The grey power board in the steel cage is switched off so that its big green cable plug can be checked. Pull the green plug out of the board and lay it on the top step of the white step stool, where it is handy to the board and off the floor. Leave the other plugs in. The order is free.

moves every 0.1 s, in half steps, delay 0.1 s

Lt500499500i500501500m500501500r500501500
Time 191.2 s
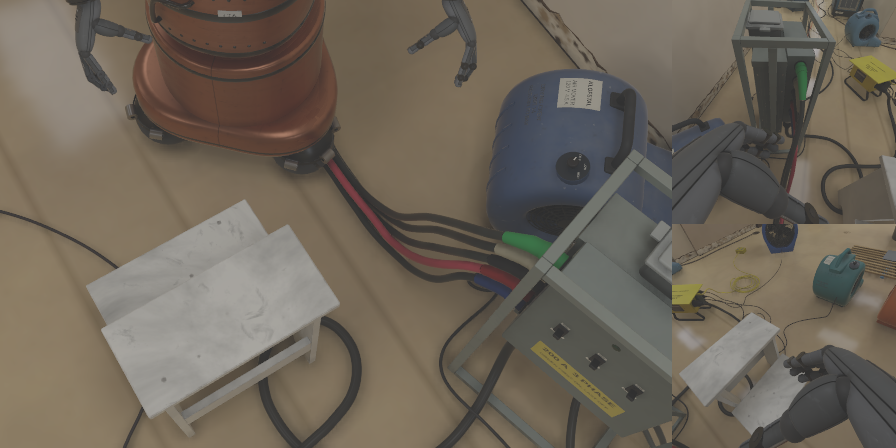C568 R428783430573565480442543431080t513490603i518589604m503590605r489590602e383677489 L556793443449568447414464537080t513510603i518411604m503411605r489410602e554680494

L505504496497496499500t500489501i500512501m500512500r500512500
L512512488492490497500i500514501r500512500
L522524476486484493500t500486500i500513500m500512500r500512500
L530532468483478490500t500497500i500499500m500501500
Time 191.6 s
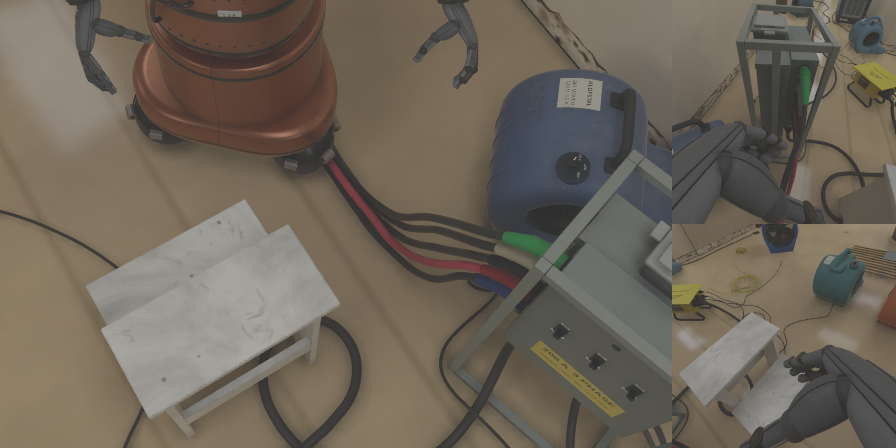C568 R428783430573565480442543431080t513490603i518589604m503590605r489590602e383677489 L558795441453567442412467534065t513500604i518423605m503421605r489421602e556682493

L535538464480474489500t500488500i500505500m500504500r500507500
L537540463479472487500t500496500i500504500m500505500
L536540461479470487500i500504500m500505500
L536540461478470488500t500497500i500501500m500501500
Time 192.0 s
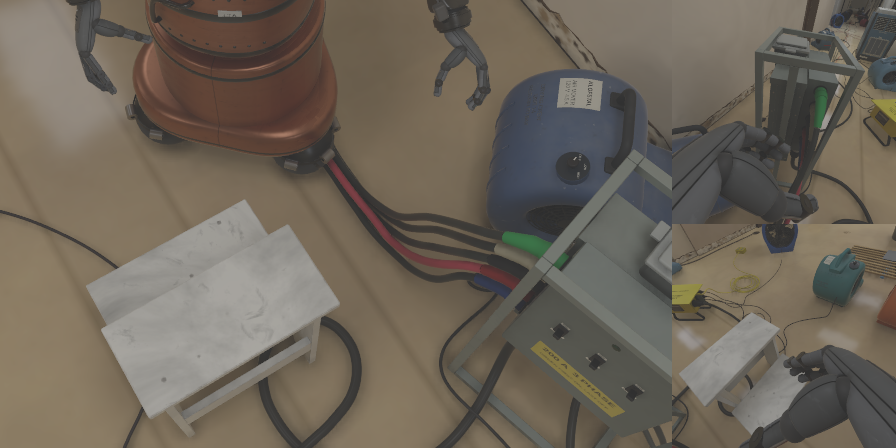C568 R428783430573565480442543431080t513490603i518589604m503590605r489590602e383677489 L566804433472560425404479520051t513491604i518429605m503427605r490428602e564696484

L536540461478472488500t500501500i500501500m500502500
L536540461478472488500t500501500
L535540459480472489500
L534540458480472489500
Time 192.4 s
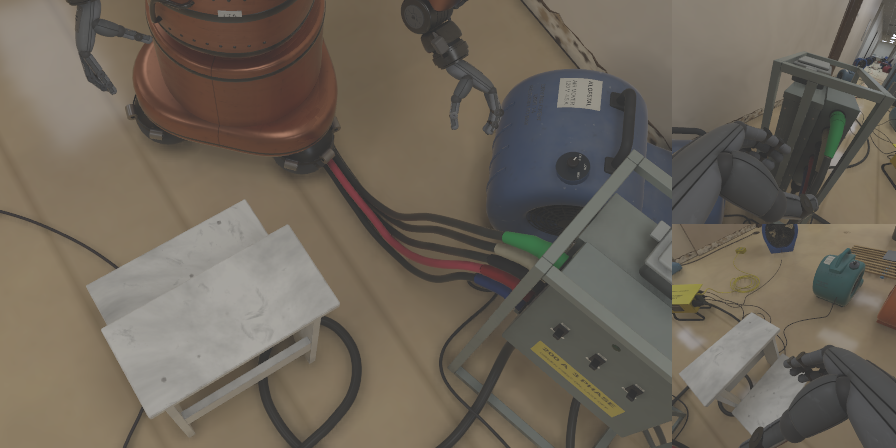C568 R428783430573565480442543431080t513490603i518589604m503590605r489590602e383677489 L575812424494548412401490501050t513492604i518429605m503429605r490429602e568715476

L536544451478470488500
L537548443478470488500
L535548438480474489500
L532546431483478490500
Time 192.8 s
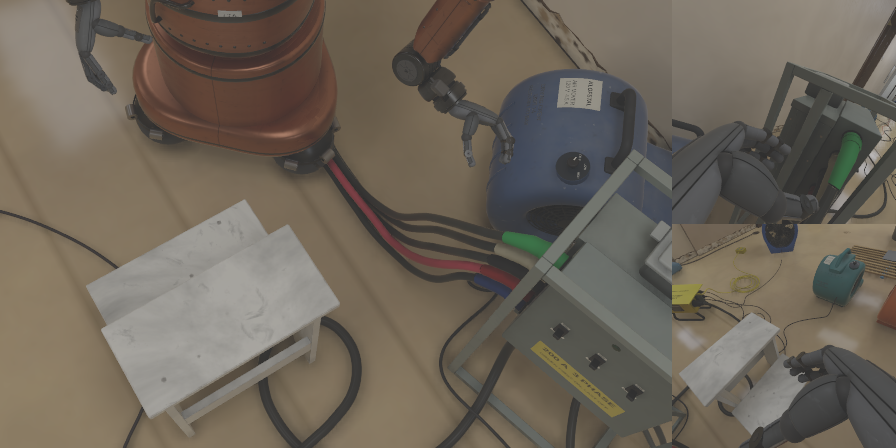C568 R428783430573565480442543431080t513490603i518589604m503590605r489590602e383677489 L584822412518532407402497480050t513492604i518429605m503429605r490429602e567735469

L526538437486482493500
L519528451492488497500
L511514469495494498500
L504504488
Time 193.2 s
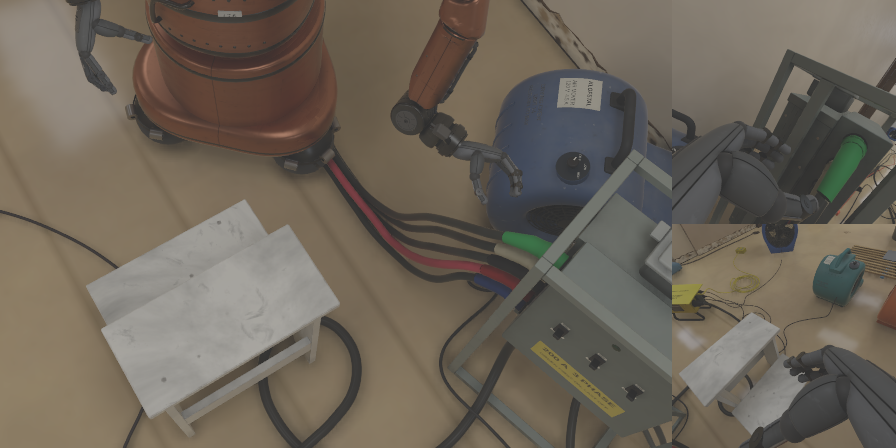C568 R428783430573565480442543431080t513490603i518589604m503590605r489590602e383677489 L589829400530523407405500469050t513492604i518429605m503429605r490429602e562751463

hold
hold
L506504482
L511508463
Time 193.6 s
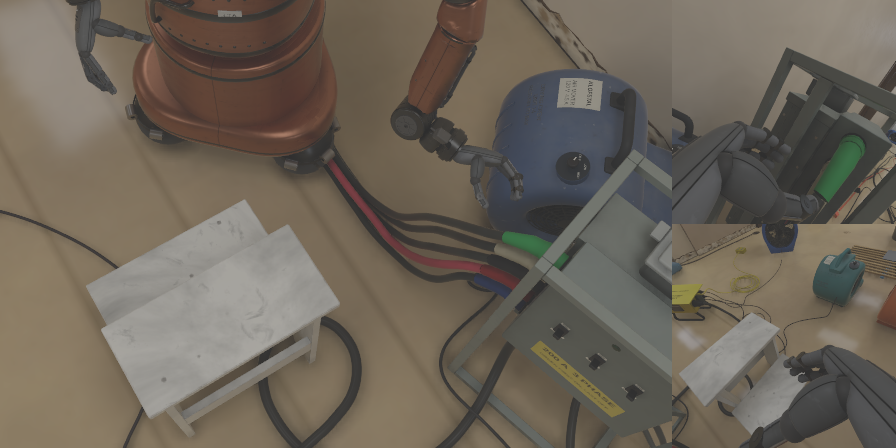C568 R428783430573565480442543431080t513490603i518589604m503590605r489590602e383677489 L589829398530522407405500469050t513492604i518429605m503429605r490429602e561753463

L512510452
L513510449
L514510455
L512508460
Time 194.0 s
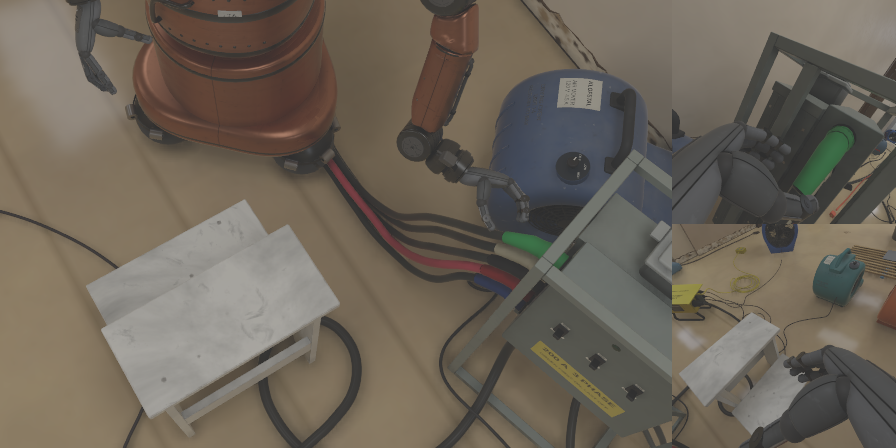C568 R428783430573565480442543431080t513490603i518589604m503590605r489590602e383677489 L593832388530522407405500469050t513492604i518429605m503429605r490429602e556758460

L511506465
L510506472
L505502485
hold
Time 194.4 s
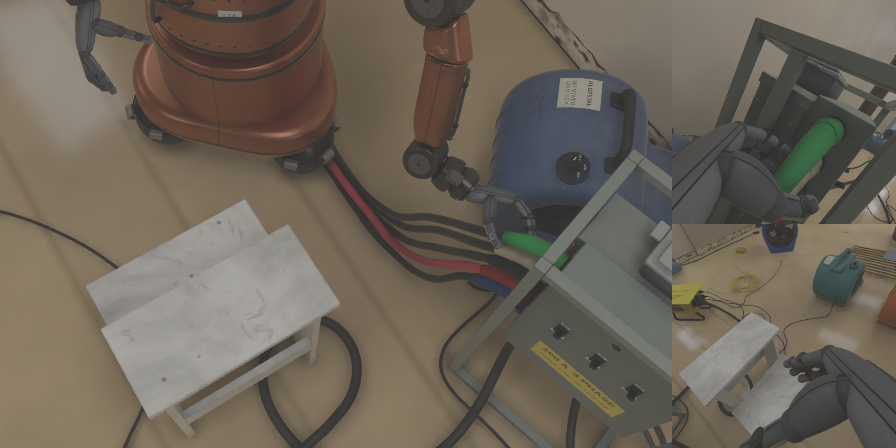C568 R428783430573565480442543431080t513490603i518589604m503590605r489590602e383677489 L595833381530522407405500469050t513492604i518429605m503429605r490429602e552763458

hold
hold
Lt500495500i500505500m500505500r500505500
hold
L500500500t500495500i500505500m500505500r500505500
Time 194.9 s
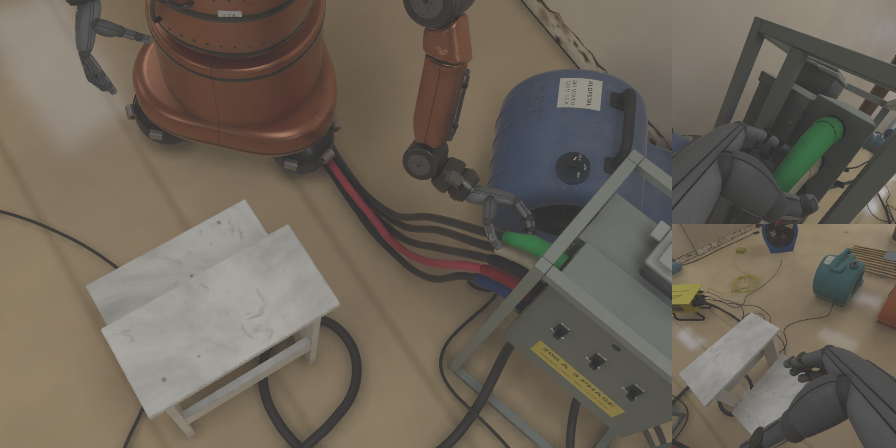C568 R428783430573565480442543431080t513490603i518589604m503590605r489590602e383677489 L595833381530522407405500469046t513490604i518432605m504432605r490431602e552763458

Lt500496500i500505500m500505500r500505500
Lt500496500i500505500m500505500r500505500
Lt500496500i500501500m500505500r500505500
Lt500496500m500505500r500505500
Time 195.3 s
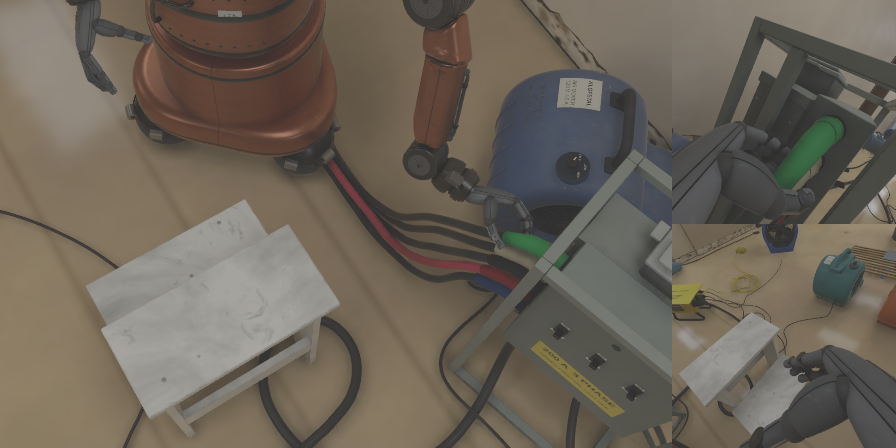C568 R428783430573565480442543431080t513490603i518589604m503590605r489590602e383677489 L595833381530522407405500469035t513485604i518436606m504438605r490437602e552763458

Lt500496500m500505500r500505500
Lt500496500m500505500r500505500
Lt500496500m500503500r500505500
Lt500496500m500500499r500505500
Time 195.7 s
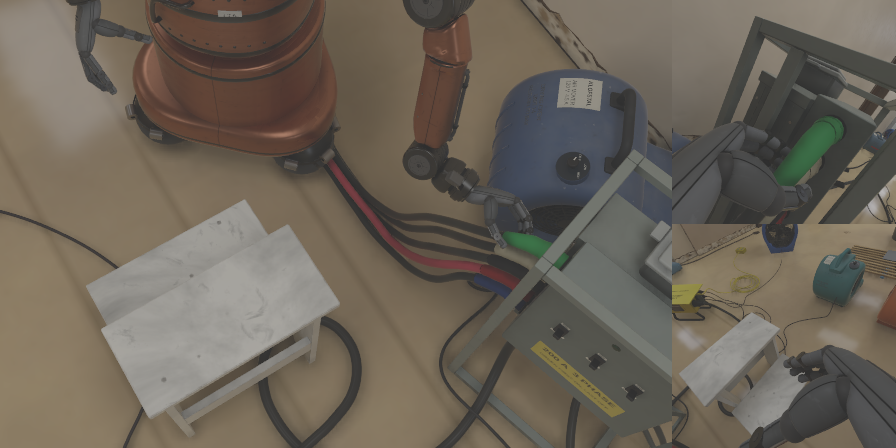C568 R428783430573565480442543431080t513490603i518589604m503590605r489590602e383677489 L595833381530522407405500469029t513481605i518435606m504442606r490444602e552763458

Lt500496500m500500499r500505500
Lt500496500r500505500
Lt499496500r500505500
Lt499500500r500501500
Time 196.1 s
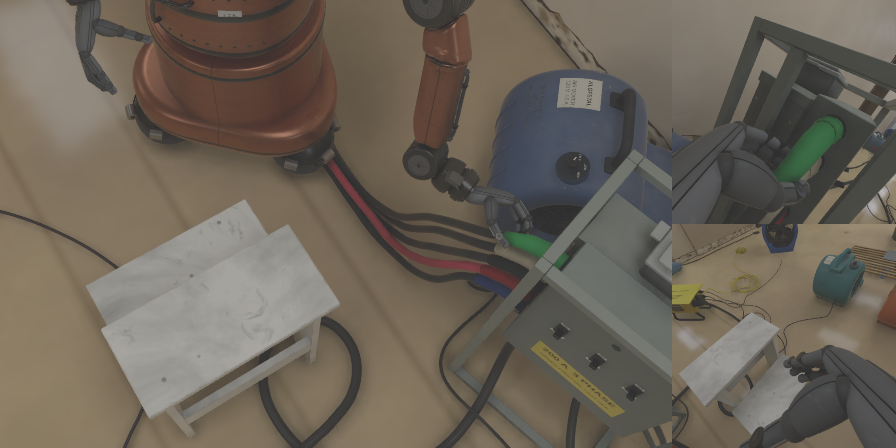C568 R428783430573565480442543431080t513490603i518589604m503590605r489590602e383677489 L595833381530522407405500469026t513477605i518435606m503442605r490449602e552763458

Lt501488497i500508499m500504499r500494500
Lt502476491i500515497m500508498
Lt504469485i499520495m500510496
Lt503474488i499518496m500509497
Lt503472486i500520494m501510496r500502499
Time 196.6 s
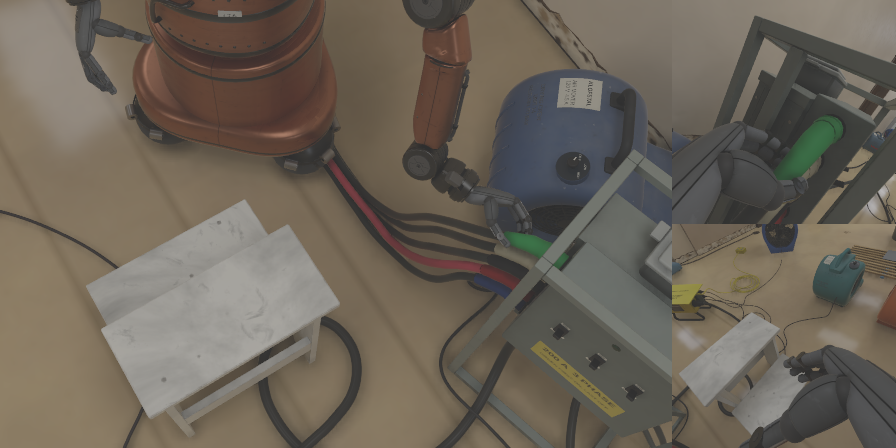C568 R428783430573565480442543431080t513490603i518589604m503590605r489590602e383677489 L595834381530522407405500469021t514473604i517436605m503443605r489444603e552763458

Lt502473487i500520495r500503499
Lt502475489i500518496m501509497
Lt502472487i500519495
Lr500499500
L494498507m500510496
L488498512
L484498513r500501500
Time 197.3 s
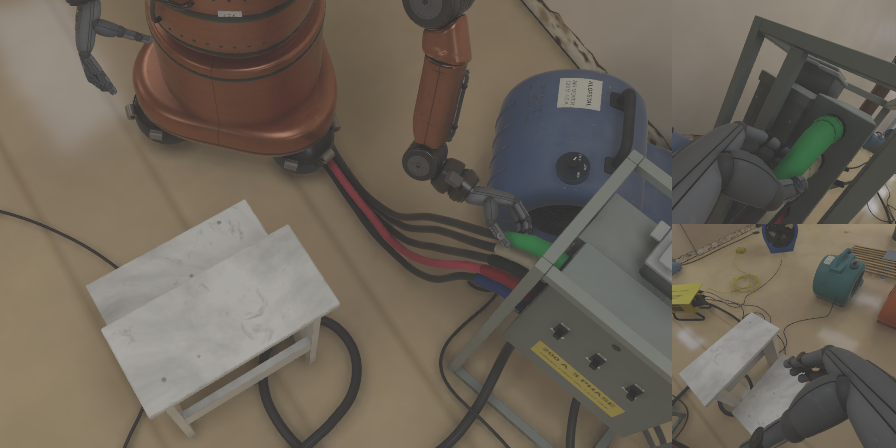C568 R428783430573565480442543431080t513490603i518589604m503590605r489590602e383677489 L594834381530522407405500469021t514473604i518436605m504443605r489446602e552763458

L482498514
L480498515
L479498517
hold
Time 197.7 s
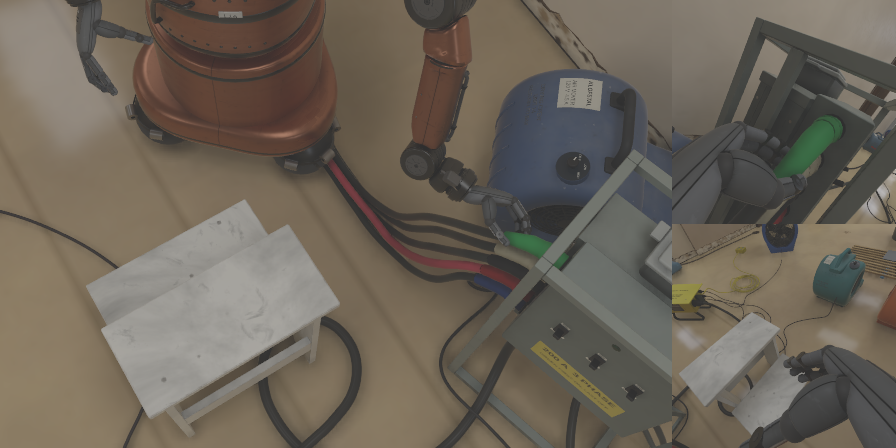C568 R429783430573565480442543431080t513490603i518589604m503590605r489590602e383677489 L594833381531522407405500469021t514471604i518434606m503440606r489446602e552763458

R497498503
hold
hold
L478500520
L474502521
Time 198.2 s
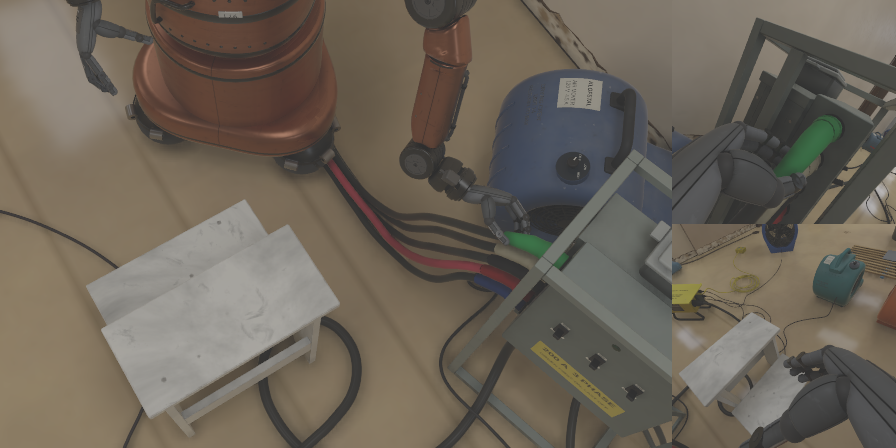C568 R429783430573565480442543431080t513490603i518589604m503590605r489590602e383677489 L593833381530522407405500469021t515470604i518433606m503439607r489444602e552762458

L476502521
L480502515503500501500
hold
Lt499482490i499518495m501516495r501505498
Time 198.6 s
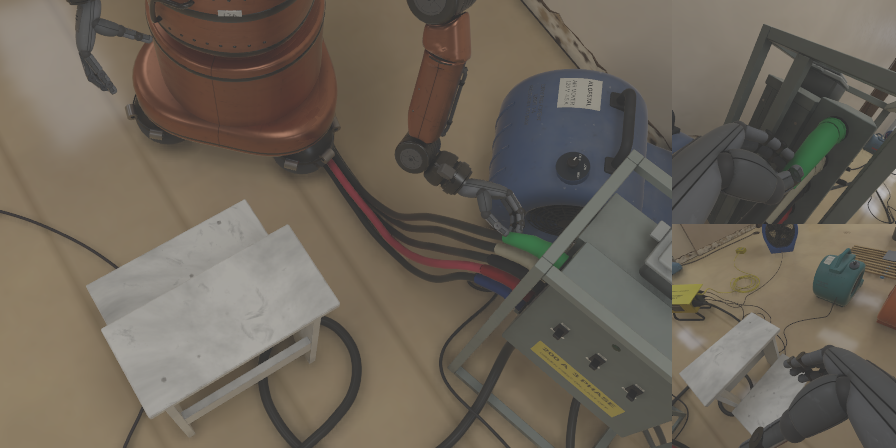C568 R428783431573565480442543431080t513490603i518589604m503590605r489590602e383677489 L591833385531522408405500468009t518461600i518440605m503438606r489446602e553761458

R500500500 L489504494t499492495i499513496m501513496r500503499
Lt499508504i499504499m500505498r500497500
L486502488t497527509i500491501m500494499r500486502
L487504490t498536510i500483502m500490500r500480501
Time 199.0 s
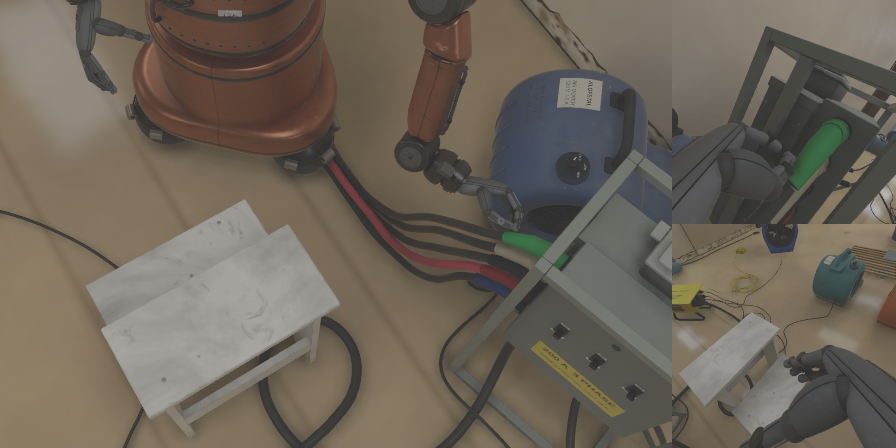C568 R428783431573565480442543431080t513490603i518589604m503590605r489590602e383677489 L592833385532522408405501468000t515454596i518445604m503442605r490447601e553761458

L490504491t498539507i500482501m500488500
Lt497545505i500489500m500489500r500490500
Lt498528501i500497500m500494500r500496500
R500498500 L500498500t499507499
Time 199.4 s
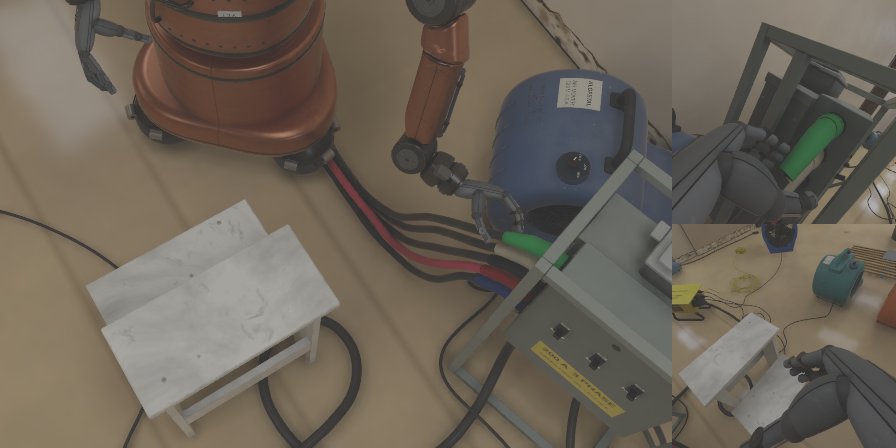C568 R428783430573565480442543431080t513490603i518589604m503590605r489590602e383677489 L590834384530523407405500469054t513495605i518427605m503428605r490428602e553761458

Lt500496500
R502500499 L501500502
R500500500 L500500500
hold
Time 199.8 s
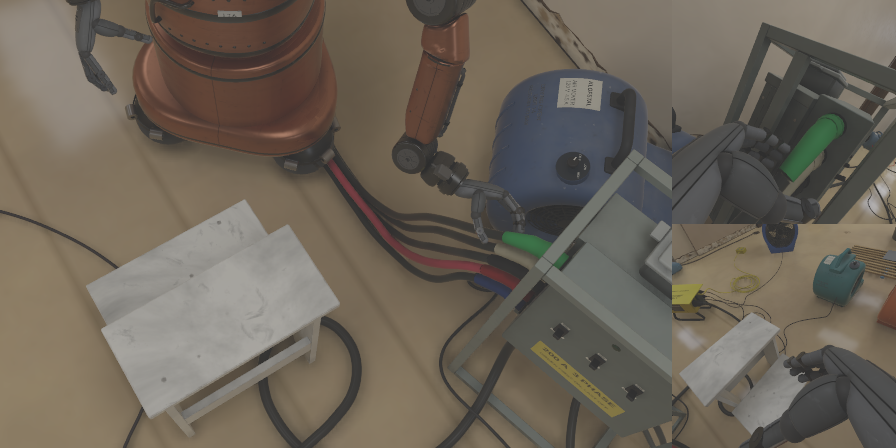C568 R428783430573565480442543431080t513490603i518589604m503590605r489590602e383677489 L590834384530523407405500469055t513495604i518428605m503427605r489427602e553761458

L500498500501500502500
L504492498507498506500
L508484494515494511500
L514478492521490515500
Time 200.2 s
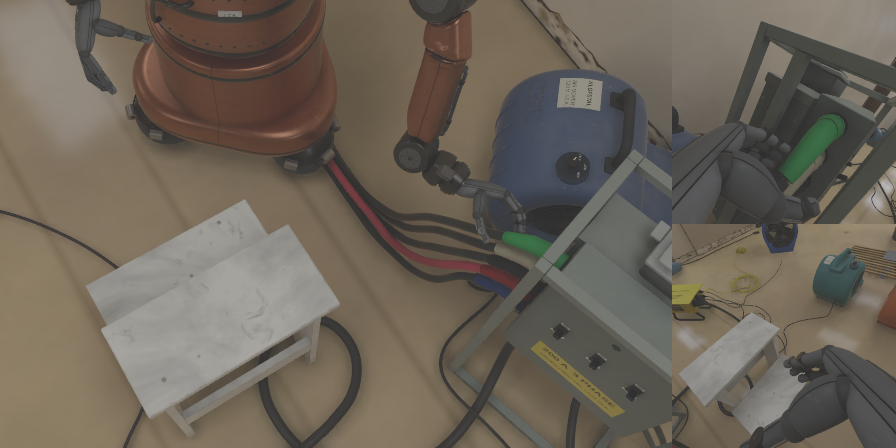C568 R428783430573565480442543431080t513490603i518589604m503590605r489590602e383677489 L591833384531527409405498467054t513495604i518428605m503427605r489427602e553760458

L515476489525490518500
L515476489527490519500
L515476489528488521500
L515476489528488521500
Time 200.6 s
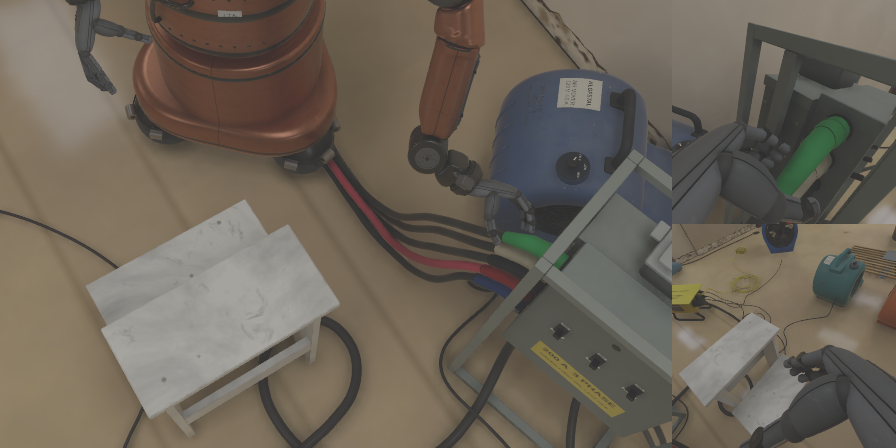C568 R428783430573565480442543431080t513490603i518589604m503590605r489590602e383677489 L594829382533548419409493459054t513494604i518428605m503427605r489427602e556749457

L517476489527490519500
L518480486527490519500
L519484483526490520500
L519498477522490517500
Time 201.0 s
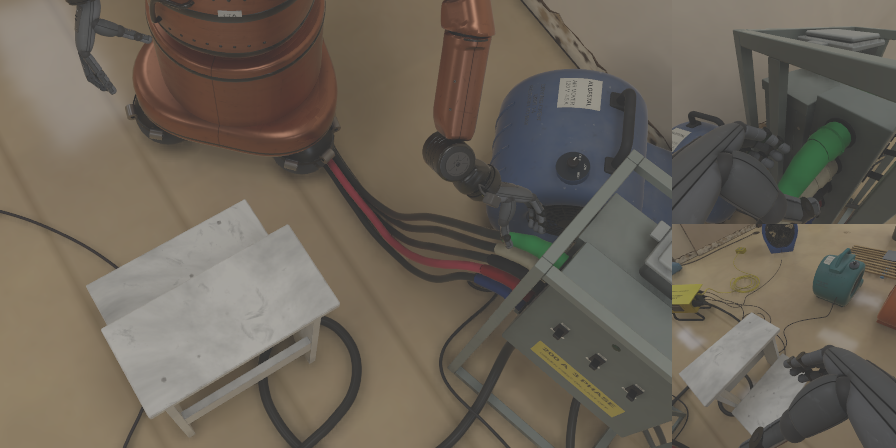C568 R428783430573565480442543431080t513490603i518589604m503590605r489590602e383677489 L598825379531568433414489449054t513494604i518428605m503427605r489427602e555742455

L519512473519492514500
L516520476515496509500
L514518481509498507500
L509510490
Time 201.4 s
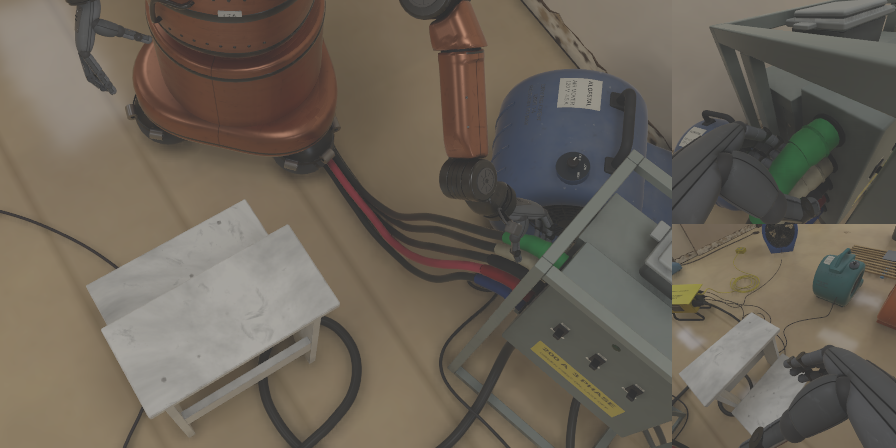C568 R428783430573565480442543431080t513490603i518589604m503590605r489590602e383677489 L602828375527579444418488444054t513494604i518428605m503427605r489427602e548751451

hold
hold
L501500502
hold
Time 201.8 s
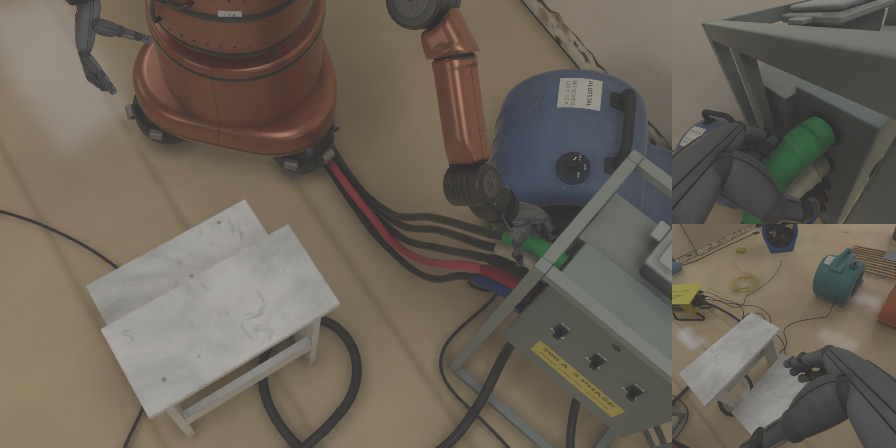C568 R428783430573565480442543431080t513490603i518589604m503590605r489590602e383677489 L603828374526579445419488443054t513494604i518428605m503427605r489427602e544756449

hold
Lt500494500i500505500m500505500r500505500
hold
Lt500494500m500505500r500505500
Lt500495500i500505500m500505500r500505500
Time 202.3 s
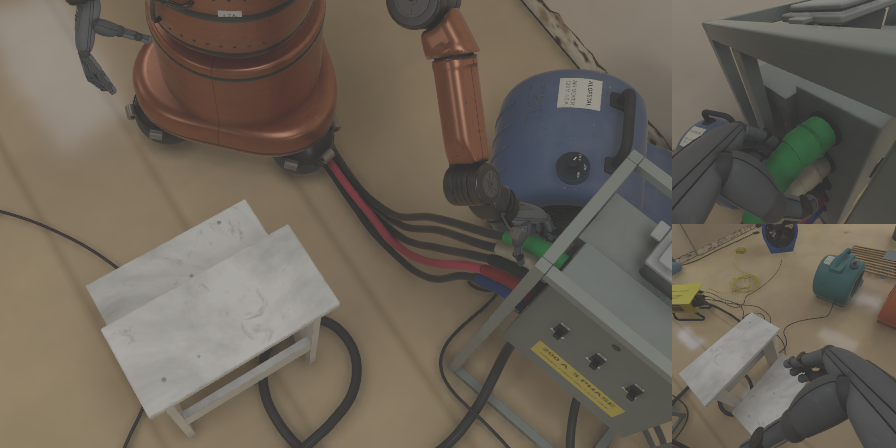C568 R428783430573565480442543431080t513490603i518589604m503590605r489590602e383677489 L603829374526579445419488443047t513491604i518431605m503431605r490430602e544756449

Lt500496500i500505500m500505500r500505500
Lt500496500i500505500m500505500r500505500
Lt500496500i500505500m500505500r500505500
Lt500496500i500505500m500505500r500505500
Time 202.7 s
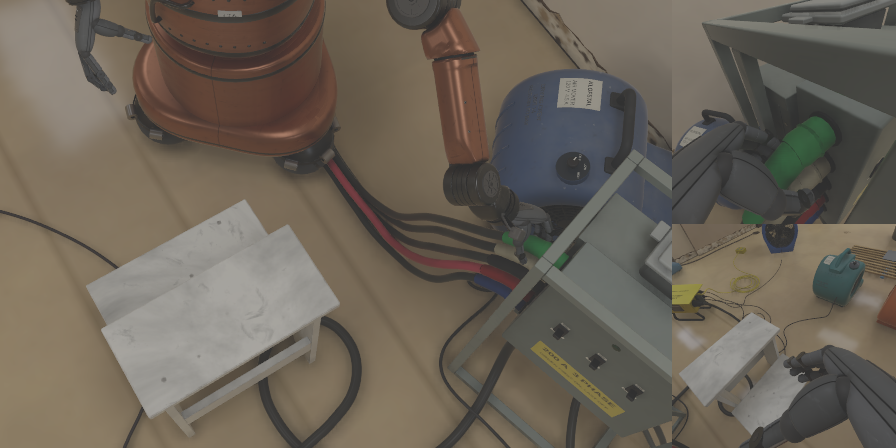C568 R428783430573565480442543431080t513490603i518589604m503590605r489590602e383677489 L603829374526579445419488443036t513486604i518437605m503436605r490436602e544756449

Lt500496500i500506500m500505500r500506500
Lt500497500i500506500m500505500r500506500
Lt500496500i500506500m500505500r500506500
Li500501500m500505500r500506500
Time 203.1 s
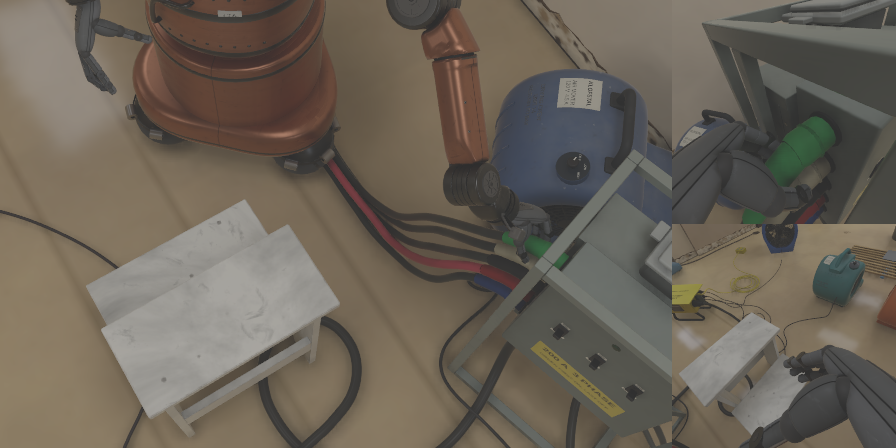C568 R428783430573565480442543431080t513490603i518589604m503590605r489590602e383677489 L603829374526579445419488443026t513481604i518443606m503443605r490443602e544756449

Lt500496500m500505500r500506500
Lt500496500m500505500r500506500
Lt500496500m500505500r500506500
Lt499496500m500505500r500501499
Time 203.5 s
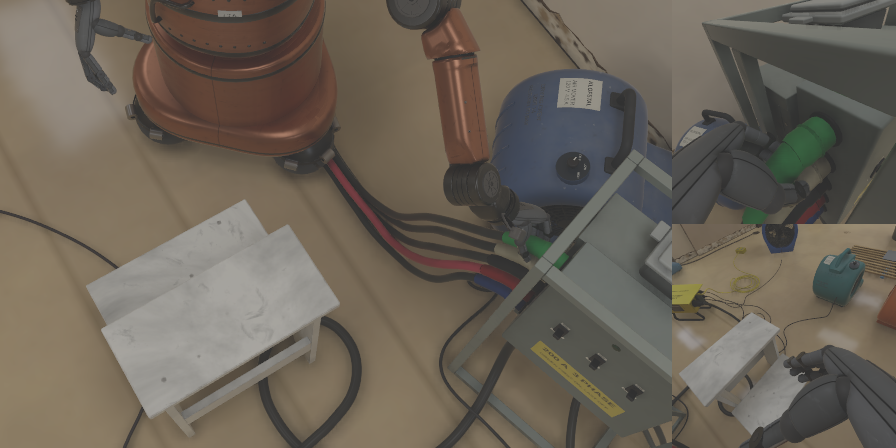C568 R428783430573565480442543431080t513490603i518589604m503590605r489590602e383677489 L603829374526579445419488443018t513477604i518444606m503449605r489450603e544756449

Lt499496500m500506500
Lt500501500m500506500
Lt500494499i500505499m500502499r500502499
Lt502482494i500512497m500504497r500503499
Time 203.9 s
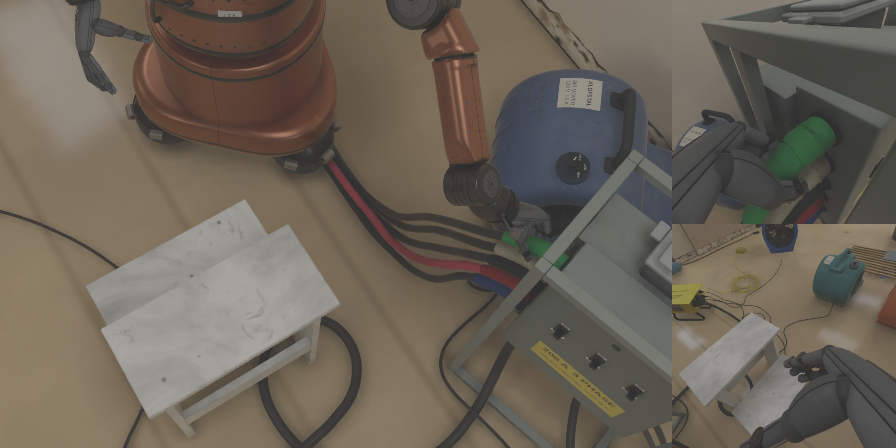C568 R428783430573565480442543431080t513490603i518589604m503590605r489590602e383677489 L603829374526579445419488443014t513475605i518443606m503454606r489450602e544756449

Lt503470487i499518494m501507495r501505498
Lt504469485i499518493m501509495r501506498
Lt503471486i499518493
hold
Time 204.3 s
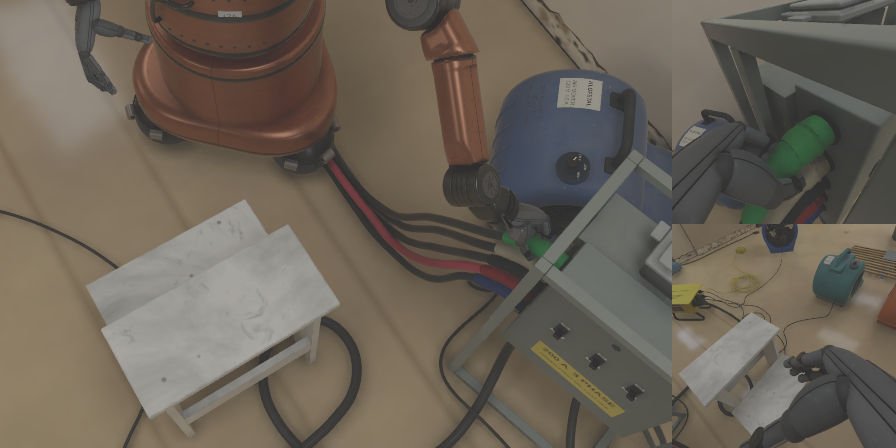C568 R428783430573565480442543431080t513490603i518589604m503590605r489590602e383677489 L603829373526579445419488443007t514470603i517447605m504455604r490451602e544757449

Lm500508496
hold
hold
L492496508
L486496512
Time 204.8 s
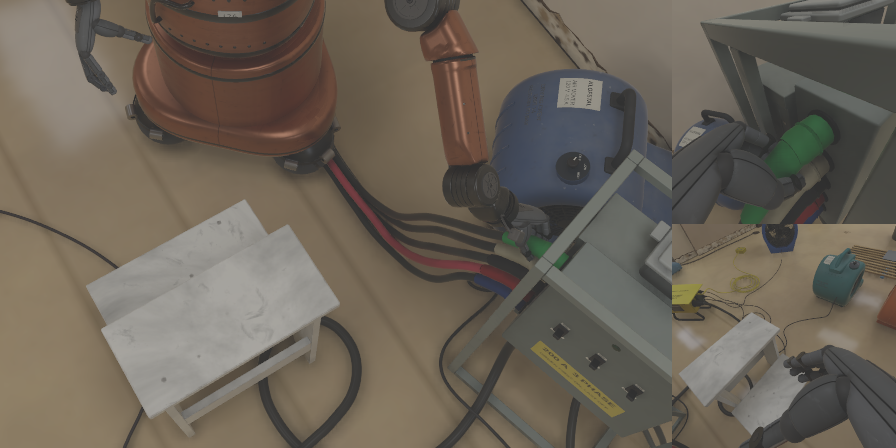C568 R428783430573565480442543431080t513490603i518589604m503590605r489590602e383677489 L602829373526579445418488443006t514470603i517447604m503455604r490451602e544757449

L483496516
L480494519
R497498503 L478494520
L478494520
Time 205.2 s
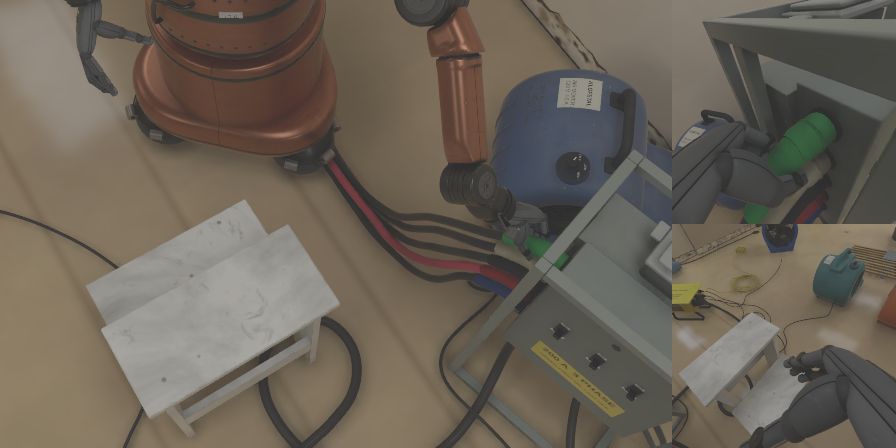C568 R429783430573566480442543431080t513490603i518589604m503590605r489590602e383677489 L602829374526579445418488444007t517470603i517446605m503455605r490450603e547753450

R496498506
L497492503500500500500
hold
L494490507
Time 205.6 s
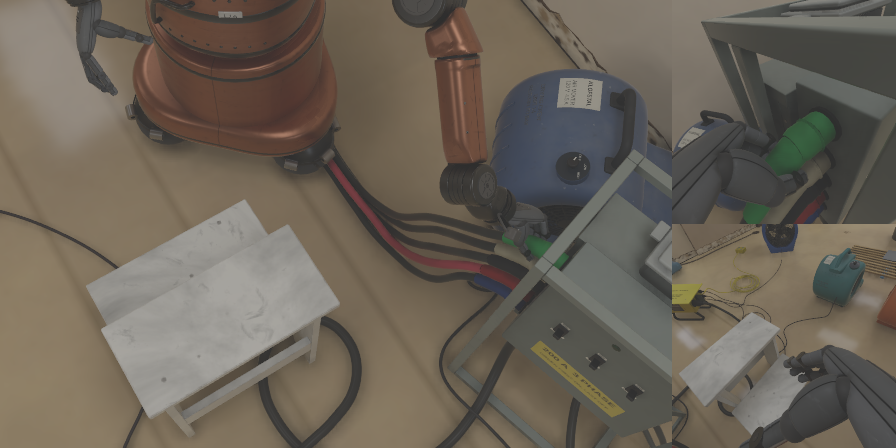C568 R428783430573565480442543431080t513490603i518589604m503590605r489590602e383677489 L602829374526579445418489445006t517469603i517446605m503456604r490450603e546754450

R500498500 L494490507
hold
L496492506
L497492503
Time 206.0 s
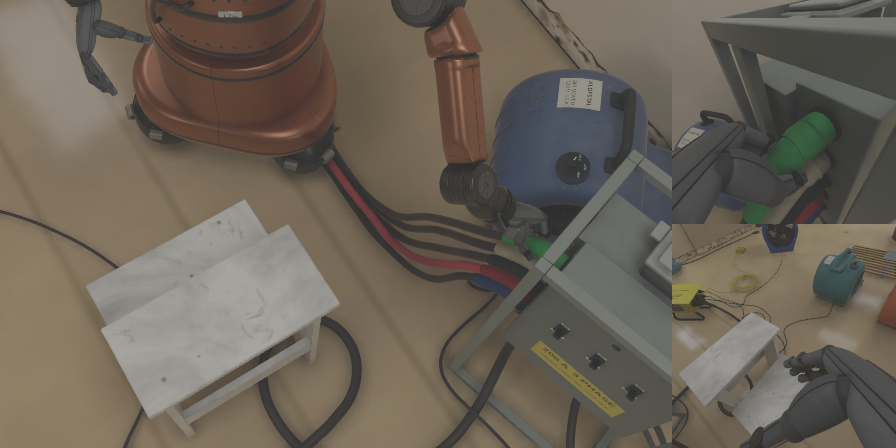C568 R429783430573565480442543431080t513490603i518589604m503590605r489590602e383677489 L602829374526579445418488445006t517469603i517446605m503456604r490450603e546754450

hold
L499492503
L500492500
hold
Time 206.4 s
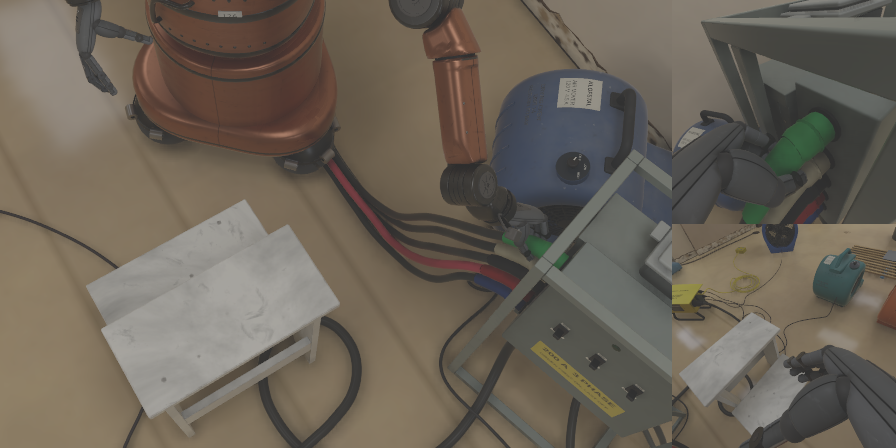C568 R428783430573565480442543431080t513490603i518589604m503590605r489590602e383677489 L602829374526579445418488444005t517469603i516446604m503456604r490450602e545755450

L495492504
L489490511
L489490511
L489490511
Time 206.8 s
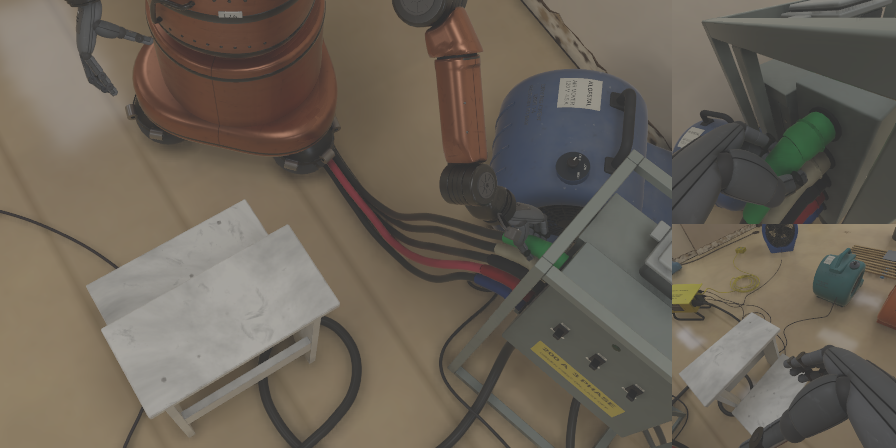C568 R429783430573566480442543431080t513490603i518589604m503590605r489590602e383677489 L602829374526579444418488445005t517469603i517446605m503456604r490450603e546754450

hold
R497498503 L490490508
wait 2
L484490513
L479490517
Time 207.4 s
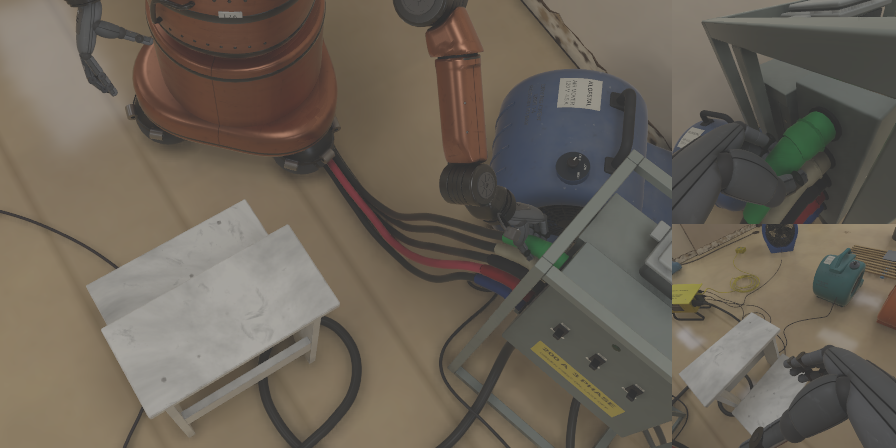C568 R429783430573565480442543431080t513490603i518589604m503590605r489590602e383677489 L602829374526579444418488445006t517469603i517446605m503456604r490450603e546754450

hold
L481488517
hold
hold
L478488520
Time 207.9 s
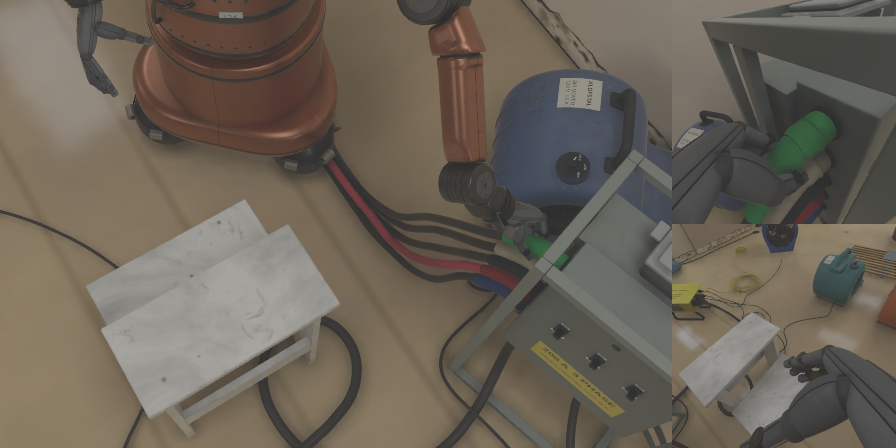C568 R429783429573566480442543431080t513490603i518589604m503590605r489590602e383677489 L601829374526579444417489445006t518469603i517445605m503455605r490449603e547752450

L475488523
L495490504499500498500
L497490503
hold
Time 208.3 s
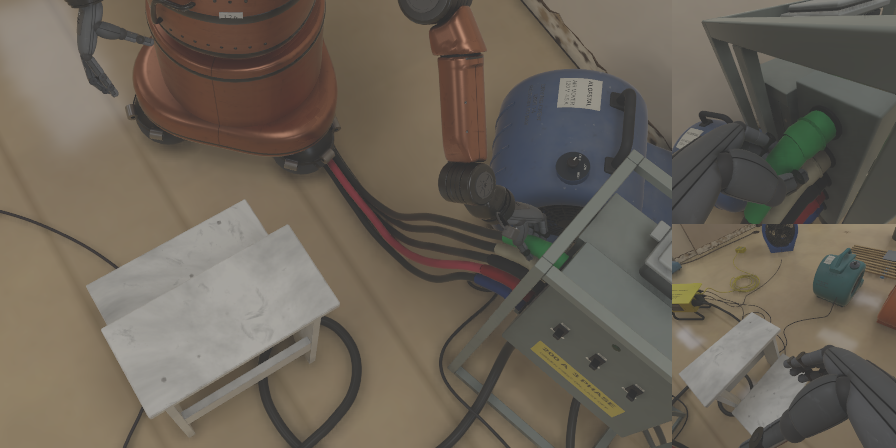C568 R429783430573566480442543431080t513490603i518589604m503590605r489590602e383677489 L602830374526579444417489446005t518469603i517446605m503456605r490450603e547753450

hold
R497498503 L492490508
hold
L488490512
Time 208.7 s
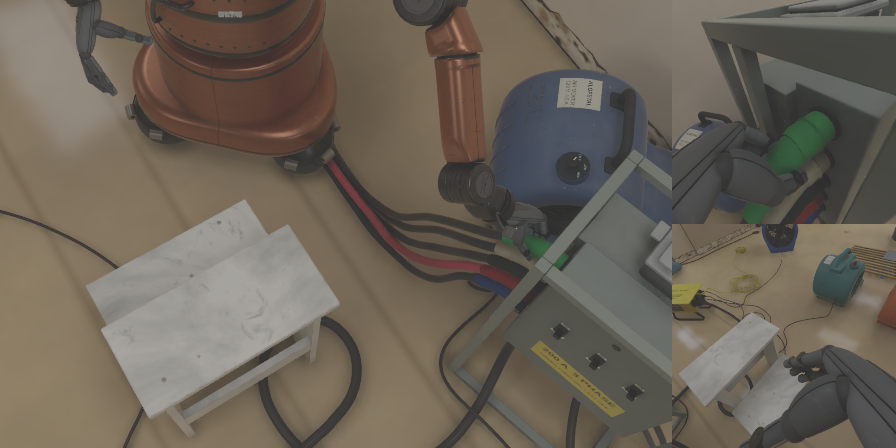C568 R428783430573565480442543431080t513490603i518589604m503590605r489590602e383677489 L602829374527578444417489446005t518469603i517446605m503456605r490450603e546754450

L483490516
L478490520
L475490523
R496498506 L476490521501498502500
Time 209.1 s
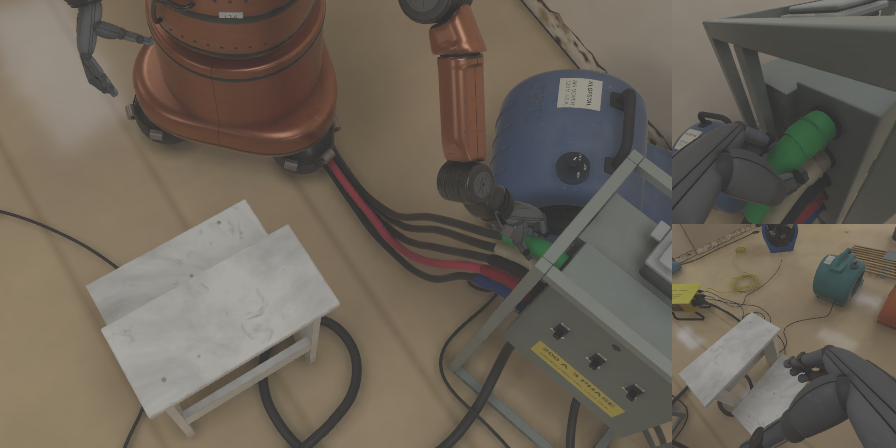C568 R429783430573566480442543431080t513490603i518589604m503590605r489590602e383677489 L601830374527578443417489446006t519469603i517445605m503455605r490450603e548752450

L495490504499500498500
R494496507 L496490506
hold
L492490508
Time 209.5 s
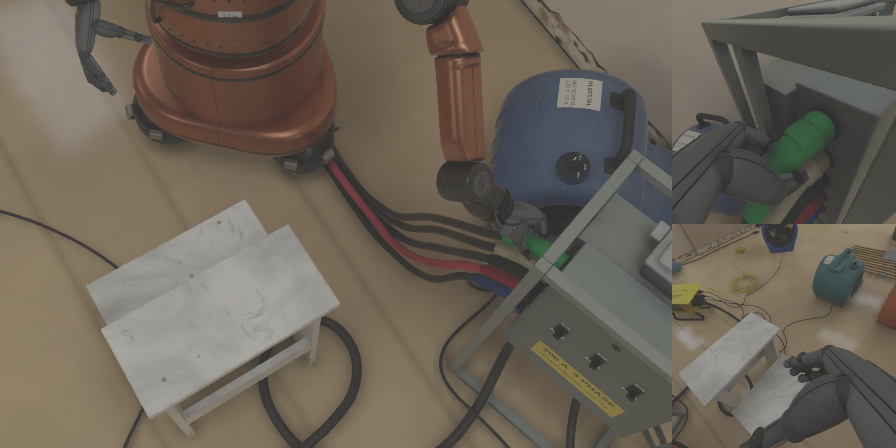C568 R428783430573565480442543431080t513490603i518589604m503590605r489590602e383677489 L601830374527578443416490447005t519469603i517445605m503456605r490450602e547753450

hold
R497500503 L491490510
L478494520
L464496532
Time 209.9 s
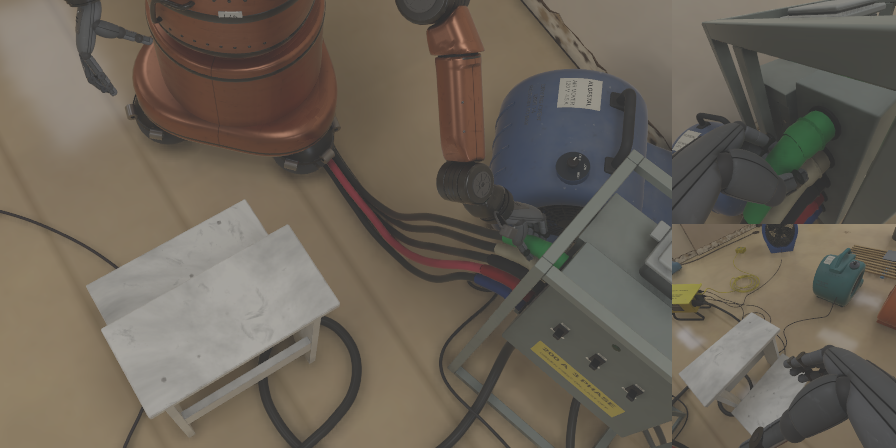C568 R428783430573566480442543431080t513490603i518589604m503590605r489590602e383677489 L601830374527577443416490447006t519469603i517445605m503455605r490450603e547753450

L462496533
L495490504499500498500
R494496507 L499488503t495474486
R498498501 L509482496
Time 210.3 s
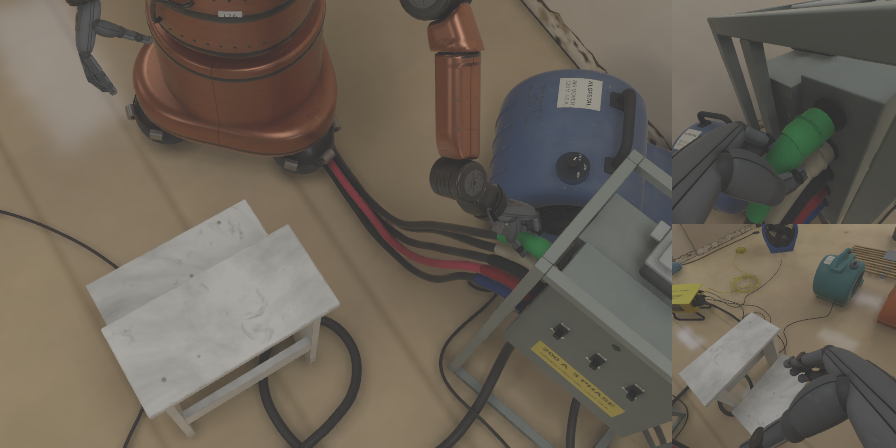C568 R428783431573565480442543431080t513490603i518589604m503590605r489590602e383677489 L600829375528577442415491447004t518467603i516446604m503455605r489449603e548751451

R504500498 L504496498
R500500500 Lt501475487
hold
L500494500
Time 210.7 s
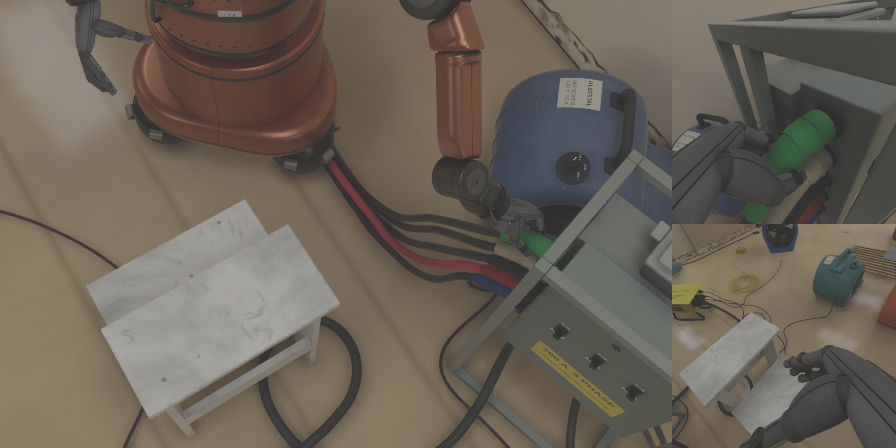C568 R428783430573565480442543431080t513490603i518589604m503590605r489590602e383677489 L600829375528576442416491447004t518467602i516446604m503456605r489450603e548751451

R500498500
R501498502
hold
L497496503
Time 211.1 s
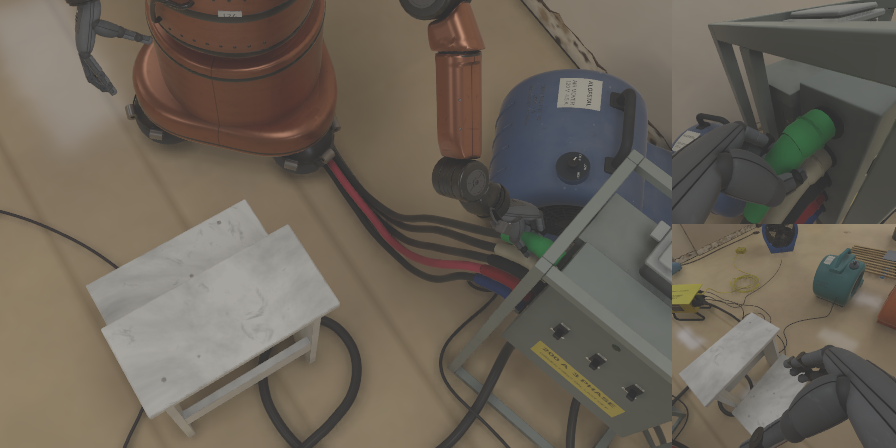C568 R428783430573565480442543431080t513490603i518589604m503590605r489590602e383677489 L600829375528576442416491447004t518467602i516446604m503456605r489450603e548751451

L484492513
L470488527500502500500
L458486539500504500500t502475487m501507497
L447486546499504498500
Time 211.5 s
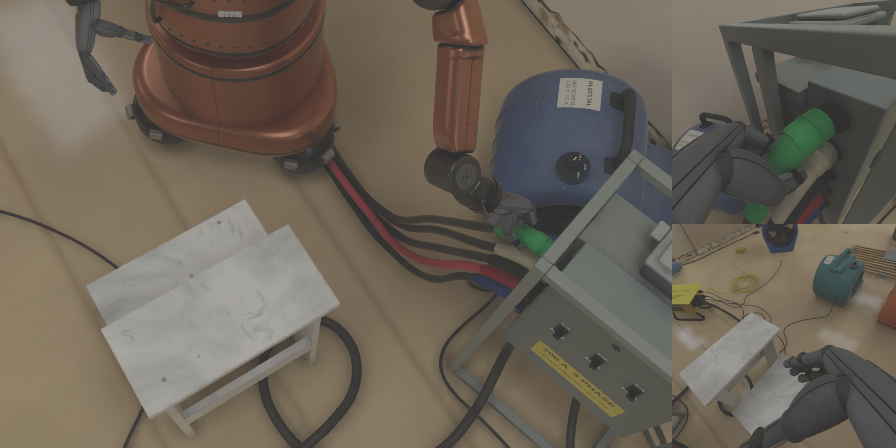C568 R428783430573565480442543431080t513490603i518589604m503590605r489590602e383677489 L596828378528576441415491448004t519467602i516446604m503456605r489450603e550746452

L438476543499506498500
L432468535498510496500
L428458519498514494500
L424450505498516494500e494452500
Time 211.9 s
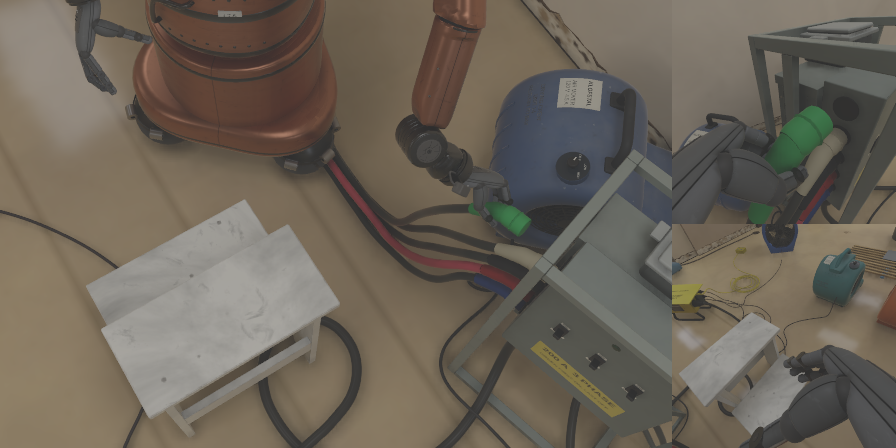C568 R428783430573565480442543431080t513490603i518589604m503590605r489590602e383677489 L582822386526573437412492454003t521467602i516446604m504456605r490450603e553732454

L422440495497518493500
L424434490495518493500
L424430488495518493500
L424430488494520492500
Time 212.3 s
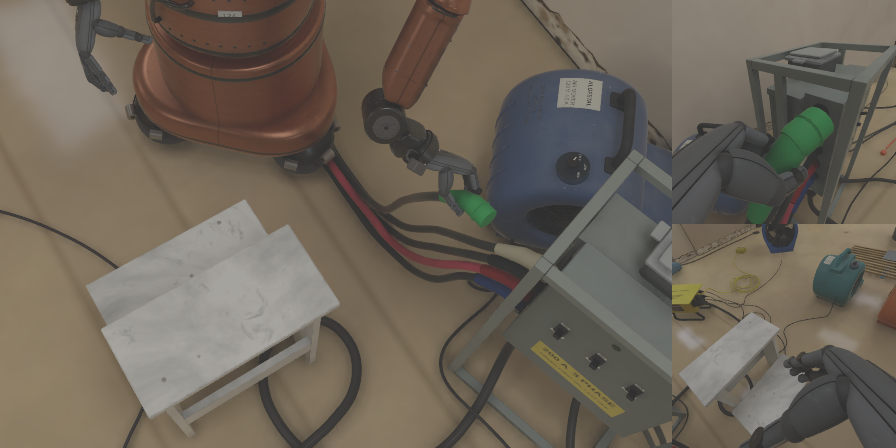C568 R428783430573565480442543431080t513490603i518589604m503590605r489590602e383677489 L565809385522569431406496466003t520467602i516446604m504456605r490450603e551721453

L424432488494520492500
L426434488494518492500
L426432488494518492500e478466498
L426430488496520491500e479464502
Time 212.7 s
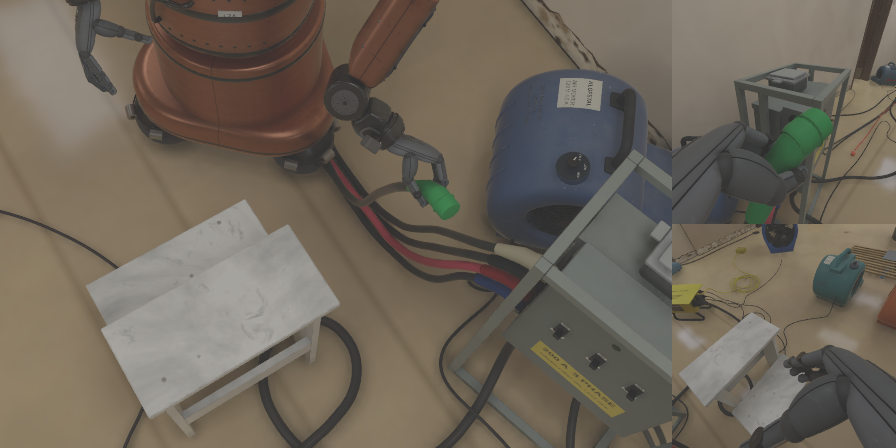C568 R428783430573565480442543431080t513490603i518589604m503590605r489590602e383677489 L548795382516565425402501480003t521467602i516446604m504457605r490452602e545711452

L426432488496520491500e471462499
L425430486494520490500
R498500501 L426426483492520490500
L425422481492520490500t497475487m500506496
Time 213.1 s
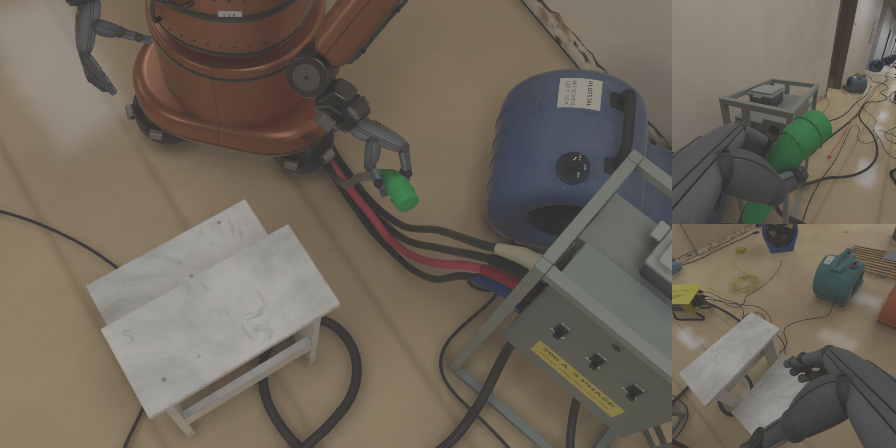C568 R428783430573565480442543431080t513490603i518589604m503590605r489590602e383677489 L532782380509561421400507494003t521467602i515446604m504457604r490453602e540704452

L426424483494520490500
L430428488494518490500
L443438489494516492500
L460452488495512493500
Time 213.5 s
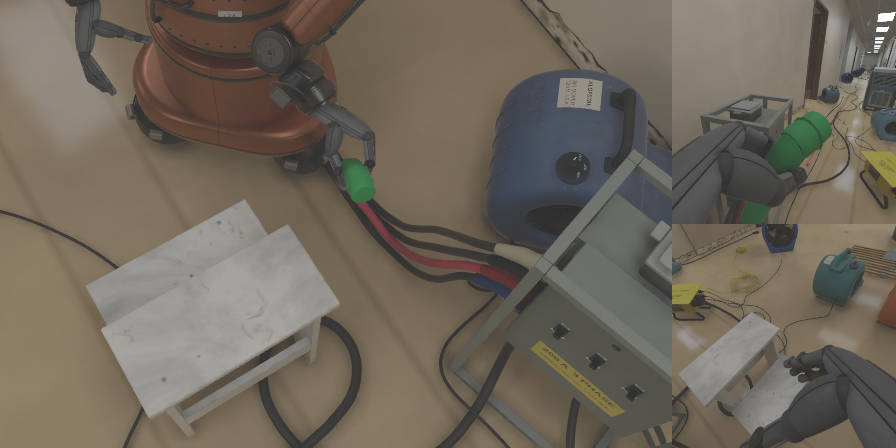C568 R428783430573565480442543431080t513490603i518589604m503590605r489590602e383677489 L516769377502557418401513507003t519467602i515446604m503458603r490453601e533697452

L479466491
L491476493
hold
hold
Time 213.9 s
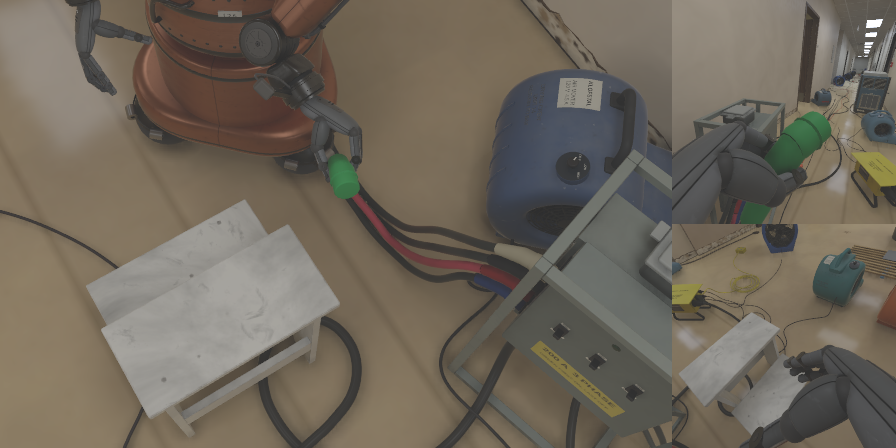C568 R428783430573565480442543431080t513490603i518589604m503590605r489590602e383677489 L512766376500556417401514509003t519468602i515446604m503458603r490453601e531695453

hold
R502500499t500501500i500499500m500499500r500499500 L500480494
R516500491497500497500t500512501i500488501m500488500r500488500 L499466487
R535502481494502492500t500511501i500486501 L497450477
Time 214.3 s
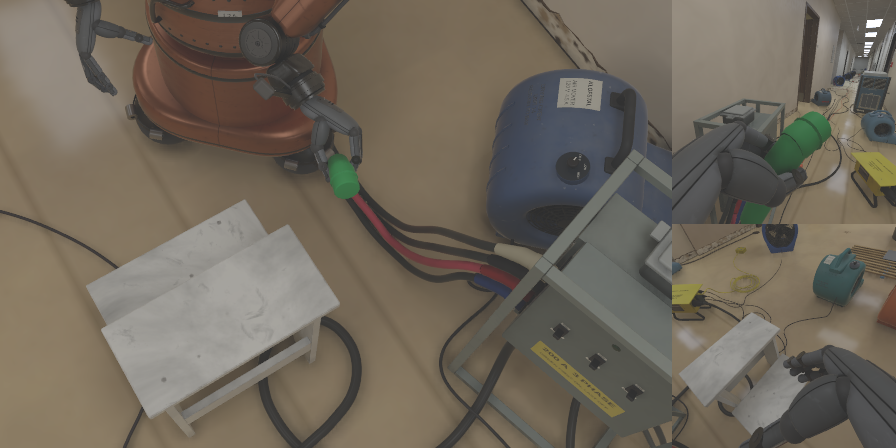C568 R429783430573565479442543431080t513491604i518588605m503589605r489589602e383677488 L512765376500556417401514509003t519468602i515446604m503458603r490453601e531694453

R555506471490502487500t500512500i500489500m500488500r500489500 L497438471e502484514
R571510462488504486500t500505500m500495500 L497432471e502482514
R580510458487504484500t500502500i500499500m500499500r500496500 L499432470e495478515
R586508456486504482500t500502500i500499500m500498500 L496428469e491476515
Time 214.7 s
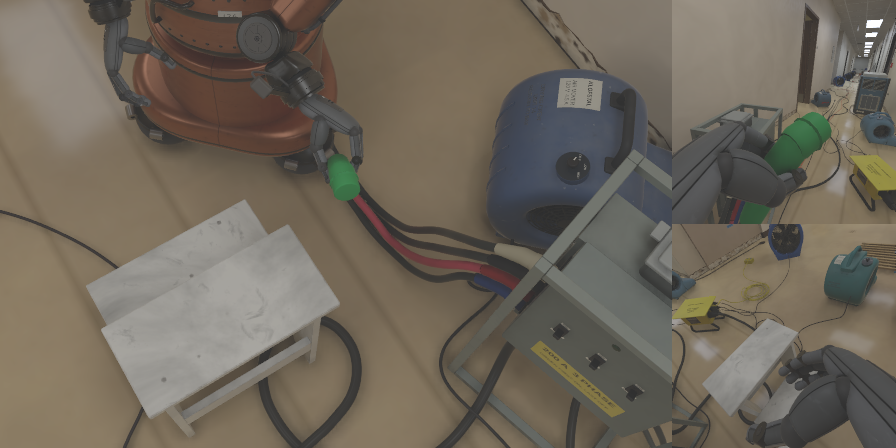C568 R442785422578556473445543429059t513503604i518574605m503576605r490576602e385684480 L512757372500557418401514509003t518468602i514446604m503458603r490453601e531692455

R583508455485504480500 L494424470497504497500e491478515
R583508455486504482500 L497426471e493480514
R585510454486504482500 L497432473e491484510
R585510454486504482500 L497438473e490486506
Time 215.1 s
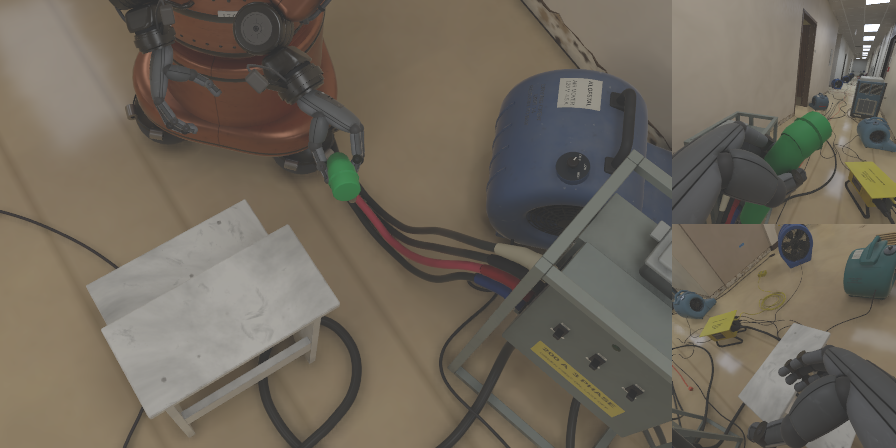C568 R462786411584542466449543426056t513505604i518574605m503574605r490574602e392696467 L511744366500555417401514510003t518468602i515446604m503458603r490453601e529688458

R583510455486504482500 L497438473
R585510454486504482500 L497438473
R579508456486504482500 L496442476
R573508461487502484500 L496450480
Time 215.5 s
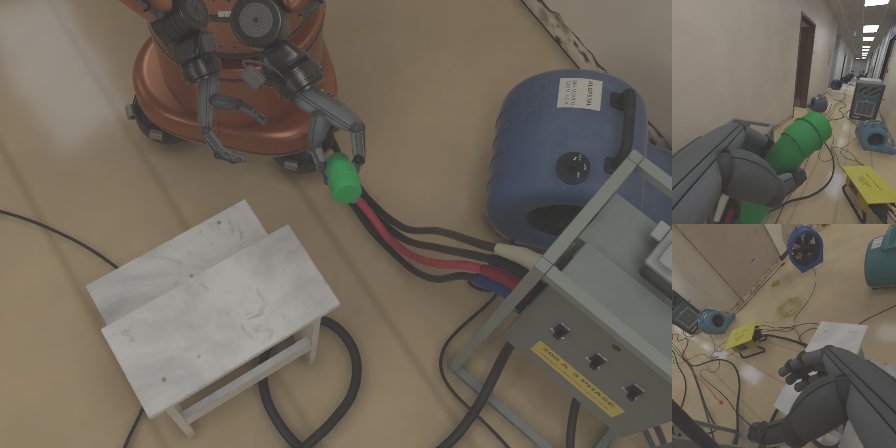C568 R481789401588526460452542423056t513505604i518574605m503574605r490574602e402710457 L511733360500556417402514510003t518468602i515446604m503458603r490453601e528685459

R557506470490502487500 L497466488
R539502479494502492500
R518500490
hold
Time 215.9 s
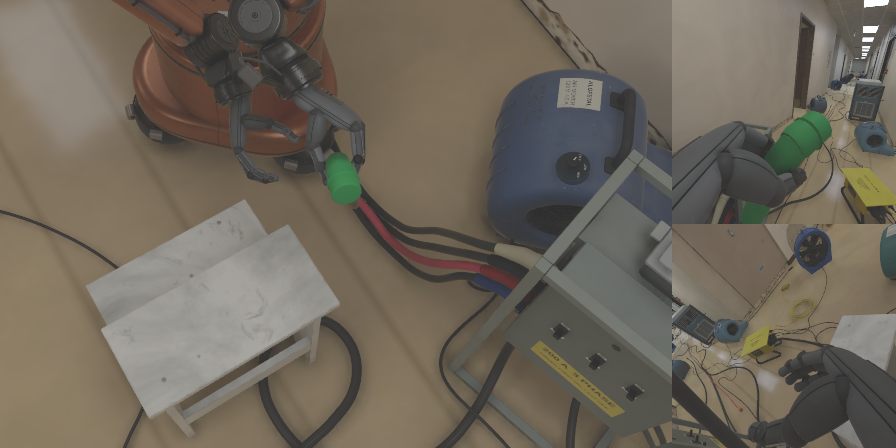C568 R492790394589516457455541421056t513505604i518574605m503574605r490574602e410721453 L510729358500556417402514510003t518468602i515446604m503458603r490453601e527685459

hold
hold
hold
R499498503
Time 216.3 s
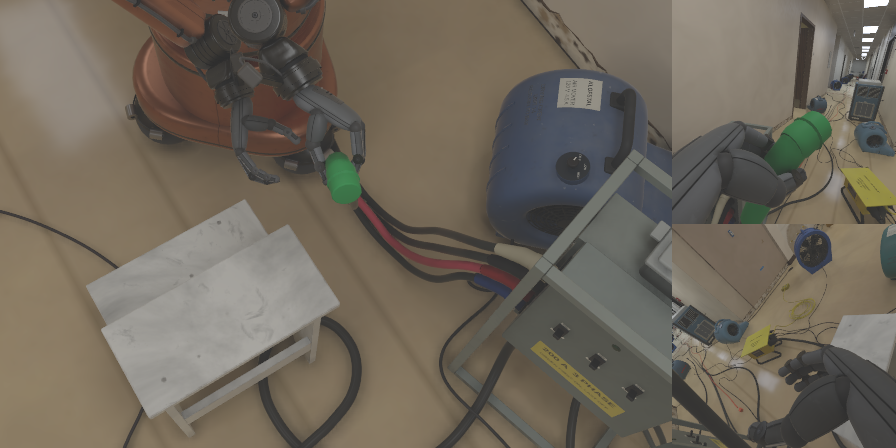C568 R492790394589516457455541421056t513505604i518574605m503574605r490574602e411721453 L510729358500556417402514510003t518468602i515446604m503458603r490453601e527685459

R499496503499500498500
R499496503
hold
hold
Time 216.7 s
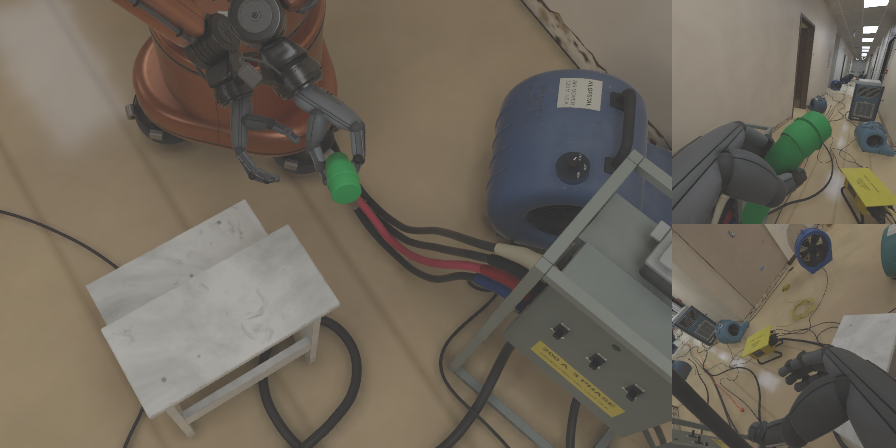C568 R492790395589516457455541421056t513505604i518574605m503574605r490574602e410721453 L510729358500556417402514510003t518468602i515446604m503458603r490453601e527685459

hold
hold
hold
hold
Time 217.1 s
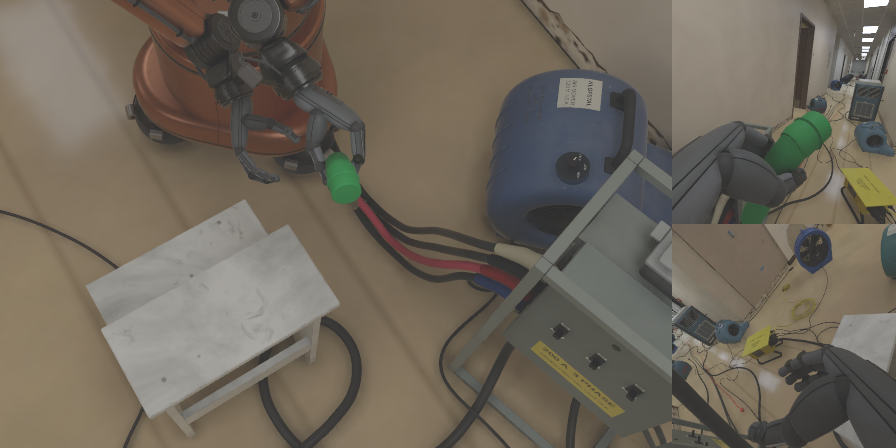C568 R492790395589516457455541421056t513505604i518574605m503574605r490574602e410721453 L510729358500556417402514510003t518468602i515446604m503458603r490453601e527685459

hold
hold
hold
hold
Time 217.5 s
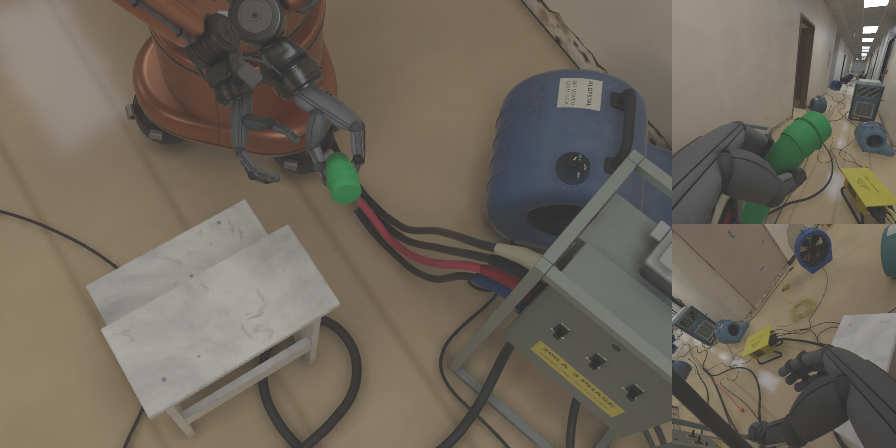C568 R492790394589516457455541421056t513505604i518574605m503574605r490574602e410721453 L510729358500556417402514510003t518468602i515446604m503458603r490453601e527685459

R517500499497500497500
R535500496492500492500
R551500492489500489500
R558500489488500488500
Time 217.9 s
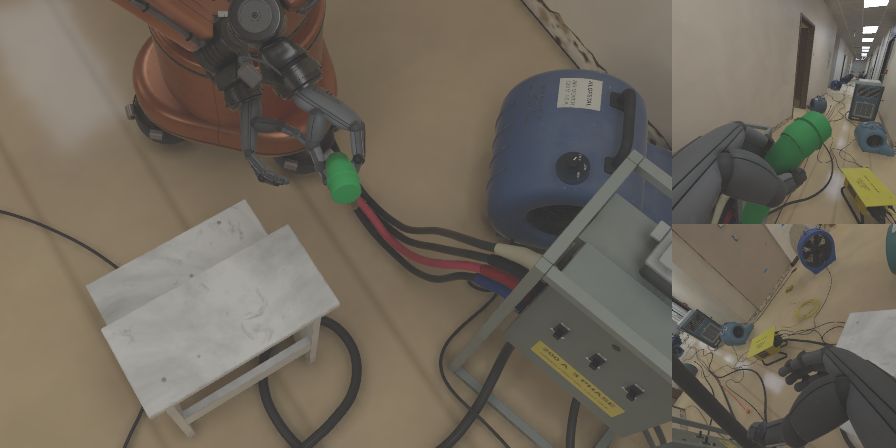C568 R497790394590511457456540419056t513505604i518574605m503574605r490574602e413724453 L510729358500556417402514510003t518468602i515446604m503458603r490453601e527685459

R557502487489500489500
R554500489490500491500
R547498487493500494500
R542498487497500497500
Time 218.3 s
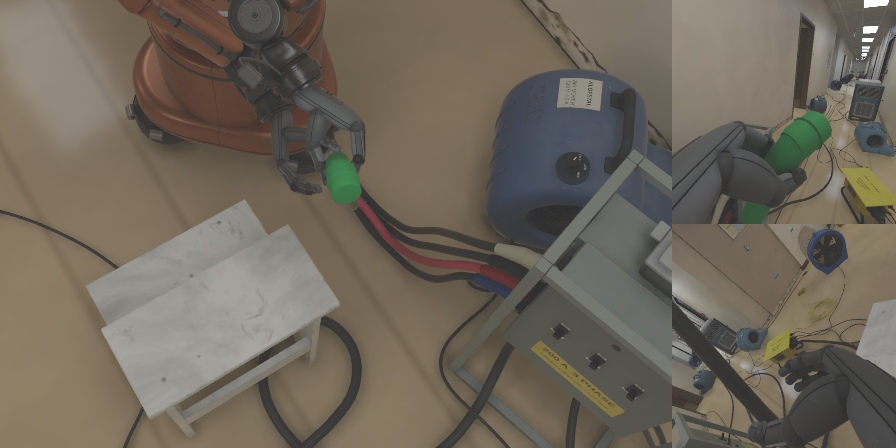C568 R510790391590501457459537416056t513505604i518574605m503574605r490574602e422733452 L510729358500556417402514510003t518468602i515446604m503458603r490453601e527685459

R533498486
R526498489
R515498494
hold
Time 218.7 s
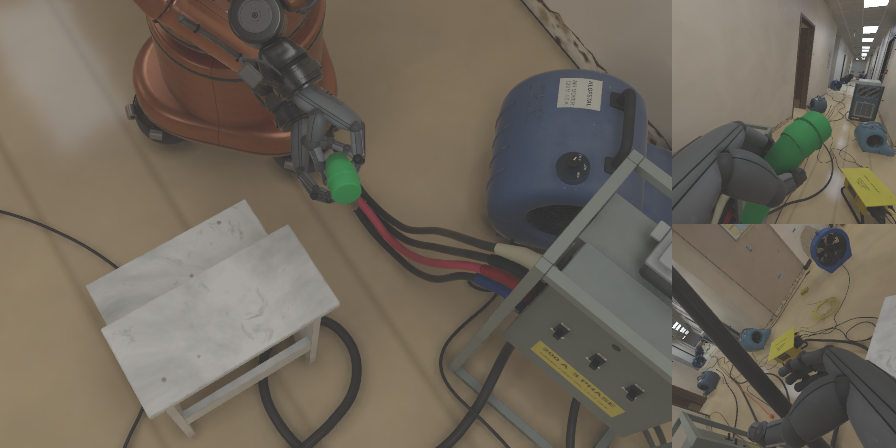C568 R516790388590500457460536416056t513505604i518574605m503574605r490574602e429737453 L510729358500556417402514510003t518468602i515446604m503458603r490453601e527685459

hold
R499498503
Rt500506500i500494500m500495500r500495500
hold
Ri500495500m500495500r500495500
Rt500505500i500495500m500495500r500495500
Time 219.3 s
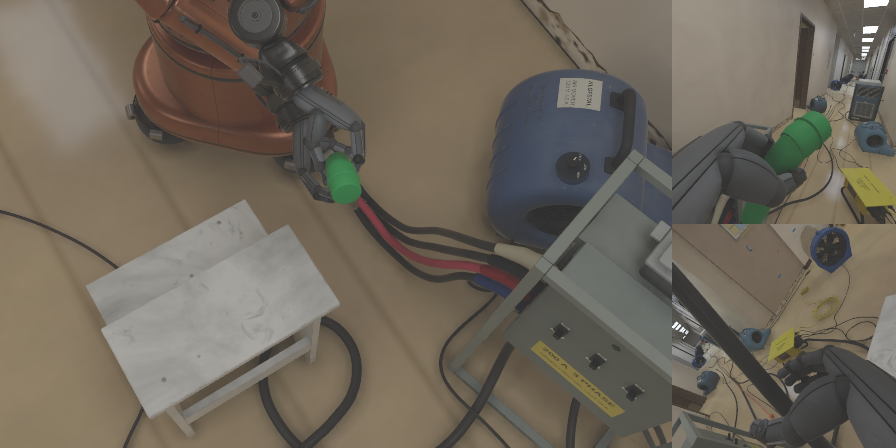C568 R517790388590500457460536416048t513509604i518569605m503571605r490571602e430737453 L510729358500556417402514510003t518468602i515446604m503458603r490453601e527685459

Ri500495500m500495500r500495500
Rt500504500i500495500m500495500r500495500
Rt500504500i500495500m500495500r500495500
Rt500504500i500495500m500495500r500495500
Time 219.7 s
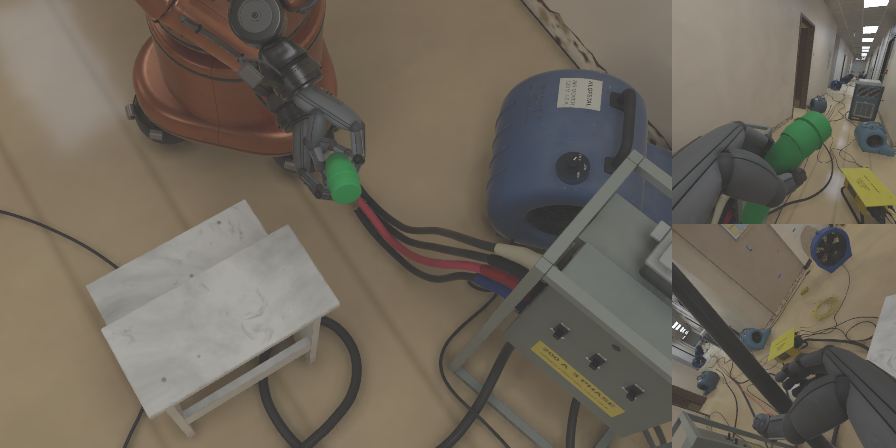C568 R517790388590500457460536416038t513514604i518564605m503565605r490565602e430737453 L510729358500556417402514510003t518468602i515446604m503458603r490453601e527685459

Rt500504500i500495500m500495500r500495500
Rt500504500i500495500m500495500r500495500
Rt500504500i500495500m500495500r500495500
Rt500504500i500495500m500495500r500495500
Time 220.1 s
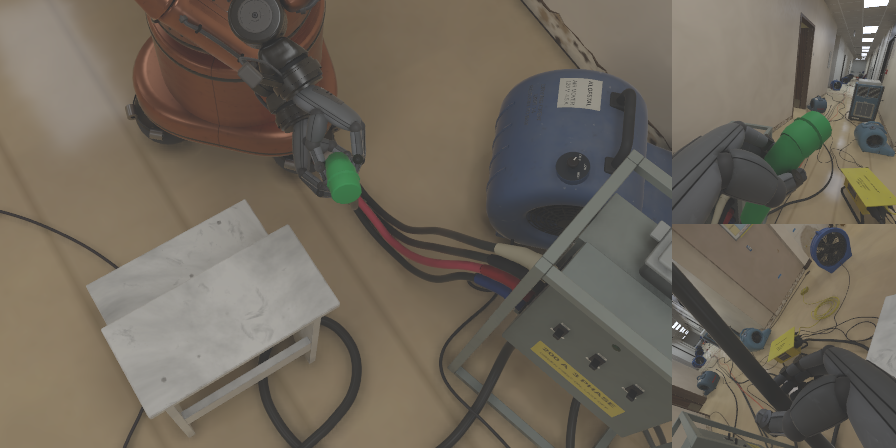C568 R517790388590500457460536416027t513518604i518557605m504559605r490559602e430737453 L510729358500556417402514510003t518468602i515446604m503458603r490453601e527685459

Rt500504500i500495500m500495500r500495500
Rt500504500i500495500m500494500r500495500
Rt500504500i500495500m500494500r500495500
Rt500505500i500494500m500494500r500494500
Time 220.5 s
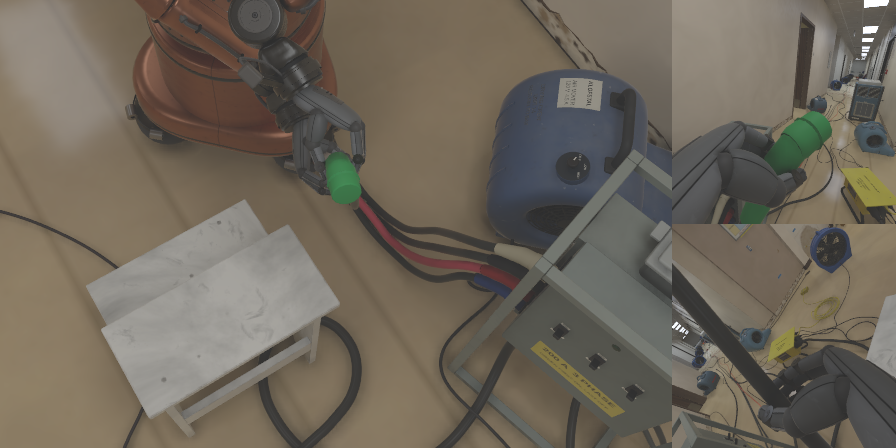C568 R517790388590500457460536416017t513522604i518552606m504552606r490553602e430737453 L510729358500556417402514510003t518468602i515446604m503458603r490453601e527685459

Rt500504500i500493500m500493500r500494500
Rt500502499i500492499m500492499r500493499
Ri500497499m500491498r500492499
Rm500491498r500493499
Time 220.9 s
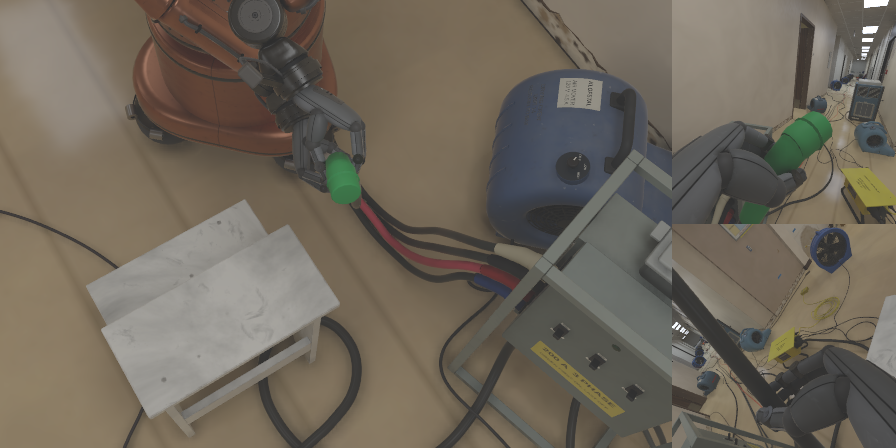C568 R517790388590500457460536416017t513518606i518548607m503548607r489548603e430737453 L510729358500556417402515510003t518468602i515446604m503458603r490453601e527685459

Rm500491498r500493499
Rt500519496i499491497m501494496r501496498
Rt502532490i499484494m501491494r502494497
Rt503541483i498480490m502488492r502493497
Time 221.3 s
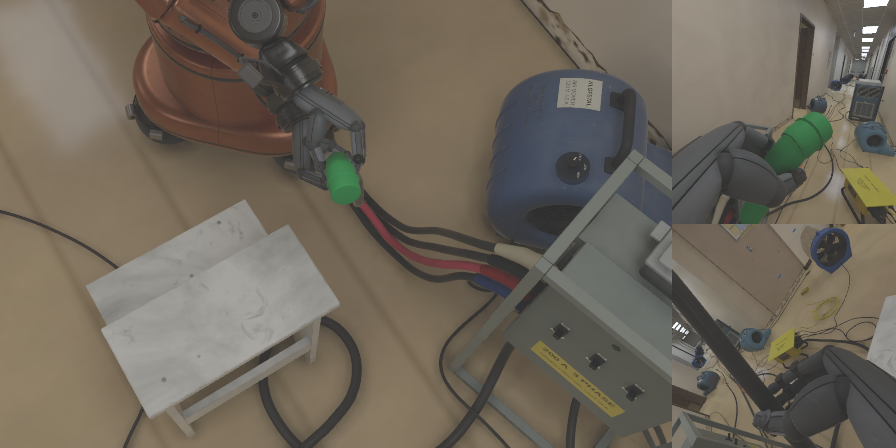C568 R517790388590500457459536416017t513515605i518545605m503544607r488543603e430737453 L510729359500556417402515510003t518468602i515446604m503458603r490453601e527685459

Rr501494497
Rt503542483i494481491r501494497
Ri496479490m504487493
Rt503542483i497477490
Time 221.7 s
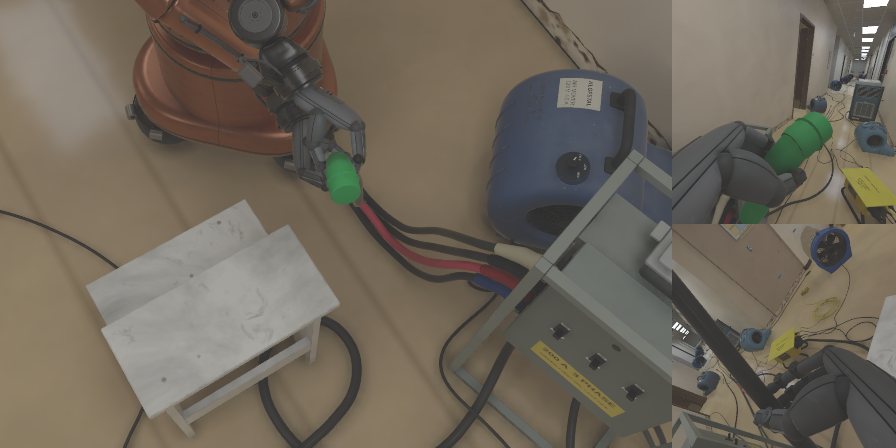C568 R517790388590500457460536416016t514517605i519545606m500545607r489544603e430737453 L510729358500556417402515510003t518468602i515446604m503458603r490453601e527684459

Rt504543482i497477489m504485492
Rt504544482i497477489 L499494498t499481491i501514496m501504498
Rt504546481m503486492 Lt500493498i501505499m500502499r500501500
Lt500501500i500499500m500499500r500499500
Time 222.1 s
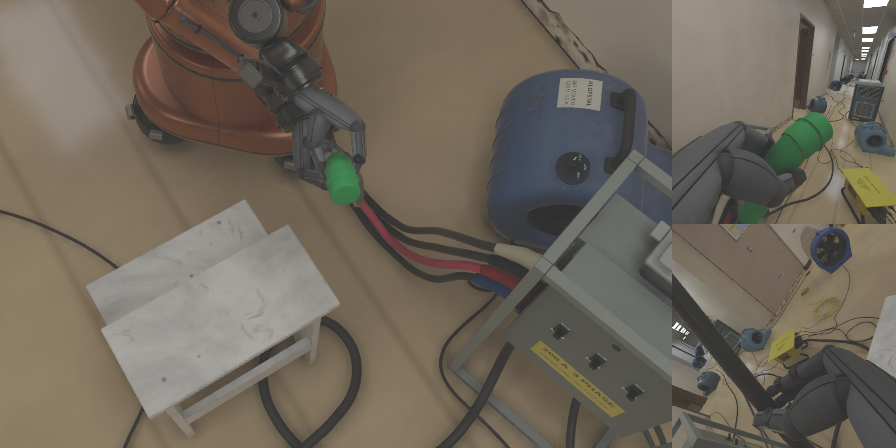C568 R517790388590500457460536416015t513515606i518543606m503543607r490541602e430737453 L510730358500556417402515510003t518468602i515446604m503457603r490453601e527685459

Rt504548481i497478489m502486493 L499492498t500502500i500497500m500497500r500497500
Lt501503500i500497500m500496500r500496500
Li500498500r500496500
Rt504549480i497478488
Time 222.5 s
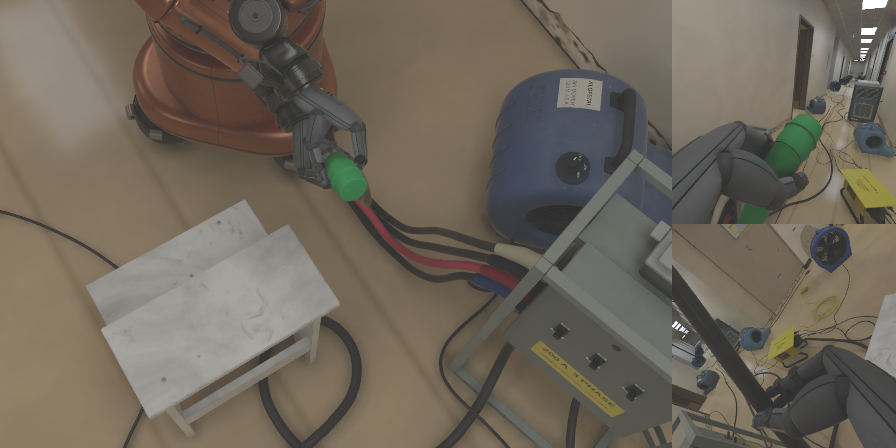C568 R517791388590500457460536416015t513514606i518542605m502541607r490538600e430738453 L510729358500555417402515510012t517472603i514442605m503453604r490450602e527685459

Lt500500499m500500499
hold
Li501501500
L499500503500502500500m500502499
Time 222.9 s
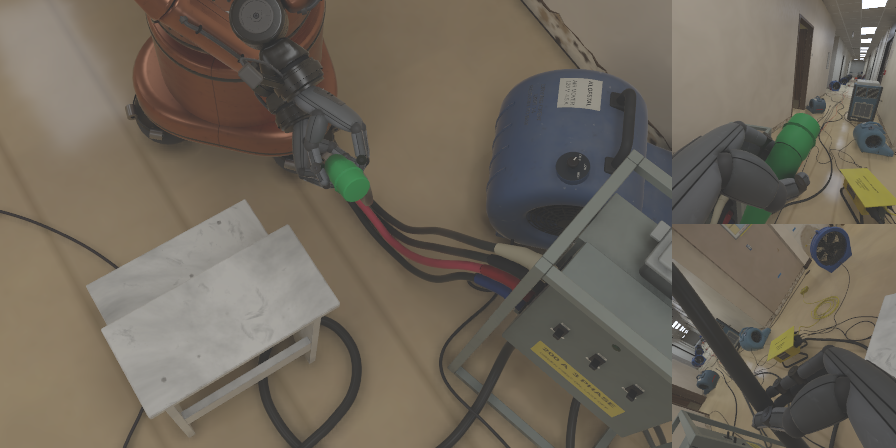C568 R517791388590500457460536416014t513514606i518542606m502541607r490538600e430738453 L511729358500555417402515510014t518473602i514440605m502451604r490448602e527685459

L499512509497510508500
L501526517493516514500
L503536523491522519500m500502499
L499542524490526522500
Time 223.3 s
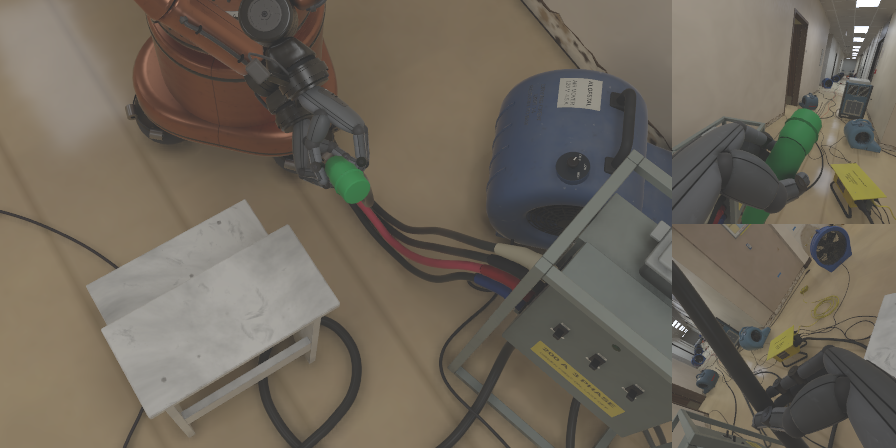C568 R517792388590501457460536416014t513514606i518542606m502541607r490537600e430738453 L510732359491553415402510516014t518473602i515440605m502452604r490448602e530684461

L499540524488526522500i500503500
L500540522488526522500i500506500
L502538521488526524500
L502534521488526524500m501502498
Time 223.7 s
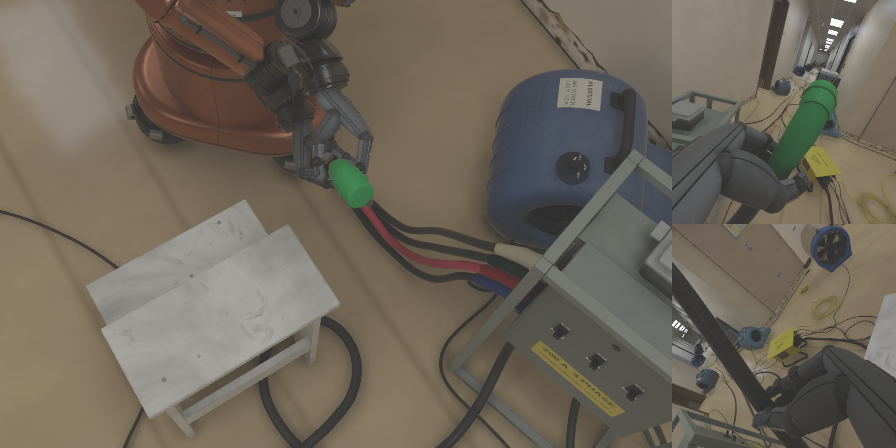C568 R517792388590501457460536416014t513514606i518542606m502541607r490537600e430738453 L510741364466541415406496535012t518473602i515443605m502452604r490448602e538684466

L502532521488526522500
L501532519488526522500m500499500
L503534518490526522500t499500501m500498501r500499500e564554513
L505532517490526522500t497503502i501499500m500492502r500496500
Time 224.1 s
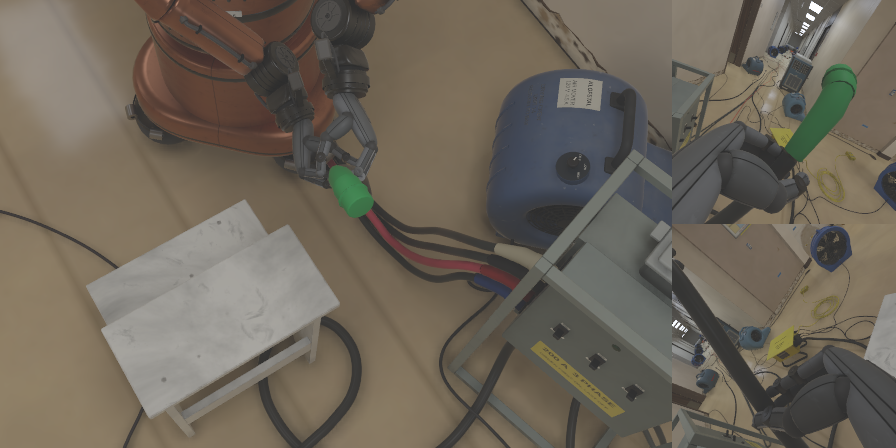C568 R517792389590501457460536416014t513514606i518542606m502541607r490537600e430738453 L509748368444526421417484554011t518473602i515446605m503452603r490448602e548690469

L505532517488526522500t496504502i503499500m500491502r500495500
L504532516486524523500t496504501i503499500m500492501
L505528513489522520500i503500500m500497501r500498501
L507524512491516515500
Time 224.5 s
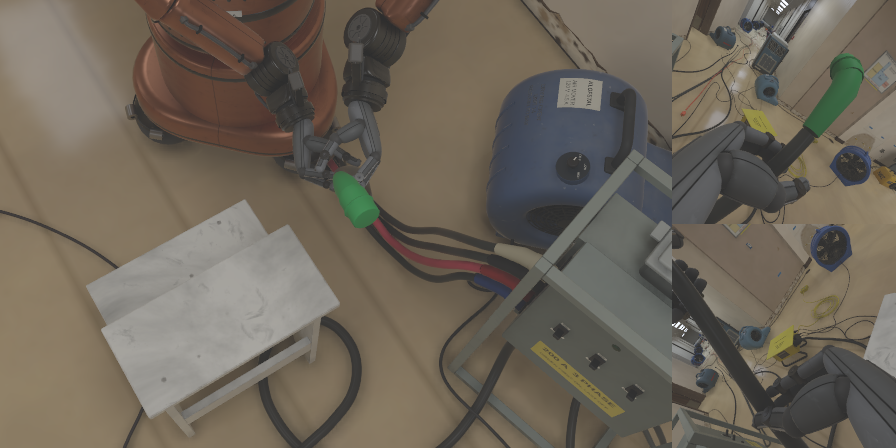C568 R517792389591501458460537416014t513514606i518542606m502541607r490537600e430738453 L510755371427509432433477570021t514476604i518442606m503444605r490444602e563706473

L503510507495508509500
Li500504500
Li499504499
L500500500497500499500i499505499
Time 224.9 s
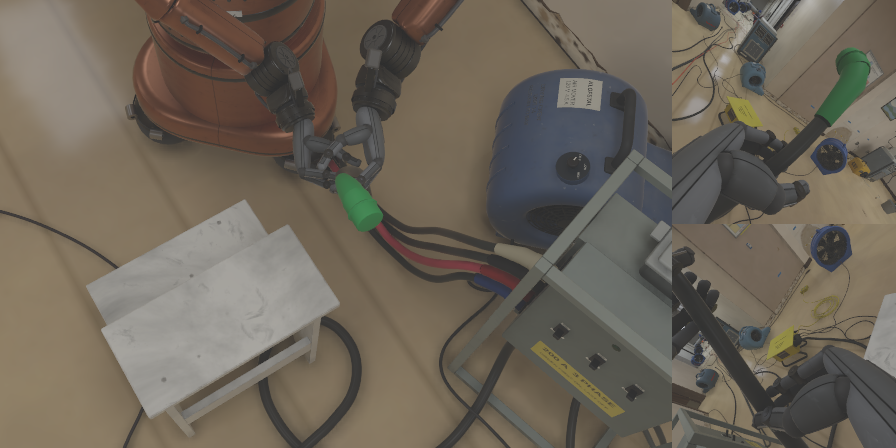C568 R517792389590501457460536416014t513514606i518542606m502541607r490537600e430738453 L510758373421501438440475576023t513477604i519441606m503443606r490443602e568716476

hold
L501498502i499505499
hold
Li499505499
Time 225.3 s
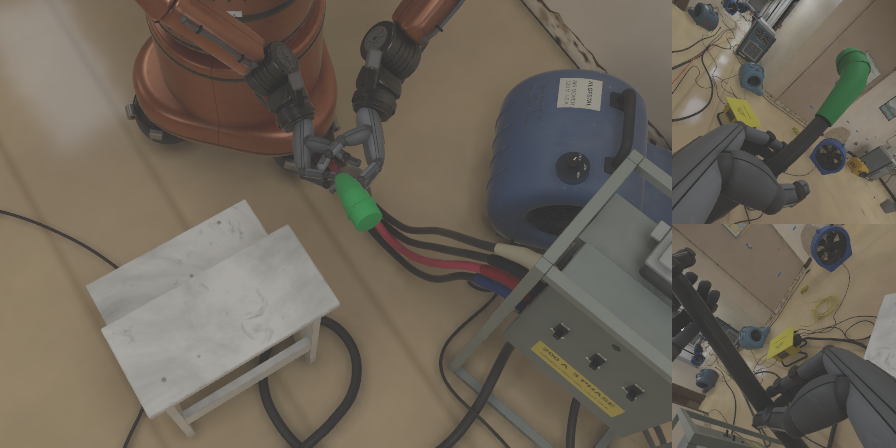C568 R517792389590501457460536416014t513514606i518542606m502541607r490537600e430738453 L510758373421501439440475576022t513477604i519442606m503443606r490443602e569717476

hold
Li499504499
Lt499498500i499506499m501504499r500504500
L505500502t499497501i500505500m501505500r500505500
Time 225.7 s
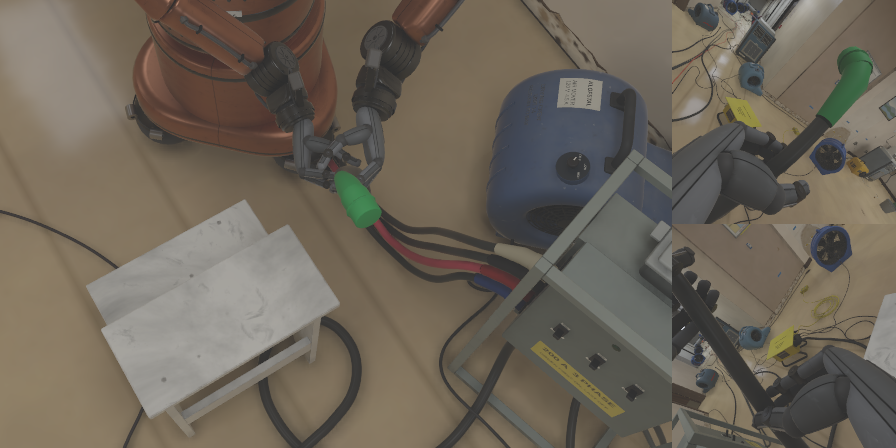C568 R517792389590501457460536416014t513514606i518542606m502541607r490537600e430738453 L510758373421501439440475576021t513477604i518444605m503443606r490443602e569717476

L510504504t500497500i500504500
L516506506t500495499i500504499m500501500r500505500
L516506508t500498500i500503500m500501500r500501500
L512508508t500494498i500506498m500502499r500505500
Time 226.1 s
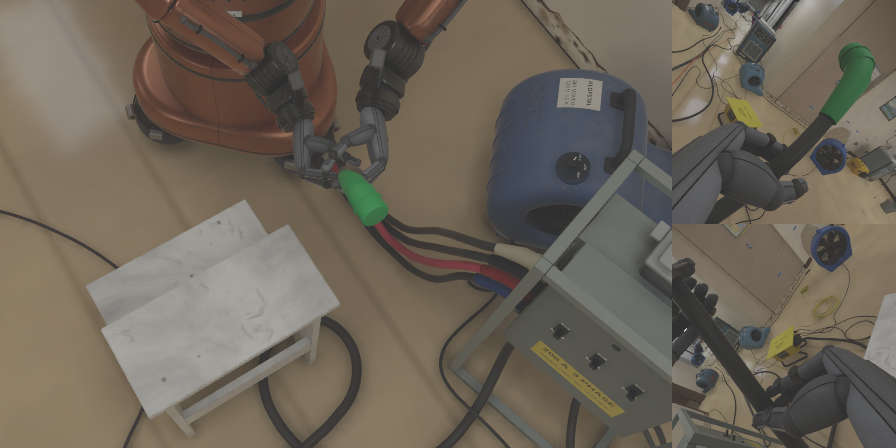C568 R517792389590501457460536416014t513514606i518542606m502541607r490538600e430738453 L512759374421501439440475576015t513474604i518445606m504447605r490448603e570718477

L508510510t501489496i500510497m500504498
R497486493498502496500 L506510508t500501500i500503499m499500500r500498500
L506512508t500505502i500502500m500499501
L503510507t499506502r500501500
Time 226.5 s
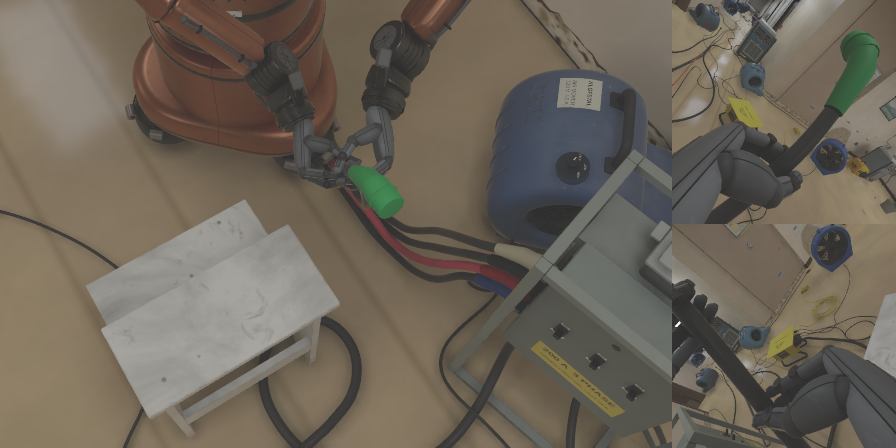C568 R517792389591501458460536416015t513514606i518542606m502541607r490538600e430738453 L514761375421501439440476576005t513467602i518448605m504450604r490452603e571719479

Lt500503501r500498500
hold
hold
Lt500496500i499509499m500505500r500506500
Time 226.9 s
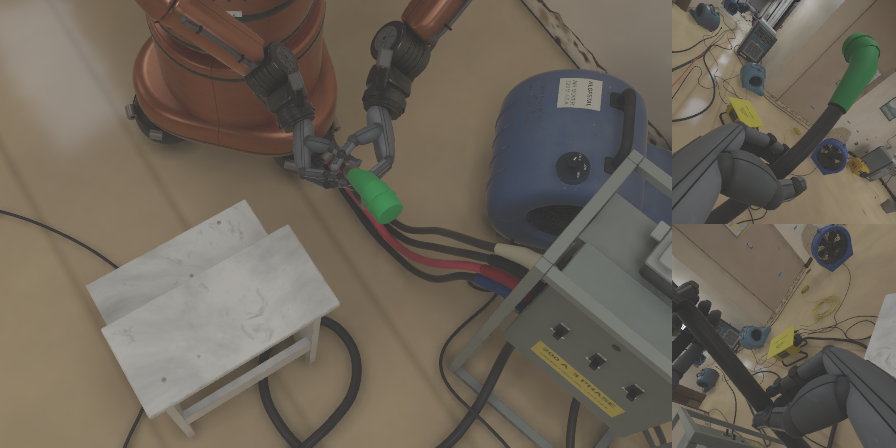C568 R517792389591501458460536416015t513514606i518542606m502541607r490538600e430738453 L515762376421501439440475576014t513473604i518445606m504448605r490448603e572720479

Lr500506500
Lt500496500i500506499m500506500r500506499
Lt500496500i500503498m500506499r500506499
Lt500496500m500506500r500506500
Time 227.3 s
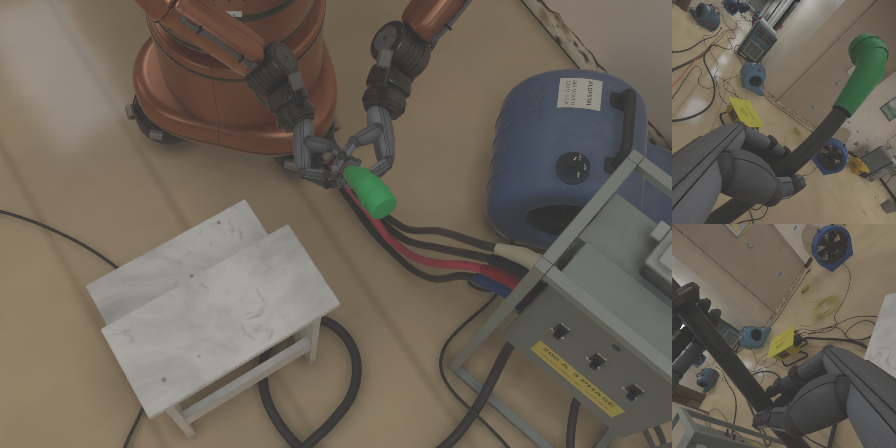C568 R517792389591501458460536416015t513514606i518542606m502541607r490538600e430738453 L515762376421501439440475576007t513470604i518447607m504453606r490453602e572720479

Lt500496500m500505500
Lt500495500i499503499m500505500r500505500
Lt500496499i499505499m500503499r500501499
Lt502482493i499513496m500507496r501504498
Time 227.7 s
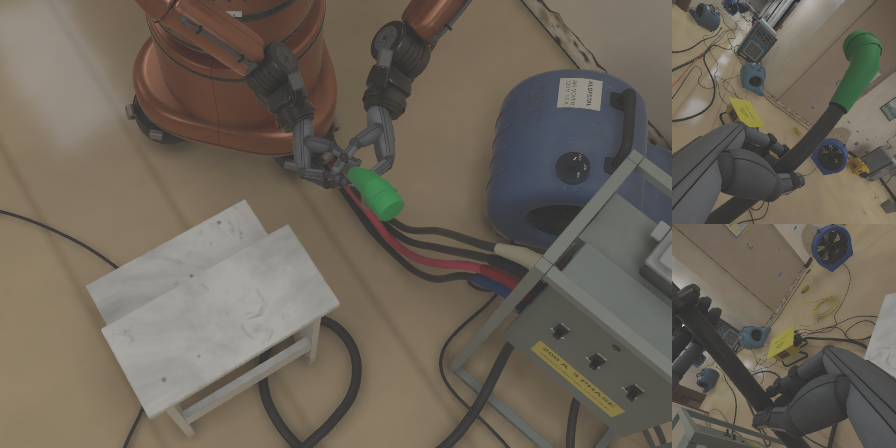C568 R517792389591501458460536416015t513514606i518542606m502541607r490538600e430738453 L515762376421501439440476576004t513468605i518446606m503456607r489458603e572720480

Lt504471485i499521492m501512493r501506497
Lt505466481i499523491m501513493
Lr501505498
hold
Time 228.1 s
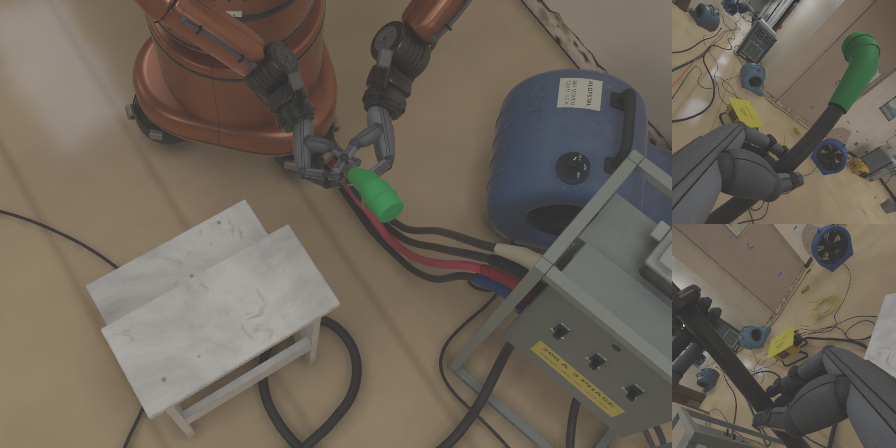C568 R517792389591501458460536416015t513514606i518542606m502541607r490538600e430738453 L515762376421501439440476577001t513467604i518448606m503458606r489459602e572720480

Lr502505498
hold
Lt500486494i498498499m499493500r501493500
Lt504472484i497494500
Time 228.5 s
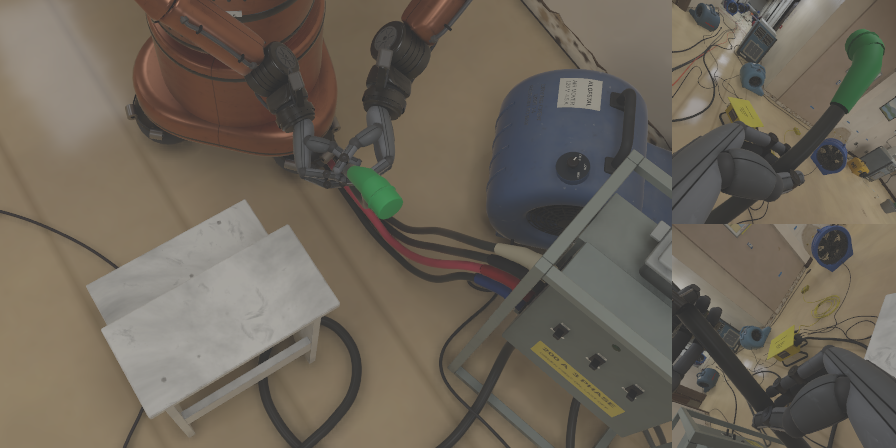C568 R517792389591501458460536416015t513514606i518542606m502541607r490538600e430738453 L515762376421501439440476577001t514467604i520448606m505457606r490459602e572721480

Lt504470482i498493500m499493500
Lt505474481i499496500m499493499r499493500
Rr500499500 Lm499493499r499494500
Lm500493500
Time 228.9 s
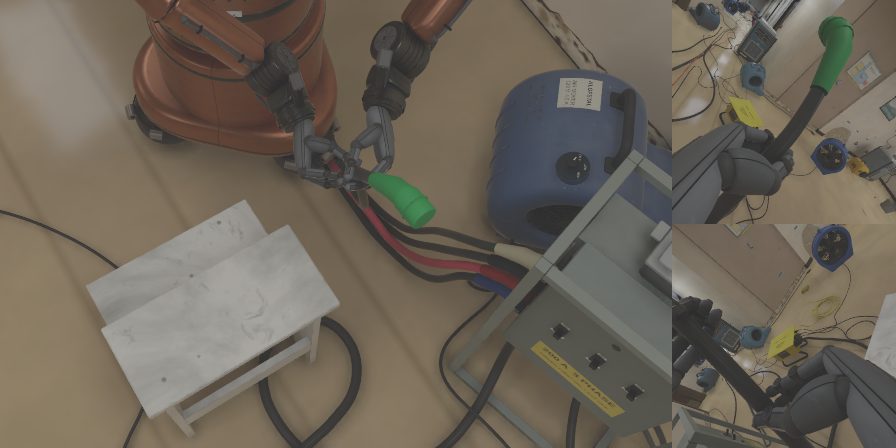C568 R517792389591501458460536416015t513514606i518542606m502541607r490539601e430738453 L514762376421501439441475577000t517449596i518436605m504448605r490450602e572720479

hold
Lr500499500
Rr501497499
hold
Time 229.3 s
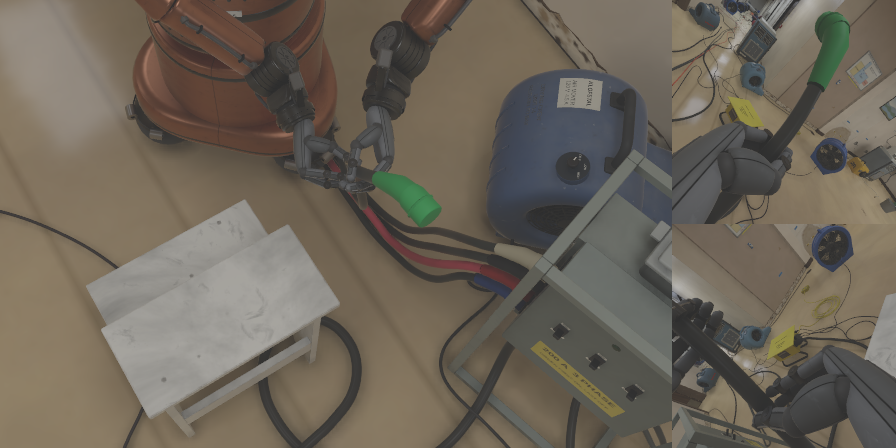C568 R517792389591501458460536416015t513514606i518542606m502541607r490540602e430738453 L514762376421501439441475577000t517447594i518435605m504443605r489447602e572720479

hold
hold
Lt502487488
L502496499
L503490497
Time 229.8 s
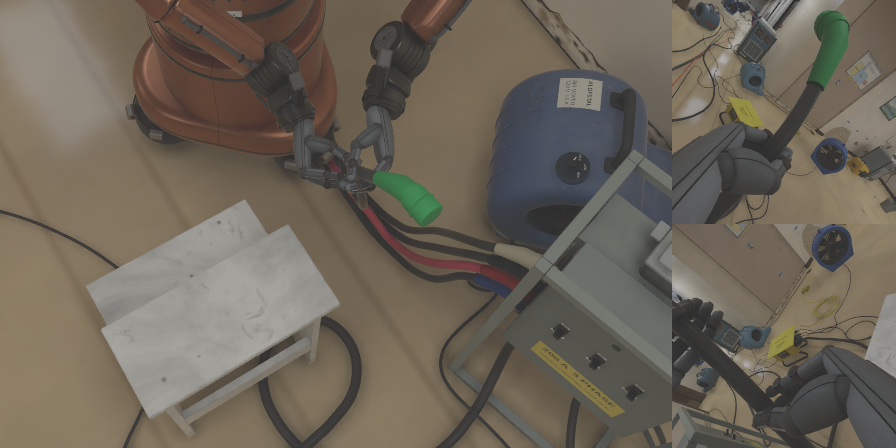C568 R517792389591501458460536416015t513514606i518542606m502541607r490541602e430738453 L514762376421501439441475577000t517446594i518435605m504443605r489446602e572720479

R495486493 L502484495
L501480493
L501478491
L501478491
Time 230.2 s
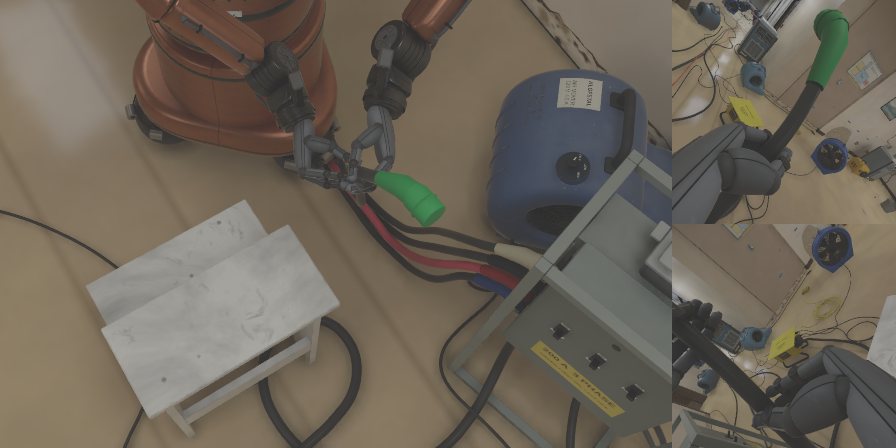C568 R517790388590500457460536416015t513514606i518542606m502541606r490541602e430737453 L515761375421501439441475576000t516446593i517435605m504443605r489446602e571719479

L500480494
L500482496
hold
hold
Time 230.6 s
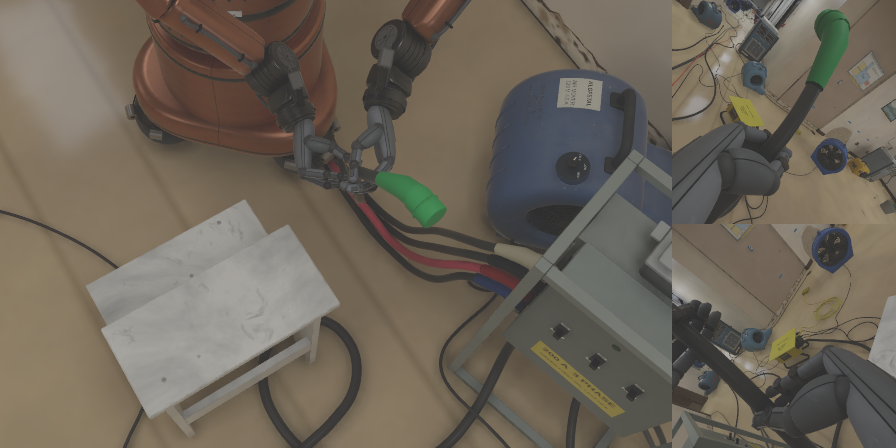C568 R517790387590500457460536416014t513514606i518542605m502541606r490541602e430737453 L515759375421500438440474576000t515445593i517435605m504443605r489446602e571718479

hold
Rt503547482m503488493
Rt502538488i498489495m501497497r499504500
Rt500515497i500512501m500515500r498520502
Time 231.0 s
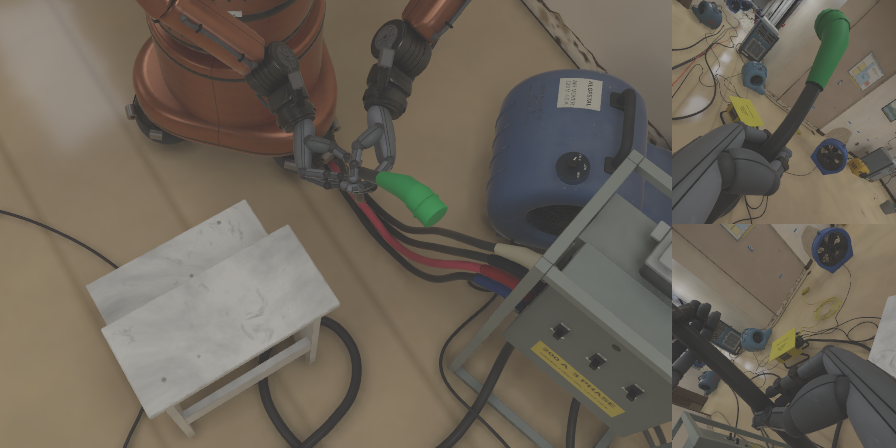C568 R517789387590500457460536416014t513514606i518542605m502541606r490541602e430737453 L515759375421500438440474576000t515445593i517435605m504443605r489446602e571718479

Rt499495499i501524501m500526500r499527501
Rt500490498i502526499m501525499r500520500
Rt499486498i501520498m502516499r501509499
Rt500493499i500509499m502507499r501507499
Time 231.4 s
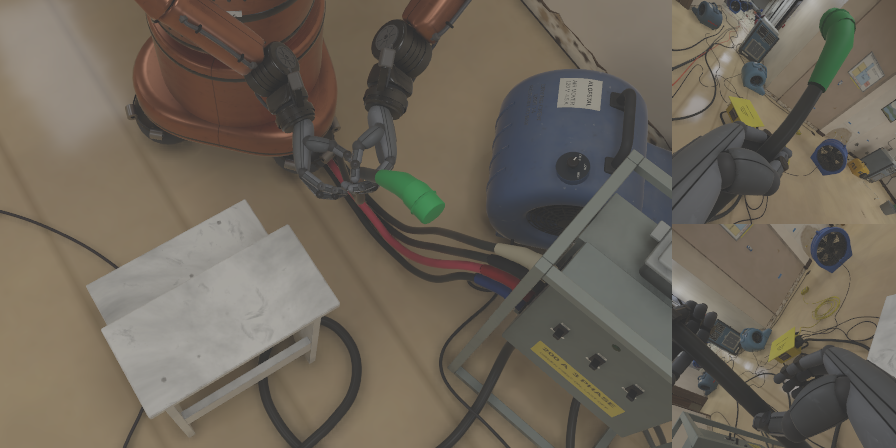C568 R517790388590500457460536416042t513511605i518566606m502566606r489565603e430737453 L515759374421500438440474576000t515445592i517435605m504443605r489446602e571718479

Rt500498500
Rt500501500m500501500
Ri500499500
Rt500501500
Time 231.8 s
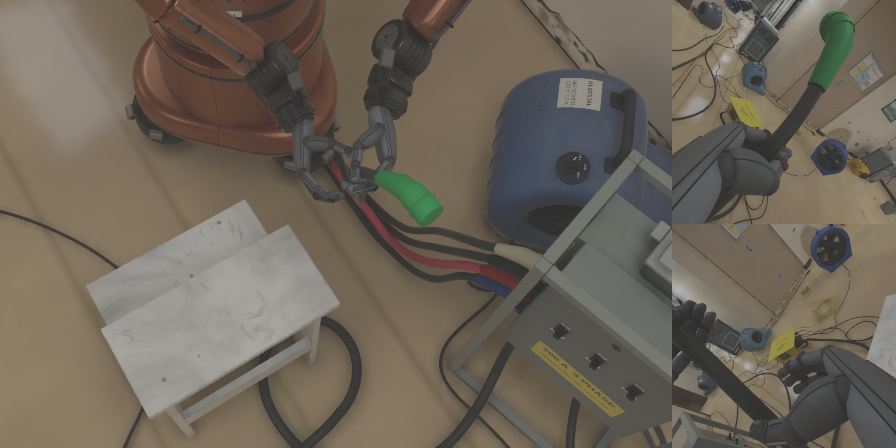C568 R517790388590500457460536416051t512507604i518571605m504570605r490571602e430737453 L515759374421500438440474576000t515444592i517435605m504443605r489446602e571718479

hold
R497498503
R480498510
R458498519
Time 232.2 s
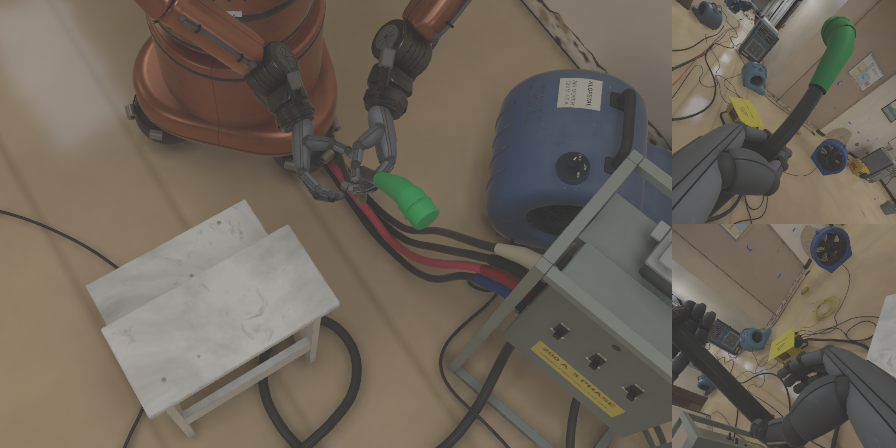C568 R516790388590500457460536416050t512508604i518571605m503570605r490571602e429737453 L515759374421500438440474576000t515444592i517435605m504443605r489446602e571718479

R439498530
R427498537501500502500 L496488495
R417496539505498507500e435456501 L488500486500502489500
R410492539508498510500e433446506 L477516475501504482500
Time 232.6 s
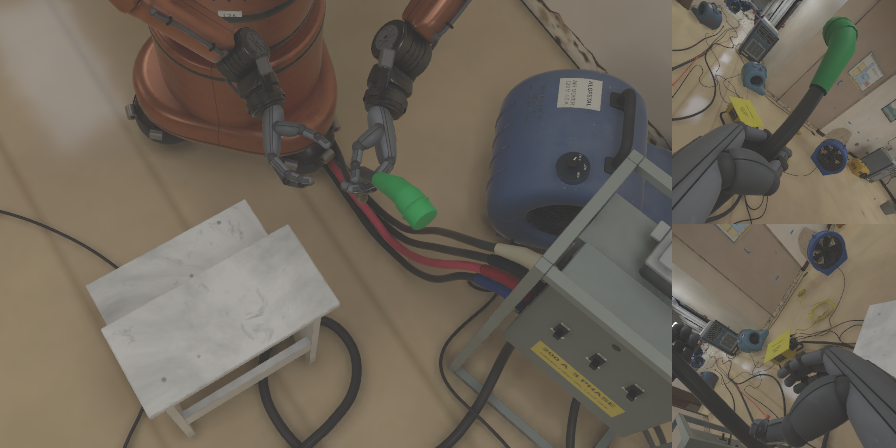C568 R502790395590501457459537416050t512508604i518571605m503570605r490571602e418733452 L515760374421501438440474576000t515444592i517435605m504443605r489446602e571718479

R408490538510498513500 L465532463505506474500
R406490539511498517500 L457542455507508469500
R406490539514498518500 L456550456506510467500
R407488541514496518500 L455556460508510466500
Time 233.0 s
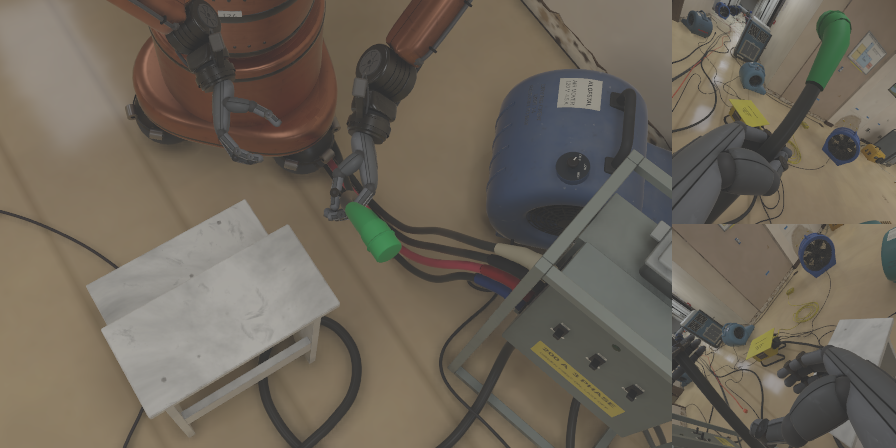C568 R482789403590515458456539419050t512508604i518571605m503570605r490571602e403720454 L507770366420517443440481578000t515445592i517435605m504442605r489446602e565718469

R407488541514496518500 L455558465509508468500
R404488540513498516500 L455560469509508468500
R406488539513498516500 L457562475508508466500
R408488538514496518500 L457562479510510466500
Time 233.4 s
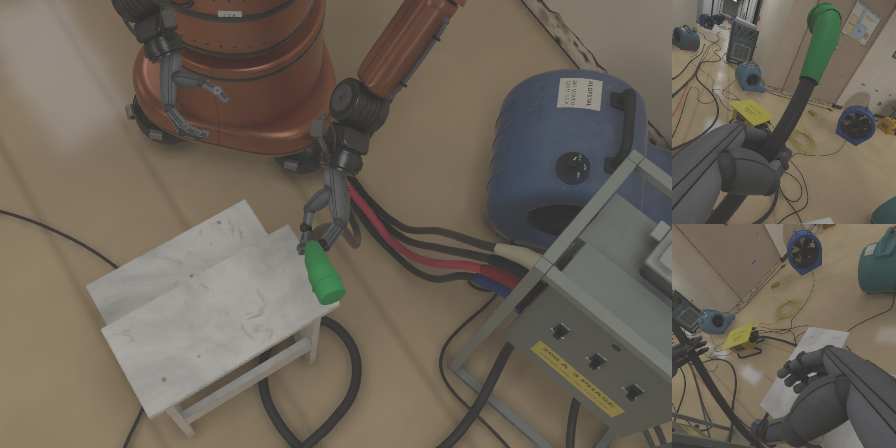C568 R461787412588530463452541422050t512508604i518571605m503570605r490571602e389706463 L497785359423538450442489581000t515445593i517435605m504442605r489446602e553720455

R408490538514496518500 L458560483510510468500
R408490538514498518500 L458562487509508470500
R412488539513498516500 L459562491509508470500
R418490536511496515500 L460562493509510468500
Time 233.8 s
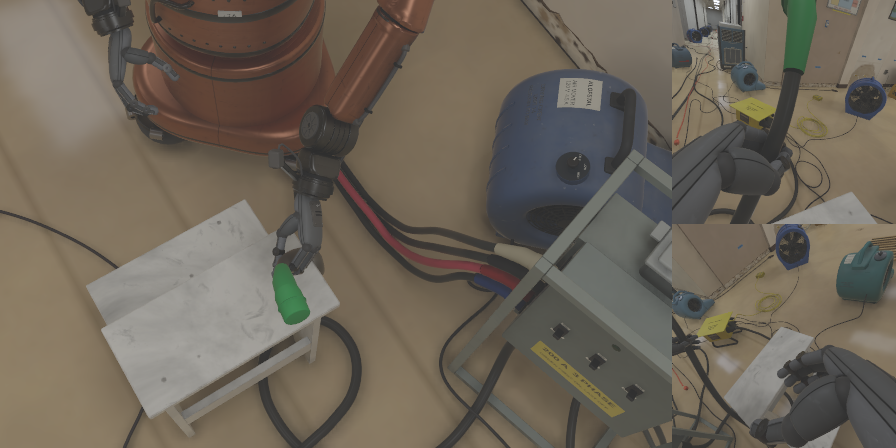C568 R440785420583546468448543426050t512508604i518571605m503570605r490571602e379693475 L488800355430558458446496584000t516446593i517435605m504442605r489446602e538721445

R435492527509498511500 L459562491509510468500
R456494518508500508500 L460562493509508470500
R478496509504498505500 L460562493509508470500
L463558494509508470500
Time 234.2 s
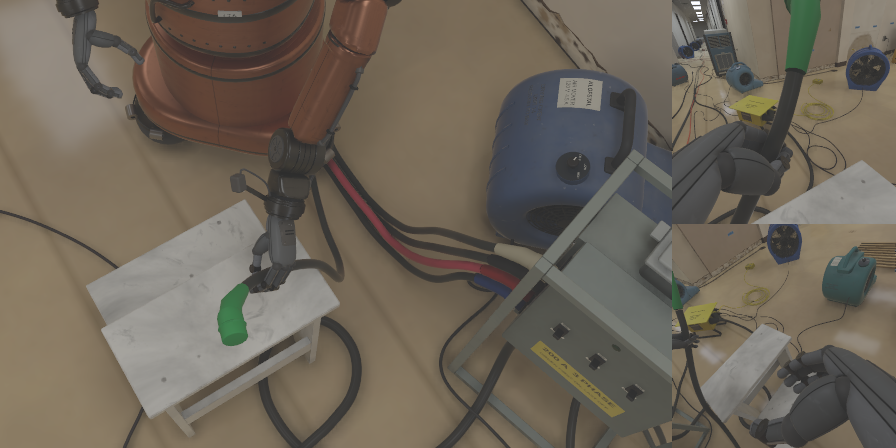C568 R427784426580554473446544428050t512508604i518571605m503570605r490571602e374685486 L479815353442575467452501588000t516446593i518436605m504442605r489446602e521725438

L470546495507506475500
L479532496505506481500
L490514498
hold
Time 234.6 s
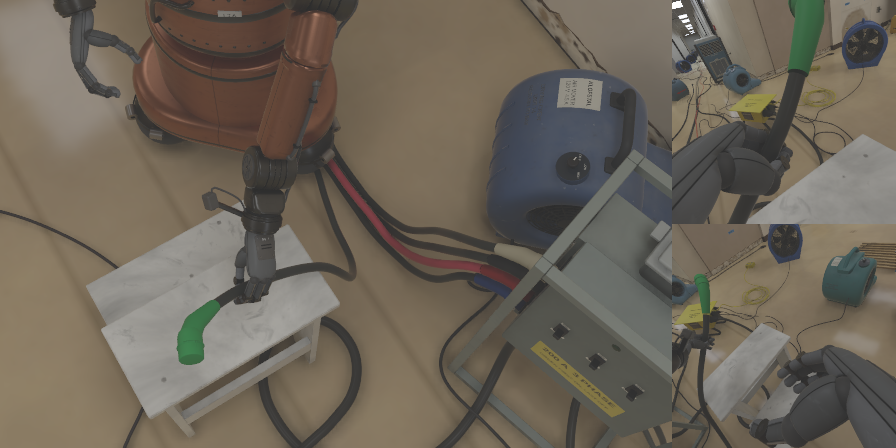C568 R427784426580554473446544428050t512508604i518571605m503570605r490571602e374685487 L473825352453584474457503590000t516446593i518435605m504442605r489446602e504730434

L501496502
L499496503499500498500
hold
hold
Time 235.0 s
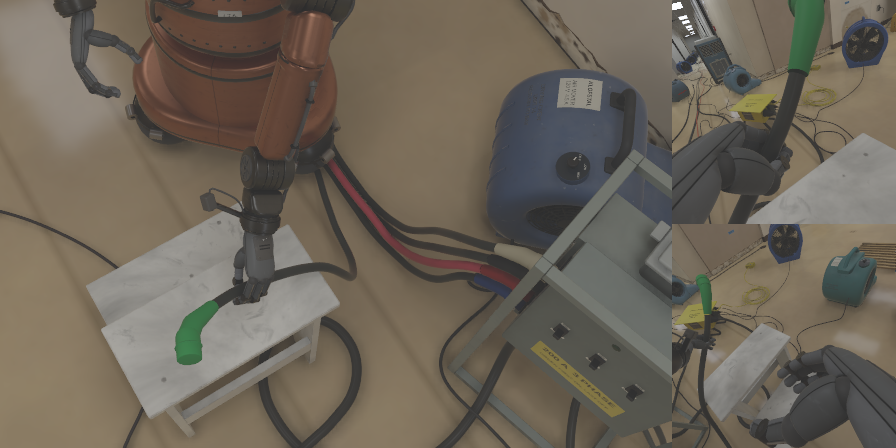C568 R427784426580554473446544428050t512508604i518571605m503570605r490571602e374685487 L473825352453585474456504590000t516446593i518435605m504442605r489446602e503731434

hold
hold
hold
L497514503502504490500
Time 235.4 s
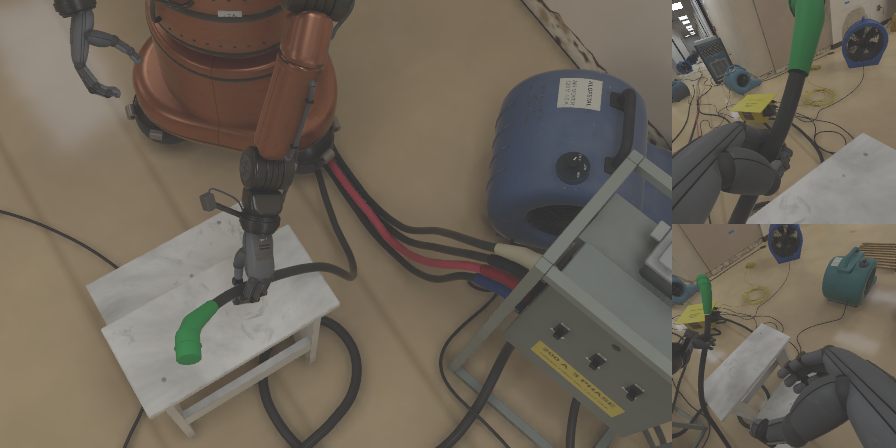C568 R427784426580554473446544428050t512508604i518571605m503570605r490571602e374685487 L473826352453585474456504590000t516446593i518435605m504442605r489446602e503731434

L494530507505506481500
L491540510507506475500
L491542510507506475500
L491544510507506475500
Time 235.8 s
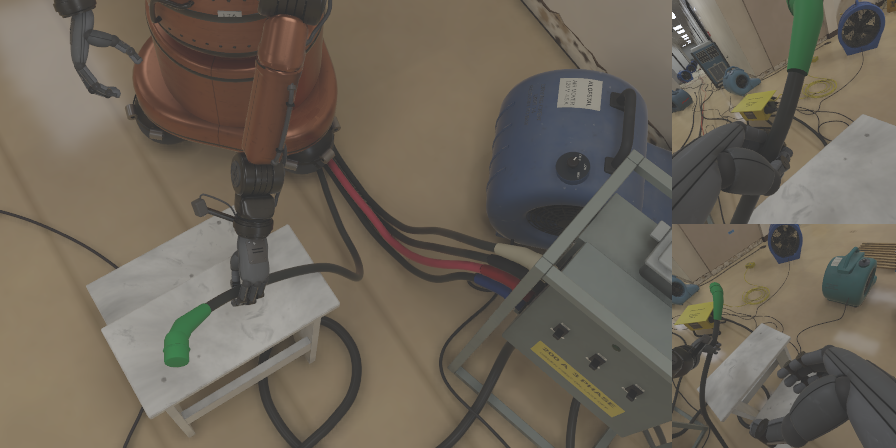C568 R427784426580554473446544428050t512508604i518571605m503570605r490571602e374685487 L472833354464591479460505592000t516446593i518435605m504442605r489446602e494734434

L491544510506506474500
L491544510506506474500
L493544509507506475500
L495542509507506475500
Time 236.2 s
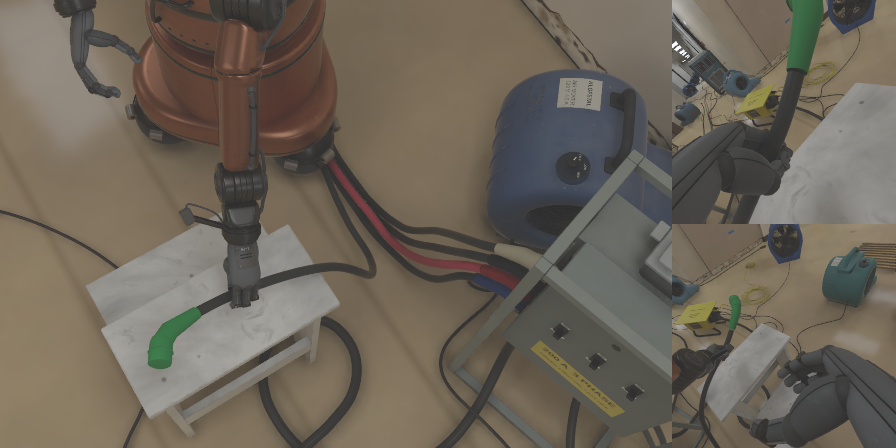C568 R427784426580554473446544428050t512508604i518571605m503570605r490571602e374685487 L471844356480597486466507594000t517446593i518436605m504442605r489446602e478743438

L495540509506506474500
L492538508506506474500
L490538506505506476500
L490534508506506478500e507570523
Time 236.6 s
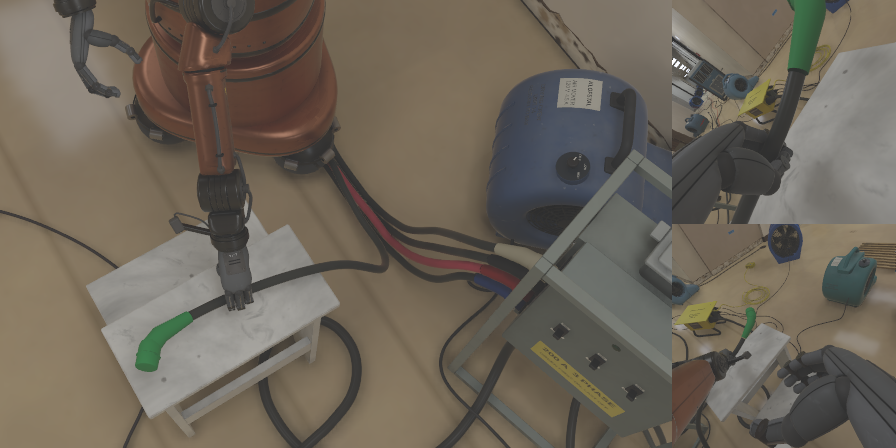C568 R427784426580554473446544428050t512508604i518571605m503570605r490571602e374685487 L469854358498600492471507596000t517446593i518436605m504442605r489446602e464762447

L494528507505504481500e528540504
L499516503501502487500e526520494
hold
hold
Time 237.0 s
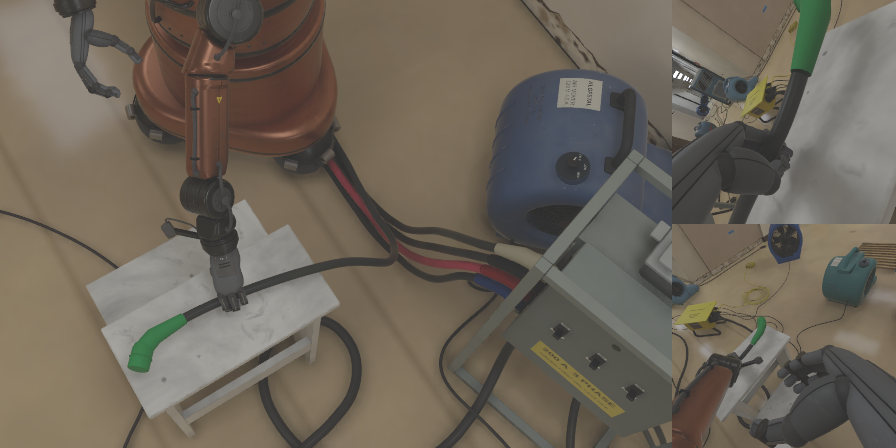C568 R427784426580554473446544428050t512508604i518571605m503570605r490571602e374685487 L467860360509599495475507596000t517445593i518436605m504442605r489446602e468772450

hold
hold
hold
hold
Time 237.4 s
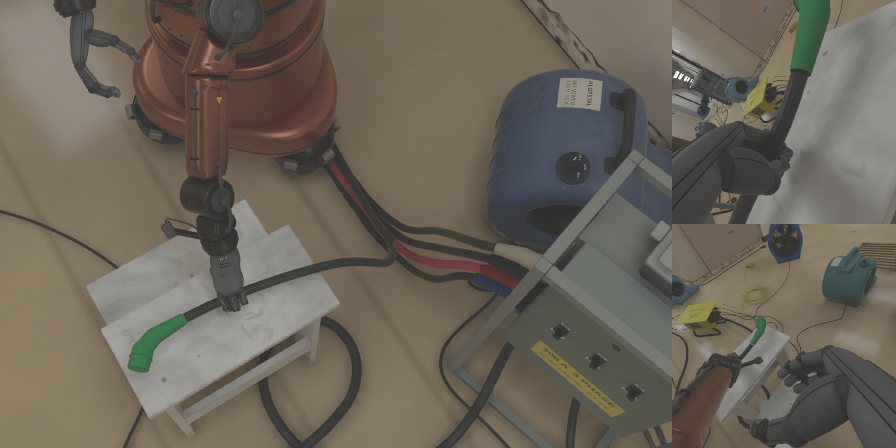C568 R427784426580554473446544428050t512508604i518571605m503570605r490571602e374685487 L468859359509599495475507596000t517445593i518436605m504442605r489446602e468772450

hold
L502496499
hold
hold
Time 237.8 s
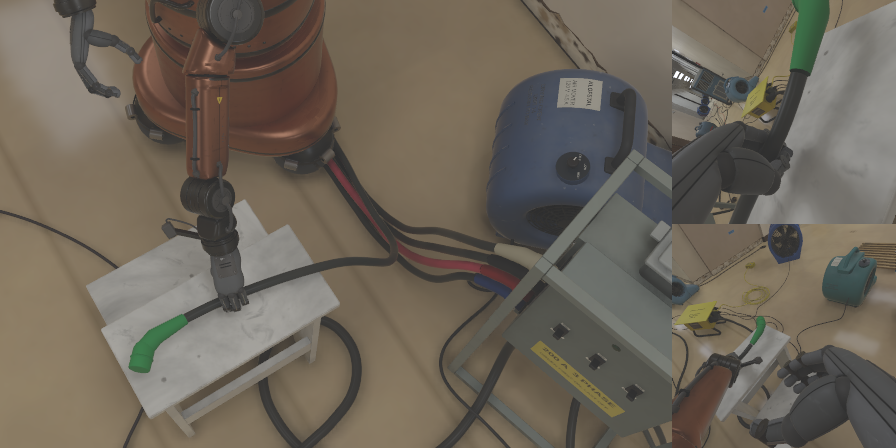C568 R427784426580554473446544428050t512508604i518571605m503570605r490571602e374685487 L468859359509599495474507596000t517446593i518436605m504442605r489446602e468772450

hold
hold
hold
L507500506502504490500
L514502512504506479500e498504501
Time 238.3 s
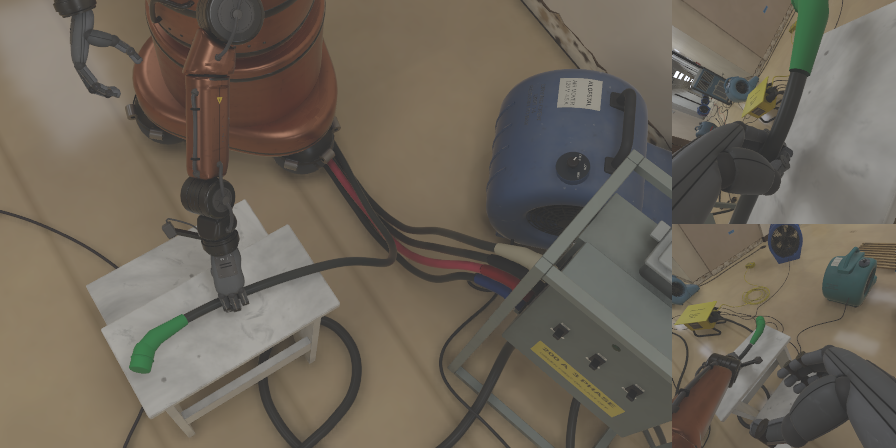C568 R427784426580554473446544428050t512508604i518571605m503570605r490571602e374685487 L468859359509599495474507596000t517446593i518436605m504442605r489446602e468772450

L517502515506504474500e503504501
L516502513506504474500e506506500
L516502513505506476500e504506498
L514500512504504479500e507506501
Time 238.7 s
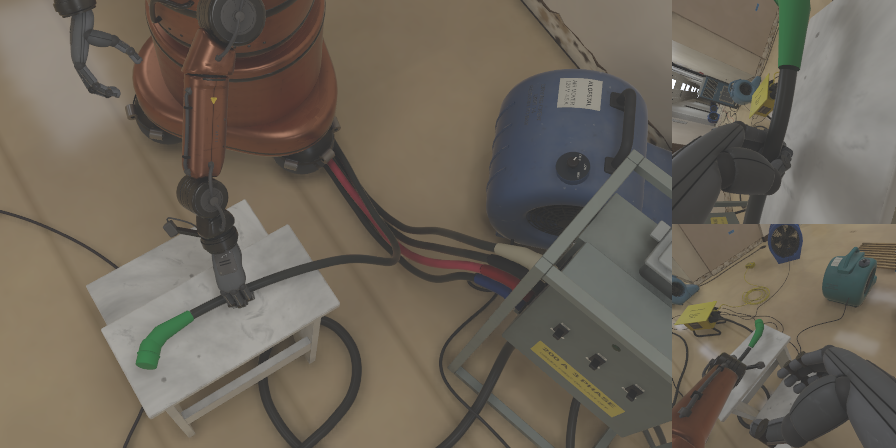C568 R427784426580554473446543428050t512508604i518571605m503570605r490571602e374685487 L472860362525597499479507598000t518446594i518436605m504442605r489446602e469773450

L507496506503502486500e506504500
L503498503t501487488e502502499
hold
hold
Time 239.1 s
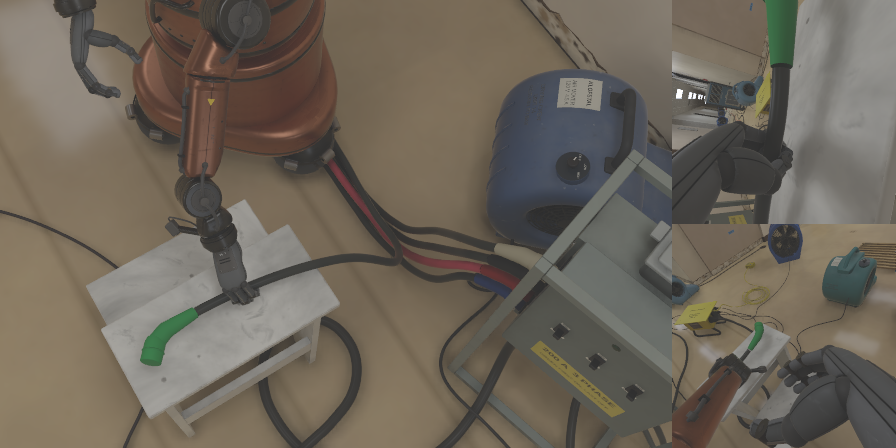C568 R427784426580554473446544428050t512508604i518571605m503570605r490571602e374685487 L474861363535594500481507598000t519447594i517436605m504442605r489446603e470774450

hold
L500498500t498497497i500507500r500496500
Lt493540510i500498500m500491500r500486499
Lt492556508
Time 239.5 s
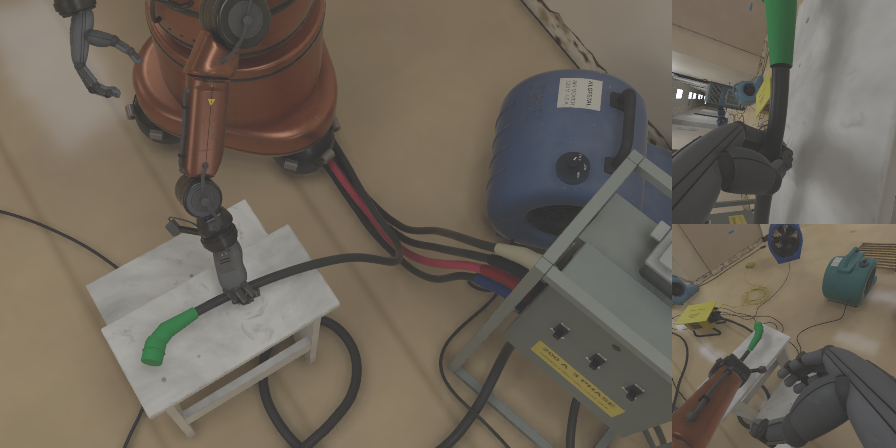C568 R427784426580554473446544428050t512508604i518571605m503570605r490571602e374685487 L474861363535594500481507598000t519448595i517436605m504442605r489445602e470774450

Lt492553505i501495500r500491500
Lt498518500r500498500
Lt501495500
Lt502489501
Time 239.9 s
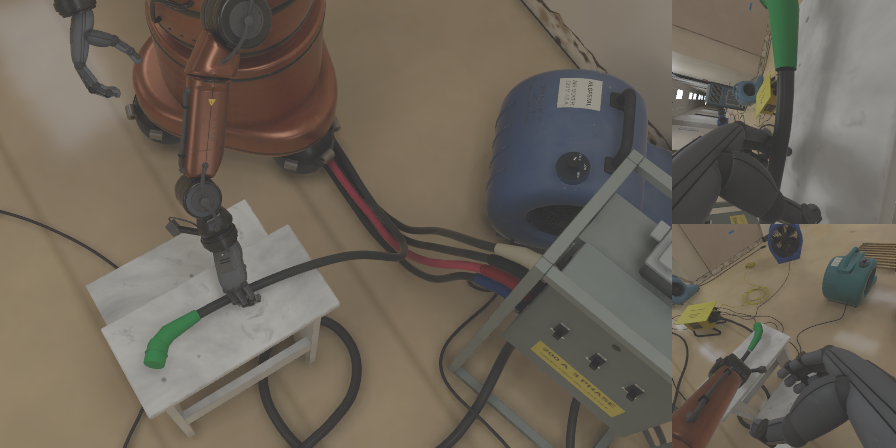C568 R427784426580554473446544428050t512508604i518571605m503570605r490571602e374685487 L474860363535594500481507598054t511500604i518433605m504434605r489432602e471774450

hold
Lt500496500
Lt500498500i499502500
hold
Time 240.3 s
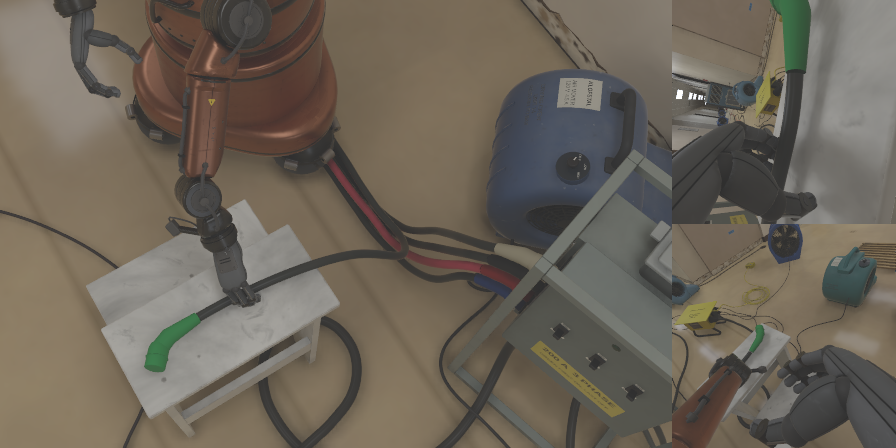C568 R427784426580554473446544428050t512508604i518571605m503570605r490571602e374685487 L474860363535594500482507598044t513489605i518432605m504434605r489433602e471775450

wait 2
Li500502500
Lt500510500i500492500m500490500r500490500
Lt500514500i500485499m500486500r500486500
Li500484499
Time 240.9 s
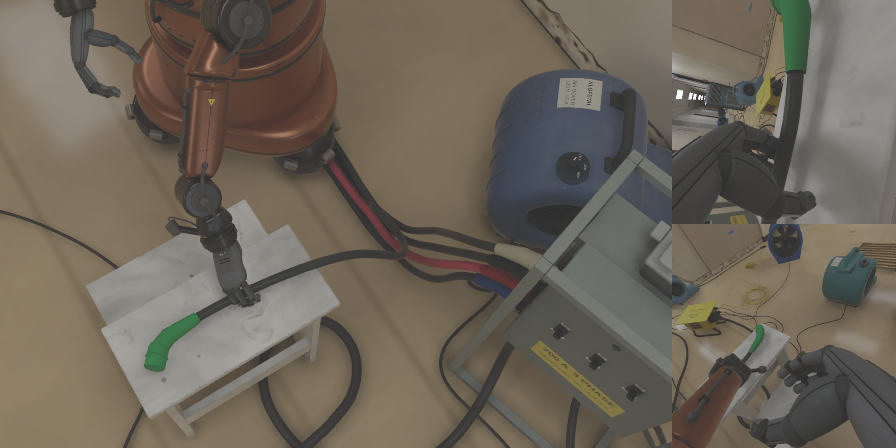C568 R427784426580554473446544428050t512508604i518571605m503570605r490571602e374685487 L474860363535594500482507598046t512490605i517431606m504432606r489431602e471775450

Li500489499
Li500495499
hold
Li500501500
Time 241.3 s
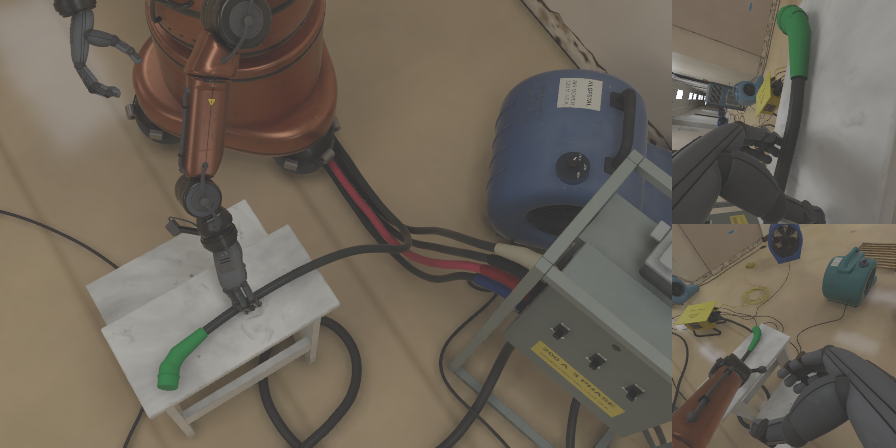C568 R427784426580554473446543428050t512508604i518571605m503570605r490571602e374685487 L474860363535594500481507598072t512502605i517414604m504420605r489419602e471774450

Li500503501
Li500505501
Li501505501
Li501506501
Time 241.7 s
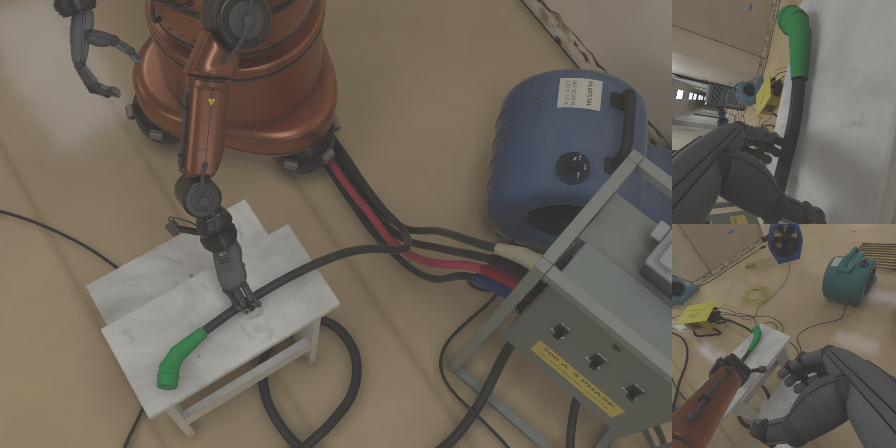C568 R427784426580554473446544428050t512508604i518571605m503570605r490571602e374685487 L474860363535594500482507598072t512502604i517415605m504420605r489419602e471774450

hold
Li500504501
hold
Li499503500
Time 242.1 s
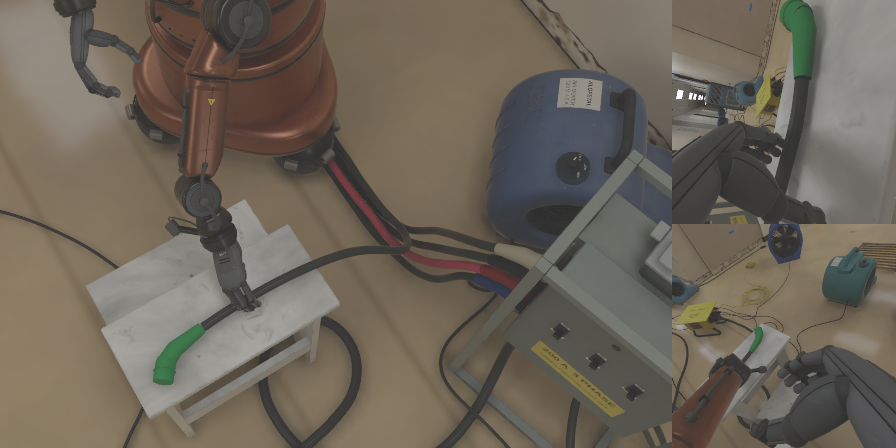C568 R427784426580554473446544428050t512508604i518571605m503570605r490571602e374685487 L474860363535594500482507598070t512502604i518419605m504420605r489419602e471774450

Lt500503500i499499501m500496500r500496500
Lt500508499i499495500m500491500r500491500
Li499493499
Li500494498
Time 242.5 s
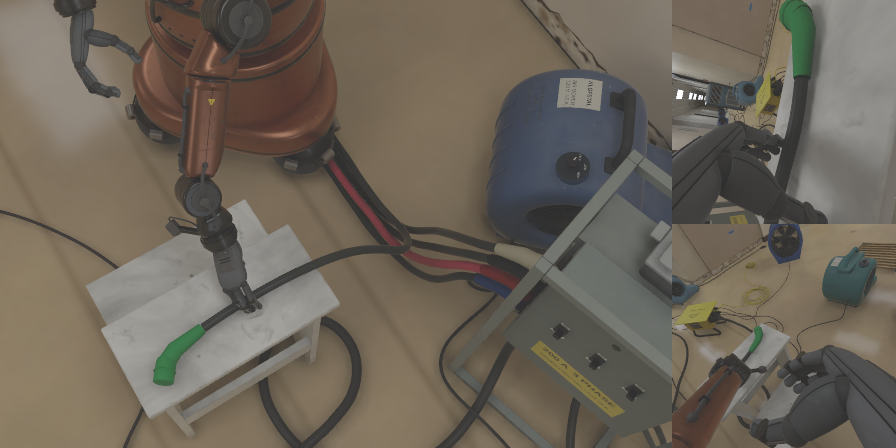C568 R427784426580554473446543428050t512508604i518571605m503570605r490571602e374685487 L474860363535594500482507598080t512507604i517416606m504414606r489413602e471774450

hold
Lm500499500
hold
Li501497499
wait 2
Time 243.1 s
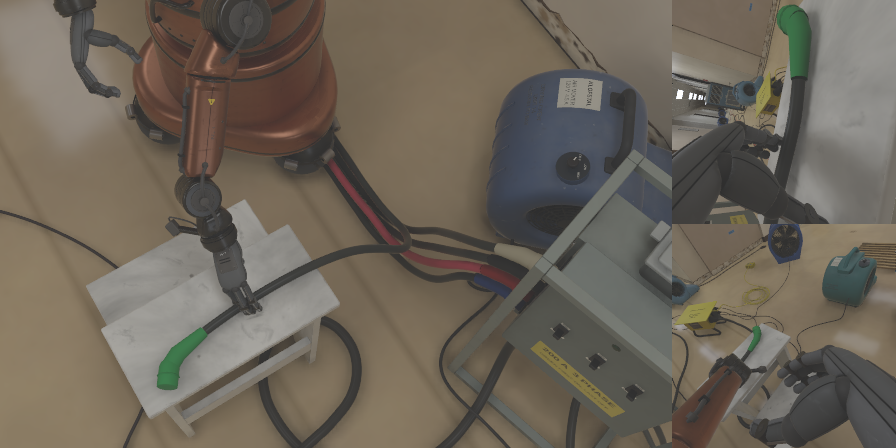C568 R427784426580554473446543428050t512508604i518571605m503570605r490571602e374685487 L474860363535594500482507598080t512510603i517413605m504411606r489410602e471774450

Li500499500
hold
hold
L503498497499500509500
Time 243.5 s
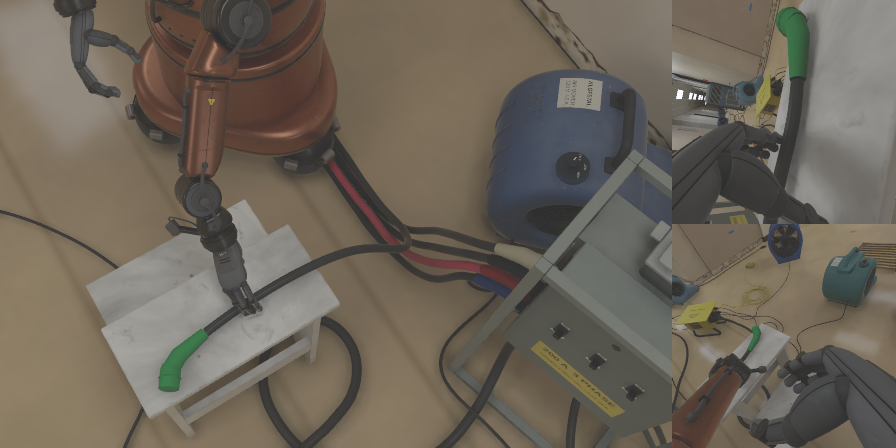C568 R427784426580554473446544428050t512508604i518571605m503570605r490571602e374685487 L474860363535594500482507598080t512510603i518411604m504411606r489410602e471774450

L507498495496502517500
L508498494496502517500
L506498493496502517500
hold
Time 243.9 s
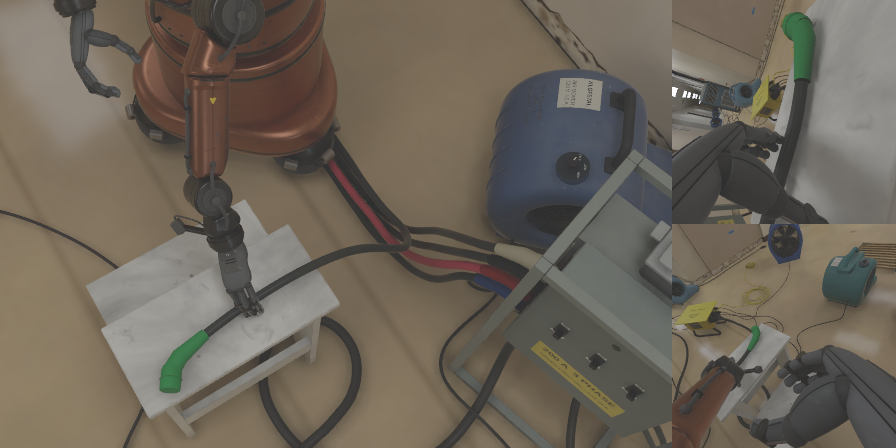C568 R427784426580554473446543428050t512508604i518571605m503570605r490571602e374685487 L475860362526596498482507598080t512510603i518411604m504411606r489410602e468770449

hold
hold
hold
hold
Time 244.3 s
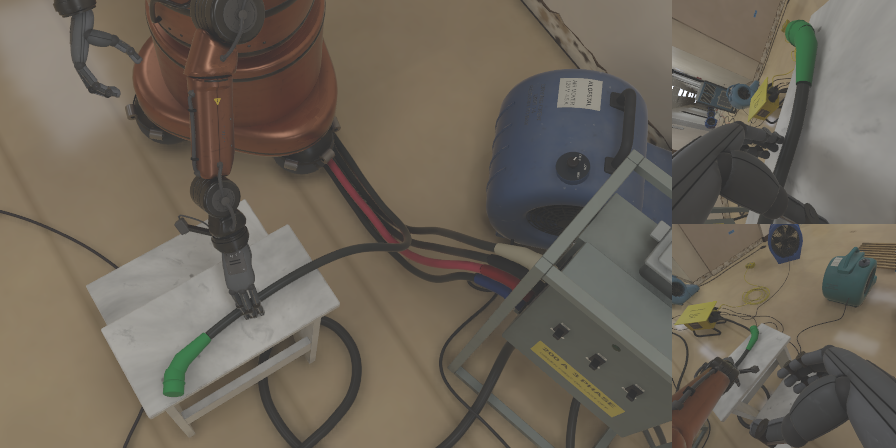C568 R427784426580554473446544428050t512508604i518571605m503570605r490571602e374685487 L475860362522597497482507598080t512510603i518411604m504411606r489410602e468769448

L504498498501498502500t500496501i500507501m500505500r500505500
L506498498500496504500
L509498501498492505500t500495501i500507501r500505500
L512500504499490507500t500494500i500505500m500504500r500505500
L515500505498488510500t500495500i500505500m500504500r500505500
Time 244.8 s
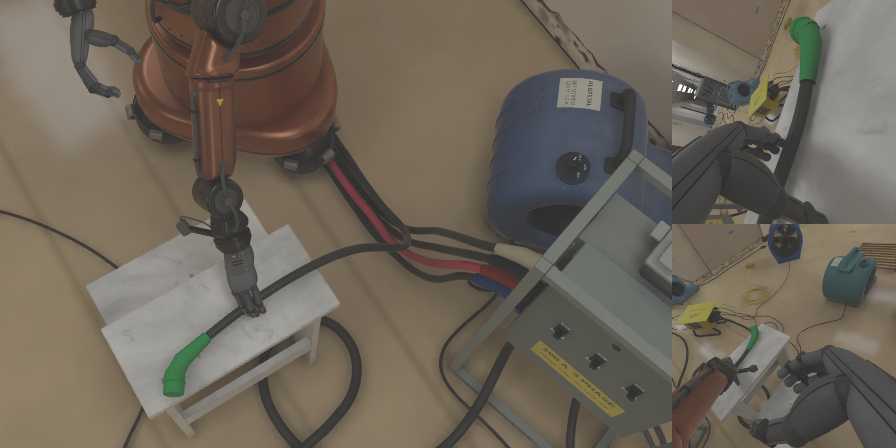C568 R427784426580554473446544428050t512508604i518571605m503570605r490571602e374685487 L476860362520598497479507597077t513506604i518418605m504415605r489415602e468768448

L518502506496486512500t500495500i500505500m500504500r500505500
L518500508497484514500t500495500i500505500m500505500r500505500
L520500511497482514500t500495500i500505500m500505500r500505500
L522500512497482514500t500495500i500505500m500505500r500505500
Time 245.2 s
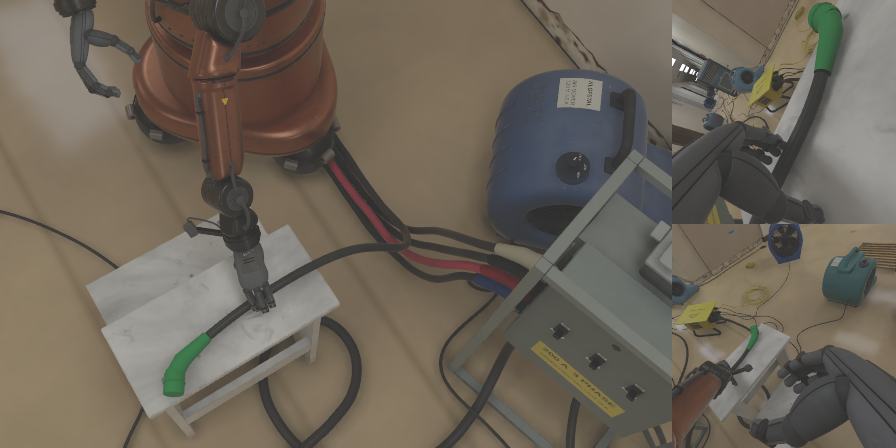C568 R427784426580554473446544428050t512508604i518571605m503570605r490571602e374685487 L480861363511599497468507595065t513500605i518424605m504420605r489422602e468766447

L522500512497482514500t500495500i500505500m500505500r500505500
L522500510497482514500t500495500i500505500m500505500r500505500
L522498510497482514500t500495500i500505500m500505500r500505500
L522498510497484514500t500496500i500505500m500505500r500505500
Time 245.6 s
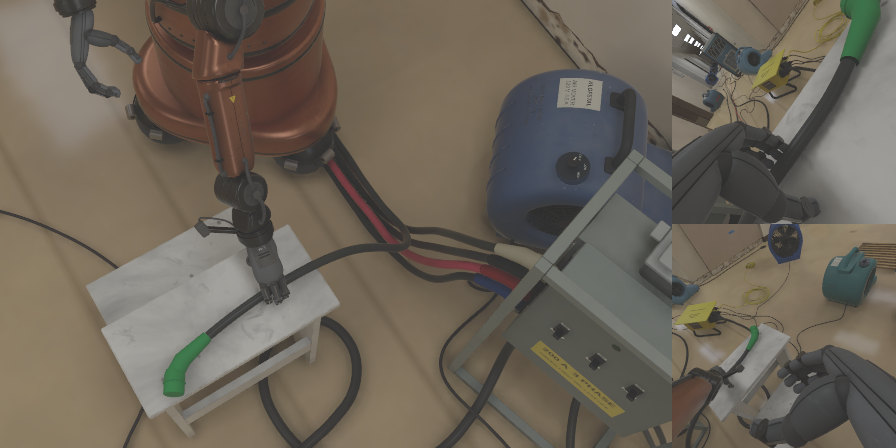C568 R427784426580554473446544428050t512508604i518571605m503570605r490571602e374685487 L484861365501600496455504589053t513494604i518429605m504426605r489428602e468763446

L521498509496486512500t500496500i500505500m500505500r500505500
L520500507498488510500t500496500i500505500m500505500r500505500
L517500504499490507500t500496500i500505500m500505500r500505500
L513498501499492507500t500496500i499505500m500505500r500505500
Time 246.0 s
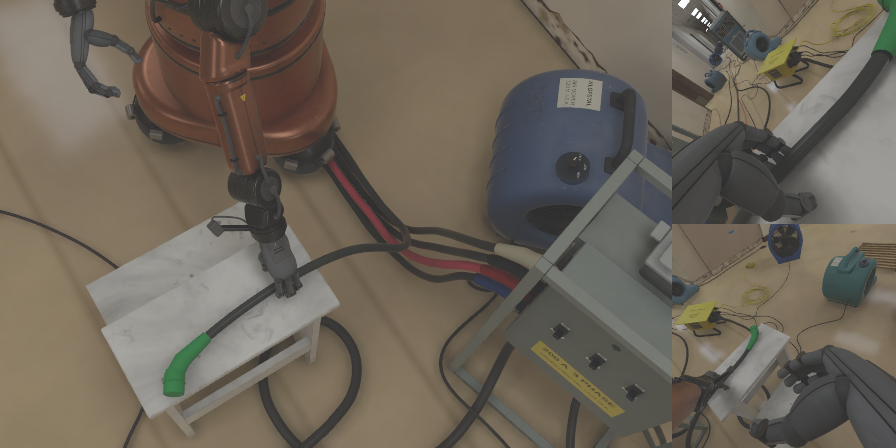C568 R427784426580554473446544428050t512508604i518571605m503570605r490571602e374685487 L488861367492599493445501583043t513489604i518434605m504432606r489434602e469760444

L509498501500494504500t500496500i500505500m500506500r500505500
L506500500t500496500i500505500m500505500r500505500
L503500497t500496500i500505500m500506500r500505500
L503500497t500496500i500505500m500506500r500505500
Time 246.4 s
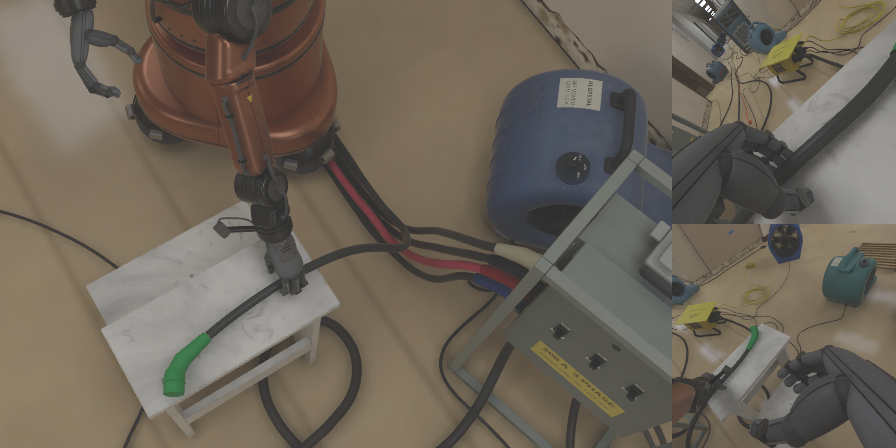C568 R427784426580554473446544428050t512508604i518571605m503570605r490571602e374685487 L490861367489599492441500581032t513484605i518440605m504439606r490439602e471759443

L504498498t500496500i500506500m500506500r500505500
L504498498t500495500i500506500m500506500r500506500
L503500497t500495500i500506500m500506500r500506500
Lt500495500i500507500m500506500r500506499
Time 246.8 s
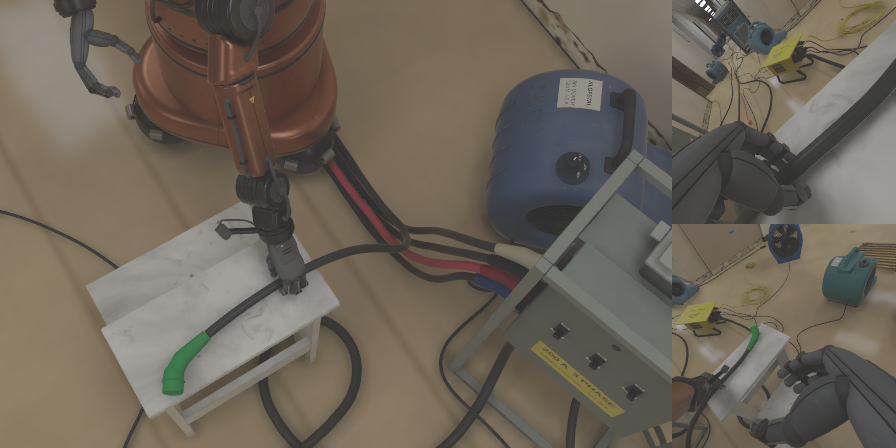C568 R427784426580554473446544428050t512508604i518571605m503570605r490571602e374685487 L491860366489599492441500581021t513480605i518445606m504445606r489444603e472759443

L502498499t500495500i500507500m500507500r500507499
Lt500494500i500507499m500507499r500507499
Lt500498499i499503499m500508498r500507499
Lt500490498i499508498m500506498r501512499
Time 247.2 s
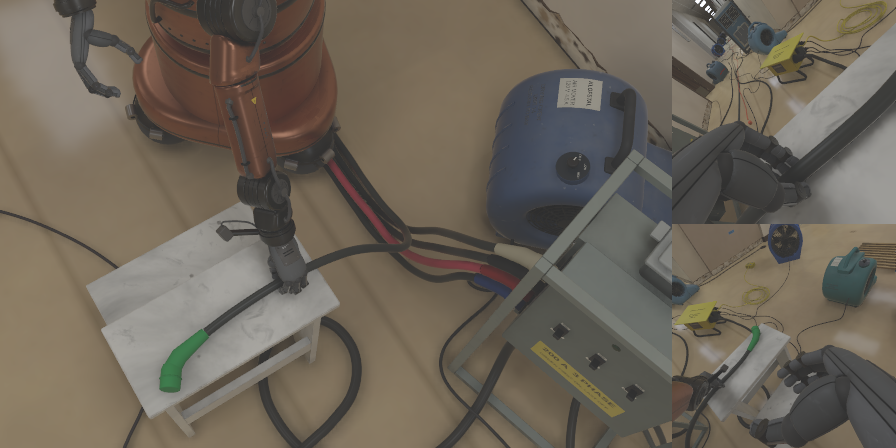C568 R427784426580554473446544428050t512508604i518571605m503570605r490571602e374685487 L491860365489599492441500581017t513479606i518450607m504449607r489448603e472760443

Lt502477493i499515495m500509496r501506498
Lt503465486i499520491m500512494r502508497
Lt504460482i498522489m500513492r502510496
L497500503r501509496
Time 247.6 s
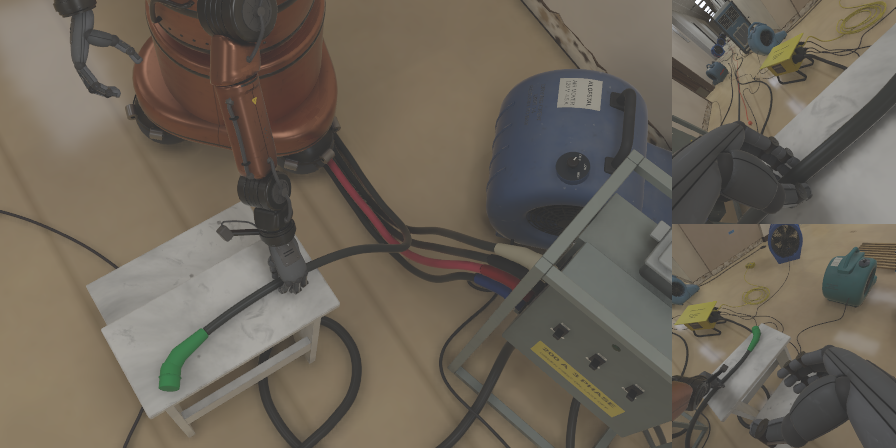C568 R427784426580554473446543428050t512508604i518571605m503570605r490571602e374685487 L492860365489599492442500581016t513480605i518451606m503451607r489450604e473759442

L494498507m502513493
L487496510i499523489
L479494513i499524489r501508497
L475494517498498501500
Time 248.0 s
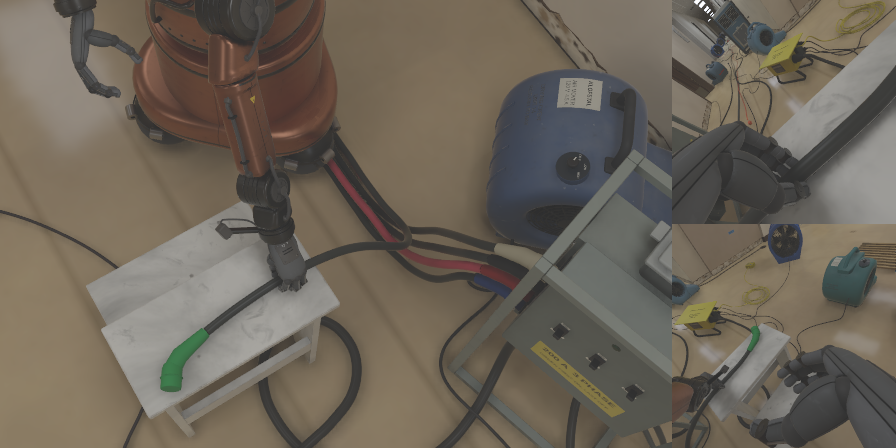C568 R427784426580554473446544428050t512508604i518571605m503570605r490571602e374685487 L491860366489599492442500581016t513479605i517450606m502451607r489450604e471759443

L471494519m501514493
L472496520
L473498518
L475500517
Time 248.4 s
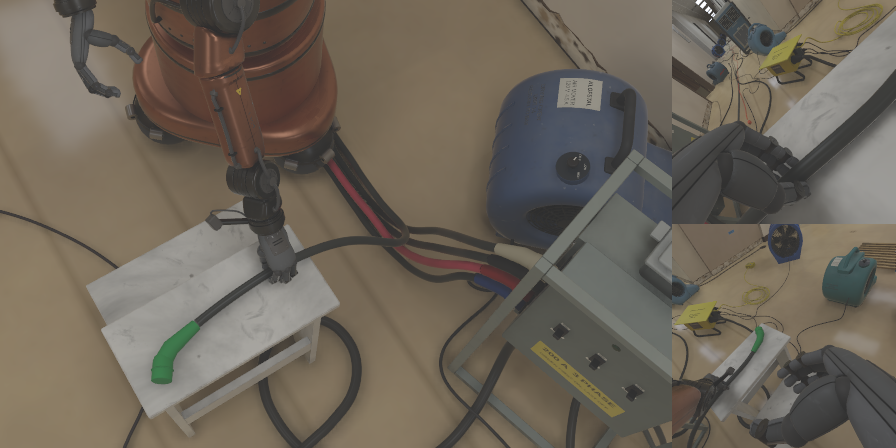C568 R427784426580554473446544428050t512508604i518571605m503570605r490571602e374685487 L486860370489599492441500581016t513479605i518450606m503450607r489449604e465757445

L478502514
L482504510
hold
hold
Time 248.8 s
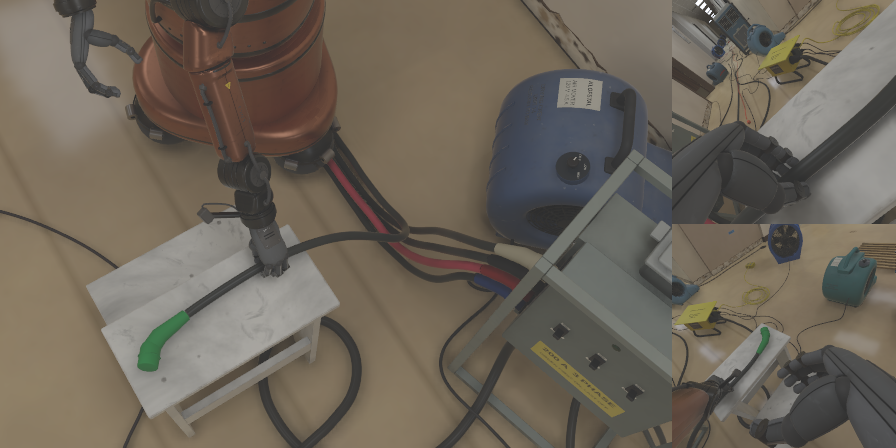C568 R427784426580554473446543428050t512508604i518571605m503570605r490571602e374685487 L482860373489599492442500581016t513479605i518450607m503450607r489449603e461757447

hold
Lt504462483r501508497
Lt503472490i499514494m501506496r501502498
Lt501494498i500495499m501491499r500490499
Lt500510499i500483499m501485498r500486499
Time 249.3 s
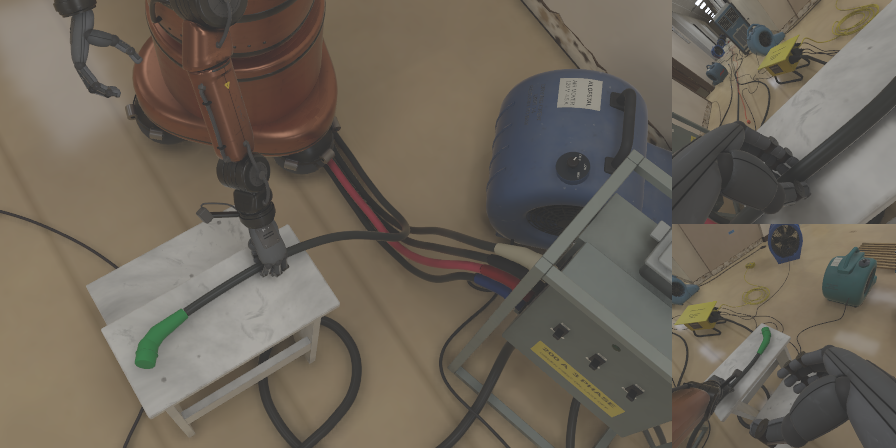C568 R427784426580554473446543428050t512508604i518571605m503570605r490571602e374685487 L482860373489599492442500581016t513479605i518450607m503449607r489447603e461757447

L494500500t500514500i500482499m501486499r500487499
Lt500515500i500484499m500487499r500489500
Lt500507500i500493500
Li500498500
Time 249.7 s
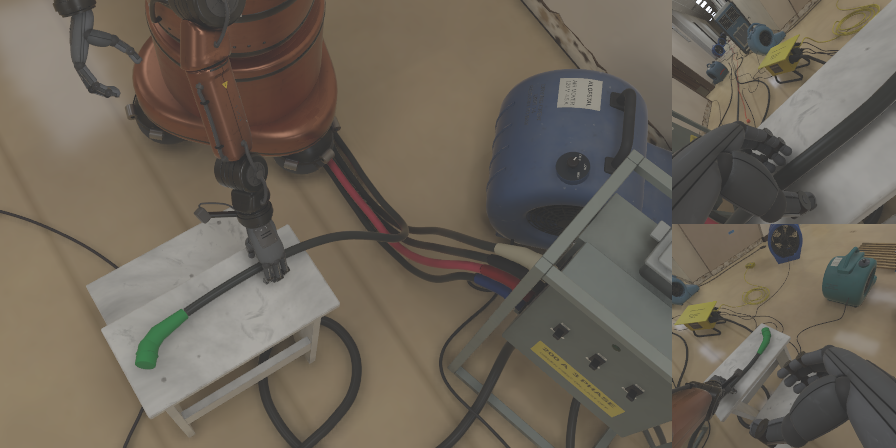C568 R427784426580554473446544428050t512508604i518571605m503570605r490571602e374685487 L481861373489599492441500581046t513490604i518431605m504433605r489432602e461758448

Lm500499500
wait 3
L500478500t500511500i500488500m500488500r500488500
L500458500t500519499i500481499m500481500r501482500
L499442503m500482500
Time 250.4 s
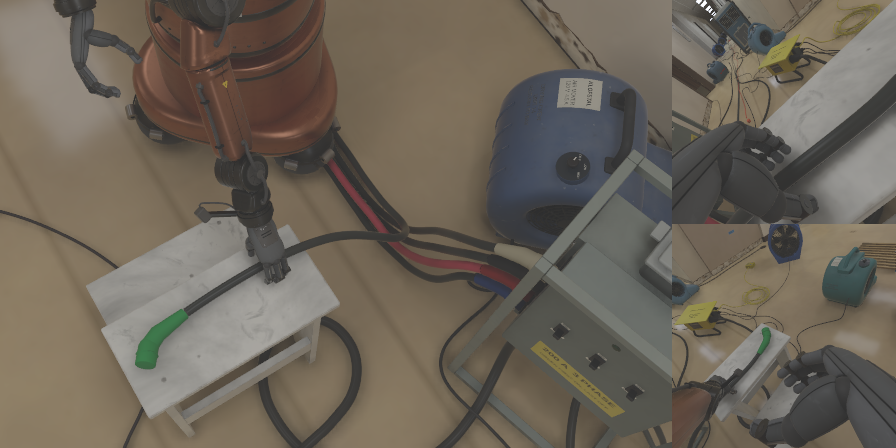C568 R427784426580554473446544428050t512508604i518571605m503570605r490571602e374685487 L481859373489599491441500581053t513493605i518427606m503428605r489427603e460756447

L502434506499500503500r500491499
L507426512494496507500r500496499
L513424521489494511500
L517426532484490518500
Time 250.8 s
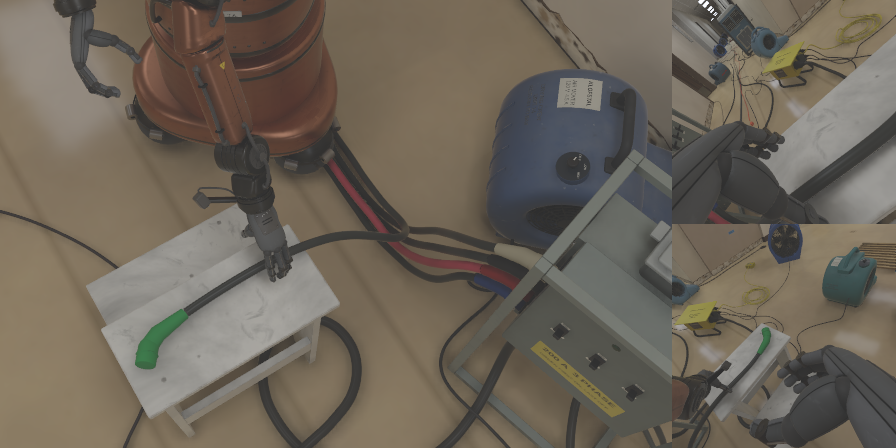C568 R427784426580554473446544428050t512508604i518571605m503570605r490571602e374685487 L482845374487599489440501580080t513510603i518411604m503410605r490411602e458741446

L522430538481488521500r500499500
L522434543479488522500e512430504
L522438543479486522500e513438505
L522438543479486524500e521440504
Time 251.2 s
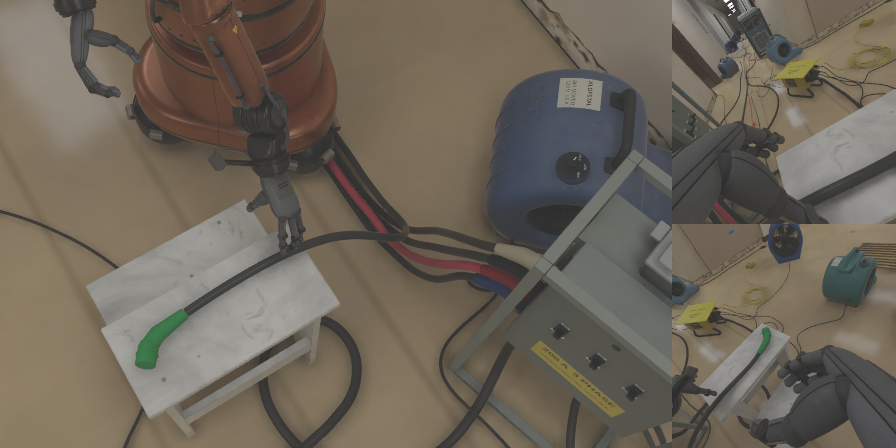C568 R427784426580554473446544428050t512508604i518571605m503570605r490571602e374685487 L486829382474593474433502575080t513510603i518411604m503410605r490410602e460723447

L524438542479488524500
L523442540481488521500
L521446535482488518500
L516458528485492515500
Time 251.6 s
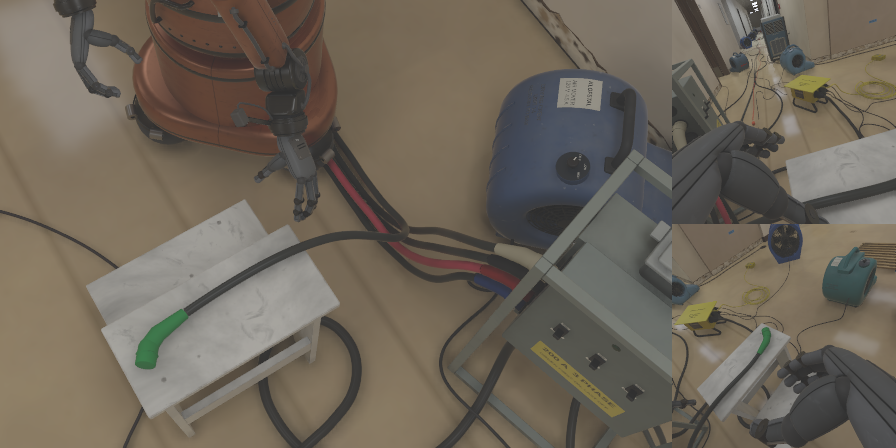C568 R427784426580554473446544428050t512508604i518571605m503570605r490571602e374685487 L491815390462582457426501567080t513510603i518411604m503410605r490410602e465710447

L510472520489494511500
L506486508
hold
hold
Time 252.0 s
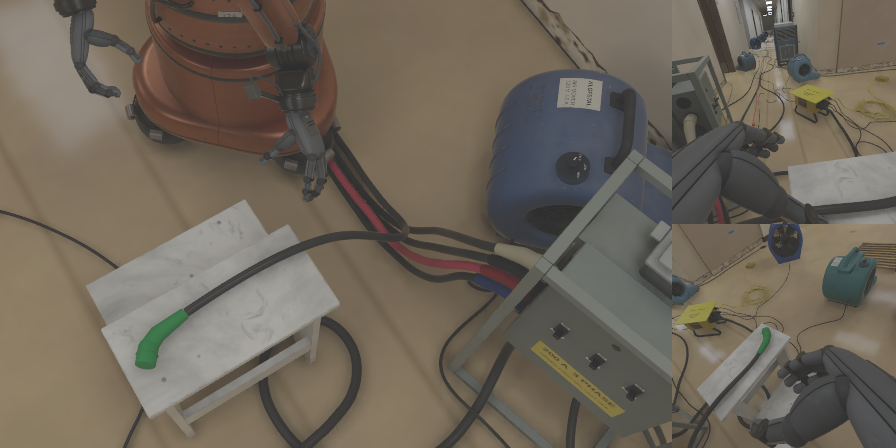C568 R427784426580554473446543428050t512508604i518571605m503570605r490571602e374685487 L493808395458574448423500563080t513510603i518411604m503410605r490410602e469705448

hold
hold
hold
hold
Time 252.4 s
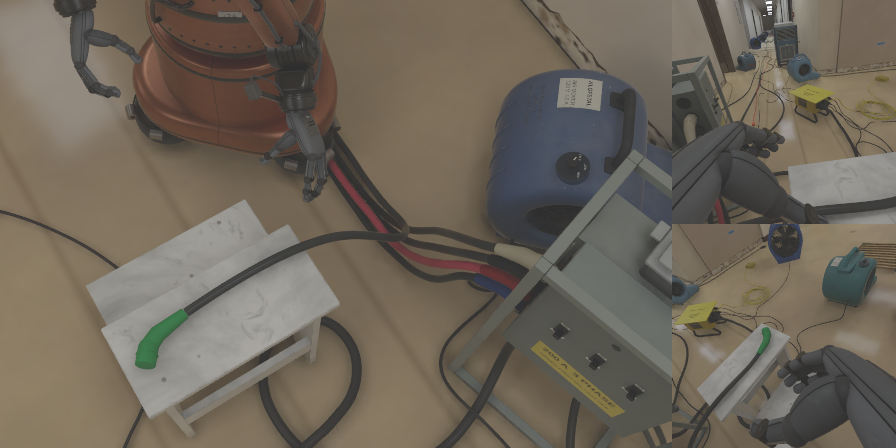C568 R427784426580554473446544428050t512508604i518571605m503570605r490571602e374685487 L493808394458575448423500563080t513510603i518411604m503410605r490410602e469705448

L498500501
hold
hold
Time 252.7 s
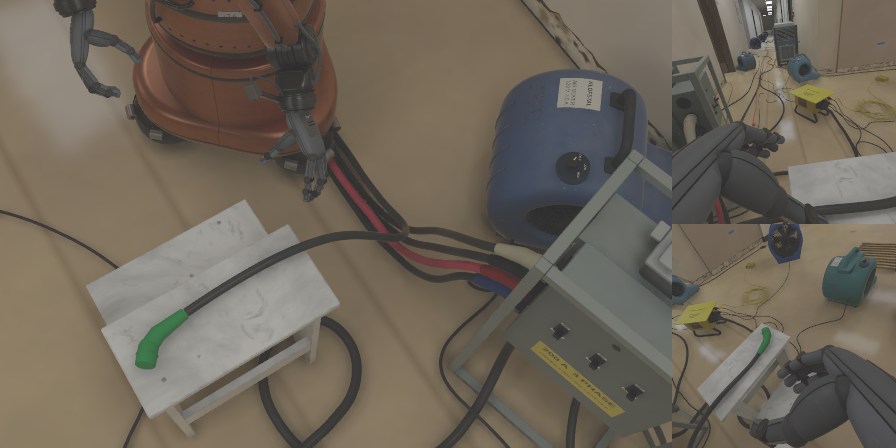C568 R427784426580554473446543428050t512508604i518571605m503570605r490571602e374685487 L493808394458575448423500563080t513510603i518411604m503410605r490410602e469705448

hold
hold
hold
hold
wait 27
done
